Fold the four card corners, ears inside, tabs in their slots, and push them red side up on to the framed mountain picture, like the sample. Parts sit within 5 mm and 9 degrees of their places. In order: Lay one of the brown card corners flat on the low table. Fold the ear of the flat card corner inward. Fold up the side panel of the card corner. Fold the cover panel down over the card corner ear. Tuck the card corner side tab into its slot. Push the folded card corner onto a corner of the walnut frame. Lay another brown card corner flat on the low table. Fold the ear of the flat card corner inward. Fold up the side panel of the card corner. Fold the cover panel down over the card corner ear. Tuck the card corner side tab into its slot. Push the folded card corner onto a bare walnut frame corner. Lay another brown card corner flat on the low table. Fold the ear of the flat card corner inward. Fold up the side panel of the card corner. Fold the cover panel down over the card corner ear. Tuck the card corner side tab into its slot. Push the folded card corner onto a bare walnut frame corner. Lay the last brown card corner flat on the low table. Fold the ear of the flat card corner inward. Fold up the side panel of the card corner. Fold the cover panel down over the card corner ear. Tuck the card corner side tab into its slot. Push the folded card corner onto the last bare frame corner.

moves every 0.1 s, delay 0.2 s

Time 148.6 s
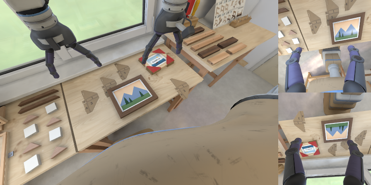C560 R520567329500600500407500462126t500426646i500574647e572486313 L443569313500600500593500538126t500575646i500426647e419490262

R500499498 L500499498
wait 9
R499501499e498512509 L499502498
R499508499e498531520 L499509499e500512502
R499516499e498538519 L499516499e499520503
R500518499e498531509 L500518499e499523503
R500513498e498519502 L500514498e500518502
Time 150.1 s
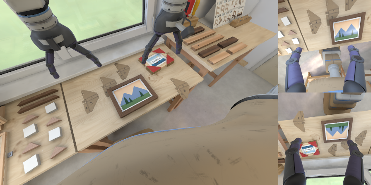C560 R519567329500600500407500462126t500426646i500574647e572492318 L443569313500600500593500538126t500575646i500426647e419491263

R500506497 Le500510502
hold
hold
hold
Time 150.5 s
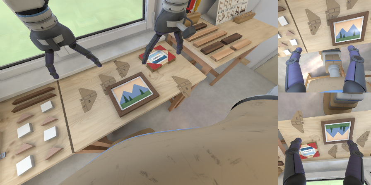C560 R520566328500600500407500462126t500426646i500574647e572493318 L444568312500600500593500538126t500575646i500426647e419491263

hold
R498505502500493500500t500503500i500497500e498500500 L500503497500494498500t500497500i500504500
R497513505500486501500t500512500i500488500e497500500 L501506495499487497500t500488500i500512500e493503500
R495521509500478502500t500512500e497504503 L502510494498480495500t500488500i500512500e488506501
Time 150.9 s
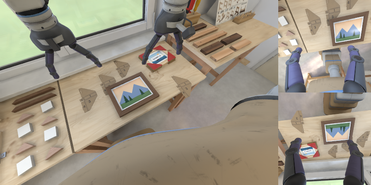C560 R520567328500600500408500461126t500426646i500574647e572493318 L444569312500600500592500539126t500574646i500426647e418492263

R494527512499472503500t500510499i500490499e495510508 L503512493498475494500t500490500i500511500e482509501
R493530514499469503500t500507500i500490500 L503514492498472493500t500493500i500511500e478512501
R493530515500468503500t500505500i500489500 L503514491497471492500t500495500i500511500e475515500
R493531515500467504500t500505500i500488500 L503514491497469492500t500495500i500511500
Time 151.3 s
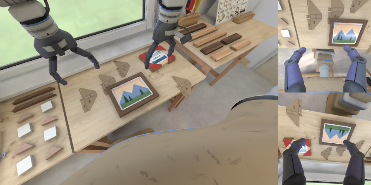C560 R517577333497600498427497431103t500440646i500560647e570496321 L445574310508600499575495566103t500560646i500441647e411495263

R493531515500467504500t500506500i500489499 L503514491498469492500t500494500i500511500
R493531515501467504500t500507500i500488494 L504515491497470492500t500493500i500511500
R493531515501467504500t500508500i500488489 L504515491496470492500t500492500i500511500
R493531514501467504500t500508498i500495493 L504515491495470492500t500492500i500512500
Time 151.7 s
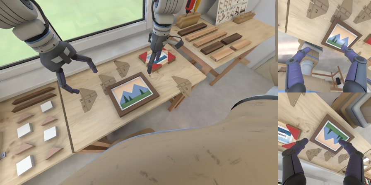C560 R514592340494600494469493405082t500447646i500545646e566504326 L447581307520598502537491593082t500553646i500455647e399503262

R494532515502467505500t500508495i500497494 L504515491495470492500t500492500i500512500
R494532515502467505500t500508492e488525509 L504515491494470492500t500492500i500512500
R493530515502468505500i500499498e487529509 L504514491493471491500t500492500i500513500
R493530515502468505500t500504494e486531508 L504515491492471490500t500489500i500506500
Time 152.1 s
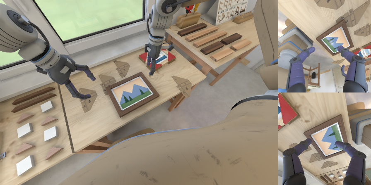C560 R512606348491599492519494402061t500458643i500536636e561513329 L449588304530595506492496600058t500543646i500469647e390513260

R494529514502469505500t500502500i500497499e485529506 L504515492491471490500t500488500i500506500
R495524511502474504500t500503502i500492498e486524504 L504515492490472490500t500487500
R496518508501480503500t500500499i500501500e486520503 L504515491489473490500t500497499i500505499
R498510505501488502500t500500497e491514502 L504515491489474490500t500490496i500516494
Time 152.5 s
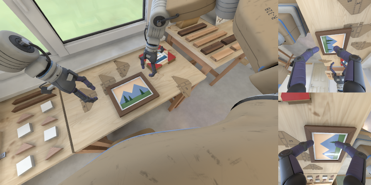C560 R509620354489599488561497421054t500463638i500534635e555525332 L451595301540591510451512586035t500529647i500478647e383524257

R499505502501493502500e496510501 L504514492489473489500t500496499i500504499
R500502500 L504515491488473489500t500491498i500509497
Rt500500499 L504515491488473489500t500500502i500492503
L504514492489474489500
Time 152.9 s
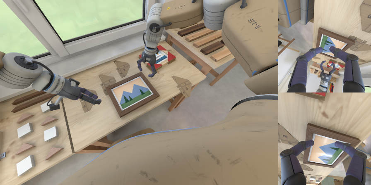C560 R508624356488598487574500432055t500464635i500535635e554529332 L454602297551585513423538552015t500519644i500488644e377534253

L504513492490475489500
L504510493492480492500
L503507495494486494500
L502505497496491496500i500499500
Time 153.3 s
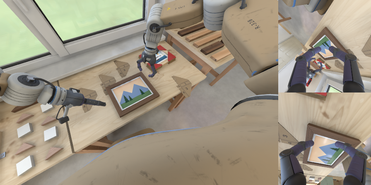C560 R508624356488598487574500432055t500464635i500535635e554529332 L455608295557580520418554519023t500520646i500481647e373543247

L501503498497495498500
L501500498499498499500
L501499498
L501499499500500500500
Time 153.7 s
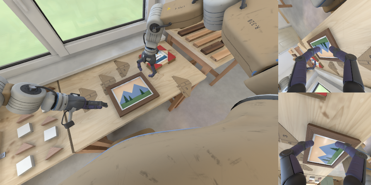C560 R508624356488598487573500432055t500464635i500535635e554529332 L456610294558578522419559505024t500521646i500480647e372546245

hold
hold
hold
R501498498 L501498498
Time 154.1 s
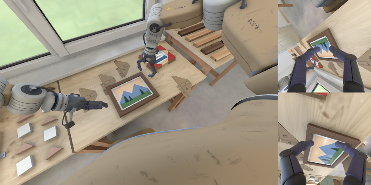C560 R508624356488598487573500432055t500464635i500535635e554529332 L456610294558578522419559505024t500521646i500480647e372546245

L501497498
R501498498
hold
R501498499
hold
B499501503
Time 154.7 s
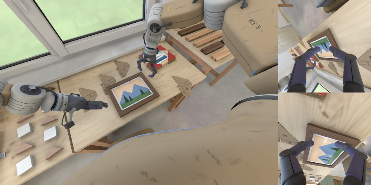C560 R508624356488598487573500432055t500464635i500535635e554529332 L456609294558578522419559505024t500521646i500480647e372546245

B497505513
L500499498 B494511526
B491517539
B489521551
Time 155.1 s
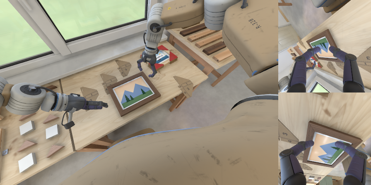C560 R507624356488598487573500432055t500464635i500535635e556529332 L456610293558578522419559505024t500521646i500480647e373546247

B486524561
B484528569
B483530573
B482531575
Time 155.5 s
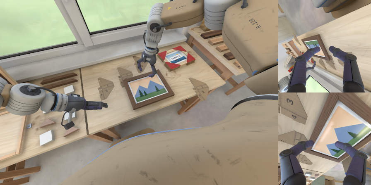C560 R508624356488598487573500432055t500464635i500535635e559529332 L456610293558578522419559505024t500521646i500480647e374546250

B482530574
B483529571
B485526563
B487523556
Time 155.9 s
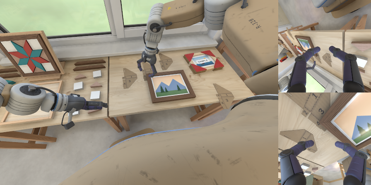C560 R508624356488598487574500432055t500464635i500535635e559529332 L456610293559578522419559505024t500521646i500480647e374546250

B490518544
B492513532
B496507517
hold
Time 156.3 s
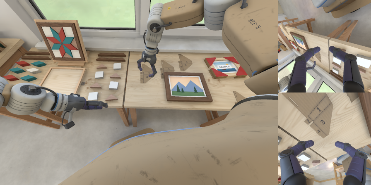C560 R508624357488599487574500432055t500464635i500535635e555529333 L456610294559578522420559505024t500521646i500480647e373546246

hold
hold
hold
hold
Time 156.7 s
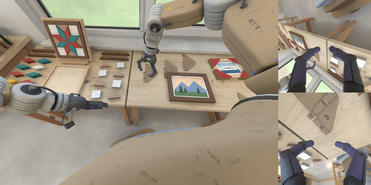C560 R508624356488598487573500432055t500464635i500535635e554529332 L456610293558578522419559505024t500521646i500480647e372546245

hold
hold
R502510500
R504522500
R504528500
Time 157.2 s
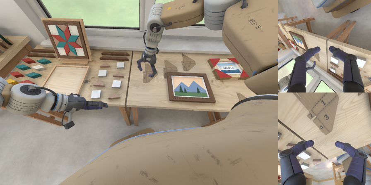C560 R508624356488598487573500432055t500464635i500535635e554530332 L456610293558578522419559505024t500521646i500480647e372546245

R505529501500501500500
R503524500
R501518499
R501512499
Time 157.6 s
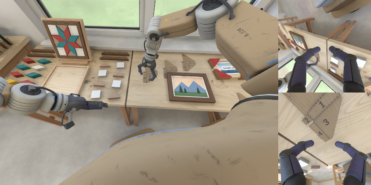C560 R509637357488598487573499432055t500464635i500535635e552539332 L456610293558578522419559505024t500521646i500480647e372546245

R501508499e497512498
R501504499
Ri500500501
hold
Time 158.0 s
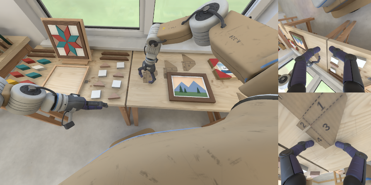C560 R509642358488598487573500432055t500464634i500536634e551542332 L456610294558578522419559505024t500521646i500480647e372546246

Rt500499502
Rt500503499i500493497
Rt500501500i500497500
Rt500504499i500495499
Rt500506499i500493498
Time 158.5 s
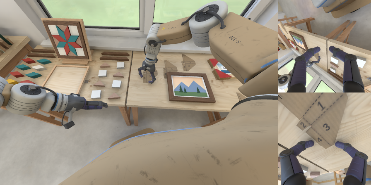C560 R509642358488598488573500432051t500465633i500533633e551542332 L456610294558578522419559505024t500521646i500480647e372546246

Ri500492498
R502501498t500504499i500494498
Rt500504498
Rt500507497i500491496
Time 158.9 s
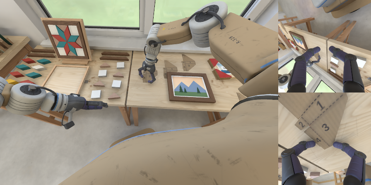C560 R509642357488598487573500432045t500468632i500530632e551543332 L456610294558578522419559505024t500521646i500480647e372546245

Rt500508497
R502497498
R502492498
R501482499
R500472498
R498462491
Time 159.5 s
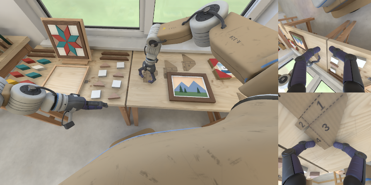C560 R509640357488598487573500432046t500468631i500530631e552540332 L456609293558578522419559505024t500521646i500480647e372546245

R496458482500499500500
R490473465500498500500
R484492449499497500500
R481502441499496500500
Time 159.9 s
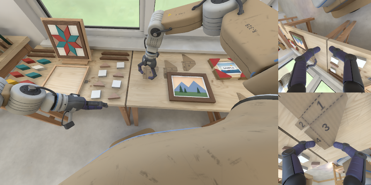C560 R508625352488599488573501432046t500468631i500530631e558530333 L456609293558578522419559505024t500521646i500480647e372546245

R482505441499496500500
R481506440499496500500
R482505442500497500500
R483505442500497500500
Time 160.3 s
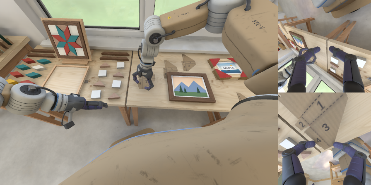C560 R500627328489599487577500436046t500468631i500530631e555533333 L456610294558578522419559505024t500521646i500480647e372546245

R484504447499497500500
R486504457499497500500e474507494
R490503467e479502494
R495501479500499500500e485502495
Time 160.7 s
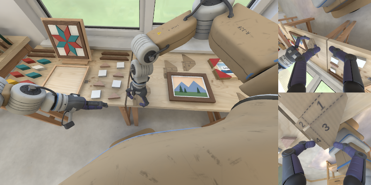C560 R493629304490599486580500440046t500468631i500530631e543536331 L456609294558578522419559505024t500521646i500480647e372546246

R497499488
R499500495499499500500
hold
hold
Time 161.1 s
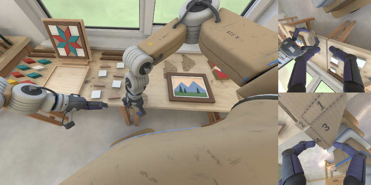C560 R490631296490599486581500441046t500468631i500530631e539538329 L456610294558578522419559505024t500521646i500480647e372546246

hold
hold
R501499499
R501505499
R502516499501499501500
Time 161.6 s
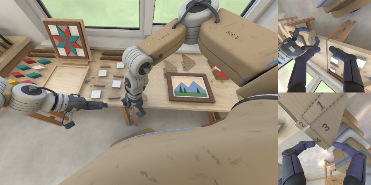C560 R490631296490598486581500442046t500468631i500530631e539538329 L456610294558578522419559505024t500521646i500480647e372546245

R502522499
R502521500500499500500
R501517500500499500500
R501512499
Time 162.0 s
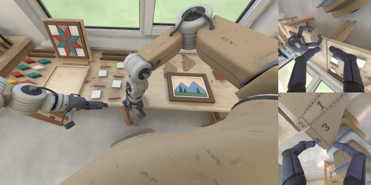C560 R490639296490598486582500443046t500468631i500530631e538544329 L456610294558578522419559505024t500521646i500480647e372546245

R501506499
hold
hold
hold
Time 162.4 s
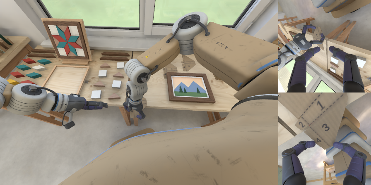C560 R490643296490599486582500443046t500468631i500530631e538547328 L456610294558578522419559505024t500521646i500480647e372546245

R501498499t500504498i500495498
R501497499t500500499i500499500
R501496500t500498503i500502500
R501494500t500495507i500505503
R501486500500500501500t500492512i500512513
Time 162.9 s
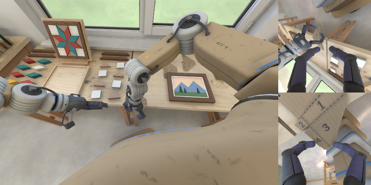C560 R490642296490599486582500443046t500468632i500530632e538546328 L456610294558578522419559505024t500521646i500480647e372546245

R504478502499501502500t500483511i500522514 L502500500
R516481513493504508500t500477508i500525510 L508507502
R529490525487507514500t500469503i500526504 L515515505
R536497532484509518500i500518501 L525525510
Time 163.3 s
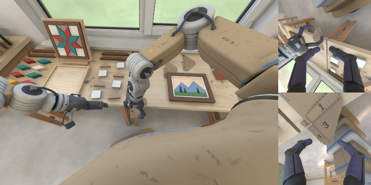C560 R493636299485597483581502441088t500449646i500553646e548543332 L457612294559578522419559505024t500521646i500480647e374547247

R536501532484509518500t500487499i500512500 L530533511
R529502526487507515500 L531536511
R521501518491506511500 L529535511
R513501512494504507500 L524529509
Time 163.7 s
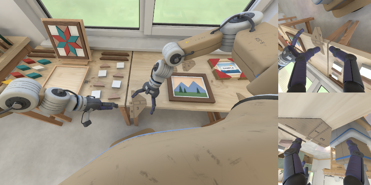C560 R505635311459584465572507431126t500426646i500574647e582548330 L468625299558578522419559505024t500521646i500480647e382558255

R507500506497502504500 L517521506
R503499502499501502500 L511513503
L506506502
R500499499 L502503500
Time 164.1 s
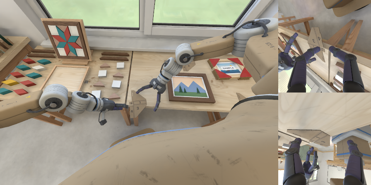C560 R509636315451578462568508427126t500426646i500574647e589549327 L477636302558578522419559505024t500521646i500480647e391565259

hold
hold
hold
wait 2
R498498499 L499498499
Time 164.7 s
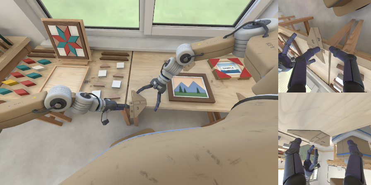C560 R510636315451579462568508427126t500426646i500574647e589549327 L477637303558578522419559505024t500521646i500480647e392566259

L498498499
hold
R499499499
hold
R499500499
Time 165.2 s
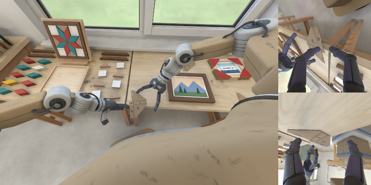C560 R509636315451579462568508427126t500426646i500574647e589549328 L477636303558578522419559505024t500521646i500480647e391566259

R499506499499501500500
R499512499
R499511499
R500508499500500499500
hold
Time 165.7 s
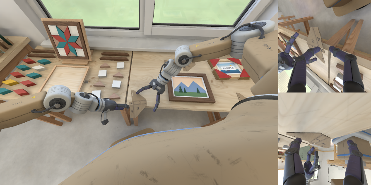C560 R509640315451578462568507427126t500426646i500574647e587552328 L477636303558578522419559505024t500521646i500480647e391566259

R500500497
R500500492
R501500486e502499500
R501499482
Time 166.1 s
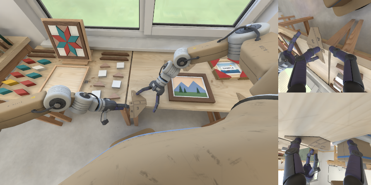C560 R509641314451578462568507427126t500424646i500574647e587553327 L477636303558578522419559505024t500521646i500480647e391566259

R501499480
R501499483t500503501
R501499488t500503501
R500500494t500503501
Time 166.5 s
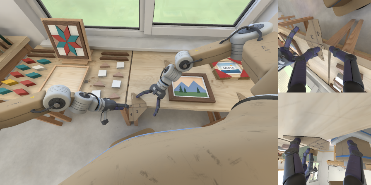C560 R509641307451578462568507427126t500424645i500574647e589553327 L477636303558578522419559505024t500521646i500480647e391565259

R500502497t500503501
hold
Rt500504502
R500501499499500499500t500505502
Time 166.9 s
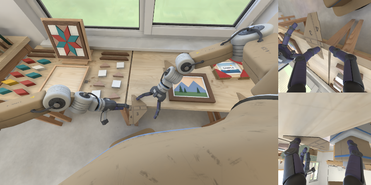C560 R509641306450578463568508427126t500423645i500574647e589553327 L477636303558578522419559505024t500521646i500480647e391565259

Rt500506502
L502500499500501500500
Rt500506502 L510505500500503500500e510500508
R500501498 L518510501500505500500
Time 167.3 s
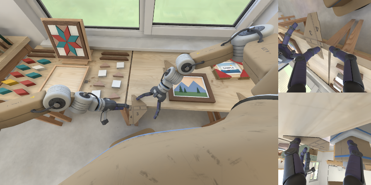C560 R509641306450578463567508427126t500424645i500574647e590553326 L477636303558578522419559505024t500521646i500480647e391565259

Rt500506503 L518511501
L514509499
Rt500507503 L509502499
L507495499
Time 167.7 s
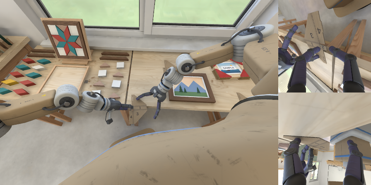C560 R509641306450578463567508426126t500424646i500574647e590553326 L484641303559578519420559509024t500521646i500480647e398568263

L505490499
L504488499
L504487500
Rt500507503 L506487500
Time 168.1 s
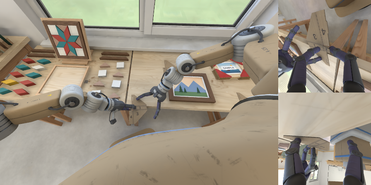C560 R509641306450578463567509426126t500425646i500574647e590553326 L487639303559578519420559509024t500521646i500480647e399567264

L509488499
R500501498t500508503 L511490499
Rt500508502 L512494499
L513498500
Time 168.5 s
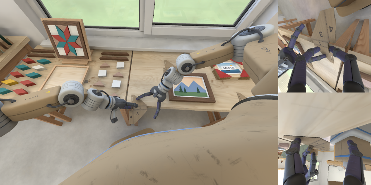C560 R509641306450578463567509426126t500425646i500574647e590553326 L490634304559578519420559509025t500521646i500480647e401565266

L512501500
L510502499500501500500
L504496497500503500500
L496488495500506500500
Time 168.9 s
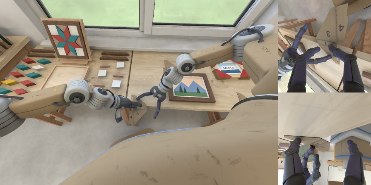C560 R509641306450578463567509426126t500425646i500574647e590553326 L495634304559578519420559509024t500521646i500480647e406566268

L485485486501511500500
L476489476500515500500
L472501467500516500500e475492489
Rt500508503 L474514462500516500500
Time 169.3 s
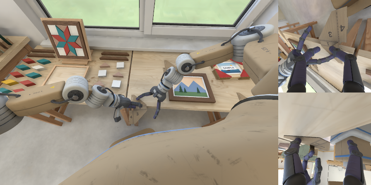C560 R509641306450578463567509426126t500425646i500574647e590553326 L491629298561578510422558521024t500521646i500480647e400562267

L483523464500516500500
L494526470499516500500
L505521482499514500500
L514511492500510500500
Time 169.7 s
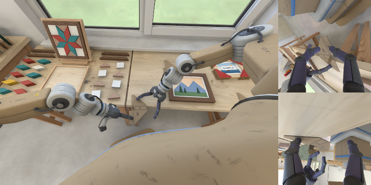C560 R509641306450578463567509426126t500425646i500574647e590553326 L484637285562578497428558537024t500521646i500480647e395564263

L517498498500506500500
L514487501
L510477503500497500500
L507471505500494500500
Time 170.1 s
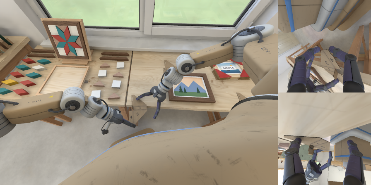C560 R509641306450578463567509426126t500425646i500574647e590553326 L489640282561578489434559546024t500521646i500480647e401565266

L504470509500491500500
L504471513500489500500
L505475518500487500500
L506478521501485500500e502489505
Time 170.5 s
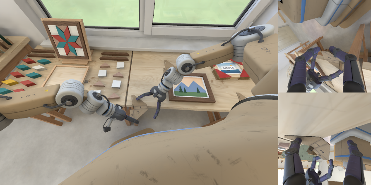C560 R509641306449578463567509426126t500426646i500574647e590553326 L492629285562578495429559539025t500521646i500480647e400560268

L504483523501484500500e503491505
L503486524500483500500
L502490525500483499500
L501495525500483500500
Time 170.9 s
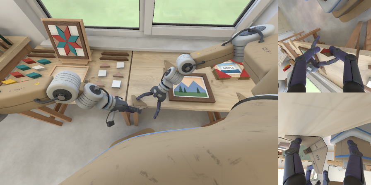C560 R509641306449578464567509426126t500426646i500574647e590553326 L494620296561579510422558522025t500521646i500480647e401556270

Rt500506503 L499500524500483501500t500499500
Rt500506502 L499503522499484502500
L500507519499487501500
Rt500506502 L501510514499489500500
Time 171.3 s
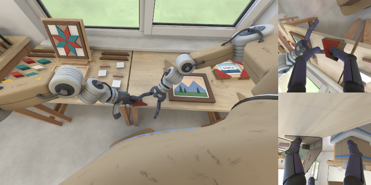C560 R509641306449578463567509426126t500426647i500574647e590553326 L494619307556579524418558501024t500520646i500480647e405556271

L501512510499490500500
Rt500505502 L501512506499492500500t500501500
L501511501499492500500
L500510499500491500500t500502500
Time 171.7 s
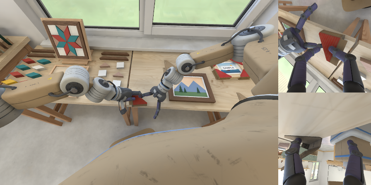C560 R509641306449578463567509426126t500426646i500574647e590553326 L494624313551580531419557486023t500519646i500480647e408560272

hold
Rt500505502 L499501498
Lt500503501
hold
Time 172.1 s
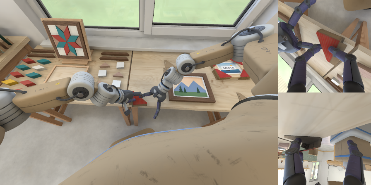C560 R509641306450578463567509426126t500426646i500574647e590553326 L494627314549580535421557479022t500519645i500480647e409563271

Rt500504502 Lt500504501
R500498498
R500496499t500504501 Lt500504501
R502495500
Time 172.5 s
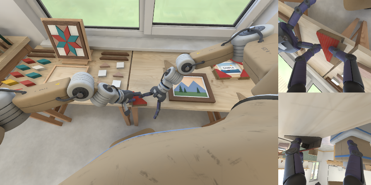C560 R509641306450578463567508426126t500425646i500574647e590553326 L494628314549580535421557479023t500519645i500480647e409563271

R505495501
R505496501t500499500
R504498501t500497499 Lt500503501
Rt500497499
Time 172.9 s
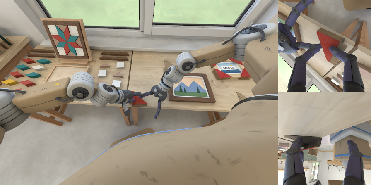C560 R511639306451578462567507426126t500429647i500574647e591552326 L494627314548580535421557479024t500521646i500480647e409562271

hold
hold
R499499497500503500500 Lt500502501
R498500496500505500500
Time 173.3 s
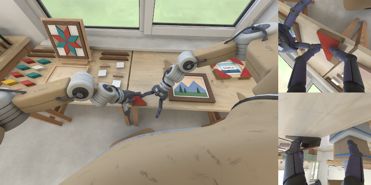C560 R512639306451578462568507427126t500426646i500574647e591552326 L494628314548580535421557479025t500521646i500480647e409563271

R498503497t500499500
R499506498
R500504499
Rt500502500 Lt500501501
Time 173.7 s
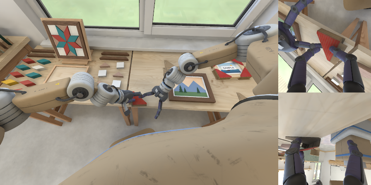C560 R511641306449578464564507424126t500424646i500574647e592553325 L494628314548580535421557479025t500522646i500480647e409563271

hold
Rt500503501
Lt500501500
Rt500504502
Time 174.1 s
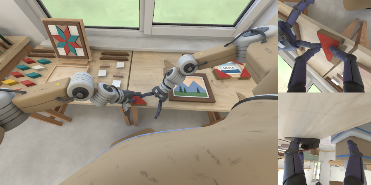C560 R511641306448578464564508424126t500423645i500574647e592553325 L494628314548580535421557479025t500522647i500480647e409563271

L499500499t500500499
L493501499500502502500
Rt500504502 L487501499499504504500
Rt500505502 L485502499499504504500
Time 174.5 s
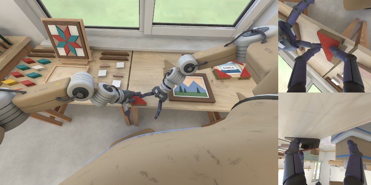C560 R511641306448578465564508424126t500424645i500574647e592553325 L494628314548580535420557479024t500521646i500480647e408562271

L486504499499504504500t500502501
L490505500499504504500
Rt500505501 L495506502499503504500
L498507502499501504500e509496505
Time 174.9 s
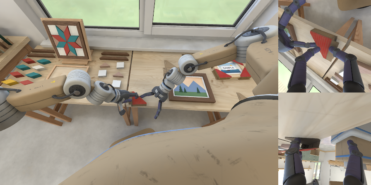C560 R511641306448578465564508424126t500424646i500574647e592553325 L488630314545584530416551483023t500519645i500480647e407560271

L500508502500500503500e509498504
Rt500505502 L501506501500499500500t500504502
Rt500505502 L501503501501497497500
L502502500501496495500
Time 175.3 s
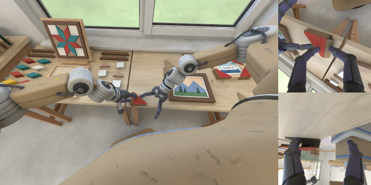C560 R511641306448578465564508424126t500425645i500574647e592553325 L487633315542586529413547484024t500521646i500480647e410560272

L503501500501496495500t500501500
L503501500502496495500
Rt500506503 L503500500502496495500t500499500
L504500500t500499500
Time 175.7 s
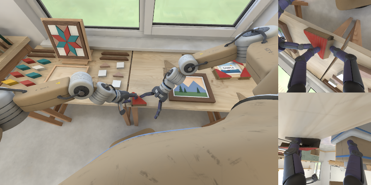C560 R511641306448578465564508424126t500425645i500574647e592553325 L488634315545583532417552480026t500523647i500480647e408563270

L505500499t500498499
L503501499500500499500
L502503498t500497499
hold
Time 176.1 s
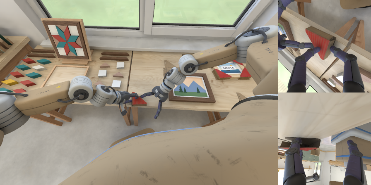C560 R511641306448578465564509424126t500426646i500574647e593553325 L490635316547581534420556478026t500523647i500480647e407565269

Lt500497499
Lt500497499
Rt500505501
Lt500496499
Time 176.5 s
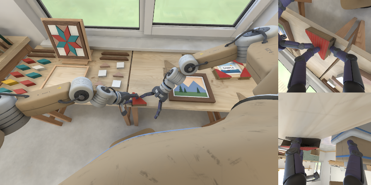C560 R511641306448578465564509424126t500426646i500574647e593553325 L490635316547581534420556478026t500522646i500479647e407565269

Lt500497499i500503499
L502501499500500501500t500494498i500509497
hold
Rt500505502
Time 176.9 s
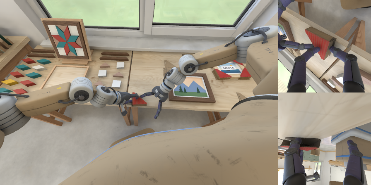C560 R511641306448578465564509424126t500426646i500574647e593553325 L490635316547581535420556478026t500522646i500480646e408565269

hold
L501501498500500502500
L501501498499500504500
L500501499499501505500
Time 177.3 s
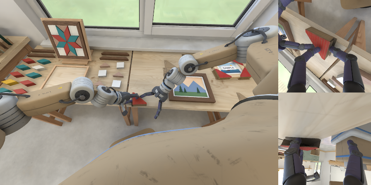C560 R511641306448578465564509424126t500425646i500574647e593553325 L490635316547581535420556478024t500521646i500480646e408565270

L500501499499501504500
L499502499499500503500
hold
hold
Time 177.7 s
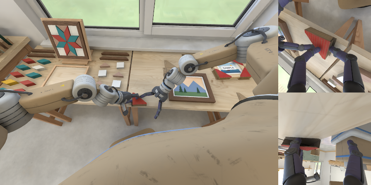C560 R511641306448578465564509424126t500425646i500574647e592553325 L490635316543584534417552478024t500521646i500481645e411564271

R502499499 L498501498498501507500
R503497501 L497500498497502512500t500497499i500505499
R506496504t500505502 L497500499497501510500t500501500i500502500
R507496506 L497501498499500503500t500503501i500500501
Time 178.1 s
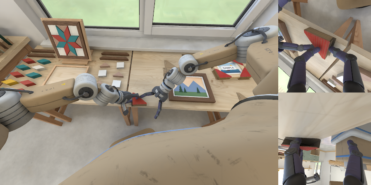C560 R511641307448578465564508424126t500426646i500574647e593553325 L490635316539587532414546478023t500519645i500479646e415561274

R504497504t500499500 L497500498502499492500t500503501
Rt500496499 L496497498504499484500t500502501
L496495499504499488500
Rt500497499 L498494499
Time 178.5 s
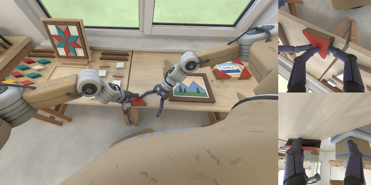C560 R513640309449578464564507424126t500429648i500574647e593552325 L489635315542585532416550477027t500521646i500478647e408564270

L500496500
hold
hold
hold
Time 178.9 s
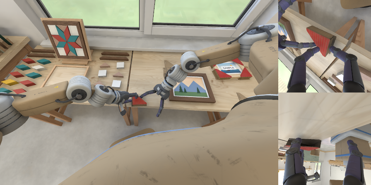C560 R514640309449578464564506424126t500426646i500574647e594552325 L489633316547581535420556478027t500522646i500479647e406565269

hold
R500486499 L490492492500503500500t500499500i500502500
R500475500499502498500 L479483484501506499500i500501500e474487493
R497476500496509493500 L468474477501508499500
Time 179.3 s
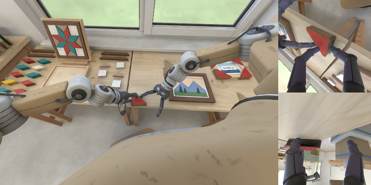C560 R514638309449578464564507424126t500425646i500574647e594551325 L487632314548581534419556480026t500522646i500479647e404564268

R494483500492516487500 L459469472501511499500
R493490499489521484500e483491509 L454466469501513499500
R492495499489522483500 L456467469502512499500
R493497500489523482500 L464472473501511499500
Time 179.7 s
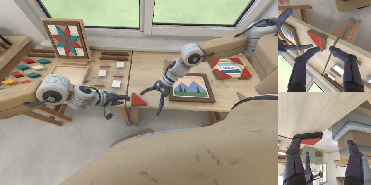C560 R512631309454582466550492414126t500425646i500574647e592546327 L473622305553580529418557491025t500521646i500480647e385555259

R493497500488524482500 L472478479500509499500
R493498500489524482500 L481485487500506499500
R492498500489524482500 L490490492
R492497500490524482500 L496495496500502500500
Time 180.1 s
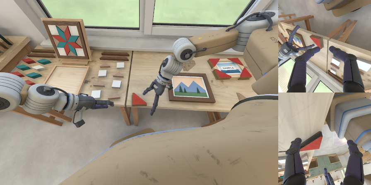C560 R510630310464587466512468406126t500425646i500574647e583545330 L459611295557578523419558504025t500521646i500480647e374548247

R493497500491524482500
R493497500492525482500
R492497500493525482500
R493498499494525482500
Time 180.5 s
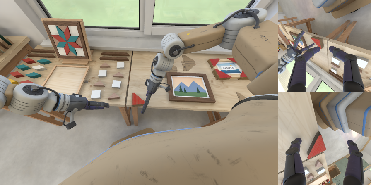C560 R506629310477590464463457418126t500425646i500574647e573544332 L458610293558578522419559506025t500521646i500480647e373547246

R493498499495526482500e474497502
R493497500495526482500
R493497500496525482500
R492498500496525481500
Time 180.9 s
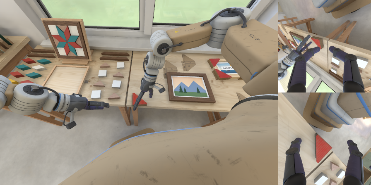C560 R504629310486592463429465439126t500425646i500574647e562543333 L458610293558578522419559506025t500521646i500480647e373547246

R493498500497525481500e470496497
R493498500497525481500e471491495
R494498500497523483500e472489495
R496498499498518487500e478493496
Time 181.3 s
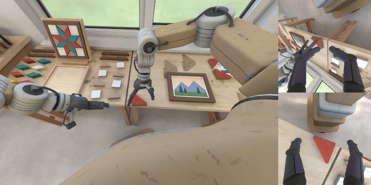C560 R501628310498592461405487473126t500425646i500574647e550542332 L458610293558578522419559506025t500521646i500480647e373547246

R497498499499514490500e482496497
R498498500499509493500
R499498500499505496500e491497497
hold
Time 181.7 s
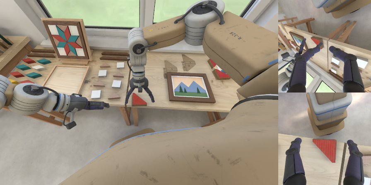C560 R499628310505591458400505498126t500425646i500574647e543539330 L458610293558578522419559506025t500521646i500480647e373547246

hold
hold
hold
hold
R503500499 L502499500
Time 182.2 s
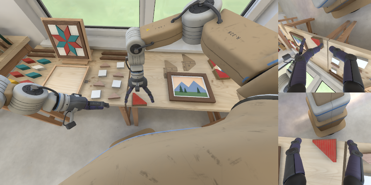C560 R498628310506590457400507501126t500425646i500574647e542539330 L458609293558578522419559506025t500521646i500480647e373547246

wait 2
L501499499
hold
R501499499t500505500i500494500
R502503500501500500500t500512500i500488500
R502508501
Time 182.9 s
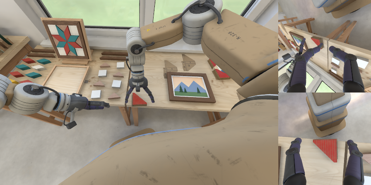C560 R499628311506590457400507501126t500427647i500572647e542539330 L458610294558578522419559506025t500521646i500480647e373547247

R501511500t500509499i500490499
R501511500t500507499i500497499
R501509500i500496500
R501507499t500497501i500495501
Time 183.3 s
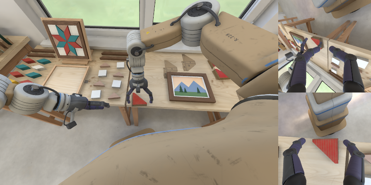C560 R499632311506590458400508501103t500440646i500559647e541542330 L458610293558578522419559506025t500521646i500480647e373547247

R501506499t500507502i500479501
R501503499t500501500i500497500
Rt500513500i500485500
R501499499t500498499i500509499
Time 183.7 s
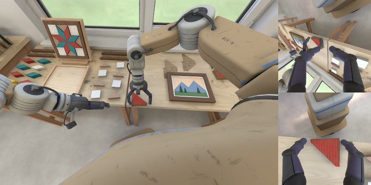C560 R499635311506590458400507501086t500444647i500547648e541543329 L458610293558578522419559506025t500521646i500480647e373547247

Ri500509499
Rt500495499i500511499
Ri500505499
hold
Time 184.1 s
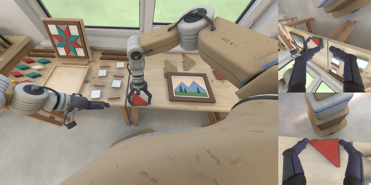C560 R499636311506590458400507501093t500444646i500553647e541544329 L458610293558578522419559506025t500521646i500480647e373547247

R502499500500498500500
R502499501500496501500
hold
hold
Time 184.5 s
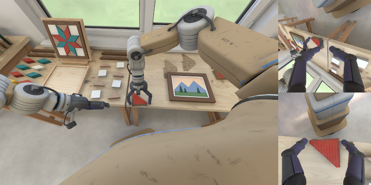C560 R500636311507590458400507499097t500443646i500556647e540543329 L458610293558578522419559506025t500521646i500480647e373547247

Ri500499500
hold
Rt500509500i500494500
Rt500513500i500488500
Ri500488499
Rt500506499i500495500
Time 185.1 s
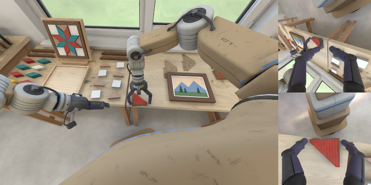C560 R500636312507590458400507498083t500451646i500551646e540543329 L458610293558578522419559506025t500521646i500480647e373547247

Rt500496500
Ri500496501
Rt500500501i500493501
Rt500504500i500494500
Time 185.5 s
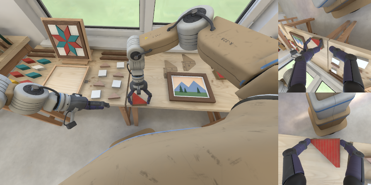C560 R500636312507590458400507498082t500450646i500549646e540543329 L458610293558578522419559506025t500521646i500480647e373547247

hold
R502497501
R502494503t500503500
R502485509
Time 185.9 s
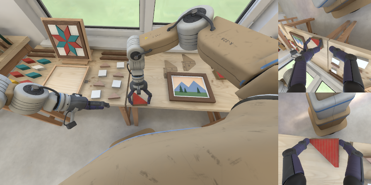C560 R500635312507590458400507498080t500450646i500546647e540543329 L458610293558578522419559506025t500521646i500480647e374547247

R503477515501498500500
R512473523502492502500
R523474528503484503500e505471501
R534483527504476505500
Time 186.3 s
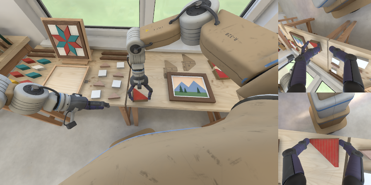C560 R502627319508591460400505493080t500450646i500546647e542536330 L458610293558578522419559506025t500521646i500480647e374547247

R539493523505471507500
R542498521506469507500
R543499521506468507500
R543499521506468507500e534491503
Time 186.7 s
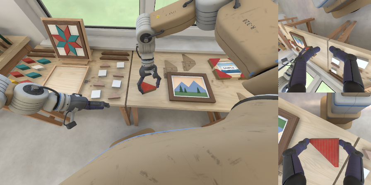C560 R517623330513595471411498454080t500450646i500546647e551527332 L458609293558578522419559506025t500521646i500480647e373547247

R542499521506469507500e536494501
R543499522506468507500e539497499
R543499522506467506500e542502497
R544499522506467505500e542504495 Le500497501
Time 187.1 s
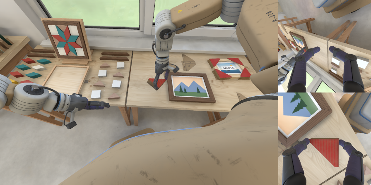C560 R536623341513598485442495418080t500450646i500546647e568523332 L458610293558578522419559506025t500521646i500480647e373547247

R543499521506468503500e537503493
R543499522506468502500e538503490
R543500522506467501500e538507488
R542499522507467499500e535511487
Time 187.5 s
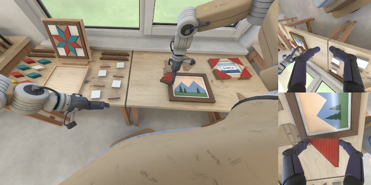C560 R554624351510599499488501401080t500450646i500546647e586525329 L458610294558578522419559506025t500521646i500480647e373547247

R542498522507467497500e534509485
R542500521507468496500e531512484
R543499522507467495500e529512483
R543498522508467494500e527510482
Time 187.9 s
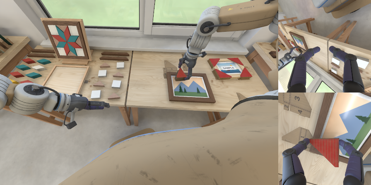C560 R572624362509599513535509407080t500450646i500546647e602529322 L458610293558578522419559506025t500521646i500480647e373547247

R541499521508468493500e526509480
R541499521508468493500
R541499521508468493500
R541498521508468493500
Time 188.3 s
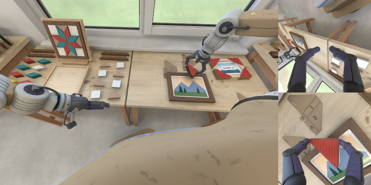C560 R591625372508596528575512435080t500450646i500546647e614533313 L458610294558578522419559506025t500521646i500480647e373547247

R539498520508470494500
R532498516507475495500
R523498512505481496500
R515498507504487497500
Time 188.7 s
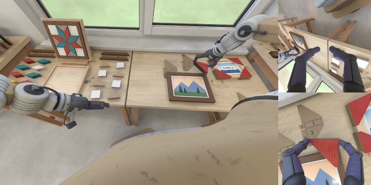C560 R609625382501591541597509478080t500450646i500546647e620536306 L458610294558578522419559506025t500521646i500480647e373547247

R508498503503493498500
R504498501501497499500
hold
hold
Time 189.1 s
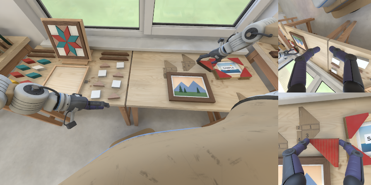C560 R612625384499590543599508487080t500450646i500546647e621537305 L457610294558578522419559506025t500521646i500480647e373547247

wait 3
R498498498
R497497498
hold
hold
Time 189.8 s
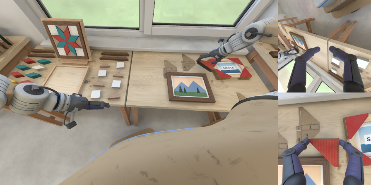C560 R612625384499590543599508487080t500450646i500546647e621536305 L458610294558578522419559506025t500521646i500480647e373547247

hold
R501509499500499500500
R501519499500498499500
R501521500
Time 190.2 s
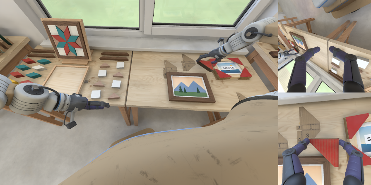C560 R612628384498590543599507488080t500450646i500546647e621537305 L458610294558578522419559506025t500521646i500480647e373547247

R501519499500499500500
R500513499
R500508498
R498503496
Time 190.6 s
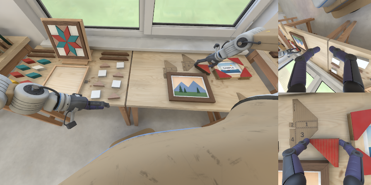C560 R612636384498591542599507490080t500450646i500546647e618539308 L458610294558578522419559506025t500521646i500480647e373547247

R497499493
R495498487
R493499483
R492498479
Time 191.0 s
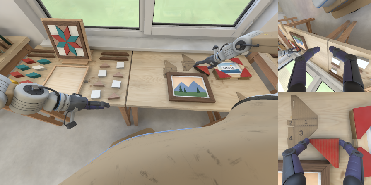C560 R611636382498591542599507489080t500450646i500546646e619540307 L458610294558578522419559506025t500521646i500480647e373547247

R492498478
R492498481
R494498485
R495499489
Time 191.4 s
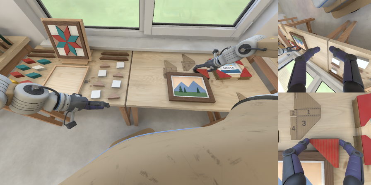C560 R608636374498590543599507489080t500450646i500546646e624540301 L458610294558578522419559506025t500521646i500480647e373547247

R497499492
R498498495
R499498497
hold
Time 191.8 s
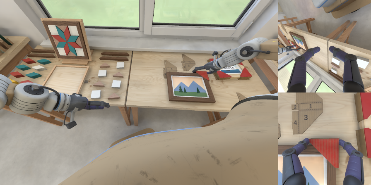C560 R607636370498590543599507490080t500450646i500546646e625540298 L458610294558578522419559506025t500521646i500480647e373547247

hold
Rt500501500i500498500
Rt500501500i500500501
Rt500498500i500502500
Rt500496500i500504500
Rt500493500i500508500
Rt500496500
Rt500499500i500504500
hold
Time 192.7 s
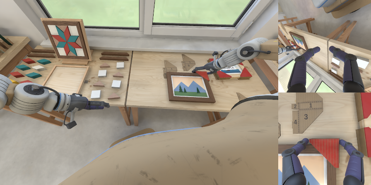C560 R607636370498591542599507490092t500444646i500553647e625540298 L458610294558578522419559506025t500521646i500480647e373547247

R500498502
R500498507501501500500
R500498510
R500498512500501500500
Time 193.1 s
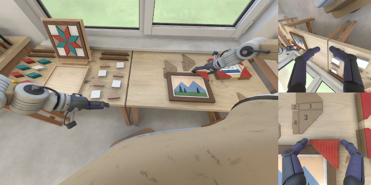C560 R607636372498590543599507489094t500444646i500555647e625540300 L458610294558578522419559506025t500521646i500480647e373547247

R494498510
R481498507
R478497502
R484497497
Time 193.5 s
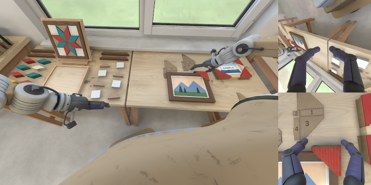C560 R603636376498590543599507488094t500444646i500555647e621540304 L457610294558578522419558506025t500521646i500480647e373547247

R490498493
R495498490
R497498489
R497498491
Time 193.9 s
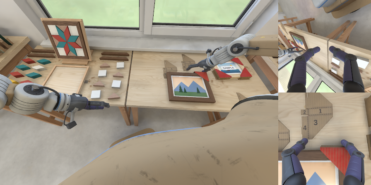C560 R598636374499590543599507488094t500444646i500555647e621540304 L458610294558578522419559506025t500521646i500480647e373547247

R498498493
R499499495
hold
hold
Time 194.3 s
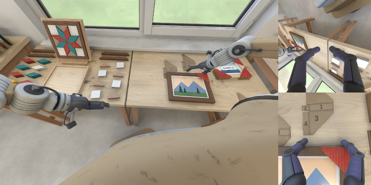C560 R598636372499590543599507489095t500444646i500556647e622540303 L458610294558578522419559506025t500521646i500480647e373547247

R499498498500501500500
hold
R499498498i500499500
R499493500500501500500t500489500i500511500
R500485504500502500500t500483501i500521499
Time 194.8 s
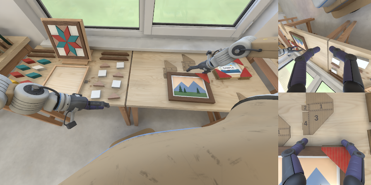C560 R598636372499590543599507488095t500444646i500556647e622540303 L458610294558578522419559506025t500521646i500480647e373547247

R496473507498502500500
R489461507495500499500i500508499
R475464511487498497500t500496499i500500501
R457485517478495496500t500498499i500498501
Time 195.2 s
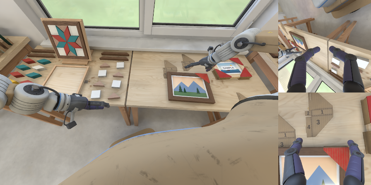C560 R595626374500592540599506487126t500427647i500576646e621537304 L457610294558578522419559506025t500521646i500480647e373547247

R450498520475495495500
R457502515479496495500
R468500509485497497500
R481499505491498499500
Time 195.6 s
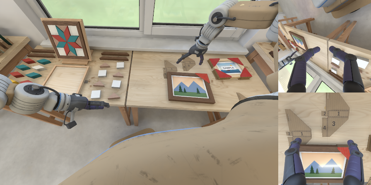C560 R578623380504600509600497493126t500426646i500574647e593533327 L458610294558578522419559506025t500521646i500480647e373547246

R490498502496499499500
R496498500
hold
hold
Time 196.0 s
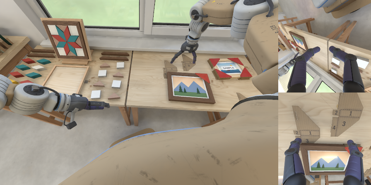C560 R572623382505600500600495495126t500426646i500574647e578535332 L458610293558578522419558506025t500521646i500480647e373547247

hold
hold
hold
R501498497
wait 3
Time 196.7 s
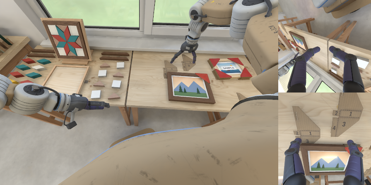C560 R573623382506600500600494495126t500426646i500574647e578535332 L458610293558578522419559506025t500521646i500480647e373547247

R500513497
R501526496
R501529496500500501500
R500524497
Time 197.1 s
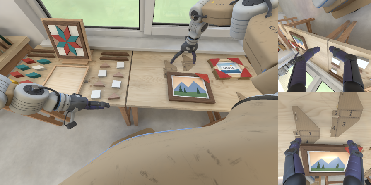C560 R573628382506600500600494495126t500426646i500574647e577539332 L458610293558578522419559506025t500521646i500480647e373547247

R500517497500500500500
R499511497
R495504498
R490501498
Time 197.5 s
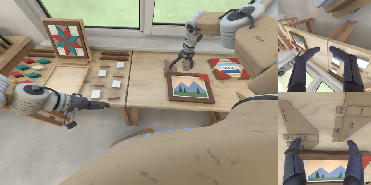C560 R573638382505600499600495495126t500425646i500574647e575545332 L458610293558578522419559506025t500521646i500480647e373547247

R482500497
R476500496
R474500496
R475500496
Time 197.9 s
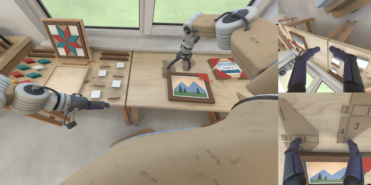C560 R568638382504600500600496495126t500425646i500574647e572545332 L458610294558578522419559506025t500521646i500480647e373547247

R481500496t500501501
R487499496
R494495496
R498492497
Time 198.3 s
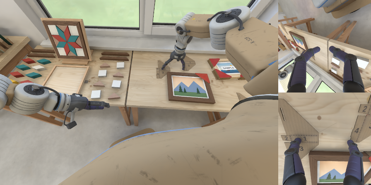C560 R559638381504600500600496495126t500425646i500574647e568545333 L458610294558578522419559506025t500521646i500480647e373547247

R500493497
hold
hold
hold
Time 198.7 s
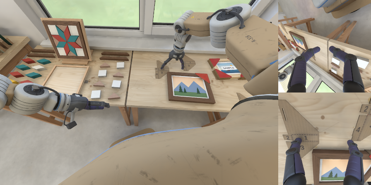C560 R558637381505600500600495495126t500426647i500574647e568544333 L458610293558578522419559506025t500521646i500480647e373547247

R500493498t500511500i500488500
R500487498
R499482497500501500500t500509499i500490499
R496480495500503500500t500507499i500490499
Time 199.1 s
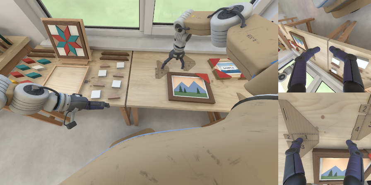C560 R558634381505600500600495495113t500435647i500564647e568542333 L458610293558578522419559506025t500521646i500480647e373547247

R490485491500508501500t500506499i500489499
R483492487500513501500t500506500i500488500
R480496486500516501500t500506500i500487498
R478497486501517501500t500507500i500487493
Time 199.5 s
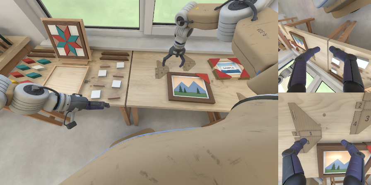C560 R552629378504600499598496481089t500444646i500550646e571538333 L458610293558578522419559506025t500521646i500480647e373547247

R478498486501518501500t500508500i500488489e497498500
R478499485500518501500t500508500i500495494e493497501
R478498485500517501500t500508496i500498495e493499500
R478498486500516502500t500508492i500499498e493501502
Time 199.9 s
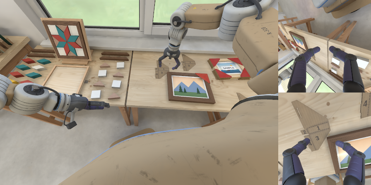C560 R544628373503600500591497458067t500453646i500536637e571537333 L458610293558578522419559506025t500521646i500480647e373547247

R481499487500515502500t500507491e493499502
R484499489500513501500t500505494
R487498491500511501500t500503499i500498500
R490499492500509501500t500502503i500493498
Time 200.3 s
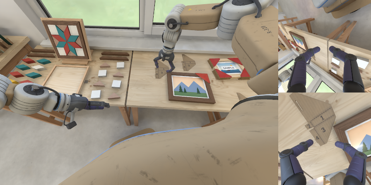C560 R536628368501600500580499439056t500463637i500535635e570537333 L458610293558578522419559506025t500521646i500480647e373547247

R492499494500506500500t500500499i500501500
R494499495500504500500t500500499i500499500
R496498496500503500500t500500497i500504501e494496500
R498498497500502501500t500500498e496495501
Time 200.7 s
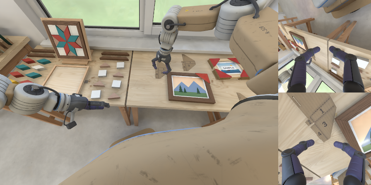C560 R532628366500600500573500432053t500464637i500533635e569537333 L458610293558578522419559506025t500521646i500480647e373547247

hold
hold
hold
hold
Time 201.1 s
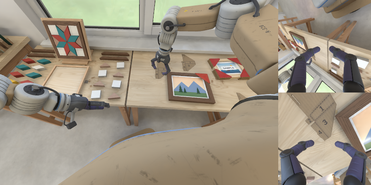C560 R531628365499600499572500430055t500464635i500535635e568536333 L458610293558578522419559506025t500521646i500480647e373547247

hold
R501499500
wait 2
R500498498
hold
R500500499
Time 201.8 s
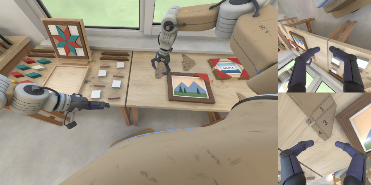C560 R531629365499600499572500430055t500464635i500535635e568536333 L458610293558578522419559506025t500521646i500480647e373547247

R500508500501501499500
R501516500
R501520500
R500520500
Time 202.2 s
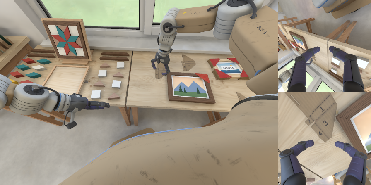C560 R531634366500600500571500430055t500464635i500535635e567538333 L458610293558578522419559506025t500521646i500480647e373547247

R501518499
R500514499
R500510499
R500506498
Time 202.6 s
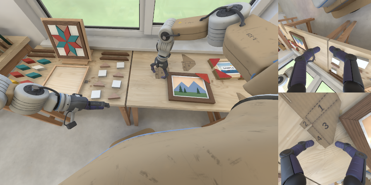C560 R531641366500600500571500430055t500464635i500535635e565544333 L458610293558578522419559506025t500521646i500480647e373547247

R501503498
R501503498
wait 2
Rt500512496i500487496 L501499499
L502499499
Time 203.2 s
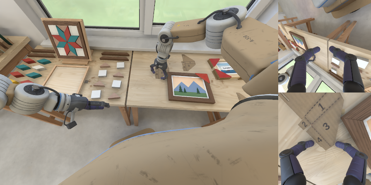C560 R531642367500600501571500430055t500464634i500536634e564545333 L458610294558578522419559506025t500521646i500480647e373547247

L503499499
Rt500496502i500500501 L504498499
Rt500499501i500496499 L504498499
Rt500501500i500494498 L504498499
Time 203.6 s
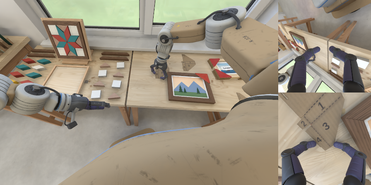C560 R531642366500600500571500430045t500470632i500531632e564545333 L459610294558578522419559506025t500521646i500480647e374547248

R501499499t500500501i500497500 L504499499
R501495499t500502499i500496498 L504499499
R500486501i500495497 L504499498
R499474501t500504498 L504499498
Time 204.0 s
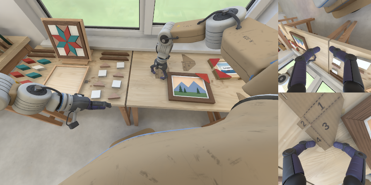C560 R531642366500600500571500430045t500468633i500530632e565544333 L460610293558578522419559506025t500521646i500480647e375547249

R496461494t500507496i500492497 L503499498500499500500
R492454485500499500500i500492497 L503499499
R483470467500498499500e501478500 L503498499
R475490451499497499500i500491497e494489500 L502498499
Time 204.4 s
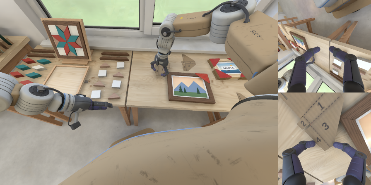C560 R529628364500600501571501430045t500469631i500531631e568536333 L462610293558578522419559505025t500521646i500480647e375547249

R471501444499497500500t500506497e488498502 L502499499
R469504441499496500500e481503501 L502499499
R470504443499496500500e473500501 L502499499
R471504443499497500500e468501499 L502499498
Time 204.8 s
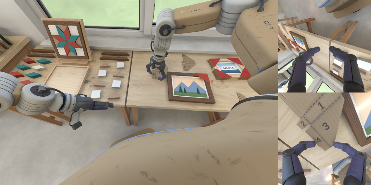C560 R519626345500600501574501433046t500469631i500531631e564533333 L463610293558578522419559505025t500521646i500480647e376547250

R471504442499497500500e464504497
R471504443499497500500e459507494 L501499499
R471505444499496500500 L502499499
R472504447499496500500e453506487
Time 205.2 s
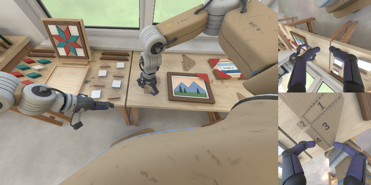C560 R507628321501600501578500437046t500469631i500531631e549534332 L463610293558578522419559505025t500521646i500480647e376548250

R478503458e460497486
R484501468500498501500 L501499499
R490500479 L502498500
R495501487
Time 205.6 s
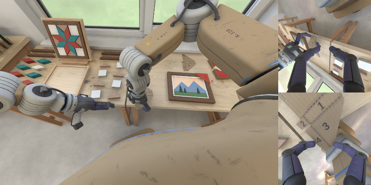C560 R496630301501600501580500440046t500469631i500531631e532534326 L464609293558578522419559505025t500521646i500480647e377547251

R499500494499500500500
L501499499
hold
hold
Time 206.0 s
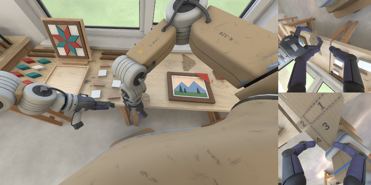C560 R493630296501600500581500441046t500469631i500531631e529535325 L464609293558578522419559505025t500521646i500480647e377548251

hold
hold
R501499500
R501499501
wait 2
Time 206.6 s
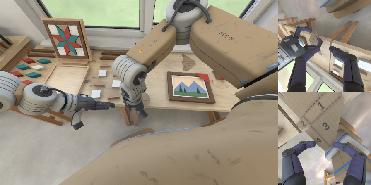C560 R493630296500600500581500441046t500469631i500531631e529535325 L464610293558578522419559505025t500521646i500480647e377548251

hold
R502510499
R503521500500499500500
R502523500
R502518500500499501500
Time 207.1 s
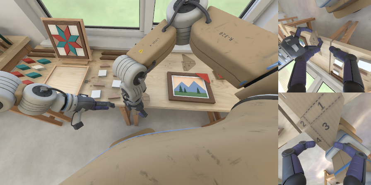C560 R494634296501600500581499441046t500469631i500531631e529539325 L464610293558578522419559505025t500521646i500480647e377548251

R502513499
R502509499
R501504499
hold
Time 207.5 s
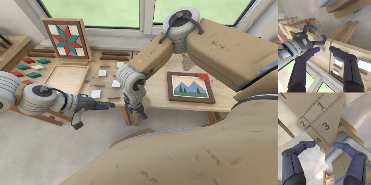C560 R494642296500600500582500442046t500469631i500531631e529544325 L464610293558578522419559505025t500521646i500480647e377548251

hold
hold
R501497500t500503499i500495499
R501496500t500500501i500499500
R501496499t500498503i500502500
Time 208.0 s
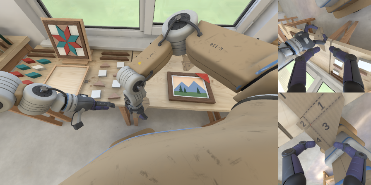C560 R494642296500600500582500442046t500469631i500531631e529544325 L464610293558578522419559505025t500521646i500480647e377548251

R501494499t500496506i500505503
R502484501500500501500t500492511i500512513
R505475504498501503500t500483512i500522515 L502500500
R517481514490504510500t500477508i500525510 L507507502
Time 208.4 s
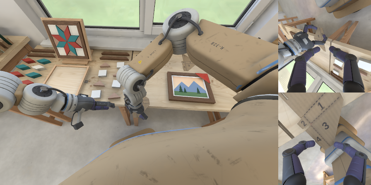C560 R494640296500600500582500442052t500465636i500534634e530542325 L464610293558578522419559505025t500521646i500480647e377548251

R529492525482506518500t500469503i500528503 L513516506
R535500531478508522500i500520500 L521525510
R534502532479508524500t500486499e607516493 L525533512
R528502526483507520500 L525536512
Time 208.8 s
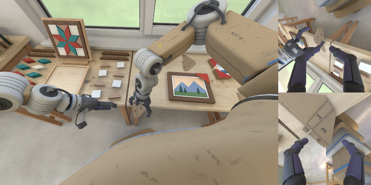C560 R504634305477595478576504435123t500430647i500570647e567543333 L469617296558578522419559505025t500521646i500480647e381553255

R522501520487505515500 L523536511
R514500513491504510500 L518530509
R508500507495502506500 L514521506
R504499503498501503500 L509512504
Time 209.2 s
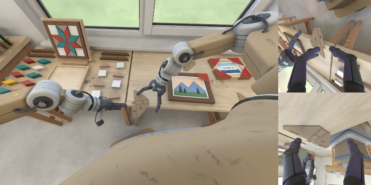C560 R512635314455582464570507429126t500425646i500574646e590547327 L478631301558578522419559505025t500521646i500480647e391564260

L505506501
L502502500
R499499498
hold
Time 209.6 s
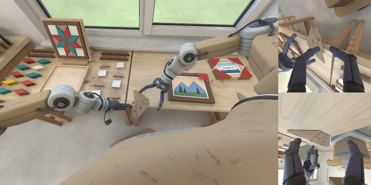C560 R513635315451578462568507427126t500425646i500574646e592548327 L481636303558578522419559505025t500521646i500480647e394566261

L499499499
hold
hold
R498499499
R497499498 L498498499
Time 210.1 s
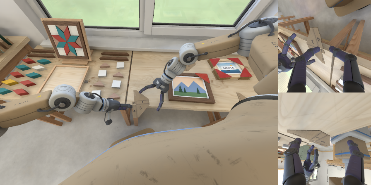C560 R513635315451578462568507427126t500425646i500574646e592548327 L481636303558578522419559505025t500521646i500480647e394567261

hold
hold
L500499498
hold
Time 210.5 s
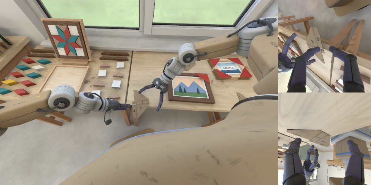C560 R513635315451579462568507427126t500425646i500574646e591548327 L481636303558578522419559505025t500521646i500480647e394566261

R500502499
R501508501499501499500
R501512501
R500510500500500500500
R500506499
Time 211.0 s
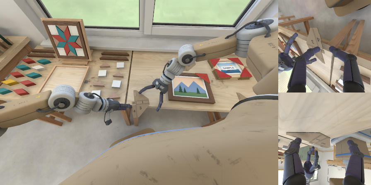C560 R513639316451578461568506427126t500425646i500574646e590550327 L481636303558578522419559505025t500521646i500480647e394567261

R500502499
R500500496
R499499490
R498499484
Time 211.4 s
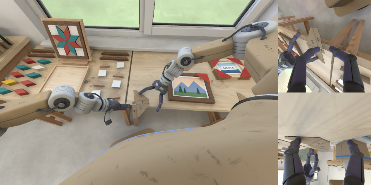C560 R513641315451578462568507427126t500425645i500574646e590551327 L481636303558578522419559505025t500521646i500480647e394567261

R498499480
R499499481t500502501
R499499485
R499500490
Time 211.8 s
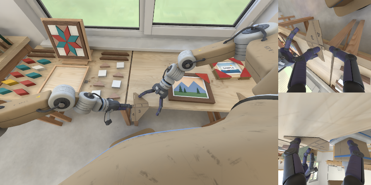C560 R513641308451578462568507427126t500424645i500574646e591552326 L481636303558578522419559505025t500521646i500480647e394567261

R499501495
R500501498
Rt500504502
hold
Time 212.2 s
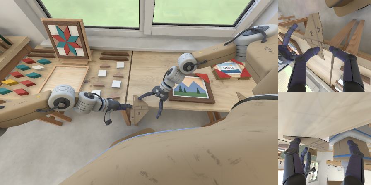C560 R512641306451578462568508427126t500424645i500574646e592553326 L481636303558578522419559505025t500521646i500480647e394567261

R500501499
Rt500505502
L503501500500501500500
L510507502500504499500
Rt500506502 L514511502501505499500e515503509
L513511501501503500500e514503507
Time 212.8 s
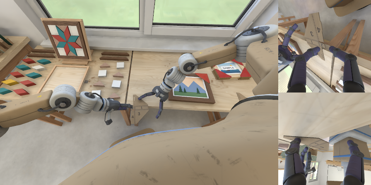C560 R512641306450578463568508427126t500424646i500574646e592553326 L483638303559578521420559507025t500521646i500480647e396567262

L511506500e511504505
L508498499500500500500e507502503
Rt500506502 L506492498
L505489499
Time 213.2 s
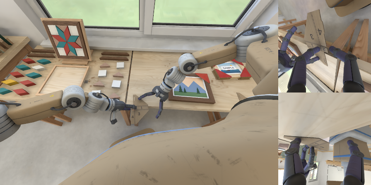C560 R512641306450578463568508427126t500425646i500574646e592553325 L488640304560578519420559510025t500521646i500480647e400568264

L504488499
L505487499
L507487499t500499500
L509489499
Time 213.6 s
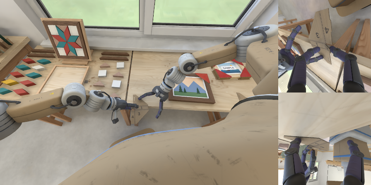C560 R512641306450578463568508427126t500425646i500574646e592553325 L490636304560578519420559510025t500521646i500480647e401567265

Rt500506502 L511492500
L513495500
L513499500
Rt500507503 L512503499
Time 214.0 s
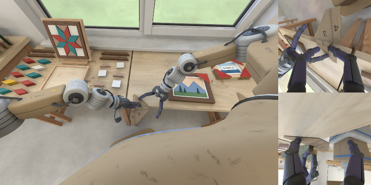C560 R512641306450578463568508427126t500425646i500574646e592553325 L495633304560578519420559510025t500521646i500480647e405566268

L508501498500502500500t500499499
L501492497500504500500
L491485492500508500500
L481486482500512500500
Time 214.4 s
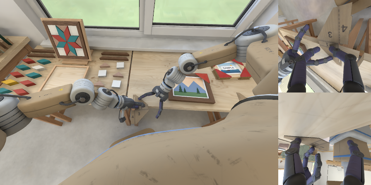C560 R512641306450578463568509427126t500425646i500574646e592553325 L498632303560578517420559513024t500520645i500480647e407565269

L474494472500515500500t500501501
L472506464500517500500e474496488
L478518463500516500500e482502488
Rt500507502 L487526467500516500500
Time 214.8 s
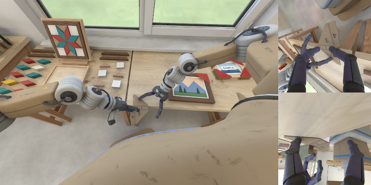C560 R512641306450578463568509427126t500425646i500574646e592553325 L487632291562578503425559531025t500521646i500480647e398562266

L499525475500515500500
L510518486499513500500
L515505496500508500500
L515494499500504500500
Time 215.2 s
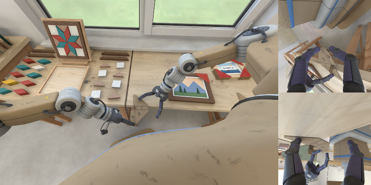C560 R512641306450578463568508427126t500425646i500574646e592553326 L488641282562578491432559544025t500521646i500480647e399566265

L512483501500500500500
L508474504500496500500
L505470507500493500500
L505470510500490500500
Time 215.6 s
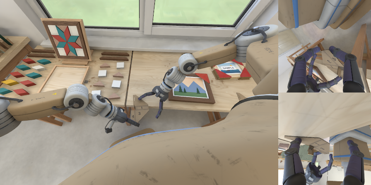C560 R512641306450578463568509427126t500426646i500574646e592553325 L493635283562578490433559545025t500521646i500480647e402564267

L505473515500488500500
L505477519500486500500t500499499
L504480522500485500500
L504484524500484500500
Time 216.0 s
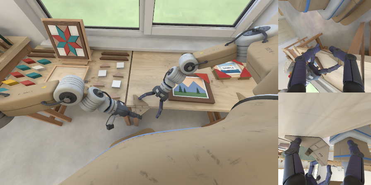C560 R512641307449578463567509427126t500426646i500574646e592553325 L495623291562578503425559529025t500520646i500479647e402559269

L503488524501483500500i500501500
L501492525501483499500e504497503
L500497525500482500500
L499502524499483501500
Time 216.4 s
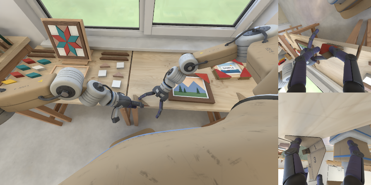C560 R512641307449578463567509427126t500426646i500574646e592553325 L496619301560578517420559513024t500520645i500480647e403557271

L500505520499486501500t500500501
L500507516499488501500
Rt500506502 L501509512499490501500t500501501
L501512508499491500500
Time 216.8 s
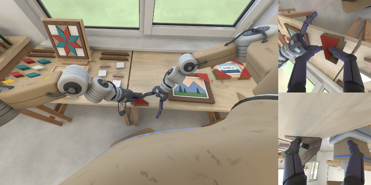C560 R512641306450578463568509427126t500426646i500574646e592553325 L496621311554579528419558493023t500519646i500480647e408558272

L501513504499492500500
Rt500505502 L501511501499492500500t500502500
L500508499500493500500
Rt500506502 L500504498501496500500
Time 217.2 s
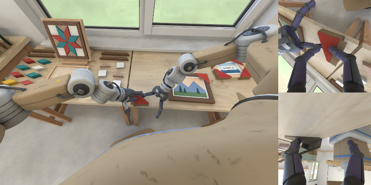C560 R512641306450578463568509427126t500426646i500574646e592553325 L497627314549580533420557480023t500519646i500480647e411562272

Rt500506503 Lt500503501
Rt500507503
L499499499t500503501
hold
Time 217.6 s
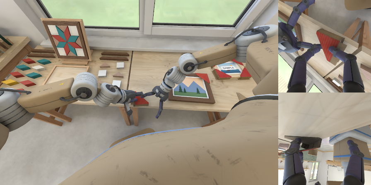C560 R512641306450578463568509427126t500426646i500574646e592553325 L497628314549580535421557479023t500520646i500480647e411563271

Rt500506502 Lt500503501
R500500497
R500497497499501498500
R501495498t500505502
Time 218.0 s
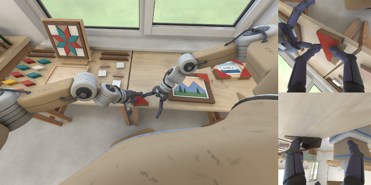C560 R512641306450578463567508427126t500426647i500574646e592553325 L497628314549580535421557479024t500520646i500480647e411563271

R502495499
R503495501
R504497501t500499499
R503498501t500497498
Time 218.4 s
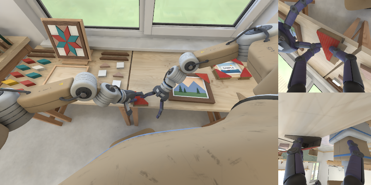C560 R513639306451579463567507426126t500431648i500574646e593552325 L497628314549580535421557479024t500521646i500480647e411563271

Rt500495498
R500499499
hold
hold
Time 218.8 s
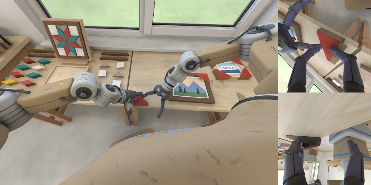C560 R514639307451579463567507426126t500426646i500574646e593551325 L497628314549580535421557479024t500521646i500480647e411563271

R499499497500503500500
R498500496500506500500
R498503496
R498506498
hold
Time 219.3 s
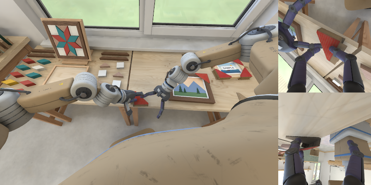C560 R514640306449579465563507423126t500425646i500574646e595553324 L496628314549580535421557479024t500521646i500480647e411563271

Lt500502500
R501501498
Rt500503501 Lt500501500
hold
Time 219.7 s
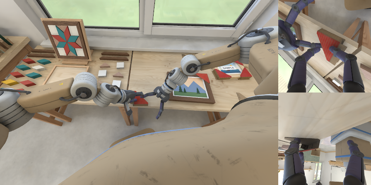C560 R513641306448578466563508423126t500423645i500574646e595553324 L496628314549580535421557479025t500522646i500480647e411563271

Rt500505502
hold
Rt500505502
Rt500505502 Lt500500501
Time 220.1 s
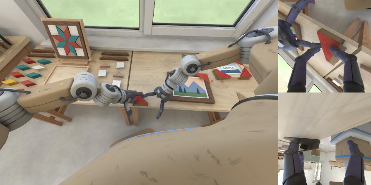C560 R513641306448578466563508423126t500423645i500574646e595553324 L497628314549580535421557479025t500522646i500480647e411563271

Rt500506502 L498499499500501500500
L492500500499506502500
L486501502499509503500
Rt500507503 L485502501499508504500t500501500
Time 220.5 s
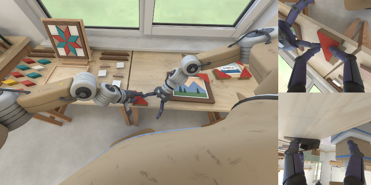C560 R513641306448578466563508423126t500424645i500574646e595553324 L495628314549581533419556481023t500520646i500480647e410562271

L487504500499506505500
L491506501500504505500t500502500
L495507502500503504500
L498507502500501503500
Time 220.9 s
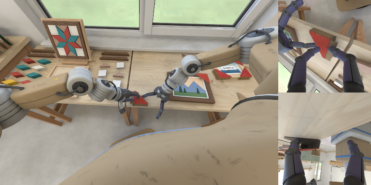C560 R513641306448578466563508423126t500424646i500574646e595553324 L490630315546584527414551489022t500518646i500480647e409560272

Rt500507502 L500507502500500502500t500504501
Rt500507503 L501506501500498500500t500505501
Rt500508503 L502503501500497498500
L502502500501496496500
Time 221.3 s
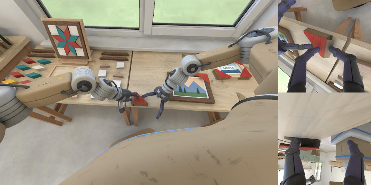C560 R513641306448578466563509423126t500425646i500574646e595553324 L490634316544586527413548489024t500521646i500480647e411561273

L503501499501496494500t500501501
L503500500501496494500t500500501
L503500500501496495500t500499500e496505497
L504500499
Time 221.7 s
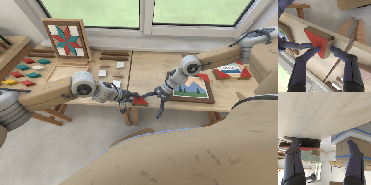C560 R513641306448578466563509423126t500426646i500574646e595553324 L491634317548582530417554484027t500523647i500480647e410564271

R500501498498500498500 L504500499t500498500
L504502498
L502503498t500496500
Lt500496499
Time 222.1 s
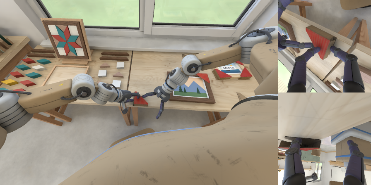C560 R513641306448578466563508422126t500426646i500574646e595553324 L492635317549581531419556483027t500523647i500480647e410565270

Rt500506502 L501501498
Lt500497499
Lt500497499
hold
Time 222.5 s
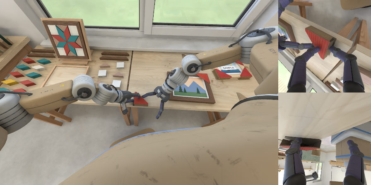C560 R513641306448578466562508422126t500426646i500574646e595553324 L492635316549581532419556483026t500521646i500479647e409565270

Lt500496499i500503499
Rt500505501 L502500499t500494498i500508498
Lt500493498i500509497
hold
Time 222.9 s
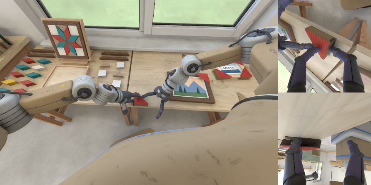C560 R513641306448578466562508422126t500426646i500574646e595553324 L492635317550581532419556483025t500521646i500480646e410565270

L501501498
L501501499500500502500
Rt500505502 L501501499500500504500
L501501499499500504500
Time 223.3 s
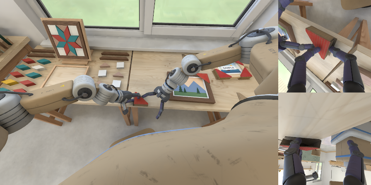C560 R513641306448578466563508422126t500426646i500574646e595553324 L493635317548581532419555483024t500520646i500480646e410565270

L500501499499500504500
hold
hold
R500499497499504498500 L498501499499504508500t500494498
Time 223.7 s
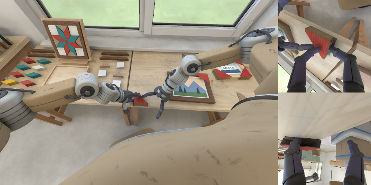C560 R513641306448578466563508422126t500426646i500574646e595553324 L492635317546583531417552482023t500520646i500480646e412564272

R500496497499508498500 L497500499498506513500t500496499i500505499
R504496501499506499500e504495499 L498500499498504510500t500501500i500502500
R506496505e503493500 L498501498499501503500t500504501i500499501
R504497504t500497499 L497500498501500492500t500505500i500498501
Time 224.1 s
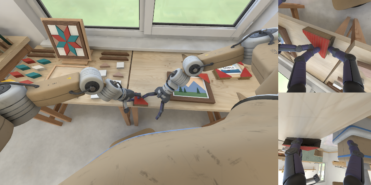C560 R514640306446579470557507418126t500430647i500574646e597552323 L492635317538588527411543486022t500518645i500480646e417559275

Rt500495499 L496497497502499485500t500503500
R499498499t500496499 L496494498502499488500t500501500i500499501
L498494499
L500496499
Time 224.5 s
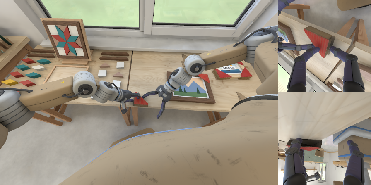C560 R515640307446579469557507418126t500426646i500574646e598552323 L491634316550581529418556486028t500522646i500478647e409564270

hold
Li500501499
hold
R499497499 L498498498i500502499
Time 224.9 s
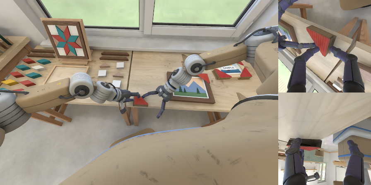C560 R515640307446579469557507418126t500426646i500574646e598552323 L491633316551581530418556486027t500522646i500478647e408564270

R500488499 L491492492501502499500t500496499i500506498
R500478500500498499500 L482484485501504499500t500499500i500499500
R494476500503490496500 L472475476501506499500t500496499i500505499
R489480501507482493500 L464469470502507499500t500501500i500498501e457479482
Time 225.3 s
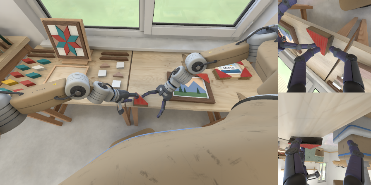C560 R515635308447579469557507418126t500426646i500574646e599549323 L487630313552580529419557489022t500520645i500481645e403562268

R484487502509477490500 L459467467502508499500t500497499i500504499
R483493502510475489500 L460467468501509499500t500501501i500498501
R483495501510474488500 L467471472501508499500t500501501
R483495501510475488500 L475478478501506499500
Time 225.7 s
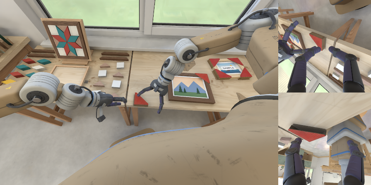C560 R510630309468588466581506441126t500426646i500574646e581542331 L471617300556579525419558500020t500519645i500483645e384554258

R484495500510476489500 L485486486
R485495500509477490500 L492491492500502500500
R488496500508481492500 L497495496
R492497500506487495500
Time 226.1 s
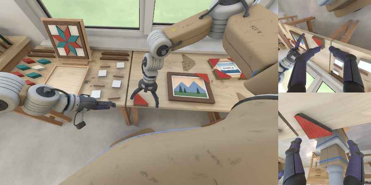C560 R504628310495596472597498475126t500426646i500574646e555534333 L464610294558578523419559505023t500520646i500481646e377549251

R495498500504492497500 L501499499
R498499499502496498500
R499499499501498499500
hold
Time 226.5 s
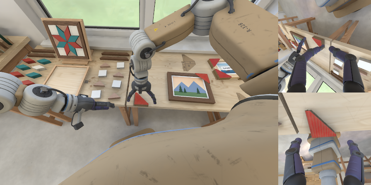C560 R501628310505598478599493489126t500426646i500574646e545532331 L464610293558578523419559505023t500520646i500481646e376549250

hold
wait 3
R502499500 L502499500
R503499500
hold
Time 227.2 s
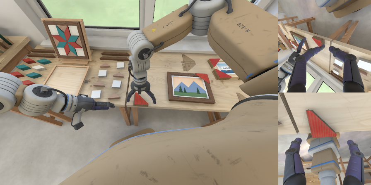C560 R501628310505598479599493490126t500426646i500574646e544532331 L464610293558578523419559505023t500520646i500481646e377549251

L501498499
hold
R500500499t500505499i500493500
R501504499t500512499i500487500
R501508500500501500500t500511500i500488500
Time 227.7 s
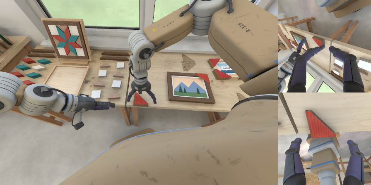C560 R502628310505598479599493489126t500427646i500572647e545532331 L464610293558578523419559505023t500520646i500481646e377549251

R501511500t500509500i500490500
R501511499t500507500i500495500
R501509499t500501501i500496501
R501508499t500506502i500482501
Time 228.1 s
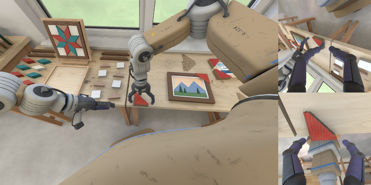C560 R502633310505597478599492489099t500442646i500557647e544535331 L464610293558578523419559505023t500520646i500481646e377549251

R501506499t500501500i500499500
R501503499t500500499i500500499
Rt500499499i500508499
Rt500500499
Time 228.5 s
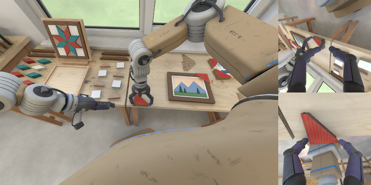C560 R502636310505598478599492489092t500443647i500552647e543537331 L464610293558578523419559505023t500520646i500481646e377549251

hold
hold
Rt500508500i500495500
Rt500513499i500489500
Ri500488499
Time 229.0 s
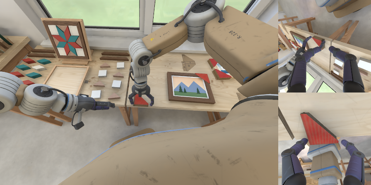C560 R502636310505598478599493489093t500445646i500555647e543537331 L464610293558578523419559505023t500520646i500481646e377549251

Rt500498500i500498500
Rt500497501i500499500
Rt500501501i500497501
R500499500t500503500i500496500
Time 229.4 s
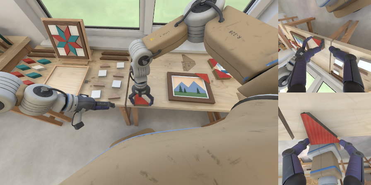C560 R502636310505598478599493489083t500450646i500549646e543537331 L464610293558578523419559505023t500520646i500481646e377549251

R500497501t500504500i500495500
R501494503
R502485509
R503477517500502500500e506482501 L501499499
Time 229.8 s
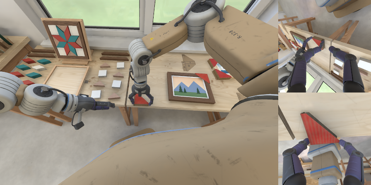C560 R502634312505597478599493489081t500451646i500548647e544537331 L464610293558578523419559505023t500520646i500481646e377549251

R509473528500509500500e515478502
R516474538500517500500e526483505
R523483543500525500500e533494505
R527494542500531500500e534503503
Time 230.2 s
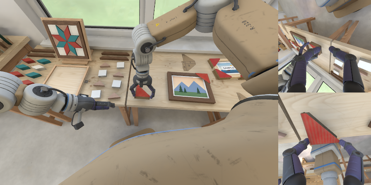C560 R506624326500598478595493471081t500451646i500548647e551529332 L464610293558578523419559505023t500520646i500481646e377549251

R529500539500533500500e533505502
R529500540500534500500
R528500540500534500500
R527500539501533499500
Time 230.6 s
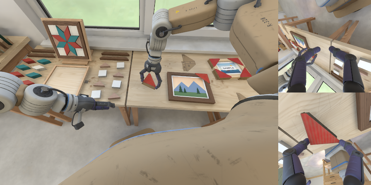C560 R517624341491597479574493433081t500451646i500548647e566530333 L464610293558578523419559505023t500520646i500481646e376549251

R528500539501533499500
R528500540501534500500
R527499540501533500500
R525499536501531500500
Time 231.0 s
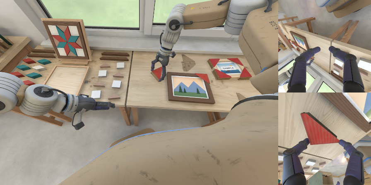C560 R528625360482597486531492405081t500451646i500548647e575533332 L464610293558578523419559505023t500520646i500481646e376549250

R521499530501526500500
R516499522501519500500
R510499514500513499500
R505498508500508499500
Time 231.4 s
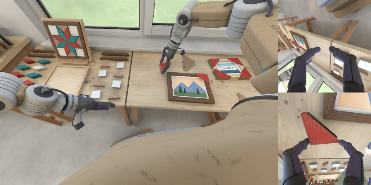C560 R537625374478597494493492401081t500451646i500548647e577536332 L464610293558578523419559505023t500520646i500481646e376549250

R501498503
R500498499501501500500
hold
hold
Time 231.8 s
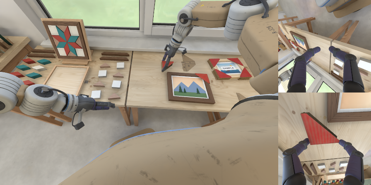C560 R539625376478598496485492401081t500451646i500548647e576536332 L464610293558578523419559505023t500520646i500481646e376549250

hold
hold
R499498498
hold
R499498498
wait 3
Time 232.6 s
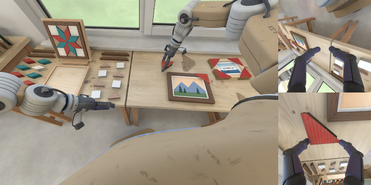C560 R539625376478598496485493401081t500451646i500548647e576536332 L464610293558578523419559505023t500520646i500481646e376549250

R499509498500501500500
R499519499
R499521499500501500500
R499518499
R499513498501501500500
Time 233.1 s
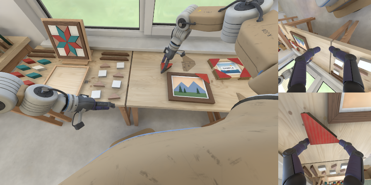C560 R538632376478597496484492402081t500451646i500548647e574541332 L464610293558578523419559505023t500520646i500481646e376549250

R501508498
R502504496
R503500493
R506498488
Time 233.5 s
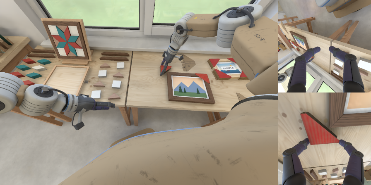C560 R538637376478598497483493402081t500451646i500548647e574544332 L464610293558578523419559505023t500520646i500481646e376549250

R509499484
R510499481
R511499479
R510498482
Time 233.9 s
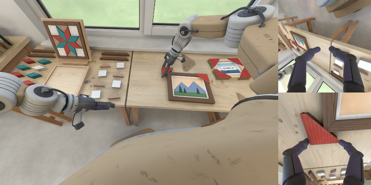C560 R542637371478598497483493402081t500451646i500548647e583543330 L464610293558578523419559505023t500520646i500481646e376549250

R508498486
R505499490
R504499492
hold
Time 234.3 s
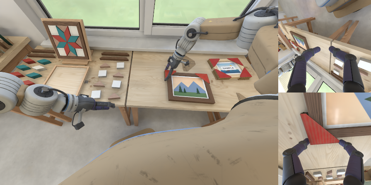C560 R545637365478598497483493402081t500451646i500548647e590542328 L464610293558578523419559505023t500520646i500481646e376549251

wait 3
Rt500502500i500497500
Rt500501500i500499500
Rt500499500i500501500
Rt500497500i500503500
Rt500495500i500505500
Rt500495500i500506500
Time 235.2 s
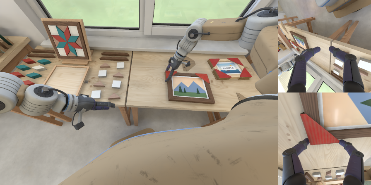C560 R546637364478598497483493402084t500450646i500550647e591542328 L464610293558578523419559505023t500520646i500481646e376549251

Ri500504500
hold
hold
hold
R499498498
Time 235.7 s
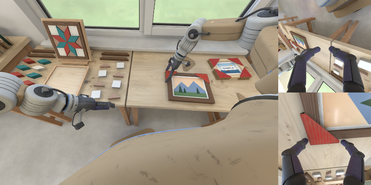C560 R546637364478598497483493402093t500445646i500555647e591542328 L464610293558578523419559505023t500520646i500481646e376549251

R495498499
R490498500500499500500
R488499500
R488498498500499500500
R490498488
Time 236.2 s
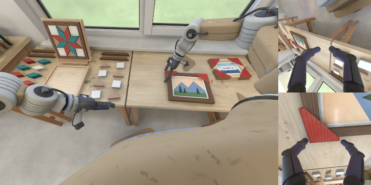C560 R542637364478598496484493402093t500445646i500555647e588543329 L464610293558578523419559505023t500520646i500481646e376549251

R493498480
R499498481
R503498487e507497497
R506499493
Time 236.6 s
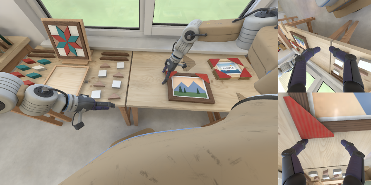C560 R540636359478598496485493401093t500445646i500555647e591543328 L464610293558578523419559505023t500520646i500481646e376549251

R507499495
R506499497
R505498498
R503498498
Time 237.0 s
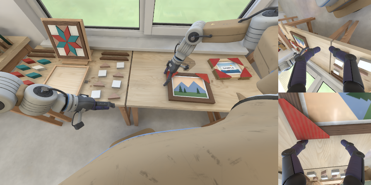C560 R542636357478597496485493401093t500445646i500555647e593542327 L464610293558578523419559505023t500520646i500481646e376549251

R502498498
hold
hold
hold
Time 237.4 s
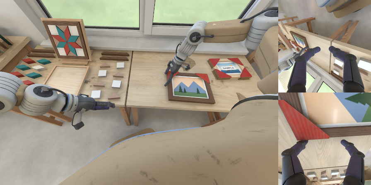C560 R543636356478597496485493401094t500444646i500555647e594542326 L464610293558578523419559505023t500520646i500481646e376549251

R497489499t500514497i500488499 L499499499
R495478498t500515495i500488498 L497499499
R502465495500499500500i500488494
R514460490500496500500t500505496i500492494 L497498498
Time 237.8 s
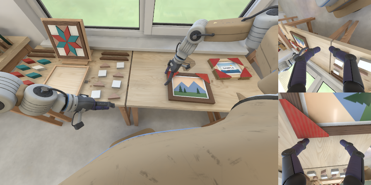C560 R542632356478598496485493401074t500456643i500546646e595540326 L463610293558578523419559505023t500520646i500481646e376549250

R532472480501492499500t500503497i500496498 L496498499
R547490470501489499500t500506497i500495501 L496499499
R554499467501488500500t500501498i500499497 L496499499
R555501467501488500500t500501502i500496499 L496498499499500500500
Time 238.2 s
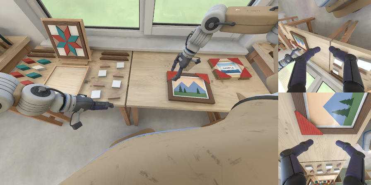C560 R556621348479598496495495400059t500463639i500538642e608535318 L462610293558578523419559505023t500520646i500481646e375549249

R555501466500487499500t500505501i500490497 L495498499
R556501466500487499500t500498500i500502498 L495499499
R554501467501487500500t500499500i500501499 L496499499
R555501466501487499500t500503499i500496498 L496499499
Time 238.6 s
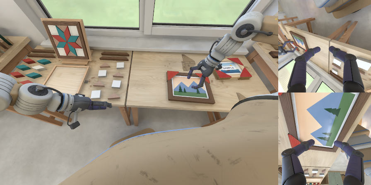C560 R583622333480598493516496401052t500464639i500533638e625537300 L460610294558578522419559505023t500520646i500481646e374549248

R553501467501488499500t500499498i500503499 L497499499
R554501466501487499500i500504500 L497499499
R556501466501487499500t500496499e510490463 L497499499e500501500
R555500467501487499500e506477470 L497499499e499497500
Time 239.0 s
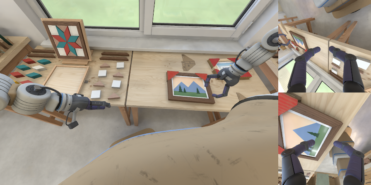C560 R604623321482598492532498405054t500464637i500535638e634539279 L459610294558578522419559505023t500520646i500481646e373548247

R554500467501487499500e502472477
R553500468501487499500i500501500e500474482 L498498499
R553500468501488499500
R552500469502488499500 L498499499
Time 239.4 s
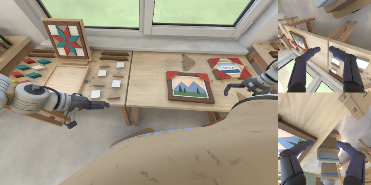C560 R631624305484598489552499414058t500462637i500537638e635528267 L458609294558578522419559505023t500520646i500481646e373547247

R541500475502490499500
R531500480501492499500
R520500487500495499500 L499499499
R511499492500497499500 L498499499
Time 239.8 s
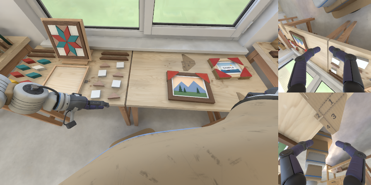C560 R648624295486598489563500422059t500462637i500537638e635524264 L457609294558578522419559505023t500520646i500481646e372547247

R505498496
hold
hold
R499499499
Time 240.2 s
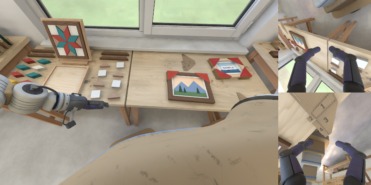C560 R650624294487598489564500423059t500462637i500537638e635523264 L457609294558578522419559505023t500520646i500481646e372547247

hold
hold
L499499498
R499499500
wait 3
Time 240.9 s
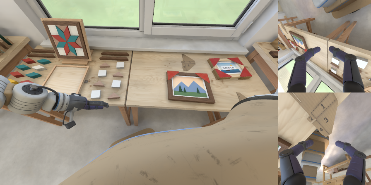C560 R650624294487598489564500423059t500462637i500537638e635524264 L457609294558578522419559505023t500520646i500481646e372547246

R499509498
R499521498
R500527499
R500527499
R499523499
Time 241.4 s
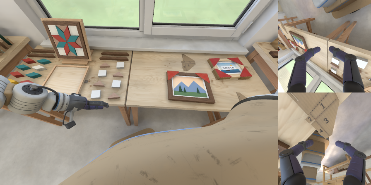C560 R650631294486598489564500423059t500462637i500537638e635527267 L457609294558578522419559505023t500520646i500481646e372547247

R499517499
R500512498
R500507499e500509503
R500503500t500499501
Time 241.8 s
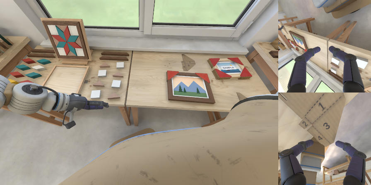C560 R650640294486598489564500423059t500462637i500537638e635531271 L457609294558578522419559505023t500520646i500481646e372547246

R500502500 L500499499
Rt500497502
Rt500496502
Rt500499500i500494493
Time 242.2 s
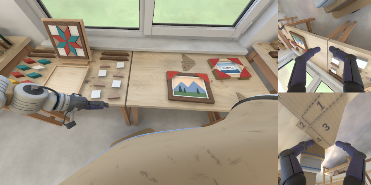C560 R650642294486598489564501423056t500465636i500537638e635533271 L457610294558578522419559505023t500520646i500481646e373547247

Rt500510494i500488492
Ri500489494
Ri500492498
Rt500495503i500500499
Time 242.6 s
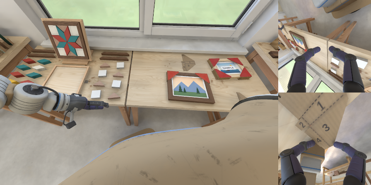C560 R650643294486598489564501423043t500470632i500530632e635533271 L457610294558578522419559505023t500520646i500481646e372547247

Rt500498503i500496498
Rt500501502i500495498
Rt500504499i500491496
Rt500506494
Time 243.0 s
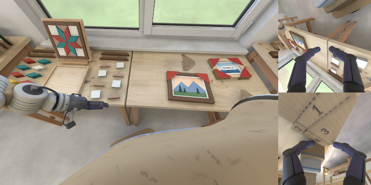C560 R650643294487598489564500423045t500467635i500529631e635533271 L457610294558578522419559505023t500520646i500481646e372547246

hold
hold
hold
hold
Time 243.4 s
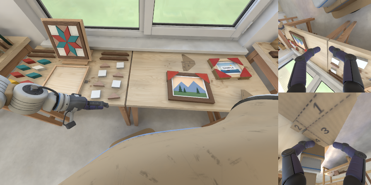C560 R650643294487598489564500423045t500467631i500529630e635533271 L457610294558578522419559505023t500520646i500481646e372547246

Re499496505
Re498491510
Re497490513
Re497491512
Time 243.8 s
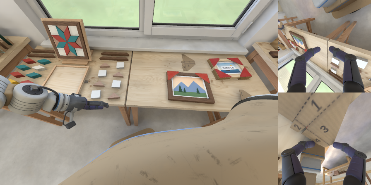C560 R650643294487598489564500423045t500467631i500529630e635531273 L457610294558578522419559505023t500520646i500481646e372547246

Re497493512
Re496491513
Re496493513
Re496495512
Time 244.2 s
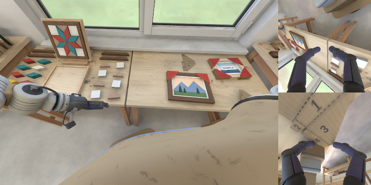C560 R650643294487598489564500423045t500467631i500529630e633527278 L457610294558578522419559505023t500520646i500481646e372547246

Re496496512
Re496496511
Re496497512
Re495498514
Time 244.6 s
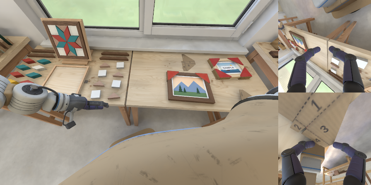C560 R650642294487598489564500423045t500467631i500529630e631525283 L457610294558578522419559505023t500520646i500481646e372547246

Re495498512
Re495499512
Re496500510
Re495500511
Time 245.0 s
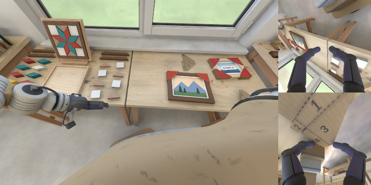C560 R650642294487599489564500423045t500467631i500529630e629524288 L457610294558578522419559505023t500520646i500481646e372547246

Re495502512
R499496498500501500500
R499493498
R499484498
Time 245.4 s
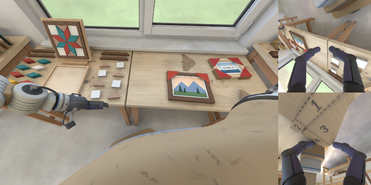C560 R650642294487598489564500423045t500467631i500529630e627523292 L457609294558578522419559505023t500520646i500481646e372547246

R499474499
R493462500
R483456499500499500500
R464469500500498500500
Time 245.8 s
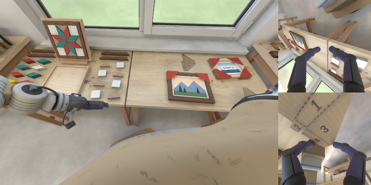C560 R649632294487599489564500423045t500467631i500529630e624514293 L457609294558578522419559505023t500520646i500481646e372547246

R447488500500497501500
R439499500500497501500
R438501500500497501500e486489511
R438501501
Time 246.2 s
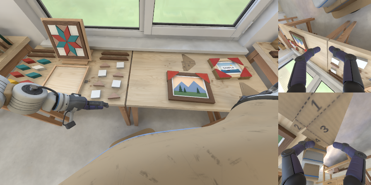C560 R629624294488599489566500425045t500467631i500529630e617501295 L457609294558578522419559505023t500520646i500481646e372547246

R438501501500498501500
R436501500500497501500
R438501500500497500500
R438501500500497500500e489512523
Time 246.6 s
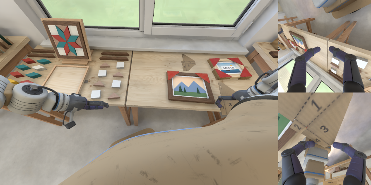C560 R598626295488599488570500428045t500467631i500529630e613500300 L457609294558578522419559505023t500520646i500481646e372547246

R440501502500497500500e478513534
R455501503500498501500e447505548
R475501501e450500537
Re477501515
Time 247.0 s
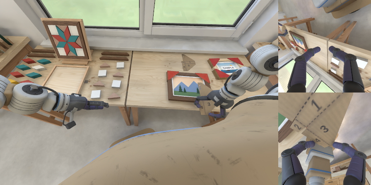C560 R577627295489599487572499431045t500467631i500529630e600504314 L457610294558578522419559505023t500520646i500481646e372547246

R499498500500500502500
hold
R500499500
hold
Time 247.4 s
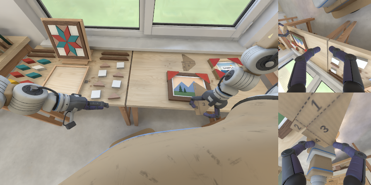C560 R576627296488598487572500431045t500467631i500529630e595504318 L457610293558578522419559505023t500520646i500481646e372547246

hold
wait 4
R501499499
hold
hold
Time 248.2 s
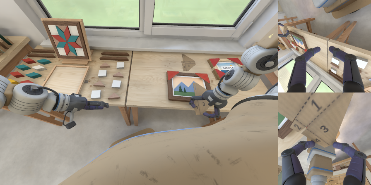C560 R576627296488598487572500431045t500467631i500529630e595504318 L457610294558578522419559505023t500520646i500481646e373547246

hold
R507498505e507497494
R514498511e515495488
R514498511e513496489
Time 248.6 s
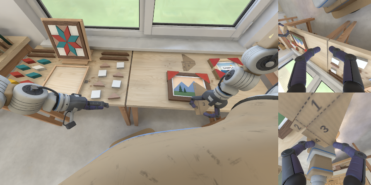C560 R577627297488598487572500431045t500467631i500529630e597504317 L457610293558578522419559505023t500520646i500481646e373547246

R511499508e508498493
R505499504e504500497
hold
hold
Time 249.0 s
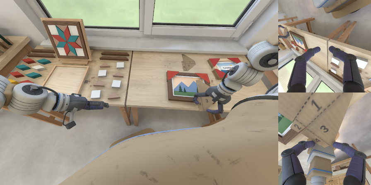C560 R582627301487598487572500431045t500467631i500529630e601503313 L457609294558578522419559505023t500520646i500481646e372547246

Rt500506498i500490496
hold
Re514503491
Re529508481
Re533513478
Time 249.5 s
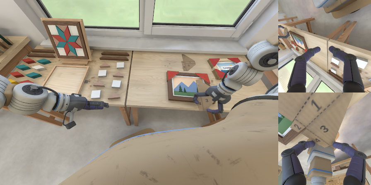C560 R582627301488598487572500431045t500467631i500529630e604503311 L457610293558578522419559505023t500520646i500481646e373547246

Re531517478
Re528520479
Re526523479
Re523525481
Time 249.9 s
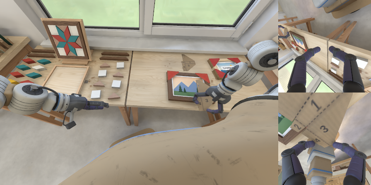C560 R582627301487598487572500431045t500467631i500528630e618510301 L457610294558578522419559505023t500520646i500481646e372547246

Re519525483
Re516523485
Re512523488
Re510520490
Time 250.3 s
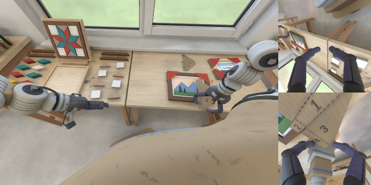C560 R582627301487598487572500431045t500467631i500528630e626520293 L457610294558578522419559505023t500520646i500481646e372547246

Re507518492
Re506516493
Re504515495
Re504512496
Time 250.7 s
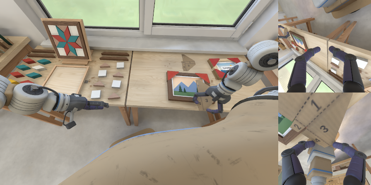C560 R582627301487598487572500431045t500467631i500528630e629527289 L457609294558578522419559505023t500520646i500481646e372547246

Re502513497
hold
Re502510498
hold
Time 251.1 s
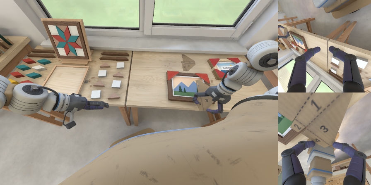C560 R582627301487598487572500431045t500467631i500528630e631531288 L457609294558578522419559505023t500520646i500481646e372547246

Re502509499
Re501510498 Le500499500
hold
Re500507499 Le500499500
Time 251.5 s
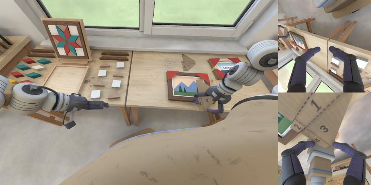C560 R582627301487598487572500431045t500467631i500528630e631535286 L457609294558578522419559505023t500520646i500481646e372547246

hold
hold
hold
hold
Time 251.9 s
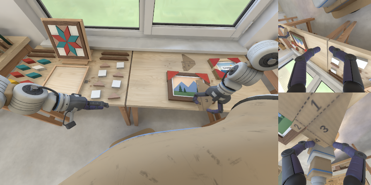C560 R582627301487598487572500431045t500467631i500528630e632536285 L457610294558578522419559505023t500520646i500481646e372547246

R496498511
R492497524500499500500
R487497536
R482497541499499501500
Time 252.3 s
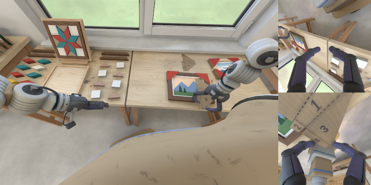C560 R580627306487598486573500431045t500467631i500528630e630537290 L457610294558578522419559505023t500520646i500481646e372547247

R473497536498499502500
R464497528498498502500
R456498516499498502500e470504538
R451499506499498502500e468503535
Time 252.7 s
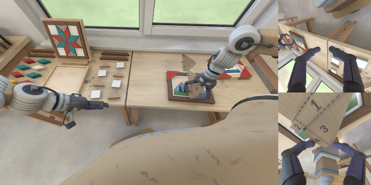C560 R569626322485597483574499433045t500467631i500528630e620541306 L457610293558578522419559505023t500520646i500481646e372547246

R450499501498498502500
R451500499497498502500e464504529
R451500497498498503500e465502525
R451500494498498503500e464504522
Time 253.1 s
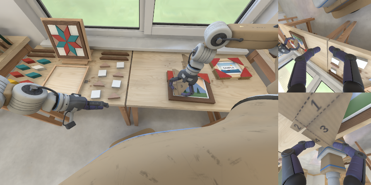C560 R548627323484596479576499435045t500467631i500528630e606543320 L457610293558578522419559505023t500520646i500481646e373547246

R452500490498498503500e464506519
R452501486498498503500
R454502482498498502500
R455502478497499502500
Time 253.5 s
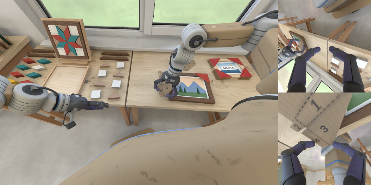C560 R527627319481595475578499438045t500467631i500528630e590545328 L457610293558578522419559505023t500520646i500481646e373547246

R458502475497499503500
R458502473498498503500
R460502472498498502500
R462503472498499502500
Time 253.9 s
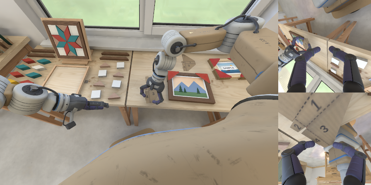C560 R505629308479593470580499440045t500467631i500528630e573550332 L457610293558578522419559505023t500520646i500481646e373547246

R466502475499499502500
R473501480499499502500
R483501487
R490500492
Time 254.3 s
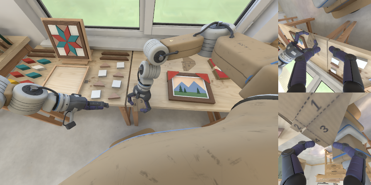C560 R493630299477592468581499441045t500467631i500528630e559554331 L457610293558578522419559505023t500520646i500481646e373547246

R496499496500500501500
hold
hold
hold
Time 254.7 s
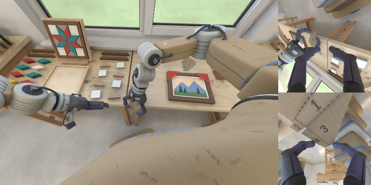C560 R490631296477592468581500442045t500467631i500528630e557555331 L457610293558578522419559505023t500520646i500481646e373547246

hold
R502510498
R503521498
R502522498
R501519498500501501500
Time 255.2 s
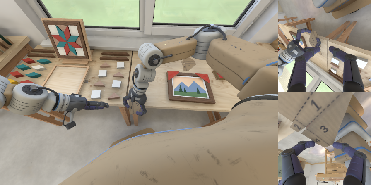C560 R490634296477592467581500442045t500467631i500528630e557558330 L457610293558578522419559505023t500520646i500481646e373547246

R502514498
R501509500
R501504500500500500500
hold
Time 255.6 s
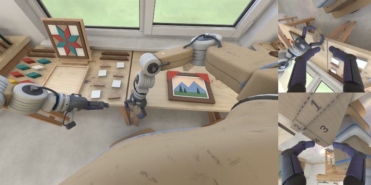C560 R490642296476591467581500441045t500467631i500528630e557562329 L457610293558578522419559505023t500520646i500481646e373547246

hold
R501498499t500504499i500493497
R501496499t500501499i500497499
R500495499t500499501i500501500
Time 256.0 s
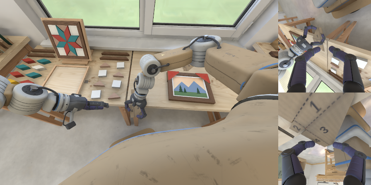C560 R491643296476591467581500441045t500467631i500528630e557562329 L457610293558578522419559505023t500520646i500481646e373547246

R500494499t500497505i500504501
R501487500t500495508i500506504e499490503
R504480502499500501500t500488512i500517516e505486505 L502500500
R515482513497503504500t500480510i500523515 L507507502
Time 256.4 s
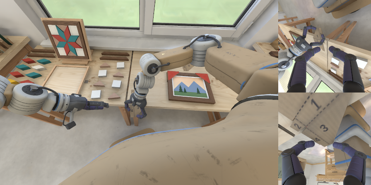C560 R490641296476591467581500441049t500464635i500530631e557560329 L457610293558578522419559505023t500520646i500481646e373547246

R527489525495507508500t500473506i500535509 L514516505
R534495532493509511500t500476502i500528503 L522525509
R535500532493508511500t500483500i500517500 L528533511
R529502527494507509500t500491499 L530537512
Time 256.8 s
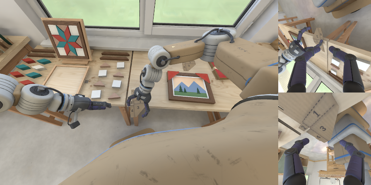C560 R498635303467587465576503436109t500438647i500563647e576557329 L461615295559578522419559505023t500520646i500480646e377552251

R521501520496505507500 L528536512
R513500512498503504500 L522529509
R507500506498502502500 L516521506501500500500
R502499502 L510513503
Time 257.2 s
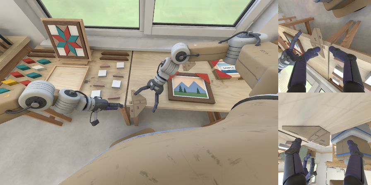C560 R509635315452579462569507428126t500425646i500574647e590557325 L474632301559578521419559505023t500520646i500480646e388563258

L506507501
L502502500
hold
hold
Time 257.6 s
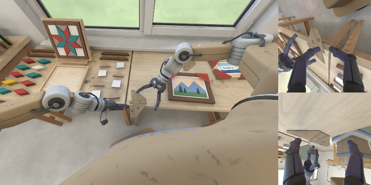C560 R509635315451578461569507428126t500425646i500574647e590557325 L477636302559578522419559505023t500520646i500480646e391566259

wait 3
R499499498
L500499499
hold
R500498499
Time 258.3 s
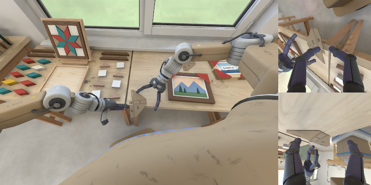C560 R509635315451578461569507428126t500425646i500574647e590558325 L477636303559578522419559505023t500520646i500480646e391566259

R500499499
R500505501
R500512502501501500500
R500512501
R500507500
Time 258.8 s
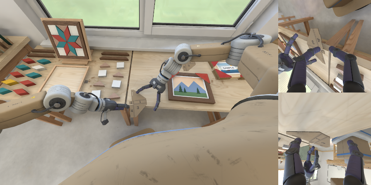C560 R509639316451578462568507427126t500425646i500574647e590559325 L477636303559578522419559505023t500520646i500480646e391566259

R500503500
R500500498
R500499492
R500499485
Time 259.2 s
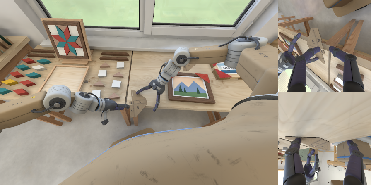C560 R509641316451579462568508427126t500425646i500574647e589560324 L477636303559578522419559505023t500520646i500480646e391566259

R501499481t500501500
R501499479
R500499482
R500499488t500502501
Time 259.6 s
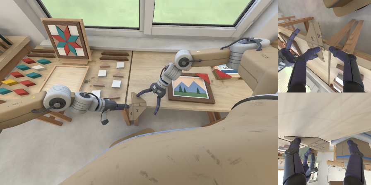C560 R510641308451579462568508427126t500424645i500574647e592561323 L477636303559578522419559505023t500520646i500480646e391566259

R500500494
R500502497t500502501
hold
Rt500503501
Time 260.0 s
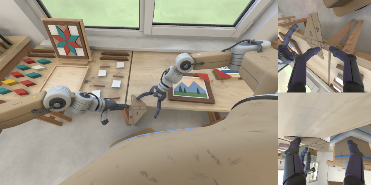C560 R510641306450578463568508427126t500424645i500574647e593562322 L477636303559578522419559505023t500520646i500480646e391566259

R500501499
Rt500504502
L501499500
Rt500505502 L509504501500503500500
L517510502500505500500
L517511501
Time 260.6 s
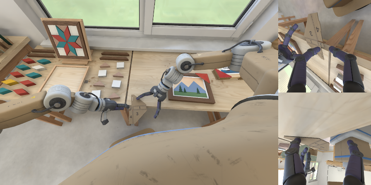C560 R510641307450578463568509427126t500424646i500574647e593562322 L478636303559578521419559506023t500520646i500480646e393567260

L513508500
L509501499
Rt500505502 L507495499
L505490499
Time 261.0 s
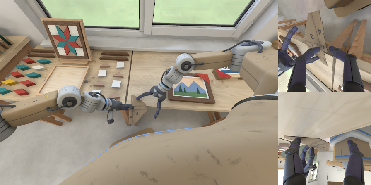C560 R510641307450578463568509427126t500425646i500574647e593562322 L484641304559578519420559509023t500520646i500480646e399569262

L504488499
L504487500
L506487500
Rt500506502 L509489499
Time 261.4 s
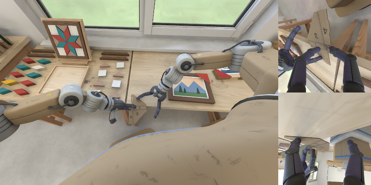C560 R510641307450578463568509427126t500425646i500574647e593562322 L487637304559578519420559509024t500521646i500480646e399568264

L511490499e508493508
L512494500
L512498500
L513501499
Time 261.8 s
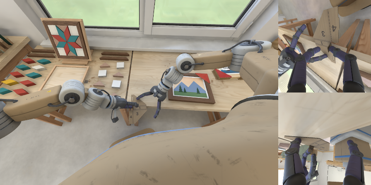C560 R509641307450578463568509427126t500425646i500574647e593562322 L492633304559578519420559509024t500521646i500480646e402565267

R500501498 L511502499501501500500
L503496498501503500500
L495488495500506500500
L485485486500511500500
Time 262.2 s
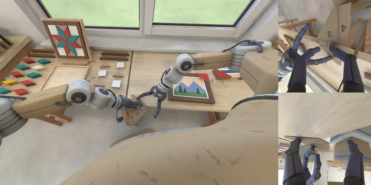C560 R509641307450578463568509427126t500425646i500574647e593562322 L496634304559578519420559510024t500521646i500480646e405566268

L476489475500515500500
L473501466500516500500
L474514462500516500500
L483523464499517500500
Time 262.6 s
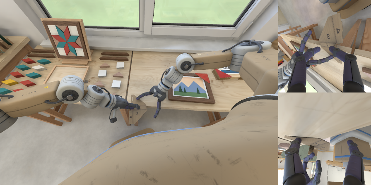C560 R509641307450578463568509427126t500425646i500574647e593562322 L487630295562578507423558526024t500521646i500480646e397562265

L494526471499516500500
L506521482500514500500
L514510493500510500500
Rt500506502 L516499498
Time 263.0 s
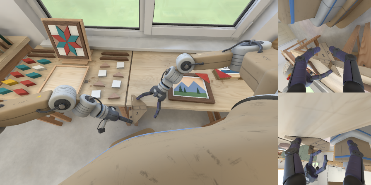C560 R510641307450578463568509427126t500425646i500574647e593562322 L483640283562578493430559541024t500521646i500480646e396566263

L514488501
L510477503500498500500e503487508
L507471505500495500500
L504470509500491500500
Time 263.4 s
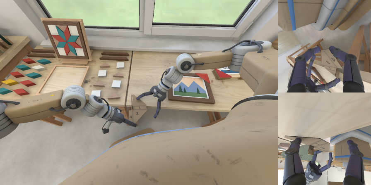C560 R509641307450578463568509427126t500426646i500574647e593562322 L490638282562578489433559545024t500521646i500480646e401564266

L504471513500489500500
L505475518500487500500
L505478521501485500500
L504483523501484500500
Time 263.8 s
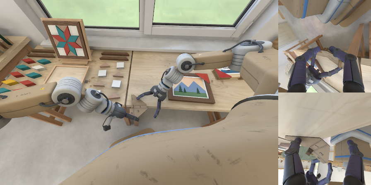C560 R510641307449578464567510427126t500426646i500574647e593562322 L492626288562578498427559535024t500521646i500480646e400559268

L503486525500483499500
L502491526500483499500
L501495525500482500500
L500500524500483501500
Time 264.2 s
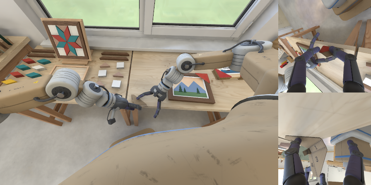C560 R509641307449578464567510427126t500426646i500574647e593562322 L493619299561578513421559517025t500521646i500480647e401558269

L499503522499485502500
Rt500505502 L500506518499487501500
L500509515499488501500
L501512509499490500500
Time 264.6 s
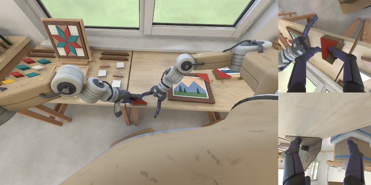C560 R509641307450578464568509427126t500426646i500574647e593562322 L493620310555579526418558496024t500521646i500480647e405559271

L501513506499492500500e507507500
L501512502499492500500t500501500e505506500
L500510499500492500500
L500505498500494500500t500502500
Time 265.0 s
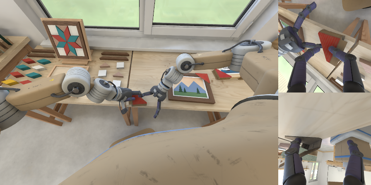C560 R509641307450578463568509427126t500425646i500574647e593562322 L494626314550580532420557482023t500519646i500480647e408561271

Rt500505502
Lt500503501
Lt500503501
hold
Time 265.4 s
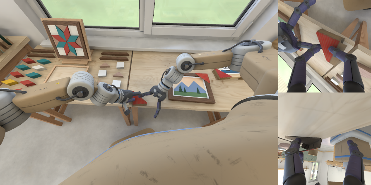C560 R509641307450578463568509427126t500425646i500574647e593562322 L494627314548580535421557478023t500519645i500480647e409563271

R500498497 Lt500503501
R500495497499501498500 Lt500504501
R501494499t500504501
R504495501t500501500
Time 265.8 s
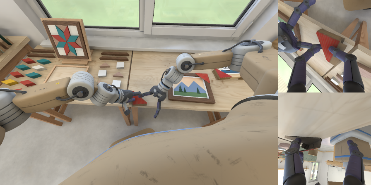C560 R510640306450579463568508427126t500427647i500574647e593561322 L494627314548580535421557478023t500520645i500480647e409563271

R504497501t500498499 Lt500503501
R503498501t500496499
R502499501t500496499
Lt500502501
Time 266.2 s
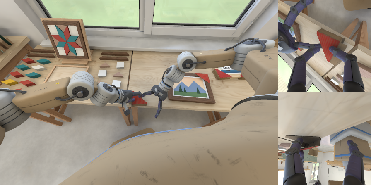C560 R511639307451579463567507426126t500429647i500574647e594560322 L494627314548580535421557478025t500521646i500480647e409563271

hold
hold
R499499498500501500500 Lt500502501
R498500497
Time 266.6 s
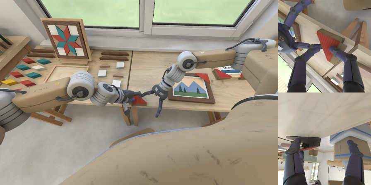C560 R512639307451579463567507426126t500425646i500574647e594560322 L494627314548580535421557478025t500521646i500480647e409563271

R498503498500501500500
R499506499
R500504499
R501502498 Lt500501501
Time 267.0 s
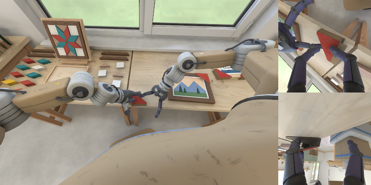C560 R511641307450579464566508425126t500424646i500574647e594561322 L494627314548580535421557478025t500521646i500480647e409563271

Rt500502501
Rt500503501 Lt500501500
hold
Rt500504501 L499500499
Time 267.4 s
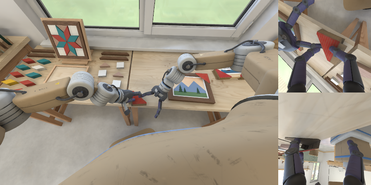C560 R511641307450579464566509426126t500423645i500574647e595562321 L494627314548580535421557478025t500521647i500480647e409563271

L493500500500501501500
Rt500505502 L487501500499502503500t500501500
L485502499499503505500
L487504498499504505500
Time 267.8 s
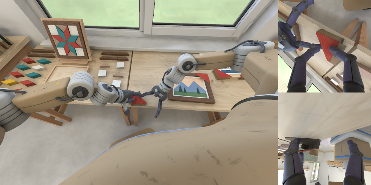C560 R511641307449578464566509426126t500423645i500574647e595562321 L492628314547581534420556478024t500521646i500480647e408562271

Rt500506502 L491505500499504504500
L494507501499503504500
L497508502500501504500
L499508502500500503500t500503501
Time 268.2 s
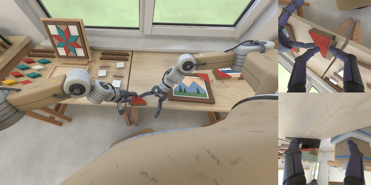C560 R511641307449579464566509426126t500424645i500574647e595562321 L487630314544585530415550482023t500520646i500480647e408560272

Rt500506503 L501506502500499500500
L502503501501497497500
Rt500507503 L502501500501496496500t500502501
L503501500501496495500
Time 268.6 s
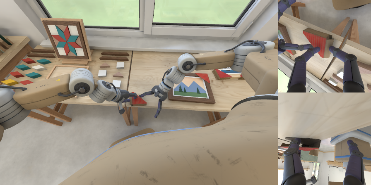C560 R511641307449578464566509426126t500424646i500574647e595562321 L487633316542586530414548481025t500521646i500480647e409562271

L503501500502496494500
L503500500502496495500t500499500
L504499500501498497500
L505500500
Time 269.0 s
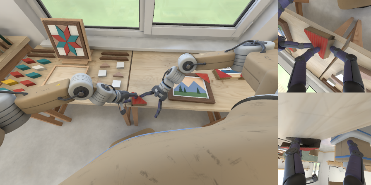C560 R511641307449579465566509425126t500425646i500574647e595562321 L488634316546582535420555477027t500523647i500480647e407565269

Rt500507502 L504502499t500498500
L502503498
Lt500497499
hold
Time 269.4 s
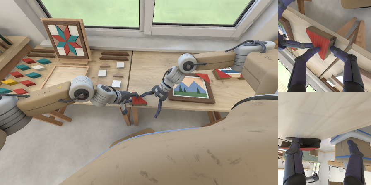C560 R511641307449578465566509425126t500426646i500574647e595562321 L490635316547581535420556476026t500522647i500479647e408567269

L500500498
hold
Rt500505502 Lt500498499i500502500
L500500498500500500500t500496499i500504499
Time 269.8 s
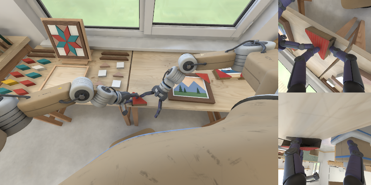C560 R511641307449578465566509425126t500426646i500574647e595562321 L490635316547581535421556476026t500521646i500479647e408567269

Lt500493498i500509497
L501501499500500499500
L501501499501500498500
L500501499501500498500
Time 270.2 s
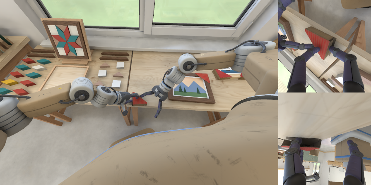C560 R511641307449578465566509425126t500426646i500574647e595562321 L490635316547581536421557476023t500520646i500480646e407567268

Rt500505501 L500501499500500500500
L501500499499500503500
L500501499499500505500
Rt500504502 L499501499499500504500
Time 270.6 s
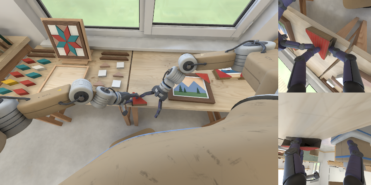C560 R511641307449578465566509425126t500426646i500574647e595562321 L490635316547580536421557476023t500519646i500480646e408567268

L499501499499500503500
hold
L499502499
hold
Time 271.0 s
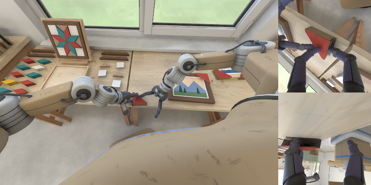C560 R511641307449578465566509425126t500426646i500574647e595562321 L490635316545582535420554476023t500519646i500480645e409566270

R500501498 L499502499499500502500i500507499
R501499499 L499501499498501509500t500497499i500505499
R503496501 L498500499496502515500t500501500i500501501
R505496504 L498501499497501512500t500503500i500499501
R507496506 L498502498499500504500t500504500
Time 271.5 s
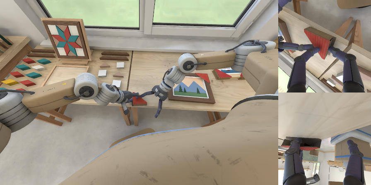C560 R512640308450579464566508425126t500428647i500574647e595561321 L490635316535588531413544476024t500519646i500479646e415563273

R504497504t500498499 L497501498502500493500e483507492
Rt500496499 L496498498504499485500
L496495499503499488500i500501501
R500498499500501500500t500498499 L498494499i500501500
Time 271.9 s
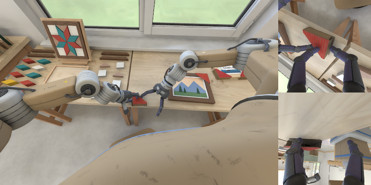C560 R513640310450579463566507425126t500426647i500574647e596560321 L489634316545582535419554476028t500522646i500478647e409565270

L500496499501500499500t500497499i500506498
Lt500495499i500508497
hold
hold
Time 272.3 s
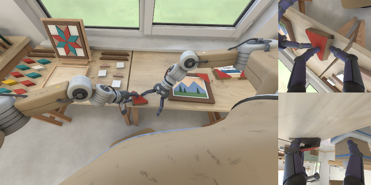C560 R514640310450579464565507425126t500425646i500574647e596560321 L489633316547581536421556477022t500520645i500481645e407566268

Lt500501500i500501500
Li500499501
L500499498499499501500t500503501i500497501
L500498498498496505500i500496501
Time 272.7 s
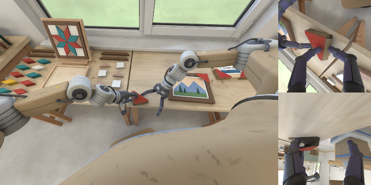C560 R514640310450579464565507425126t500425646i500574647e596560321 L489633316547581536421556477019t500519645i500484645e407566268

L501497498497493509500
L502497497496492510500i500497501
L502497497497492510500i500497501
L501497498498495507500i500497501
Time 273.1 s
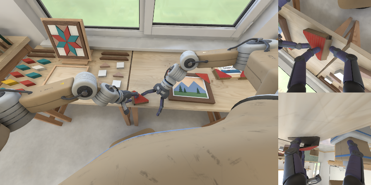C560 R514640310450579464565507425126t500425646i500574647e596560321 L489633316535587535418547468025t500522646i500480646e414563272

Li500498501
hold
hold
R502499504500492500500
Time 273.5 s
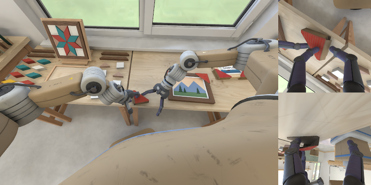C560 R513640310450579464565507425126t500425646i500574647e596560321 L489633315529589535417541463028t500522646i500477647e418561274

R504498509500486500500 Li500501500
R502497507500489500500
hold
Li500501500
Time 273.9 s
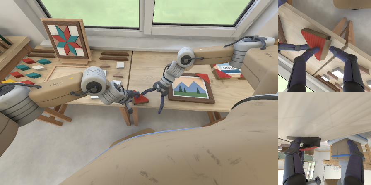C560 R515639312455578457575507434126t500425646i500574647e591559324 L489633315529589535417541463028t500522646i500477647e419561274

Li500502500
hold
hold
R500499498
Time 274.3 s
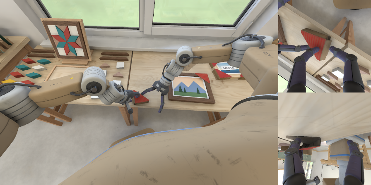C560 R515639312455578457576507435126t500425646i500574647e591559324 L489633315529589535417541463027t500522646i500478647e419561274

R501500498 L499499499
R501503499500501500500 Li500502499
R500506499
R500505498
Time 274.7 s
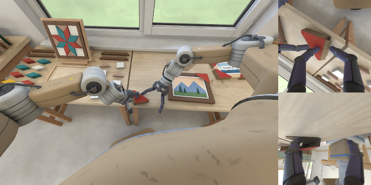C560 R515641312455578457575507434126t500425646i500574647e591559324 L489633315529589535417541463027t500522646i500479647e418561274

R500502498
Rt500502501
hold
hold
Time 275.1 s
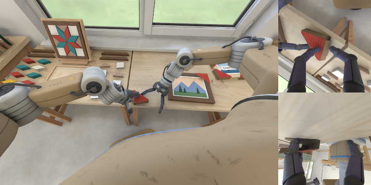C560 R515641312454578458575508434126t500424645i500574647e592560323 L489633316529589535417541463026t500522646i500479646e418561274

Rt500503501 L501500500501499499500
L502500501502499497500
Rt500503502 L502500502501504498500i500499500
L502500502500508499500
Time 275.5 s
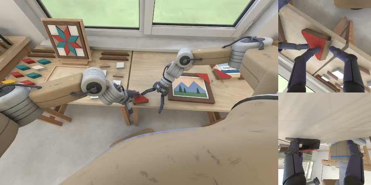C560 R515641313454578458575509434126t500424645i500574647e592560323 L490633316530588536418543463025t500522646i500480646e418562274

L502500502501505498500i500499501
Rt500503501 L501501502501499497500i500499501
L501501501501496497500
Rt500503501 L501501500502496496500
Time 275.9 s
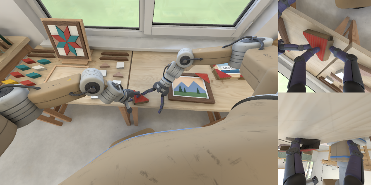C560 R515641313454578458575509434126t500425646i500574647e592560323 L491634317534587535417546468027t500522646i500479647e416563273

L502501500502496495500e495504497
L503500501502496495500
L504500502
Rt500504501 L504500501
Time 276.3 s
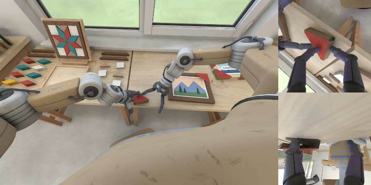C560 R515641313454578458575509434126t500425646i500574647e592560323 L492634318538584540422552464028t500523646i500479647e415565272

L503502500t500499500
L502503499
hold
L501500498t500498500
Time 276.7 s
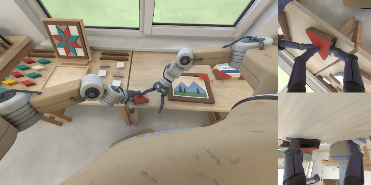C560 R515641313454578458575509434126t500425646i500574647e592560323 L493635319538584540422552464029t500523646i500478647e416566272

hold
Lt500498500i500500499
Lt500498500i500501499
Rt500504502 Lt500498500
Lt500498500i500502500
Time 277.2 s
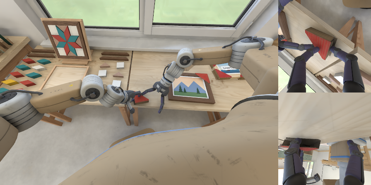C560 R515641313454578458575509434126t500425646i500574647e592560323 L493635319537584540422552464029t500523646i500478647e416566272

L501500499500500500500t500495498i500508498
L501500500500500501500t500494498i500509498
Li500508498
L501500499
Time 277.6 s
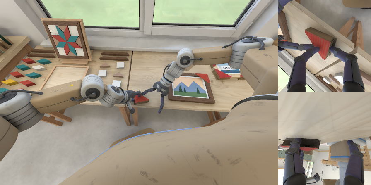C560 R515641313454578458575509434126t500425646i500574647e592560323 L493636319537584540422551464027t500522646i500479646e416566272

L501500499499500502500
L501501499498500504500
R500501498499499498500 L501501499498500504500
L500501499498500504500
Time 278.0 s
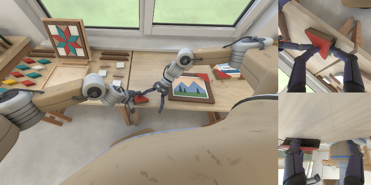C560 R515641313454578458574509434126t500425646i500574647e592560323 L493635319535585539421549463027t500523646i500479646e418565273

hold
L499502499
hold
hold
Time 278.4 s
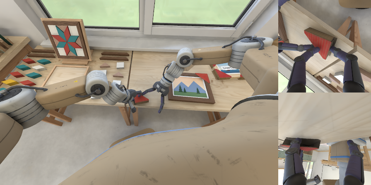C560 R515641313454578458575509434126t500425646i500574647e592560324 L493635319532587538420546463027t500522646i500479646e420564274

R501498499 L497501499498502505500t500495499i500507499
R502495502 L495500498497503508500t500497499i500503499
R505495505t500504501 L496501498498502506500t500501500i500501500
R506496507 L497501498499501501500t500503501i500500501
R503497504t500498499 L497500498503499492500
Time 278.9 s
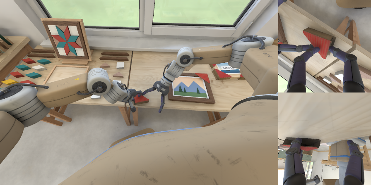C560 R516640314455578458575508434126t500428647i500574647e592559324 L492635319528589535416541464026t500520645i500477646e423562275

Rt500496499 L497498498507498484500
R499498499 L497495498506498487500
L497494498
L500496499501500499500
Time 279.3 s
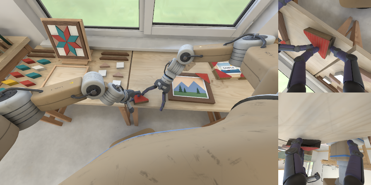C560 R517640315455579457575507434126t500427647i500574647e592558324 L492635318540582540423554465029t500523646i500477647e412567270

hold
hold
hold
hold
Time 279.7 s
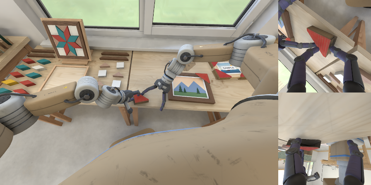C560 R517640316455579457575507434126t500426646i500574647e592558324 L492634319541581542424556466029t500523646i500477647e411567270

R499486499e501490503 L491493493500503500500t500499499i500502499
R496474500501502499500 L482487487501507499500t500495499i500507498
R482474502503512496500 L473480481501510499500t500499500i500501500
R468480504504523493500 L465475475501513499500t500497499i500505499e457481485
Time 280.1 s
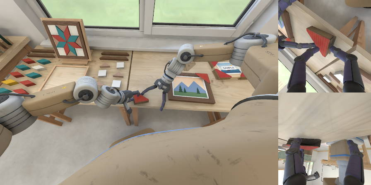C560 R517634316455579458574507434126t500426646i500574647e593554324 L488631316543581540423556470025t500521646i500480646e406565268

R461487506505528491500 L460473472501515499500t500501501i500499501e453478479
R459491506506529491500 L458471471501516499500e453476474
R466494505505524492500 L461473473501516499500e460477473
R474495503504519494500 L463474474501515499500i500499500
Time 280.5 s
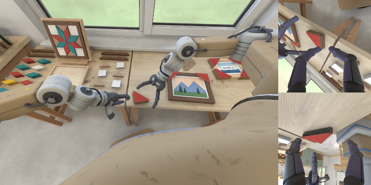C560 R504629319454586478550505414126t500426646i500574647e586554328 L474622306551579533420558485022t500520646i500481646e387557259

R483496501503512496500 L471479478501512499500
R491497500502507498500 L479484484501509500500
R497498500 L487489490500506500500
R500499500 L493493495500503500500
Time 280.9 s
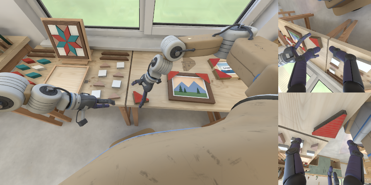C560 R494628321457590494528507404126t500426646i500574647e576554330 L461612296557578525419559502024t500521647i500480647e375550248

L497496497500502500500
hold
hold
hold
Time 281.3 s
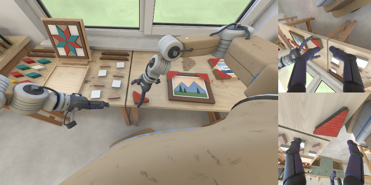C560 R493628321458590495526507404126t500426646i500574647e575554330 L457610294559578522419559506024t500521647i500480647e373548246

hold
hold
R501499499 L501499500
hold
R501499499
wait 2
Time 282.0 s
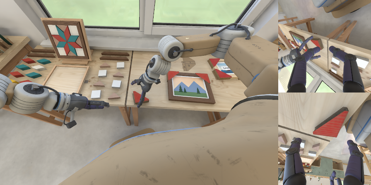C560 R493628321458590495527507404126t500426646i500574647e576554330 L458610294559578522419559506024t500521647i500480647e373548247

R501504499t500505500i500494500
R502509500500501500500t500512500i500488500
R501511500i500489500
R501511499t500509499i500490499
R501509499t500506499i500496499
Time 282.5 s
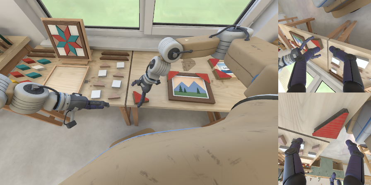C560 R494631321457590495526507404113t500435647i500564647e576556330 L458610294559578522419559506024t500521647i500480647e373548247

R500508499t500505500i500496500
R500506499t500501501i500489501
R500503499t500499500i500498500
Rt500501500i500495500
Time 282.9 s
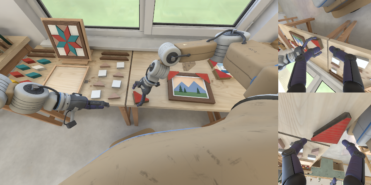C560 R494635321458590495526507404096t500442646i500555647e576559329 L458610294558578522419559506024t500521647i500480647e373548247

Ri500504499
Ri500503500
hold
Rt500506500i500493500
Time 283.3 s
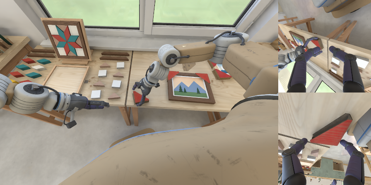C560 R494636321458590495526507404095t500443646i500554647e576559329 L458610294559578522419559506024t500521647i500480647e373548247

Rt500513499i500488499
hold
Rt500507499
Rt500495501i500495501
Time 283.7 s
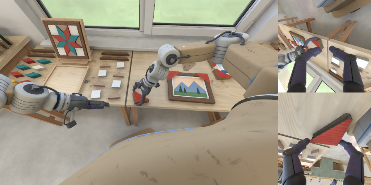C560 R494636321458590495526507404078t500453646i500548646e576559329 L458610294559578522419559506024t500521647i500480647e373548247

Rt500495501
Rt500500501i500493500
Rt500504500
Rt500505500i500495499
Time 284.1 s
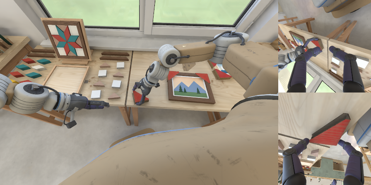C560 R494636321457590495526507404079t500448647i500544647e576559329 L458610294559578522419559506024t500521647i500480647e373548247

R501497501
R501494503
R501487508
R503480512
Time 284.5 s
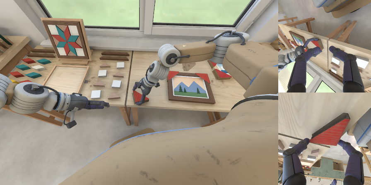C560 R494635322457590495526507404078t500449646i500544646e576558329 L458610294559578522419559506024t500521647i500480647e373548247

R512474511500498500500
R522471507500495500500
R536480494500492500500
R547493481500491500500
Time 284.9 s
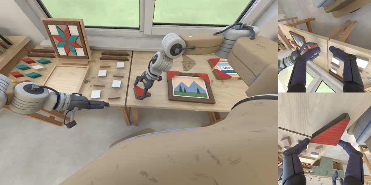C560 R499625327457590494529508405078t500449646i500544646e582551330 L458610294559578522419559506024t500521647i500480647e373548246

R549498475500490500500
R545499475499490500500
R536499480499492499500
R526499486500495499500
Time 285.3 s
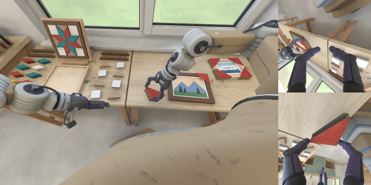C560 R519623318458590489542508410078t500449646i500544646e600549322 L458610294559578522419559506024t500521647i500480647e373548247

R517499490500497500500
R510499494499498500500
R505499497
hold
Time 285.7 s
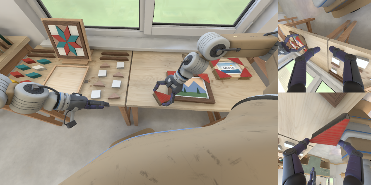C560 R528623313459590486547507412078t500449646i500544646e608547317 L457610294558578522419559506024t500521647i500480647e373548247

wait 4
R499498499
hold
hold
hold
B500500504
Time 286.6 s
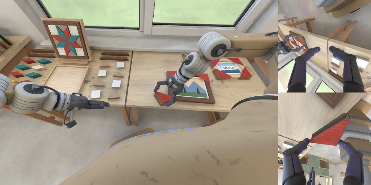C560 R528623313460590486547507412078t500449646i500544646e608547317 L458610294558578522419559506024t500521647i500480647e373548247

B499500517
B497499533
B496498548
B496498559
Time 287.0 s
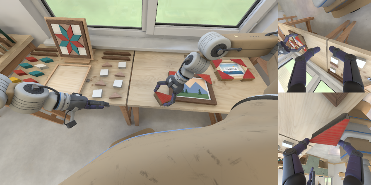C560 R528623313460590485547507412078t500449646i500544646e608547317 L458610294558578522419559506024t500521647i500480647e373548246

B496498567
B495498567
B495498561
B496498551
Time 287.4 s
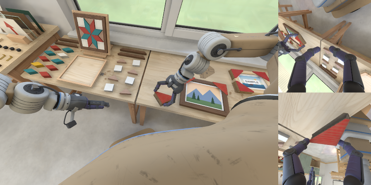C560 R528623313460590485547507412078t500449646i500544646e610547315 L458610294559578522419559506024t500521647i500480647e374548250

B498498536
B499499519
hold
hold
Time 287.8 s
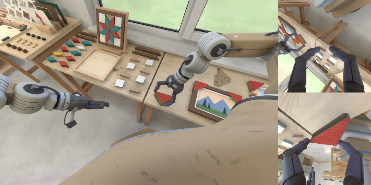C560 R528623313460590485547507412078t500449646i500544646e608547317 L458610294559578522419559506024t500521647i500480647e373548247

R502499498 B500500500
R513499496500498500500
R526499493500495500500
R542499489500492500500
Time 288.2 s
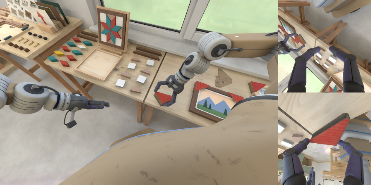C560 R532623313460590485549507413078t500449646i500544646e610547316 L458610294559578522419559506024t500521647i500480647e373548247

R555500486500490500500
R561500484500489500500
R561500482500489500500
R560499479500489499500
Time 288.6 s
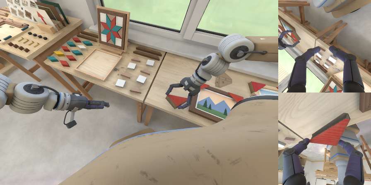C560 R552623308462590480560507420078t500449646i500544646e624541300 L457610294558578522419559506024t500521647i500480647e373548247

R561500476500488499500
R560500473500488500500
R558500470500488500500e509486462
R555500468500488499500
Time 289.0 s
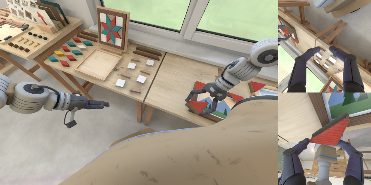C560 R579624298466590474572508431078t500449646i500544646e633533281 L457610294558578522419559506024t500521647i500480647e373548247

R554500465500488499500
R552499462500488499500
R551499459500488499500
R549500458500488500500e498485477
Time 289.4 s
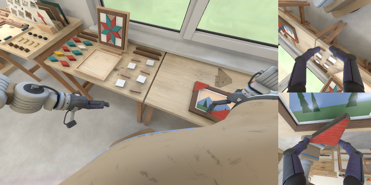C560 R606624281472590468584507446078t500449646i500544646e635525266 L457610294558578522419559506024t500521647i500480647e373548247

R545500459500488500500e498488479
R537499464500490499500
R527499473500493499500
R518499483500495499500
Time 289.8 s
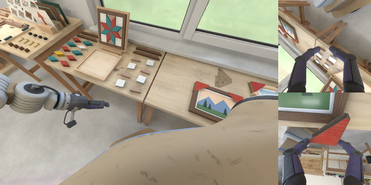C560 R622625267476590464591508458078t500449646i500544646e634519257 L457610295558578522419559506024t500521647i500480647e373549247

R510499491
R504499495
hold
hold
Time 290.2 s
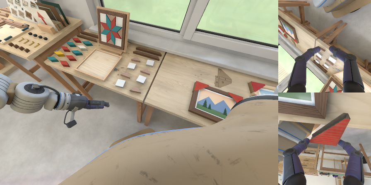C560 R628625262478590463592507462078t500449646i500544646e633518256 L457610295558578522419559506024t500521647i500480647e373549247

hold
R499509499
R500519499500501500500
R500522499500502500500
R500519499
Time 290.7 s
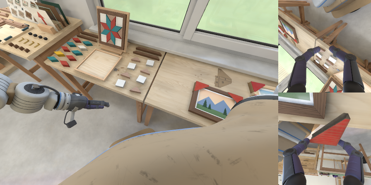C560 R628628262478590463592507462078t500449646i500544646e634520258 L457610295558578522419559506024t500521647i500480647e373549247

R500514499501501500500
R499508500
R498503501
R497500504e501505500
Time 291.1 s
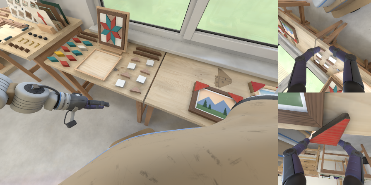C560 R628636262477590464591508460078t500449646i500544646e635525261 L457610295558578522419559506024t500521647i500480647e373549247

R495499509
R493499512
R491499517
R491499518
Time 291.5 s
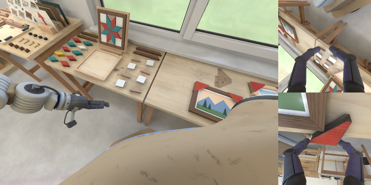C560 R626637266477590464591507460078t500450646i500545646e635527262 L457610295558578522419559506024t500521647i500480647e373549247

R492499514
R494499510
R495499508
R496499506
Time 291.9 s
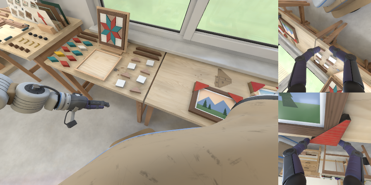C560 R623637271477590464591507460078t500450646i500545646e635528266 L457610295558578522419559506024t500521647i500480647e373549247

hold
R499499500
hold
hold
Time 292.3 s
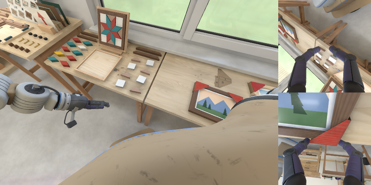C560 R622637274477590464591507460080t500449646i500546646e635528267 L457610295558578522419559506024t500521647i500480647e373549247

Rt500501500i500497500
Rt500501500i500500501
Rt500498500i500502501
Rt500496500i500504500
Rt500491500i500511500
Rt500495500i500509500
Rt500499500i500505500
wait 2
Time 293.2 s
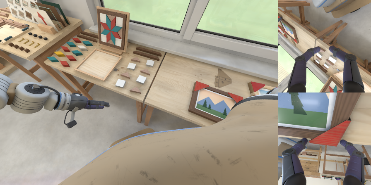C560 R622637274477590464591508460095t500444646i500555647e635528267 L457610295558578522419559506024t500521647i500480647e373549247

Rt500501500
R498498496
R495498491500499500500
R493498488500498500500
R492499487500498500500
R488499491
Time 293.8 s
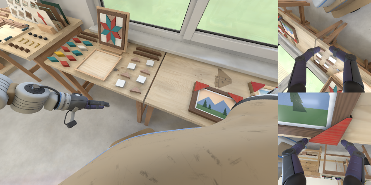C560 R620636271478590464592507461094t500444646i500555647e635528266 L457610295558578522419559506024t500521647i500480647e373549247

R482498499
R481498505e500505503
R488499508e500507505
R495499508
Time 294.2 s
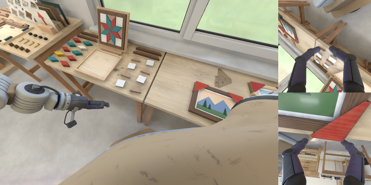C560 R614636270478590463592507462094t500444646i500555647e635528266 L457610295558578522419559506024t500521647i500480647e373549247

R500498509
R502498509
R502499507
R502499504
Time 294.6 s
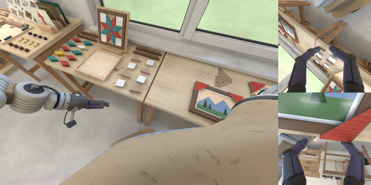C560 R613636275478590463592508462094t500444646i500555647e635529268 L457610295558578522419559506024t500521647i500480647e373548247

R501499502
hold
hold
R498489497500499500500t500494500i500507500 L499499500500499500500
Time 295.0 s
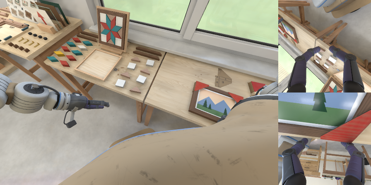C560 R614636276478590463592507462094t500444646i500555647e635529269 L457610295558578522419559506024t500521647i500480647e373548247

R497478495t500482499i500521499 L499500500500498500500
R499466500501500499500t500485500 L499501500500496500500
R501460513502501498500i500511499e497480492 L499501501500496500500
R505472534504504497500t500495500i500501501e496484512 L498501501500495500500
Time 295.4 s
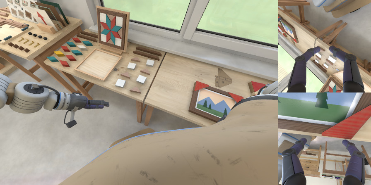C560 R613628276478591464592507463126t500429646i500573646e635525264 L457610295558578524419559503024t500521647i500480647e373549247

R507490552505507497500t500498500i500499501e498501527 L498501502500495500500
R508499561506508496500t500499500e499510531 L499502503500494500500
R508501562507507495500e497512533 L499502503501494500500
R508501561507507495500e495512534 L498501501501494500500
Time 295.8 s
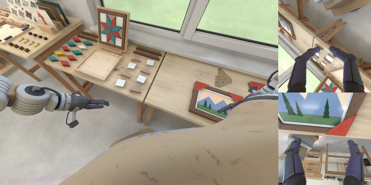C560 R616621296480594472589506455126t500426646i500575647e634523272 L457611297556578528419559497024t500521647i500480647e373550247

R508500561508508495500e493516534 L497501501500494500500
R508500560508508494500 L498501501500495500500
R508500556507507494500 L499501501500496500500
R505500539505505496500
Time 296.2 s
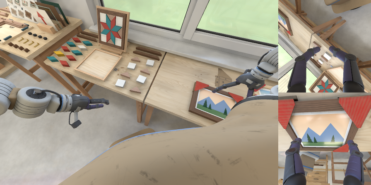C560 R620622323485598484584504446126t500426646i500575647e631530286 L456612298553578533420558490024t500521647i500480647e373551246

R502500518503502498500
R502499510502501498500
R502498508502501498500 L499499499500499500500
R501499507502501499500
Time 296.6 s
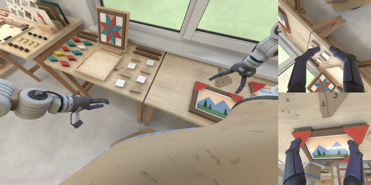C560 R622622335487599490581504442126t500426646i500575647e628536293 L456613298552578534420559488024t500521647i500480647e373551246

R500500507
R500500508501501499500
R501498509501501499500
R501497508502501499500e496503507
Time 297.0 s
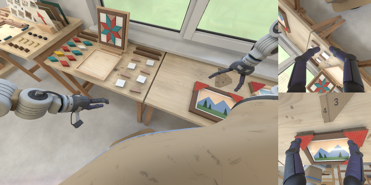C560 R622623339488599491581505441126t500426646i500575647e627538295 L455613298552578534420558487024t500521647i500480647e373551246

R501497508501501499500e496502508 L500499499501499500500
R501499508501501499500e495500509
R501498509501501499500e495500508
R500498509501501499500e494499509 L499499499
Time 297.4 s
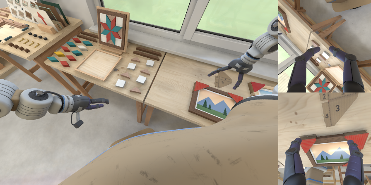C560 R623623344489599493580505440126t500426646i500575647e625539298 L456613298552578535420558487024t500521647i500480647e373552246

R502499523503503498500e487501519 L499500499500499499500
R505500542505506496500e474501536 L499499500500498499500
R506500547505506495500e465500542 L499500500500498500500
R505499537505504496500e468500534
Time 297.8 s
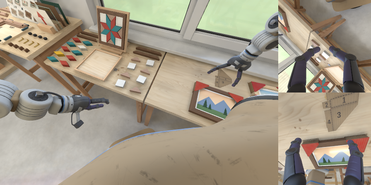C560 R624623352491600497577505437126t500426646i500575647e619539307 L455613299552578535420559486024t500521647i500480647e373552246

R503498525504503497500e474501524 L499499499500499500500
R502499514502502498500e479501516
R501498506502501499500e489503509
Re496503504
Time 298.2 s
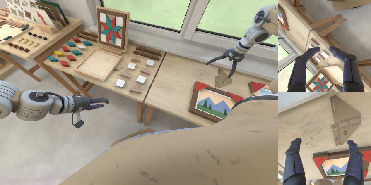C560 R626623367495600502574505433126t500426646i500575647e608539318 L455613299551578536421559484024t500521647i500480647e373552245

R499499498 L500499499
hold
hold
hold
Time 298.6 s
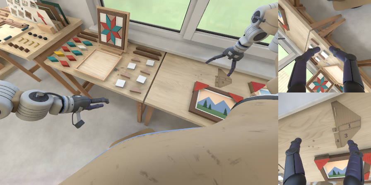C560 R626624368496600504573506432126t500426646i500575647e607540319 L455613299551578536421559484024t500521647i500480647e373552245

hold
R498497497 L499499498
hold
hold
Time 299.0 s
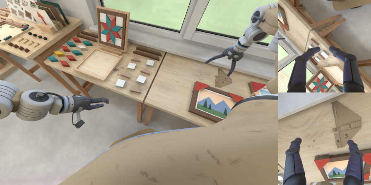C560 R626624368496600504573506432126t500426646i500575647e607539318 L455613299551578536421559484024t500521647i500480647e373552245

R499498497
hold
R500502497
R500515497e498507502
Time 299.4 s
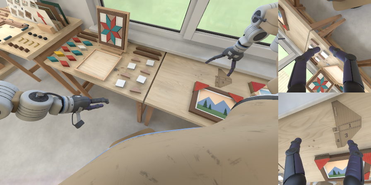C560 R626624368496600504573506432126t500426646i500575647e608539318 L455613299551578536421559484024t500521647i500480647e373552245

R500526497e495514503
R501528496500501500500e493517505
R501522497e492516505
R500516497e493513504
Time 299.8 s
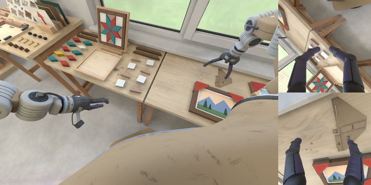C560 R627633367496600503573505432126t500426646i500575647e607544318 L455613299551578536421559484024t500521647i500480647e373552245

R498510498e494510503
R494503500e496504503
R488501502e498500502
R481500505i500496502e498499502
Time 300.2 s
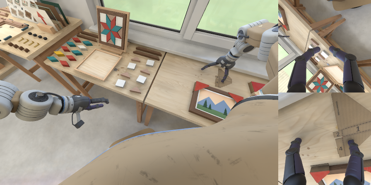C560 R626638368497600503573505431126t500426646i500578645e605547320 L455613299551578536421559484024t500521647i500480647e373552245

R474499507e497499504
R468498509i500492503e494499505
R465498510i500490504e491500507
R466499510i500490504e489501508
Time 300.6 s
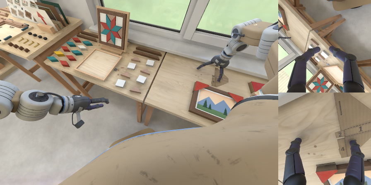C560 R616639371497600503573504432126t500426646i500579645e603547321 L455613299551578536421559484024t500521647i500480647e373552245

R466499510i500490503e487501509
R465499510e485502509
R465499510i500489504e483502510
R465499510501500501500e481502510
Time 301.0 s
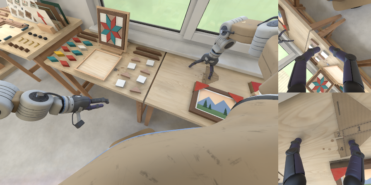C560 R602638375497600503573504431126t500426646i500576645e598546324 L455613299551578536421559484024t500521647i500480647e373552245

R465499510
R465499511i500489504
R467499510
R469500509
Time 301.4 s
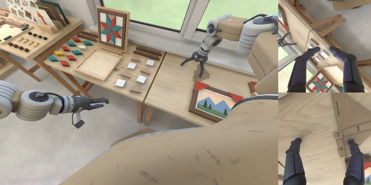C560 R588638380497600503573504432126t500426646i500575646e589547328 L455613299551578536421559484024t500521647i500480647e373552245

R474500507
R481500505i500489504
R489498503
R494494501
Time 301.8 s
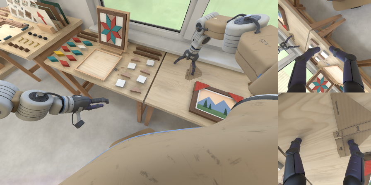C560 R577638383498600502573503431126t500426646i500575646e579548331 L455613299551578536421559485024t500521647i500480647e373552245

R498492500i500490504
hold
R500496498i500503499
Ri500508497
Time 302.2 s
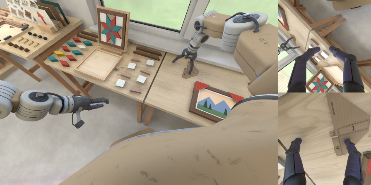C560 R576637384496600503573505432122t500426646i500565650e579547331 L455613299551578536421559485024t500521647i500480647e373552245

Ri500508497
Ri500506498
hold
hold
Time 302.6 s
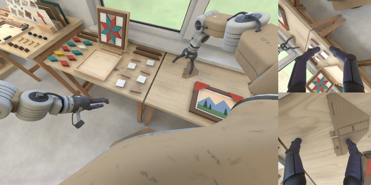C560 R576637384496600504573505432126t500426646i500573647e580547331 L455613299551578536421559484024t500521647i500480647e373552245

R500498497
hold
hold
R500494497t500502500i500498500
R500490497t500512500i500488500
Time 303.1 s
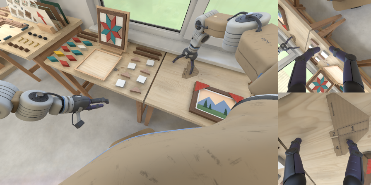C560 R577636384496600504573505432126t500426646i500574647e580547330 L455613299551578536421559484024t500521647i500480647e373552245

R499487497
R499486496t500510499i500490499
R500485494499502500500t500507499i500490499
R501485490499505500500t500506500i500489500
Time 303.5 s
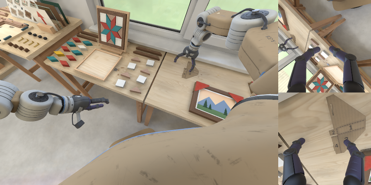C560 R577632384496600504573505432107t500438646i500561647e583544330 L455613299551578536421559484024t500521647i500480647e373552245

R502489485499508499500t500505500i500489500
R503494480499511499500t500506500i500488498e522494492
R503498480499511499500t500507500i500489494e518494493
R502498480499511499500t500508500i500488489e515495494
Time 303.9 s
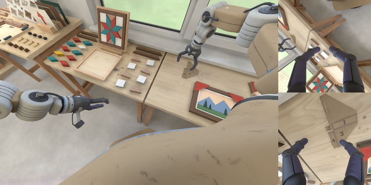C560 R578628379498600503564504424085t500446646i500548646e591541327 L455613299551578536421559485024t500521647i500480647e373552245

R501499482498510499500t500508499i500494493e509498495
R502499484498509500500t500508496i500497495
R502498487499508500500t500508492
R501498489499506500500
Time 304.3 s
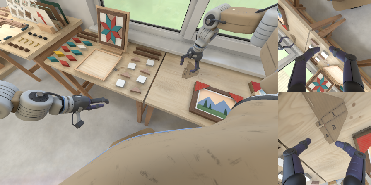C560 R579628371499600501552501415063t500456645i500536637e598539324 L455613299551578536421559484024t500521647i500480647e373552245

R501498490499505499500t500504493e501497500
R500498492499504499500t500503499i500498499e500495499
R500498494500503500500t500503503i500492498e501499500
R501498495500502500500t500500499i500500499
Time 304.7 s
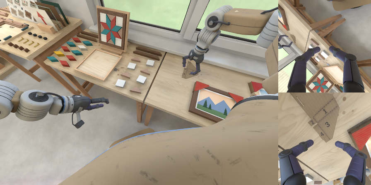C560 R579628368500600500545500411056t500463636i500535636e601537323 L455613299551578536421559485024t500521647i500480647e373552245

R500498496t500501499i500499500
R499499496500501500500t500500496i500504501
Rt500500498
hold
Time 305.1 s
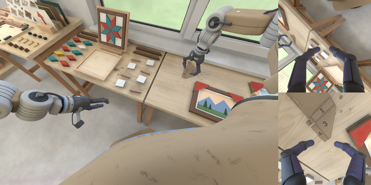C560 R580628366500600500543500410052t500464636i500533635e602538322 L455613299551578536421559484024t500521647i500480647e373552245

hold
hold
hold
R500498500
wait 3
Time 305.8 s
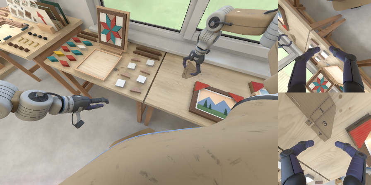C560 R580628367500600500542500409054t500464635i500535635e602538322 L455613299551578536421559484024t500521647i500480647e373552245

R499508499
R499518500
R499521500
R499519499
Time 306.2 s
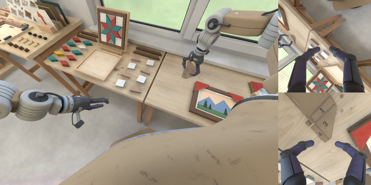C560 R580632367500600500543500410054t500464635i500535635e600540323 L455613299551578536421559484024t500521647i500480647e373552245

R499517499
R499514499
R500510498
R499506498
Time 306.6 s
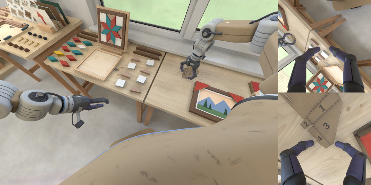C560 R579641367500600500542500409054t500464635i500535635e598544324 L455613299551578536421559484024t500521647i500480647e373552245

R500504498
hold
hold
Rt500512496i500487496
R500503498t500502500i500496500
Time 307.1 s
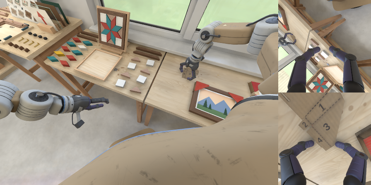C560 R579642368500600500542500409054t500465634i500536634e598545324 L455613299551578536421559484024t500521647i500480647e373552246

Rt500502500i500494499
hold
Rt500501500i500497499
Rt500501499
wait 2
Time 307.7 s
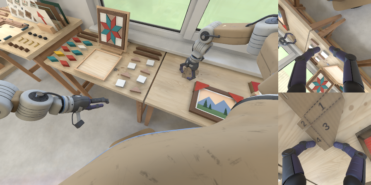C560 R579642367500600500542500409046t500468631i500531631e598545324 L455613299551578536421559484024t500521647i500480647e373552245

R500499499t500502499i500496499
R500497499
R499494496
R496490490
R495480489t500504499i500494498
R497466494
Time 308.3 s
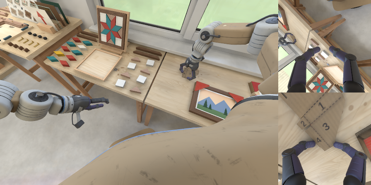C560 R579641366500600500543500410046t500468631i500531631e600544323 L455613299551578536421559484024t500521647i500480647e373552245

R499461498t500505498i500493497e504480498
R500465499e501479500
R500473498t500506497i500491497e499482501
R500483498e498488502
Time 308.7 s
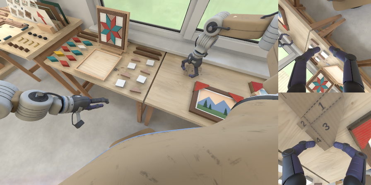C560 R578627365500600501542501409046t500469631i500531631e603537322 L455613299551578536421559484024t500521647i500480647e373552245

R499490499
hold
hold
hold
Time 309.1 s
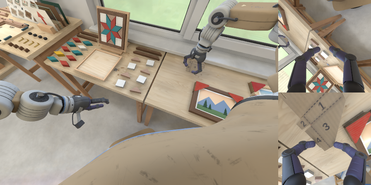C560 R578622365500600500542500409046t500469631i500531631e603533321 L455613299551578536421559484024t500521647i500480647e373552245

B500500499
B500502493
B501504482
B502507468
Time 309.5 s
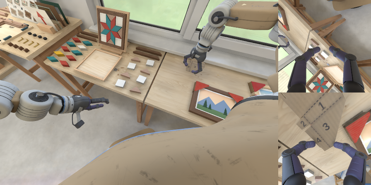C560 R578623364500600500542500409046t500469631i500531631e603533321 L455613299551578536421559484024t500521647i500480647e373552245

B502510456
B502512446
B503514437
B504516430
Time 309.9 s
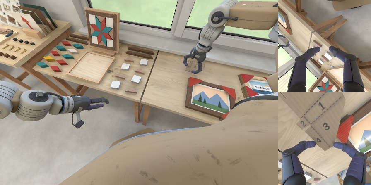C560 R578622364500600500542500409046t500469631i500531631e602533324 L455613299551578536421559484024t500521647i500480647e373552242

R500498499 B504517425
B504517424
B504516428
B504515430
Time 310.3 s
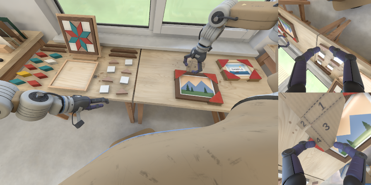C560 R578622365500600500542500409046t500469631i500531631e603533321 L455613299551578536421559484024t500521647i500480647e373552245

B503514435
B502512445
B502510456
B502507468
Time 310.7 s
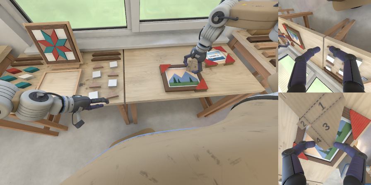C560 R578622364500600500542500409046t500469631i500531631e603533321 L455613299551578536421559484024t500521647i500480647e373552245

B501504482
hold
hold
hold
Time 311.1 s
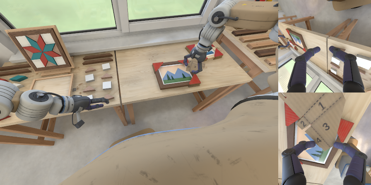C560 R578622365500600500542500409046t500469631i500531631e603533321 L455613299551578536421559484024t500521647i500480647e373552245

hold
R489499492500498500500
R478500484500495500500
R466501476500491500500e494496505
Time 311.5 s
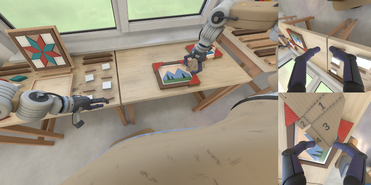C560 R576623363500600500544500410046t500469631i500531631e603533321 L455613299551578536421559484024t500521647i500480647e373552245

R456502469500489500500e488494508
R450502465500488500500
R449503463500488500500
R448504463499487501500
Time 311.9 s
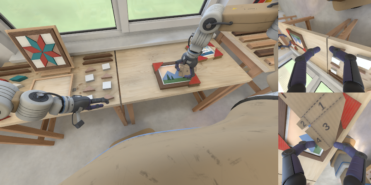C560 R559624352501600501557500418046t500469631i500531631e599532324 L455613299551578536421559484024t500521647i500480647e373552245

R448503463499487501500
R447503463499487500500
R448503464500488500500e451501514
R448503464500487501500
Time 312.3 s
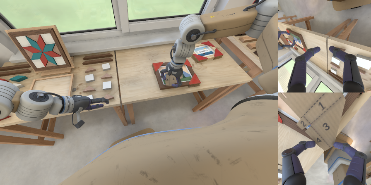C560 R537626336501600500571500430046t500469631i500531631e584534330 L455614299551578536421559484024t500521647i500480647e373552245

R448503464499487501500
R448504463499487500500e437499502
R450503464500488500500e438496496
R452502466500488501500e442500491
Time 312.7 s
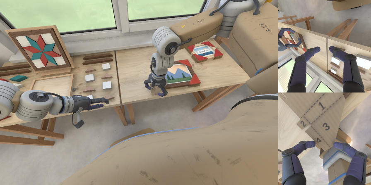C560 R512628318501600500585499447046t500469631i500531631e559534333 L456613299551578536421559485024t500521647i500480647e373552245

R454503468500488501500e447504487
R463503474500491500500e460506487
R473501480500493501500
R483500487500495501500
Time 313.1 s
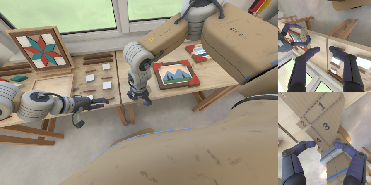C560 R495630307501600500591499459046t500469631i500531631e536535328 L456614299551578536421559484024t500521647i500480647e374552246

R490499492
hold
R500499499
hold
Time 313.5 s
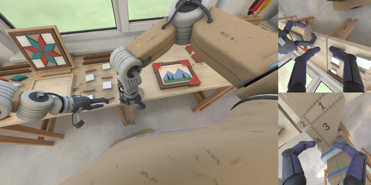C560 R489630303500600500593500464046t500469631i500531631e530536326 L456613299551578536421559485024t500521647i500480647e374552246

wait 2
R501499499500499500500
R502505500
R503516500500498500500
R503522500
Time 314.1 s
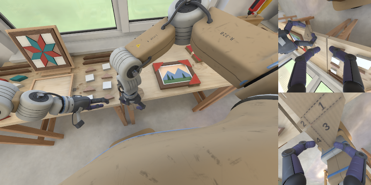C560 R489631303500600500593500464046t500469631i500531631e530537326 L456614299551578536421559485024t500521647i500480647e374552245

R502521500500498501500
R502517500
R502512500
R501506499500500500500
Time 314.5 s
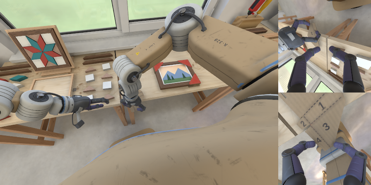C560 R490640304500600500594500467046t500469631i500531631e530543325 L456614299551578536421559484024t500521647i500480647e374552245

R501502499
hold
hold
hold
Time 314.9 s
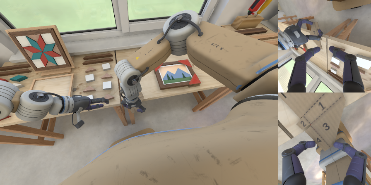C560 R490643304500600500594500467046t500469631i500531631e530545325 L456613299551578536421559485024t500521647i500480647e374552245

hold
R502499500
hold
R502499500
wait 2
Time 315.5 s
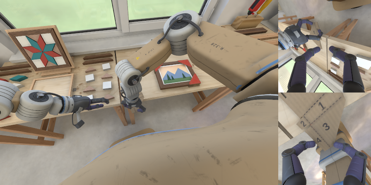C560 R491643304500600500594500467046t500469631i500531631e530545325 L456614299551578536421559485024t500521647i500480647e374552245

hold
R501497500t500503499i500495499
R501496500t500501500i500499500
R501496499t500498503i500502500
R501494499t500495506i500505503
R502484501499500501500t500492511i500512513
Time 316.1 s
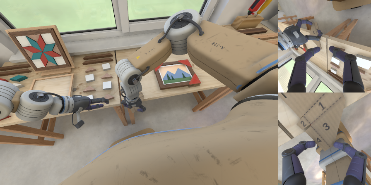C560 R491642304500600500594500467046t500468632i500531631e531544325 L456614299551578536421559485024t500521647i500480647e374552245

R505475505496501502500t500483512i500522515 L503500500
R513481518487504507500t500477508i500525510 L510508503
R521492531478508513500t500469504i500528504 L520519506
R526500539474509517500i500520500 L531532511
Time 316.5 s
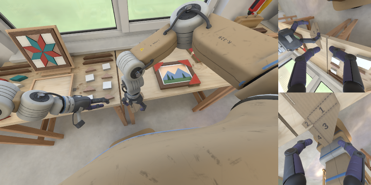C560 R493635307496600491594501465088t500449646i500554646e541540330 L457615300551578536421559485024t500521647i500480647e375554247

R525502538474509517500t500486499 L537538513
R521502532478508514500 L533535511
R516501524484506511500 L525527508
R510500515490504507500 L517518504
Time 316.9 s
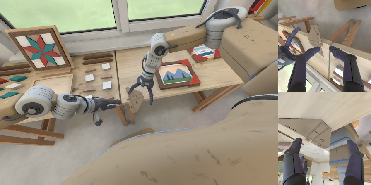C560 R502635323468584456586506450126t500425646i500573647e567546332 L472632305551578536421559484024t500521647i500480647e386566254

R505500508494502504500 L510510502
R502499502 L504503501
R500499499499500500500
hold
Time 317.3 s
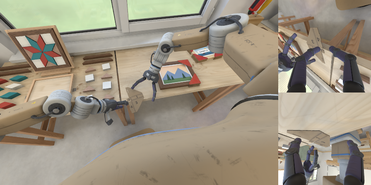C560 R504635327463578451585507447126t500425646i500574647e569549332 L476636306551578536421559485024t500521647i500480647e391570256

hold
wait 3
R499499497
hold
hold
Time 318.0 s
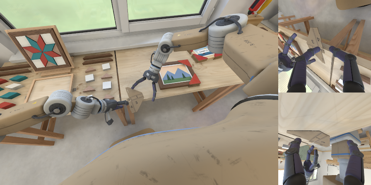C560 R504636327463578450585507447126t500425646i500574647e569549332 L476636306551578536421559485024t500521647i500480647e391570256

hold
R500505501
R499511502
R499511501
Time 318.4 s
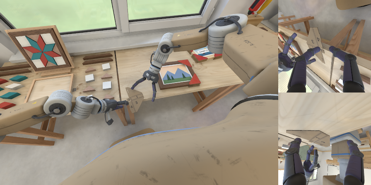C560 R504638327463578450585507447126t500425646i500574647e568549332 L476636306551578536421559485024t500521647i500480647e391570256

R499507500
R500503499501501500500
R500500497
R502500492t500501500
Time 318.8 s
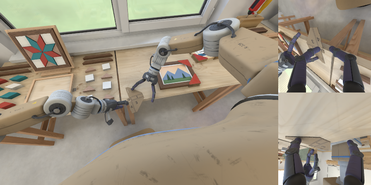C560 R504641327462578451584507447126t500425646i500574647e566552332 L476636306551578536421559485024t500521647i500480647e392570256

R503499486
R503499481t500502501
R503499480
R503499483t500503501
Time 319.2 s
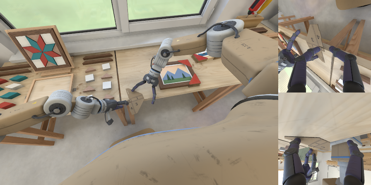C560 R505641322462579451584507447126t500424645i500574647e570552331 L476636306551578536421559485024t500521647i500480647e391570256

R502499488t500503501
R501500493t500503501
R501502496
hold
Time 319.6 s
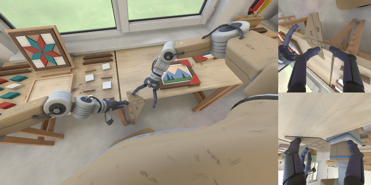C560 R505641318462579451584508447126t500424645i500574647e574553331 L476636306551578536421559485024t500521647i500480647e391570256

Rt500504502
R500501499
Rt500505502
Rt500505502 L501500499500501500500
Rt500505502 L507505502500503500500
Rt500505502 L513510505500505500500
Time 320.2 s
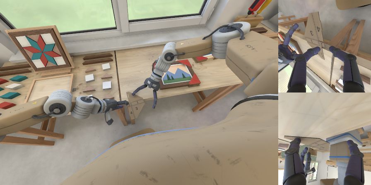C560 R505641318461578452584509447126t500424646i500574647e574553331 L476636307551578536421559485024t500521647i500480647e392570257

L513511505500504500500
Rt500506502 L512509503e512503507
L509502502
L507494501
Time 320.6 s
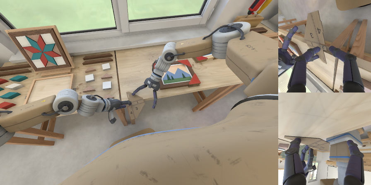C560 R505641318461578452584509447126t500424646i500574647e574553331 L481641309553578533420559489024t500521647i500480647e397572259

L505490500
L504488500
L504487501t500500499
L506487501t500499499
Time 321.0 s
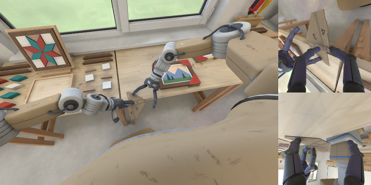C560 R505641318461578452584509447126t500425646i500574647e574553331 L484639309553578533420559489025t500521647i500480647e399571261

Rt500506503 L508488502
L510490502
Rt500507503 L512494503
Rt500507502 L513498503
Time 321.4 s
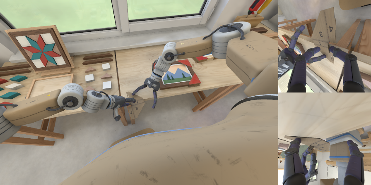C560 R505641318461578452584509447126t500425646i500574647e574553331 L487634311553578533420559489025t500521646i500480647e401569264

L512501503
L510502502t500499500
L504496499500503500500t500499500
L496488494500506500500
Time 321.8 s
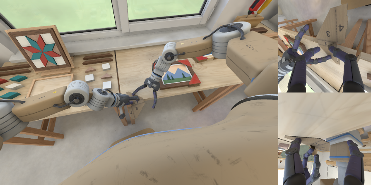C560 R505641318461578452584509447126t500425646i500574647e574553331 L492634312553578533420559489024t500521646i500480647e406569266

L489485482500511500500
L483489470500515500500t500501500
L482501462500516500500e474496487
L484514458500516500500e478503484
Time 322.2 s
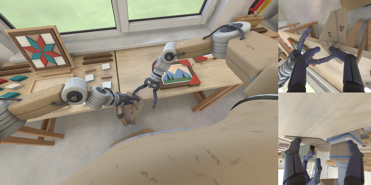C560 R505641318461578452584509447126t500425646i500574647e574553330 L490630307556578527419559499023t500520646i500480647e399566265

L492523461500516500500e489510487
L501527469500516500500e500512493
L510520484500514500500
L516510497500510500500
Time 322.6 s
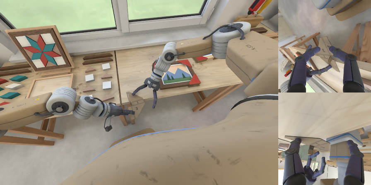C560 R505641318461578452584509447126t500425646i500574647e575553331 L486638289561578511422559521024t500521646i500480647e394569260

L516499503499506500500
Rt500507502 L513488504500501500500
L509477505500497500500
L505471506500494500500
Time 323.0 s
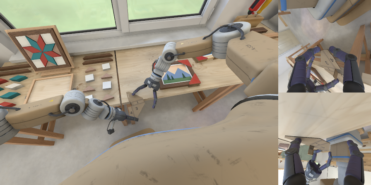C560 R505641318461578452584509447126t500425646i500574647e574553331 L492639289562578505424559528024t500521646i500480647e400569263

L502470510500491500500t500499500
L500471514500489500500
L500475519500487500500
L500478522500485500500
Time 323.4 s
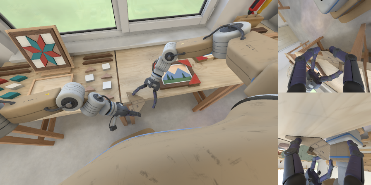C560 R505641318461578452584510447126t500426646i500574647e575553331 L493629293561578511421559520024t500521646i500480647e400564266

L498483523500484500500
L497486524501484500500
Rt500506503 L495491524501483500500
L494495525500482500500e505496504
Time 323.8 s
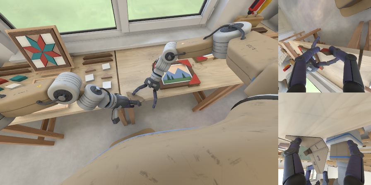C560 R505641318460578452584510447126t500426646i500574647e575553331 L493620303557578524419559501024t500520646i500480647e402561268

L493500524499483501500e508496505
L494504521499485501500e509499505
L495507517499488501500e509503503
Rt500505502 L497508514498489500500t500500501
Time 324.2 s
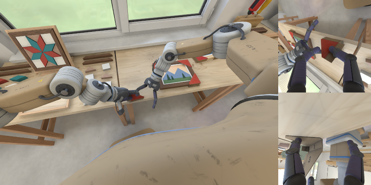C560 R505641318461578452584509447126t500426647i500574647e574553331 L490620315549579537421558480024t500520646i500480647e405560270

L498510510498490499500t500501501
L500513506499492499500
Rt500505501 L500512502500492500500
Rt500504501 L500510499500491500500
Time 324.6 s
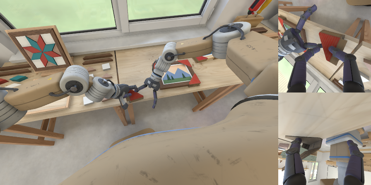C560 R505641318461578452584509447126t500426647i500574647e574553331 L488624321543580542425557466023t500519646i500480647e408563271

L499506498t500502501
Lt500503500
hold
hold
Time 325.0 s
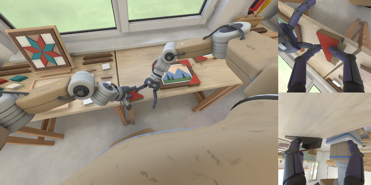C560 R505641318461578452584509447126t500425646i500574647e574553331 L488628321539580546429557459023t500519646i500480647e410565270

R500498498 L500499499t500503501
R500495498499501498500
R501494499 Lt500503501
R503495501t500501501
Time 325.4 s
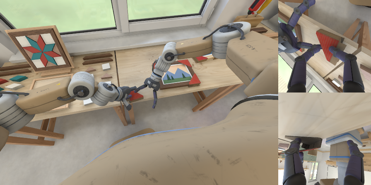C560 R506640318461578452584508446126t500428647i500574647e575553330 L489628321539580546429557459024t500520646i500480647e410565270

R504496502
R503498501t500498499
R502499500t500497499
Rt500497499
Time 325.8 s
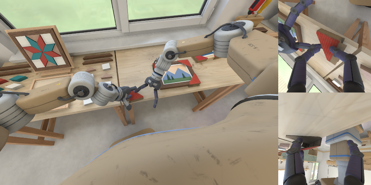C560 R507639319462579451584507446126t500429648i500574647e575552331 L489628321539580546429557459025t500521646i500480647e410565270

hold
hold
R499499498500502500500
R500500497500503500500
R500503497
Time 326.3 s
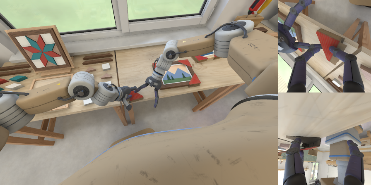C560 R507639319462579451584507446126t500425646i500574647e576552330 L489628321539580546429557459025t500521646i500480647e410565270

R500505498
R499504499
Rt500501500
hold
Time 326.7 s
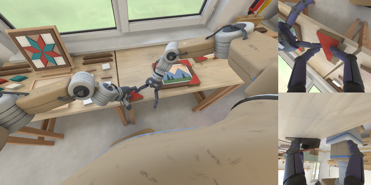C560 R507641318460578452582508444126t500424646i500574647e577553330 L489628321539580546429557459025t500521646i500480647e410565270

Rt500502500
R500501499 L498499499
L494500497499500502500t500501501
L489501495498501504500
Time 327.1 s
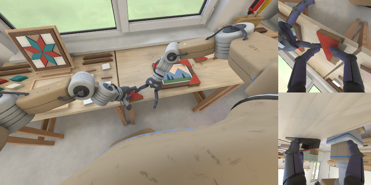C560 R507641318459578453582509444126t500425645i500574647e577554330 L488628321539580546429557459025t500521646i500480647e409565270

Rt500502501 L487503495498502504500
L488504496498503504500t500502500
L491505497498504504500
Rt500503501 L494507500498503504500
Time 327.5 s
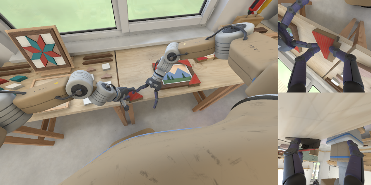C560 R507641318459578453582509444126t500425645i500574647e577554330 L484629320536583543425553459024t500520646i500480647e408564270

L496508501499502503500
L498507502499500502500t500504501
Rt500503502 L500505502500498500500
L501503501501497498500t500503501
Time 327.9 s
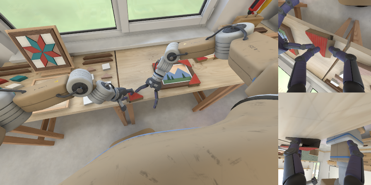C560 R507641319459578453582509444126t500425645i500574647e577554330 L482633320533586539421548461024t500520646i500480647e409564271

L502502501502496496500
L503501501503496495500t500501501
Rt500503501 L502501501503496495500
L502500501503496495500t500499500
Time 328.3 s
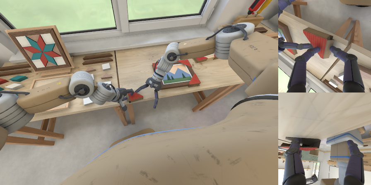C560 R507641319459578453582509444126t500425646i500574647e577554330 L483634321534584543426552458027t500523647i500480647e409566269

L504500501t500498500
Rt500503501 L504500500
L503501499t500498499
L502503498t500497499
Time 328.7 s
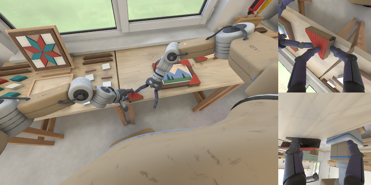C560 R507641319459578453582509444126t500425646i500574647e577554330 L484635322536581546429556457027t500523647i500480647e408569268

Lt500497499
Lt500497499
hold
hold
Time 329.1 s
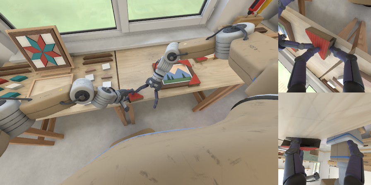C560 R507641319459578453582509444126t500425646i500574647e577554330 L484635322536581546429556457026t500522646i500479647e408569267

Lt500497500
Lt500496499i500506498
L502501499500500501500t500494498i500509497
hold
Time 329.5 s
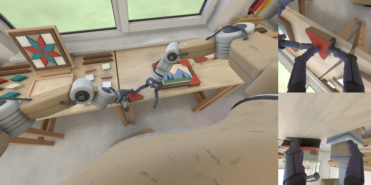C560 R507641319459578453582509444126t500425646i500574647e577554330 L484635322536581546430556457025t500521646i500479647e408569267

hold
L501501499499501501500
L501501499498501503500
L501501499497500504500e510492508
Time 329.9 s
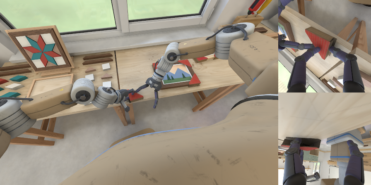C560 R507641319459578453582509444126t500425646i500574647e577554330 L484636322535581546429556457024t500521646i500480646e409569268

L500501498497500504500
hold
Rt500504501 L500502498499501502500
hold
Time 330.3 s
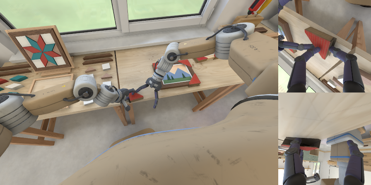C560 R507641319459578453582509444126t500425646i500574647e577554330 L484635322532584544427551455024t500520646i500480646e411567270

hold
R502498501499499498500 L499501497496500506500t500496499i500507499
R503496504499498498500 L497500497494501510500t500498500i500504500
R504495507 L497501497495501508500t500502500i500501500
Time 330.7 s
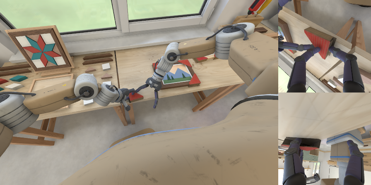C560 R507641319459578453582509444126t500425646i500574647e577553330 L484636322531585543426550455024t500520645i500479646e414566271

R504496508t500501500 L497502497499500502500t500503501i500500501
R503497505t500498499 L497500497504499493500i500501500
Rt500497499 L497497498508499487500
L497494499507499490500
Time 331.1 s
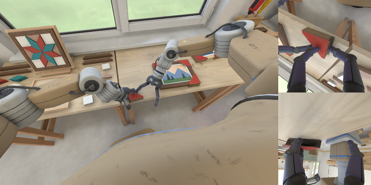C560 R509640322461578451583507445126t500429647i500574647e575552331 L483635321527588540423545454027t500521646i500477647e413565271

Rt500498500 L498494498
hold
L499498499
hold
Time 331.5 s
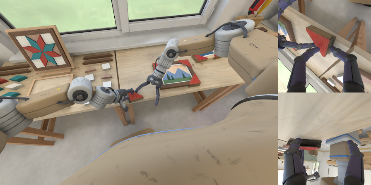C560 R509640322461578451583507445126t500425646i500574647e576552331 L483634321536581547430556457027t500522646i500478646e407568267

hold
R499487499 L491493492500503500500t500506500i500495500
R497477499501502499500 L482486485501506499500t500518500i500483500
R488475499504509494500e503484502 L471478477502510499500t500528500i500472500
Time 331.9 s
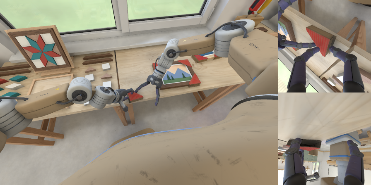C560 R509639322461578451583507445126t500425646i500574647e576551331 L483633321536581547429556457027t500522646i500478646e405567267

R476479499508516490500e495485503 L463473471502513499500t500534499i500464500
R469485499510521488500 L459471468502514499500t500535499i500467500
R466490499511523487500 L459471468502514500500t500522500i500476499
R467494499511523486500 L468476474501511500500t500509500i500486499
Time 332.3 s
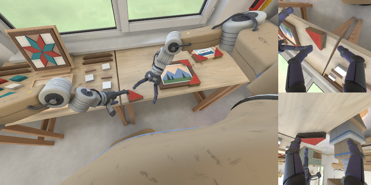C560 R502630323462586465573504432126t500425646i500574647e575545332 L469624310544579543424558470095t500557647i500445648e386561257

R468495500511522487500 L476482480500509500500t500505499e476483478
R474495500509518490500 L484488487500506500500e483487484
R482496499506513493500 L491493492500503500500t500501500
R489497499504508495500 L497496497500502500500t500499500
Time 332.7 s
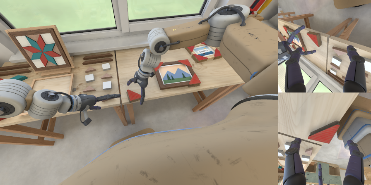C560 R489628324472596490549505413126t500425646i500574647e557542333 L457615300550578537421559483126t500574646i500426647e375554247

R494498500503505497500 L500497499
R498499499
hold
hold
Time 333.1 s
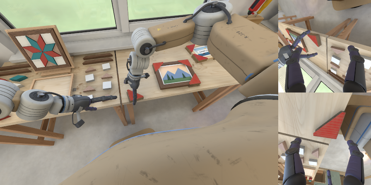C560 R484628324478598498539507408126t500425646i500574647e549541332 L455613299551578536421559485126t500574646i500426647e374553245

hold
hold
R502499500 L502499500
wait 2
L501499499
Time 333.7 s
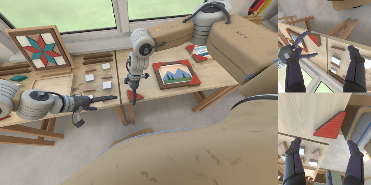C560 R485628324478598498539507408126t500425646i500574647e550541332 L456613299551578536421559485126t500574646i500426647e374553246

hold
Rt500506500i500494500
R502504499500501500500t500512500i500488500
R502509499t500511500i500488500
R502511499500501500500t500509500i500489500
R501510499t500507500i500496500
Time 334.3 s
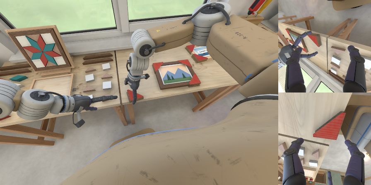C560 R485630324478598499538507408110t500436646i500562647e550542332 L456614299551578536421559485126t500574646i500426647e374553246

R500509499t500504500i500500499
R500508499t500501501i500489501
R501506499t500499500i500498500
R501503499t500501500i500494501
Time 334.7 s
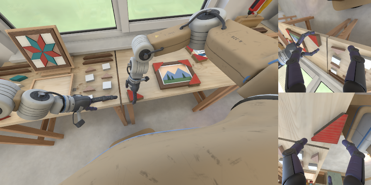C560 R485635324478598499538507408098t500442647i500556647e549545332 L456614299551578536421559485126t500574646i500426647e374553246

Rt500513500i500482500
Rt500501499i500503499
hold
Ri500512499
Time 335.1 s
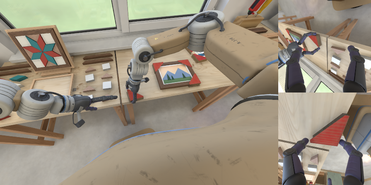C560 R485636324478598499538507408081t500448647i500546648e549546331 L456614299551578536421559485126t500574646i500426647e374553246

Rt500505500i500497500
Rt500507500i500498500
Rt500504500i500494500
Rt500503500i500496500
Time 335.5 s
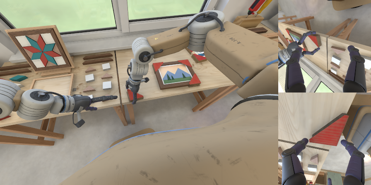C560 R485636324478598499538507408087t500449646i500552647e549546331 L456614299551578536421559485126t500574646i500426647e374553246

Rt500507499i500495500
Ri500495500
Rt500496500i500499500
Rt500497501i500494500
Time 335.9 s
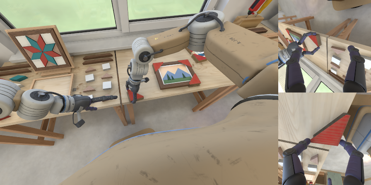C560 R485636324478598499538507408079t500454645i500549647e549546331 L456614299551578536421559485126t500574646i500426647e374553246

Rt500499501i500495500
Rt500503500i500495500
Rt500505500i500496500
R501497501t500504500
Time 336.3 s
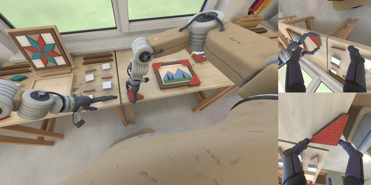C560 R485636324478598499538507408079t500450646i500546647e549546331 L456614299551578536421559485126t500574646i500426647e374553246

R500494503
R499487508i500495500
R500479513
R510473517500501500500
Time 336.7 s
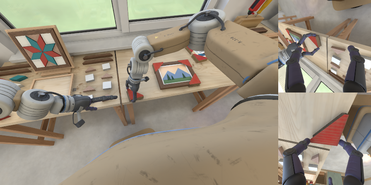C560 R484633326478598499538507408079t500451646i500546647e549544332 L456614299551578536421559485126t500574646i500426647e374553246

R522473518500503500500
R540482512500505500500
R554494503500506500500e548494502
R558500499500506499500
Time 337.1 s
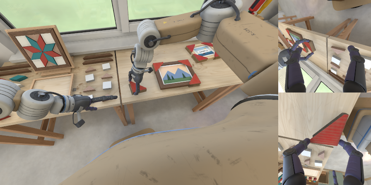C560 R494623333478598500534507406079t500451646i500546647e560538333 L456614299551578536421559485126t500574646i500426647e374553246

R554501498500506499500
R543500498500505500500
R531500499499504500500
R520499499
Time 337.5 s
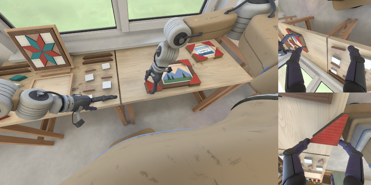C560 R518623333478597502524508403079t500451646i500546647e582537331 L456613299551578536420559485126t500574646i500426647e374553246

R511499499500501499500
R505499499
hold
hold
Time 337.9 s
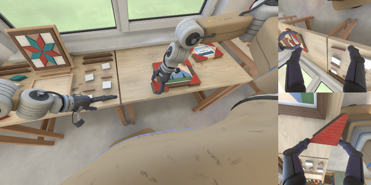C560 R522623333478598502523507403079t500451646i500546647e587537329 L456613299551578536420559485126t500574646i500426647e374553246

hold
hold
hold
R499498499
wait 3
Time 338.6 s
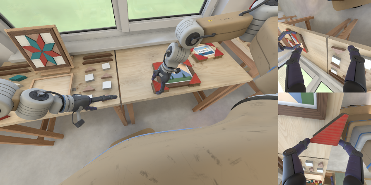C560 R522623333479598502523507403079t500451646i500546647e587537329 L456613299551578536420559485126t500574646i500426647e374553246

R500510499500501500500
R500520500
R500522500500501501500
R500519500
R500514500
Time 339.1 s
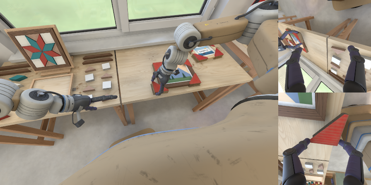C560 R522629333479598502522507403079t500451646i500546647e587541329 L456613299551578536420559485126t500574646i500426647e374553246

R500509499
R502504501
R503500504
R506499508
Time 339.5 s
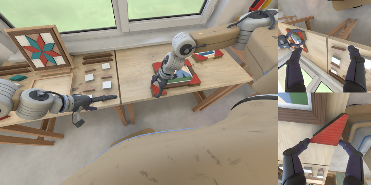C560 R522635333478598502522507403078t500451646i500546647e586544329 L456613299551578536420559485126t500574646i500426647e374553246

R508499512
R511499516
R512499517e505496498
R510499514e503494499
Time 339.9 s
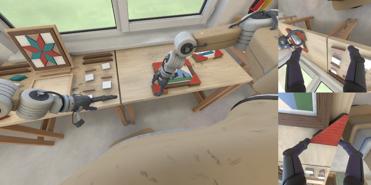C560 R525635338478598502522507403078t500451646i500546647e589544329 L456613299551578536420559485126t500574646i500426647e374553246

R507499510e500498500
R505499508
R504499506
R502499503
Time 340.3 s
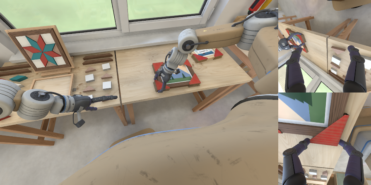C560 R528636344478598502522507403078t500451646i500546647e590543328 L456614299551578536420559485126t500574646i500426647e374553246

hold
hold
Rt500501500i500498500
Rt500499500i500499500
Rt500498500i500502500
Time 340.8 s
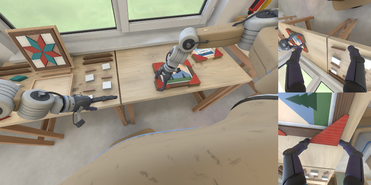C560 R529636345478598502521507403079t500451646i500546647e590543328 L456614299551578536420559485126t500574646i500426647e374553246

Rt500496500i500504500
R500499499t500493500i500508500
Rt500495500
Rt500498500
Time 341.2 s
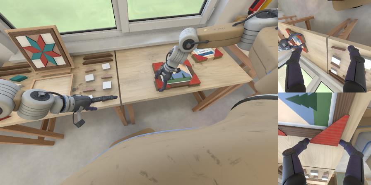C560 R529636345478598502521507403088t500447646i500551647e590543328 L456614299551578536420559485126t500574646i500426647e374553246

hold
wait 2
R497498498
R492498497
R488498497500499500500
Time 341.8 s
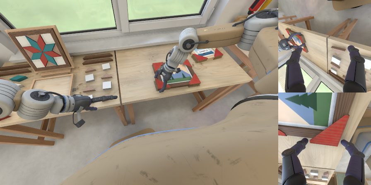C560 R528636345478598502521507403094t500445646i500555647e590543328 L456614299551578536420559485126t500574646i500426647e374553246

R487498497
R488498503
R490499514
R494499518
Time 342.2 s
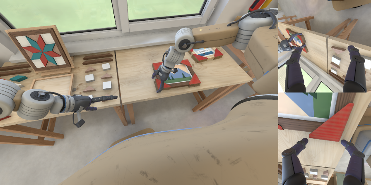C560 R523636346478598502522507403094t500445646i500555647e586544330 L456614299551578536420559485126t500574646i500426647e374553246

R500498514
R505498509
R509499505
R509499502
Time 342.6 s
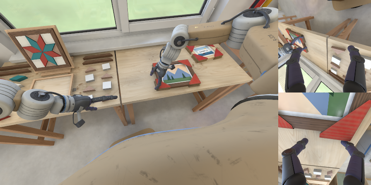C560 R523636352478598502522507403094t500445646i500555647e583544330 L456614299551578536420559485126t500574646i500426647e374553246

R507499501
R505498500
R503498500 L500499499
hold
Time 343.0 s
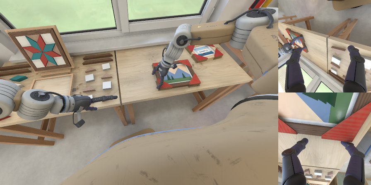C560 R526636353478597502522507403094t500445646i500555647e585543330 L456614299551578536420559485126t500574646i500426647e374553246

hold
hold
R497490498t500489500i500512500
R495479498500499500500t500484501i500520500
R498464501i500519499
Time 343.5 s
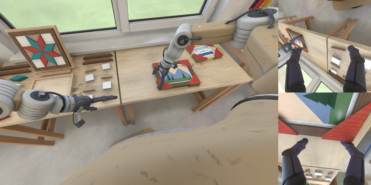C560 R526635353478598502522507403100t500442646i500558647e585543330 L456614299551578536420559485126t500574646i500426647e374553246

R506455506i500508499
R518458517t500495499
R528466526t500497499i500498501
R527476525t500498499e504485497
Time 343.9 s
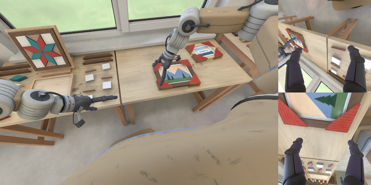C560 R529618357478597502523507403126t500428647i500575646e589534329 L456614299551578536420559485126t500574646i500426647e374553246

R521483519e501487499
R514488513
R508493507
hold
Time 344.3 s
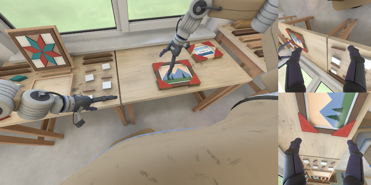C560 R538611366477597501523507403126t500426646i500574647e591529328 L456614299551578536420559485126t500574646i500426647e374553246

R501498499
hold
hold
hold
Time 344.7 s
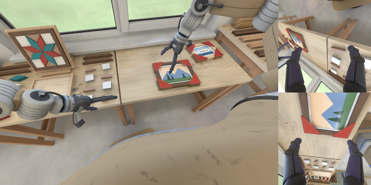C560 R539610367478597501523507403126t500426646i500574647e591528328 L456613299551578536420559485126t500574646i500426647e374553246

hold
hold
hold
hold
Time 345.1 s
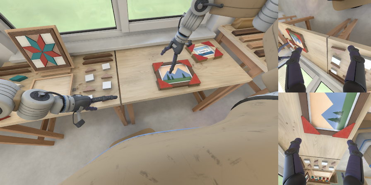C560 R539610367478597502523507403126t500426646i500574647e591529328 L456614299551578536420559485126t500574646i500426647e374553246

hold
hold
hold
hold
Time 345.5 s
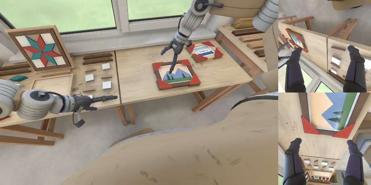C560 R539610367478597502523507403126t500426646i500574647e591529328 L456614299551578536420559485126t500574646i500426647e374553246

done
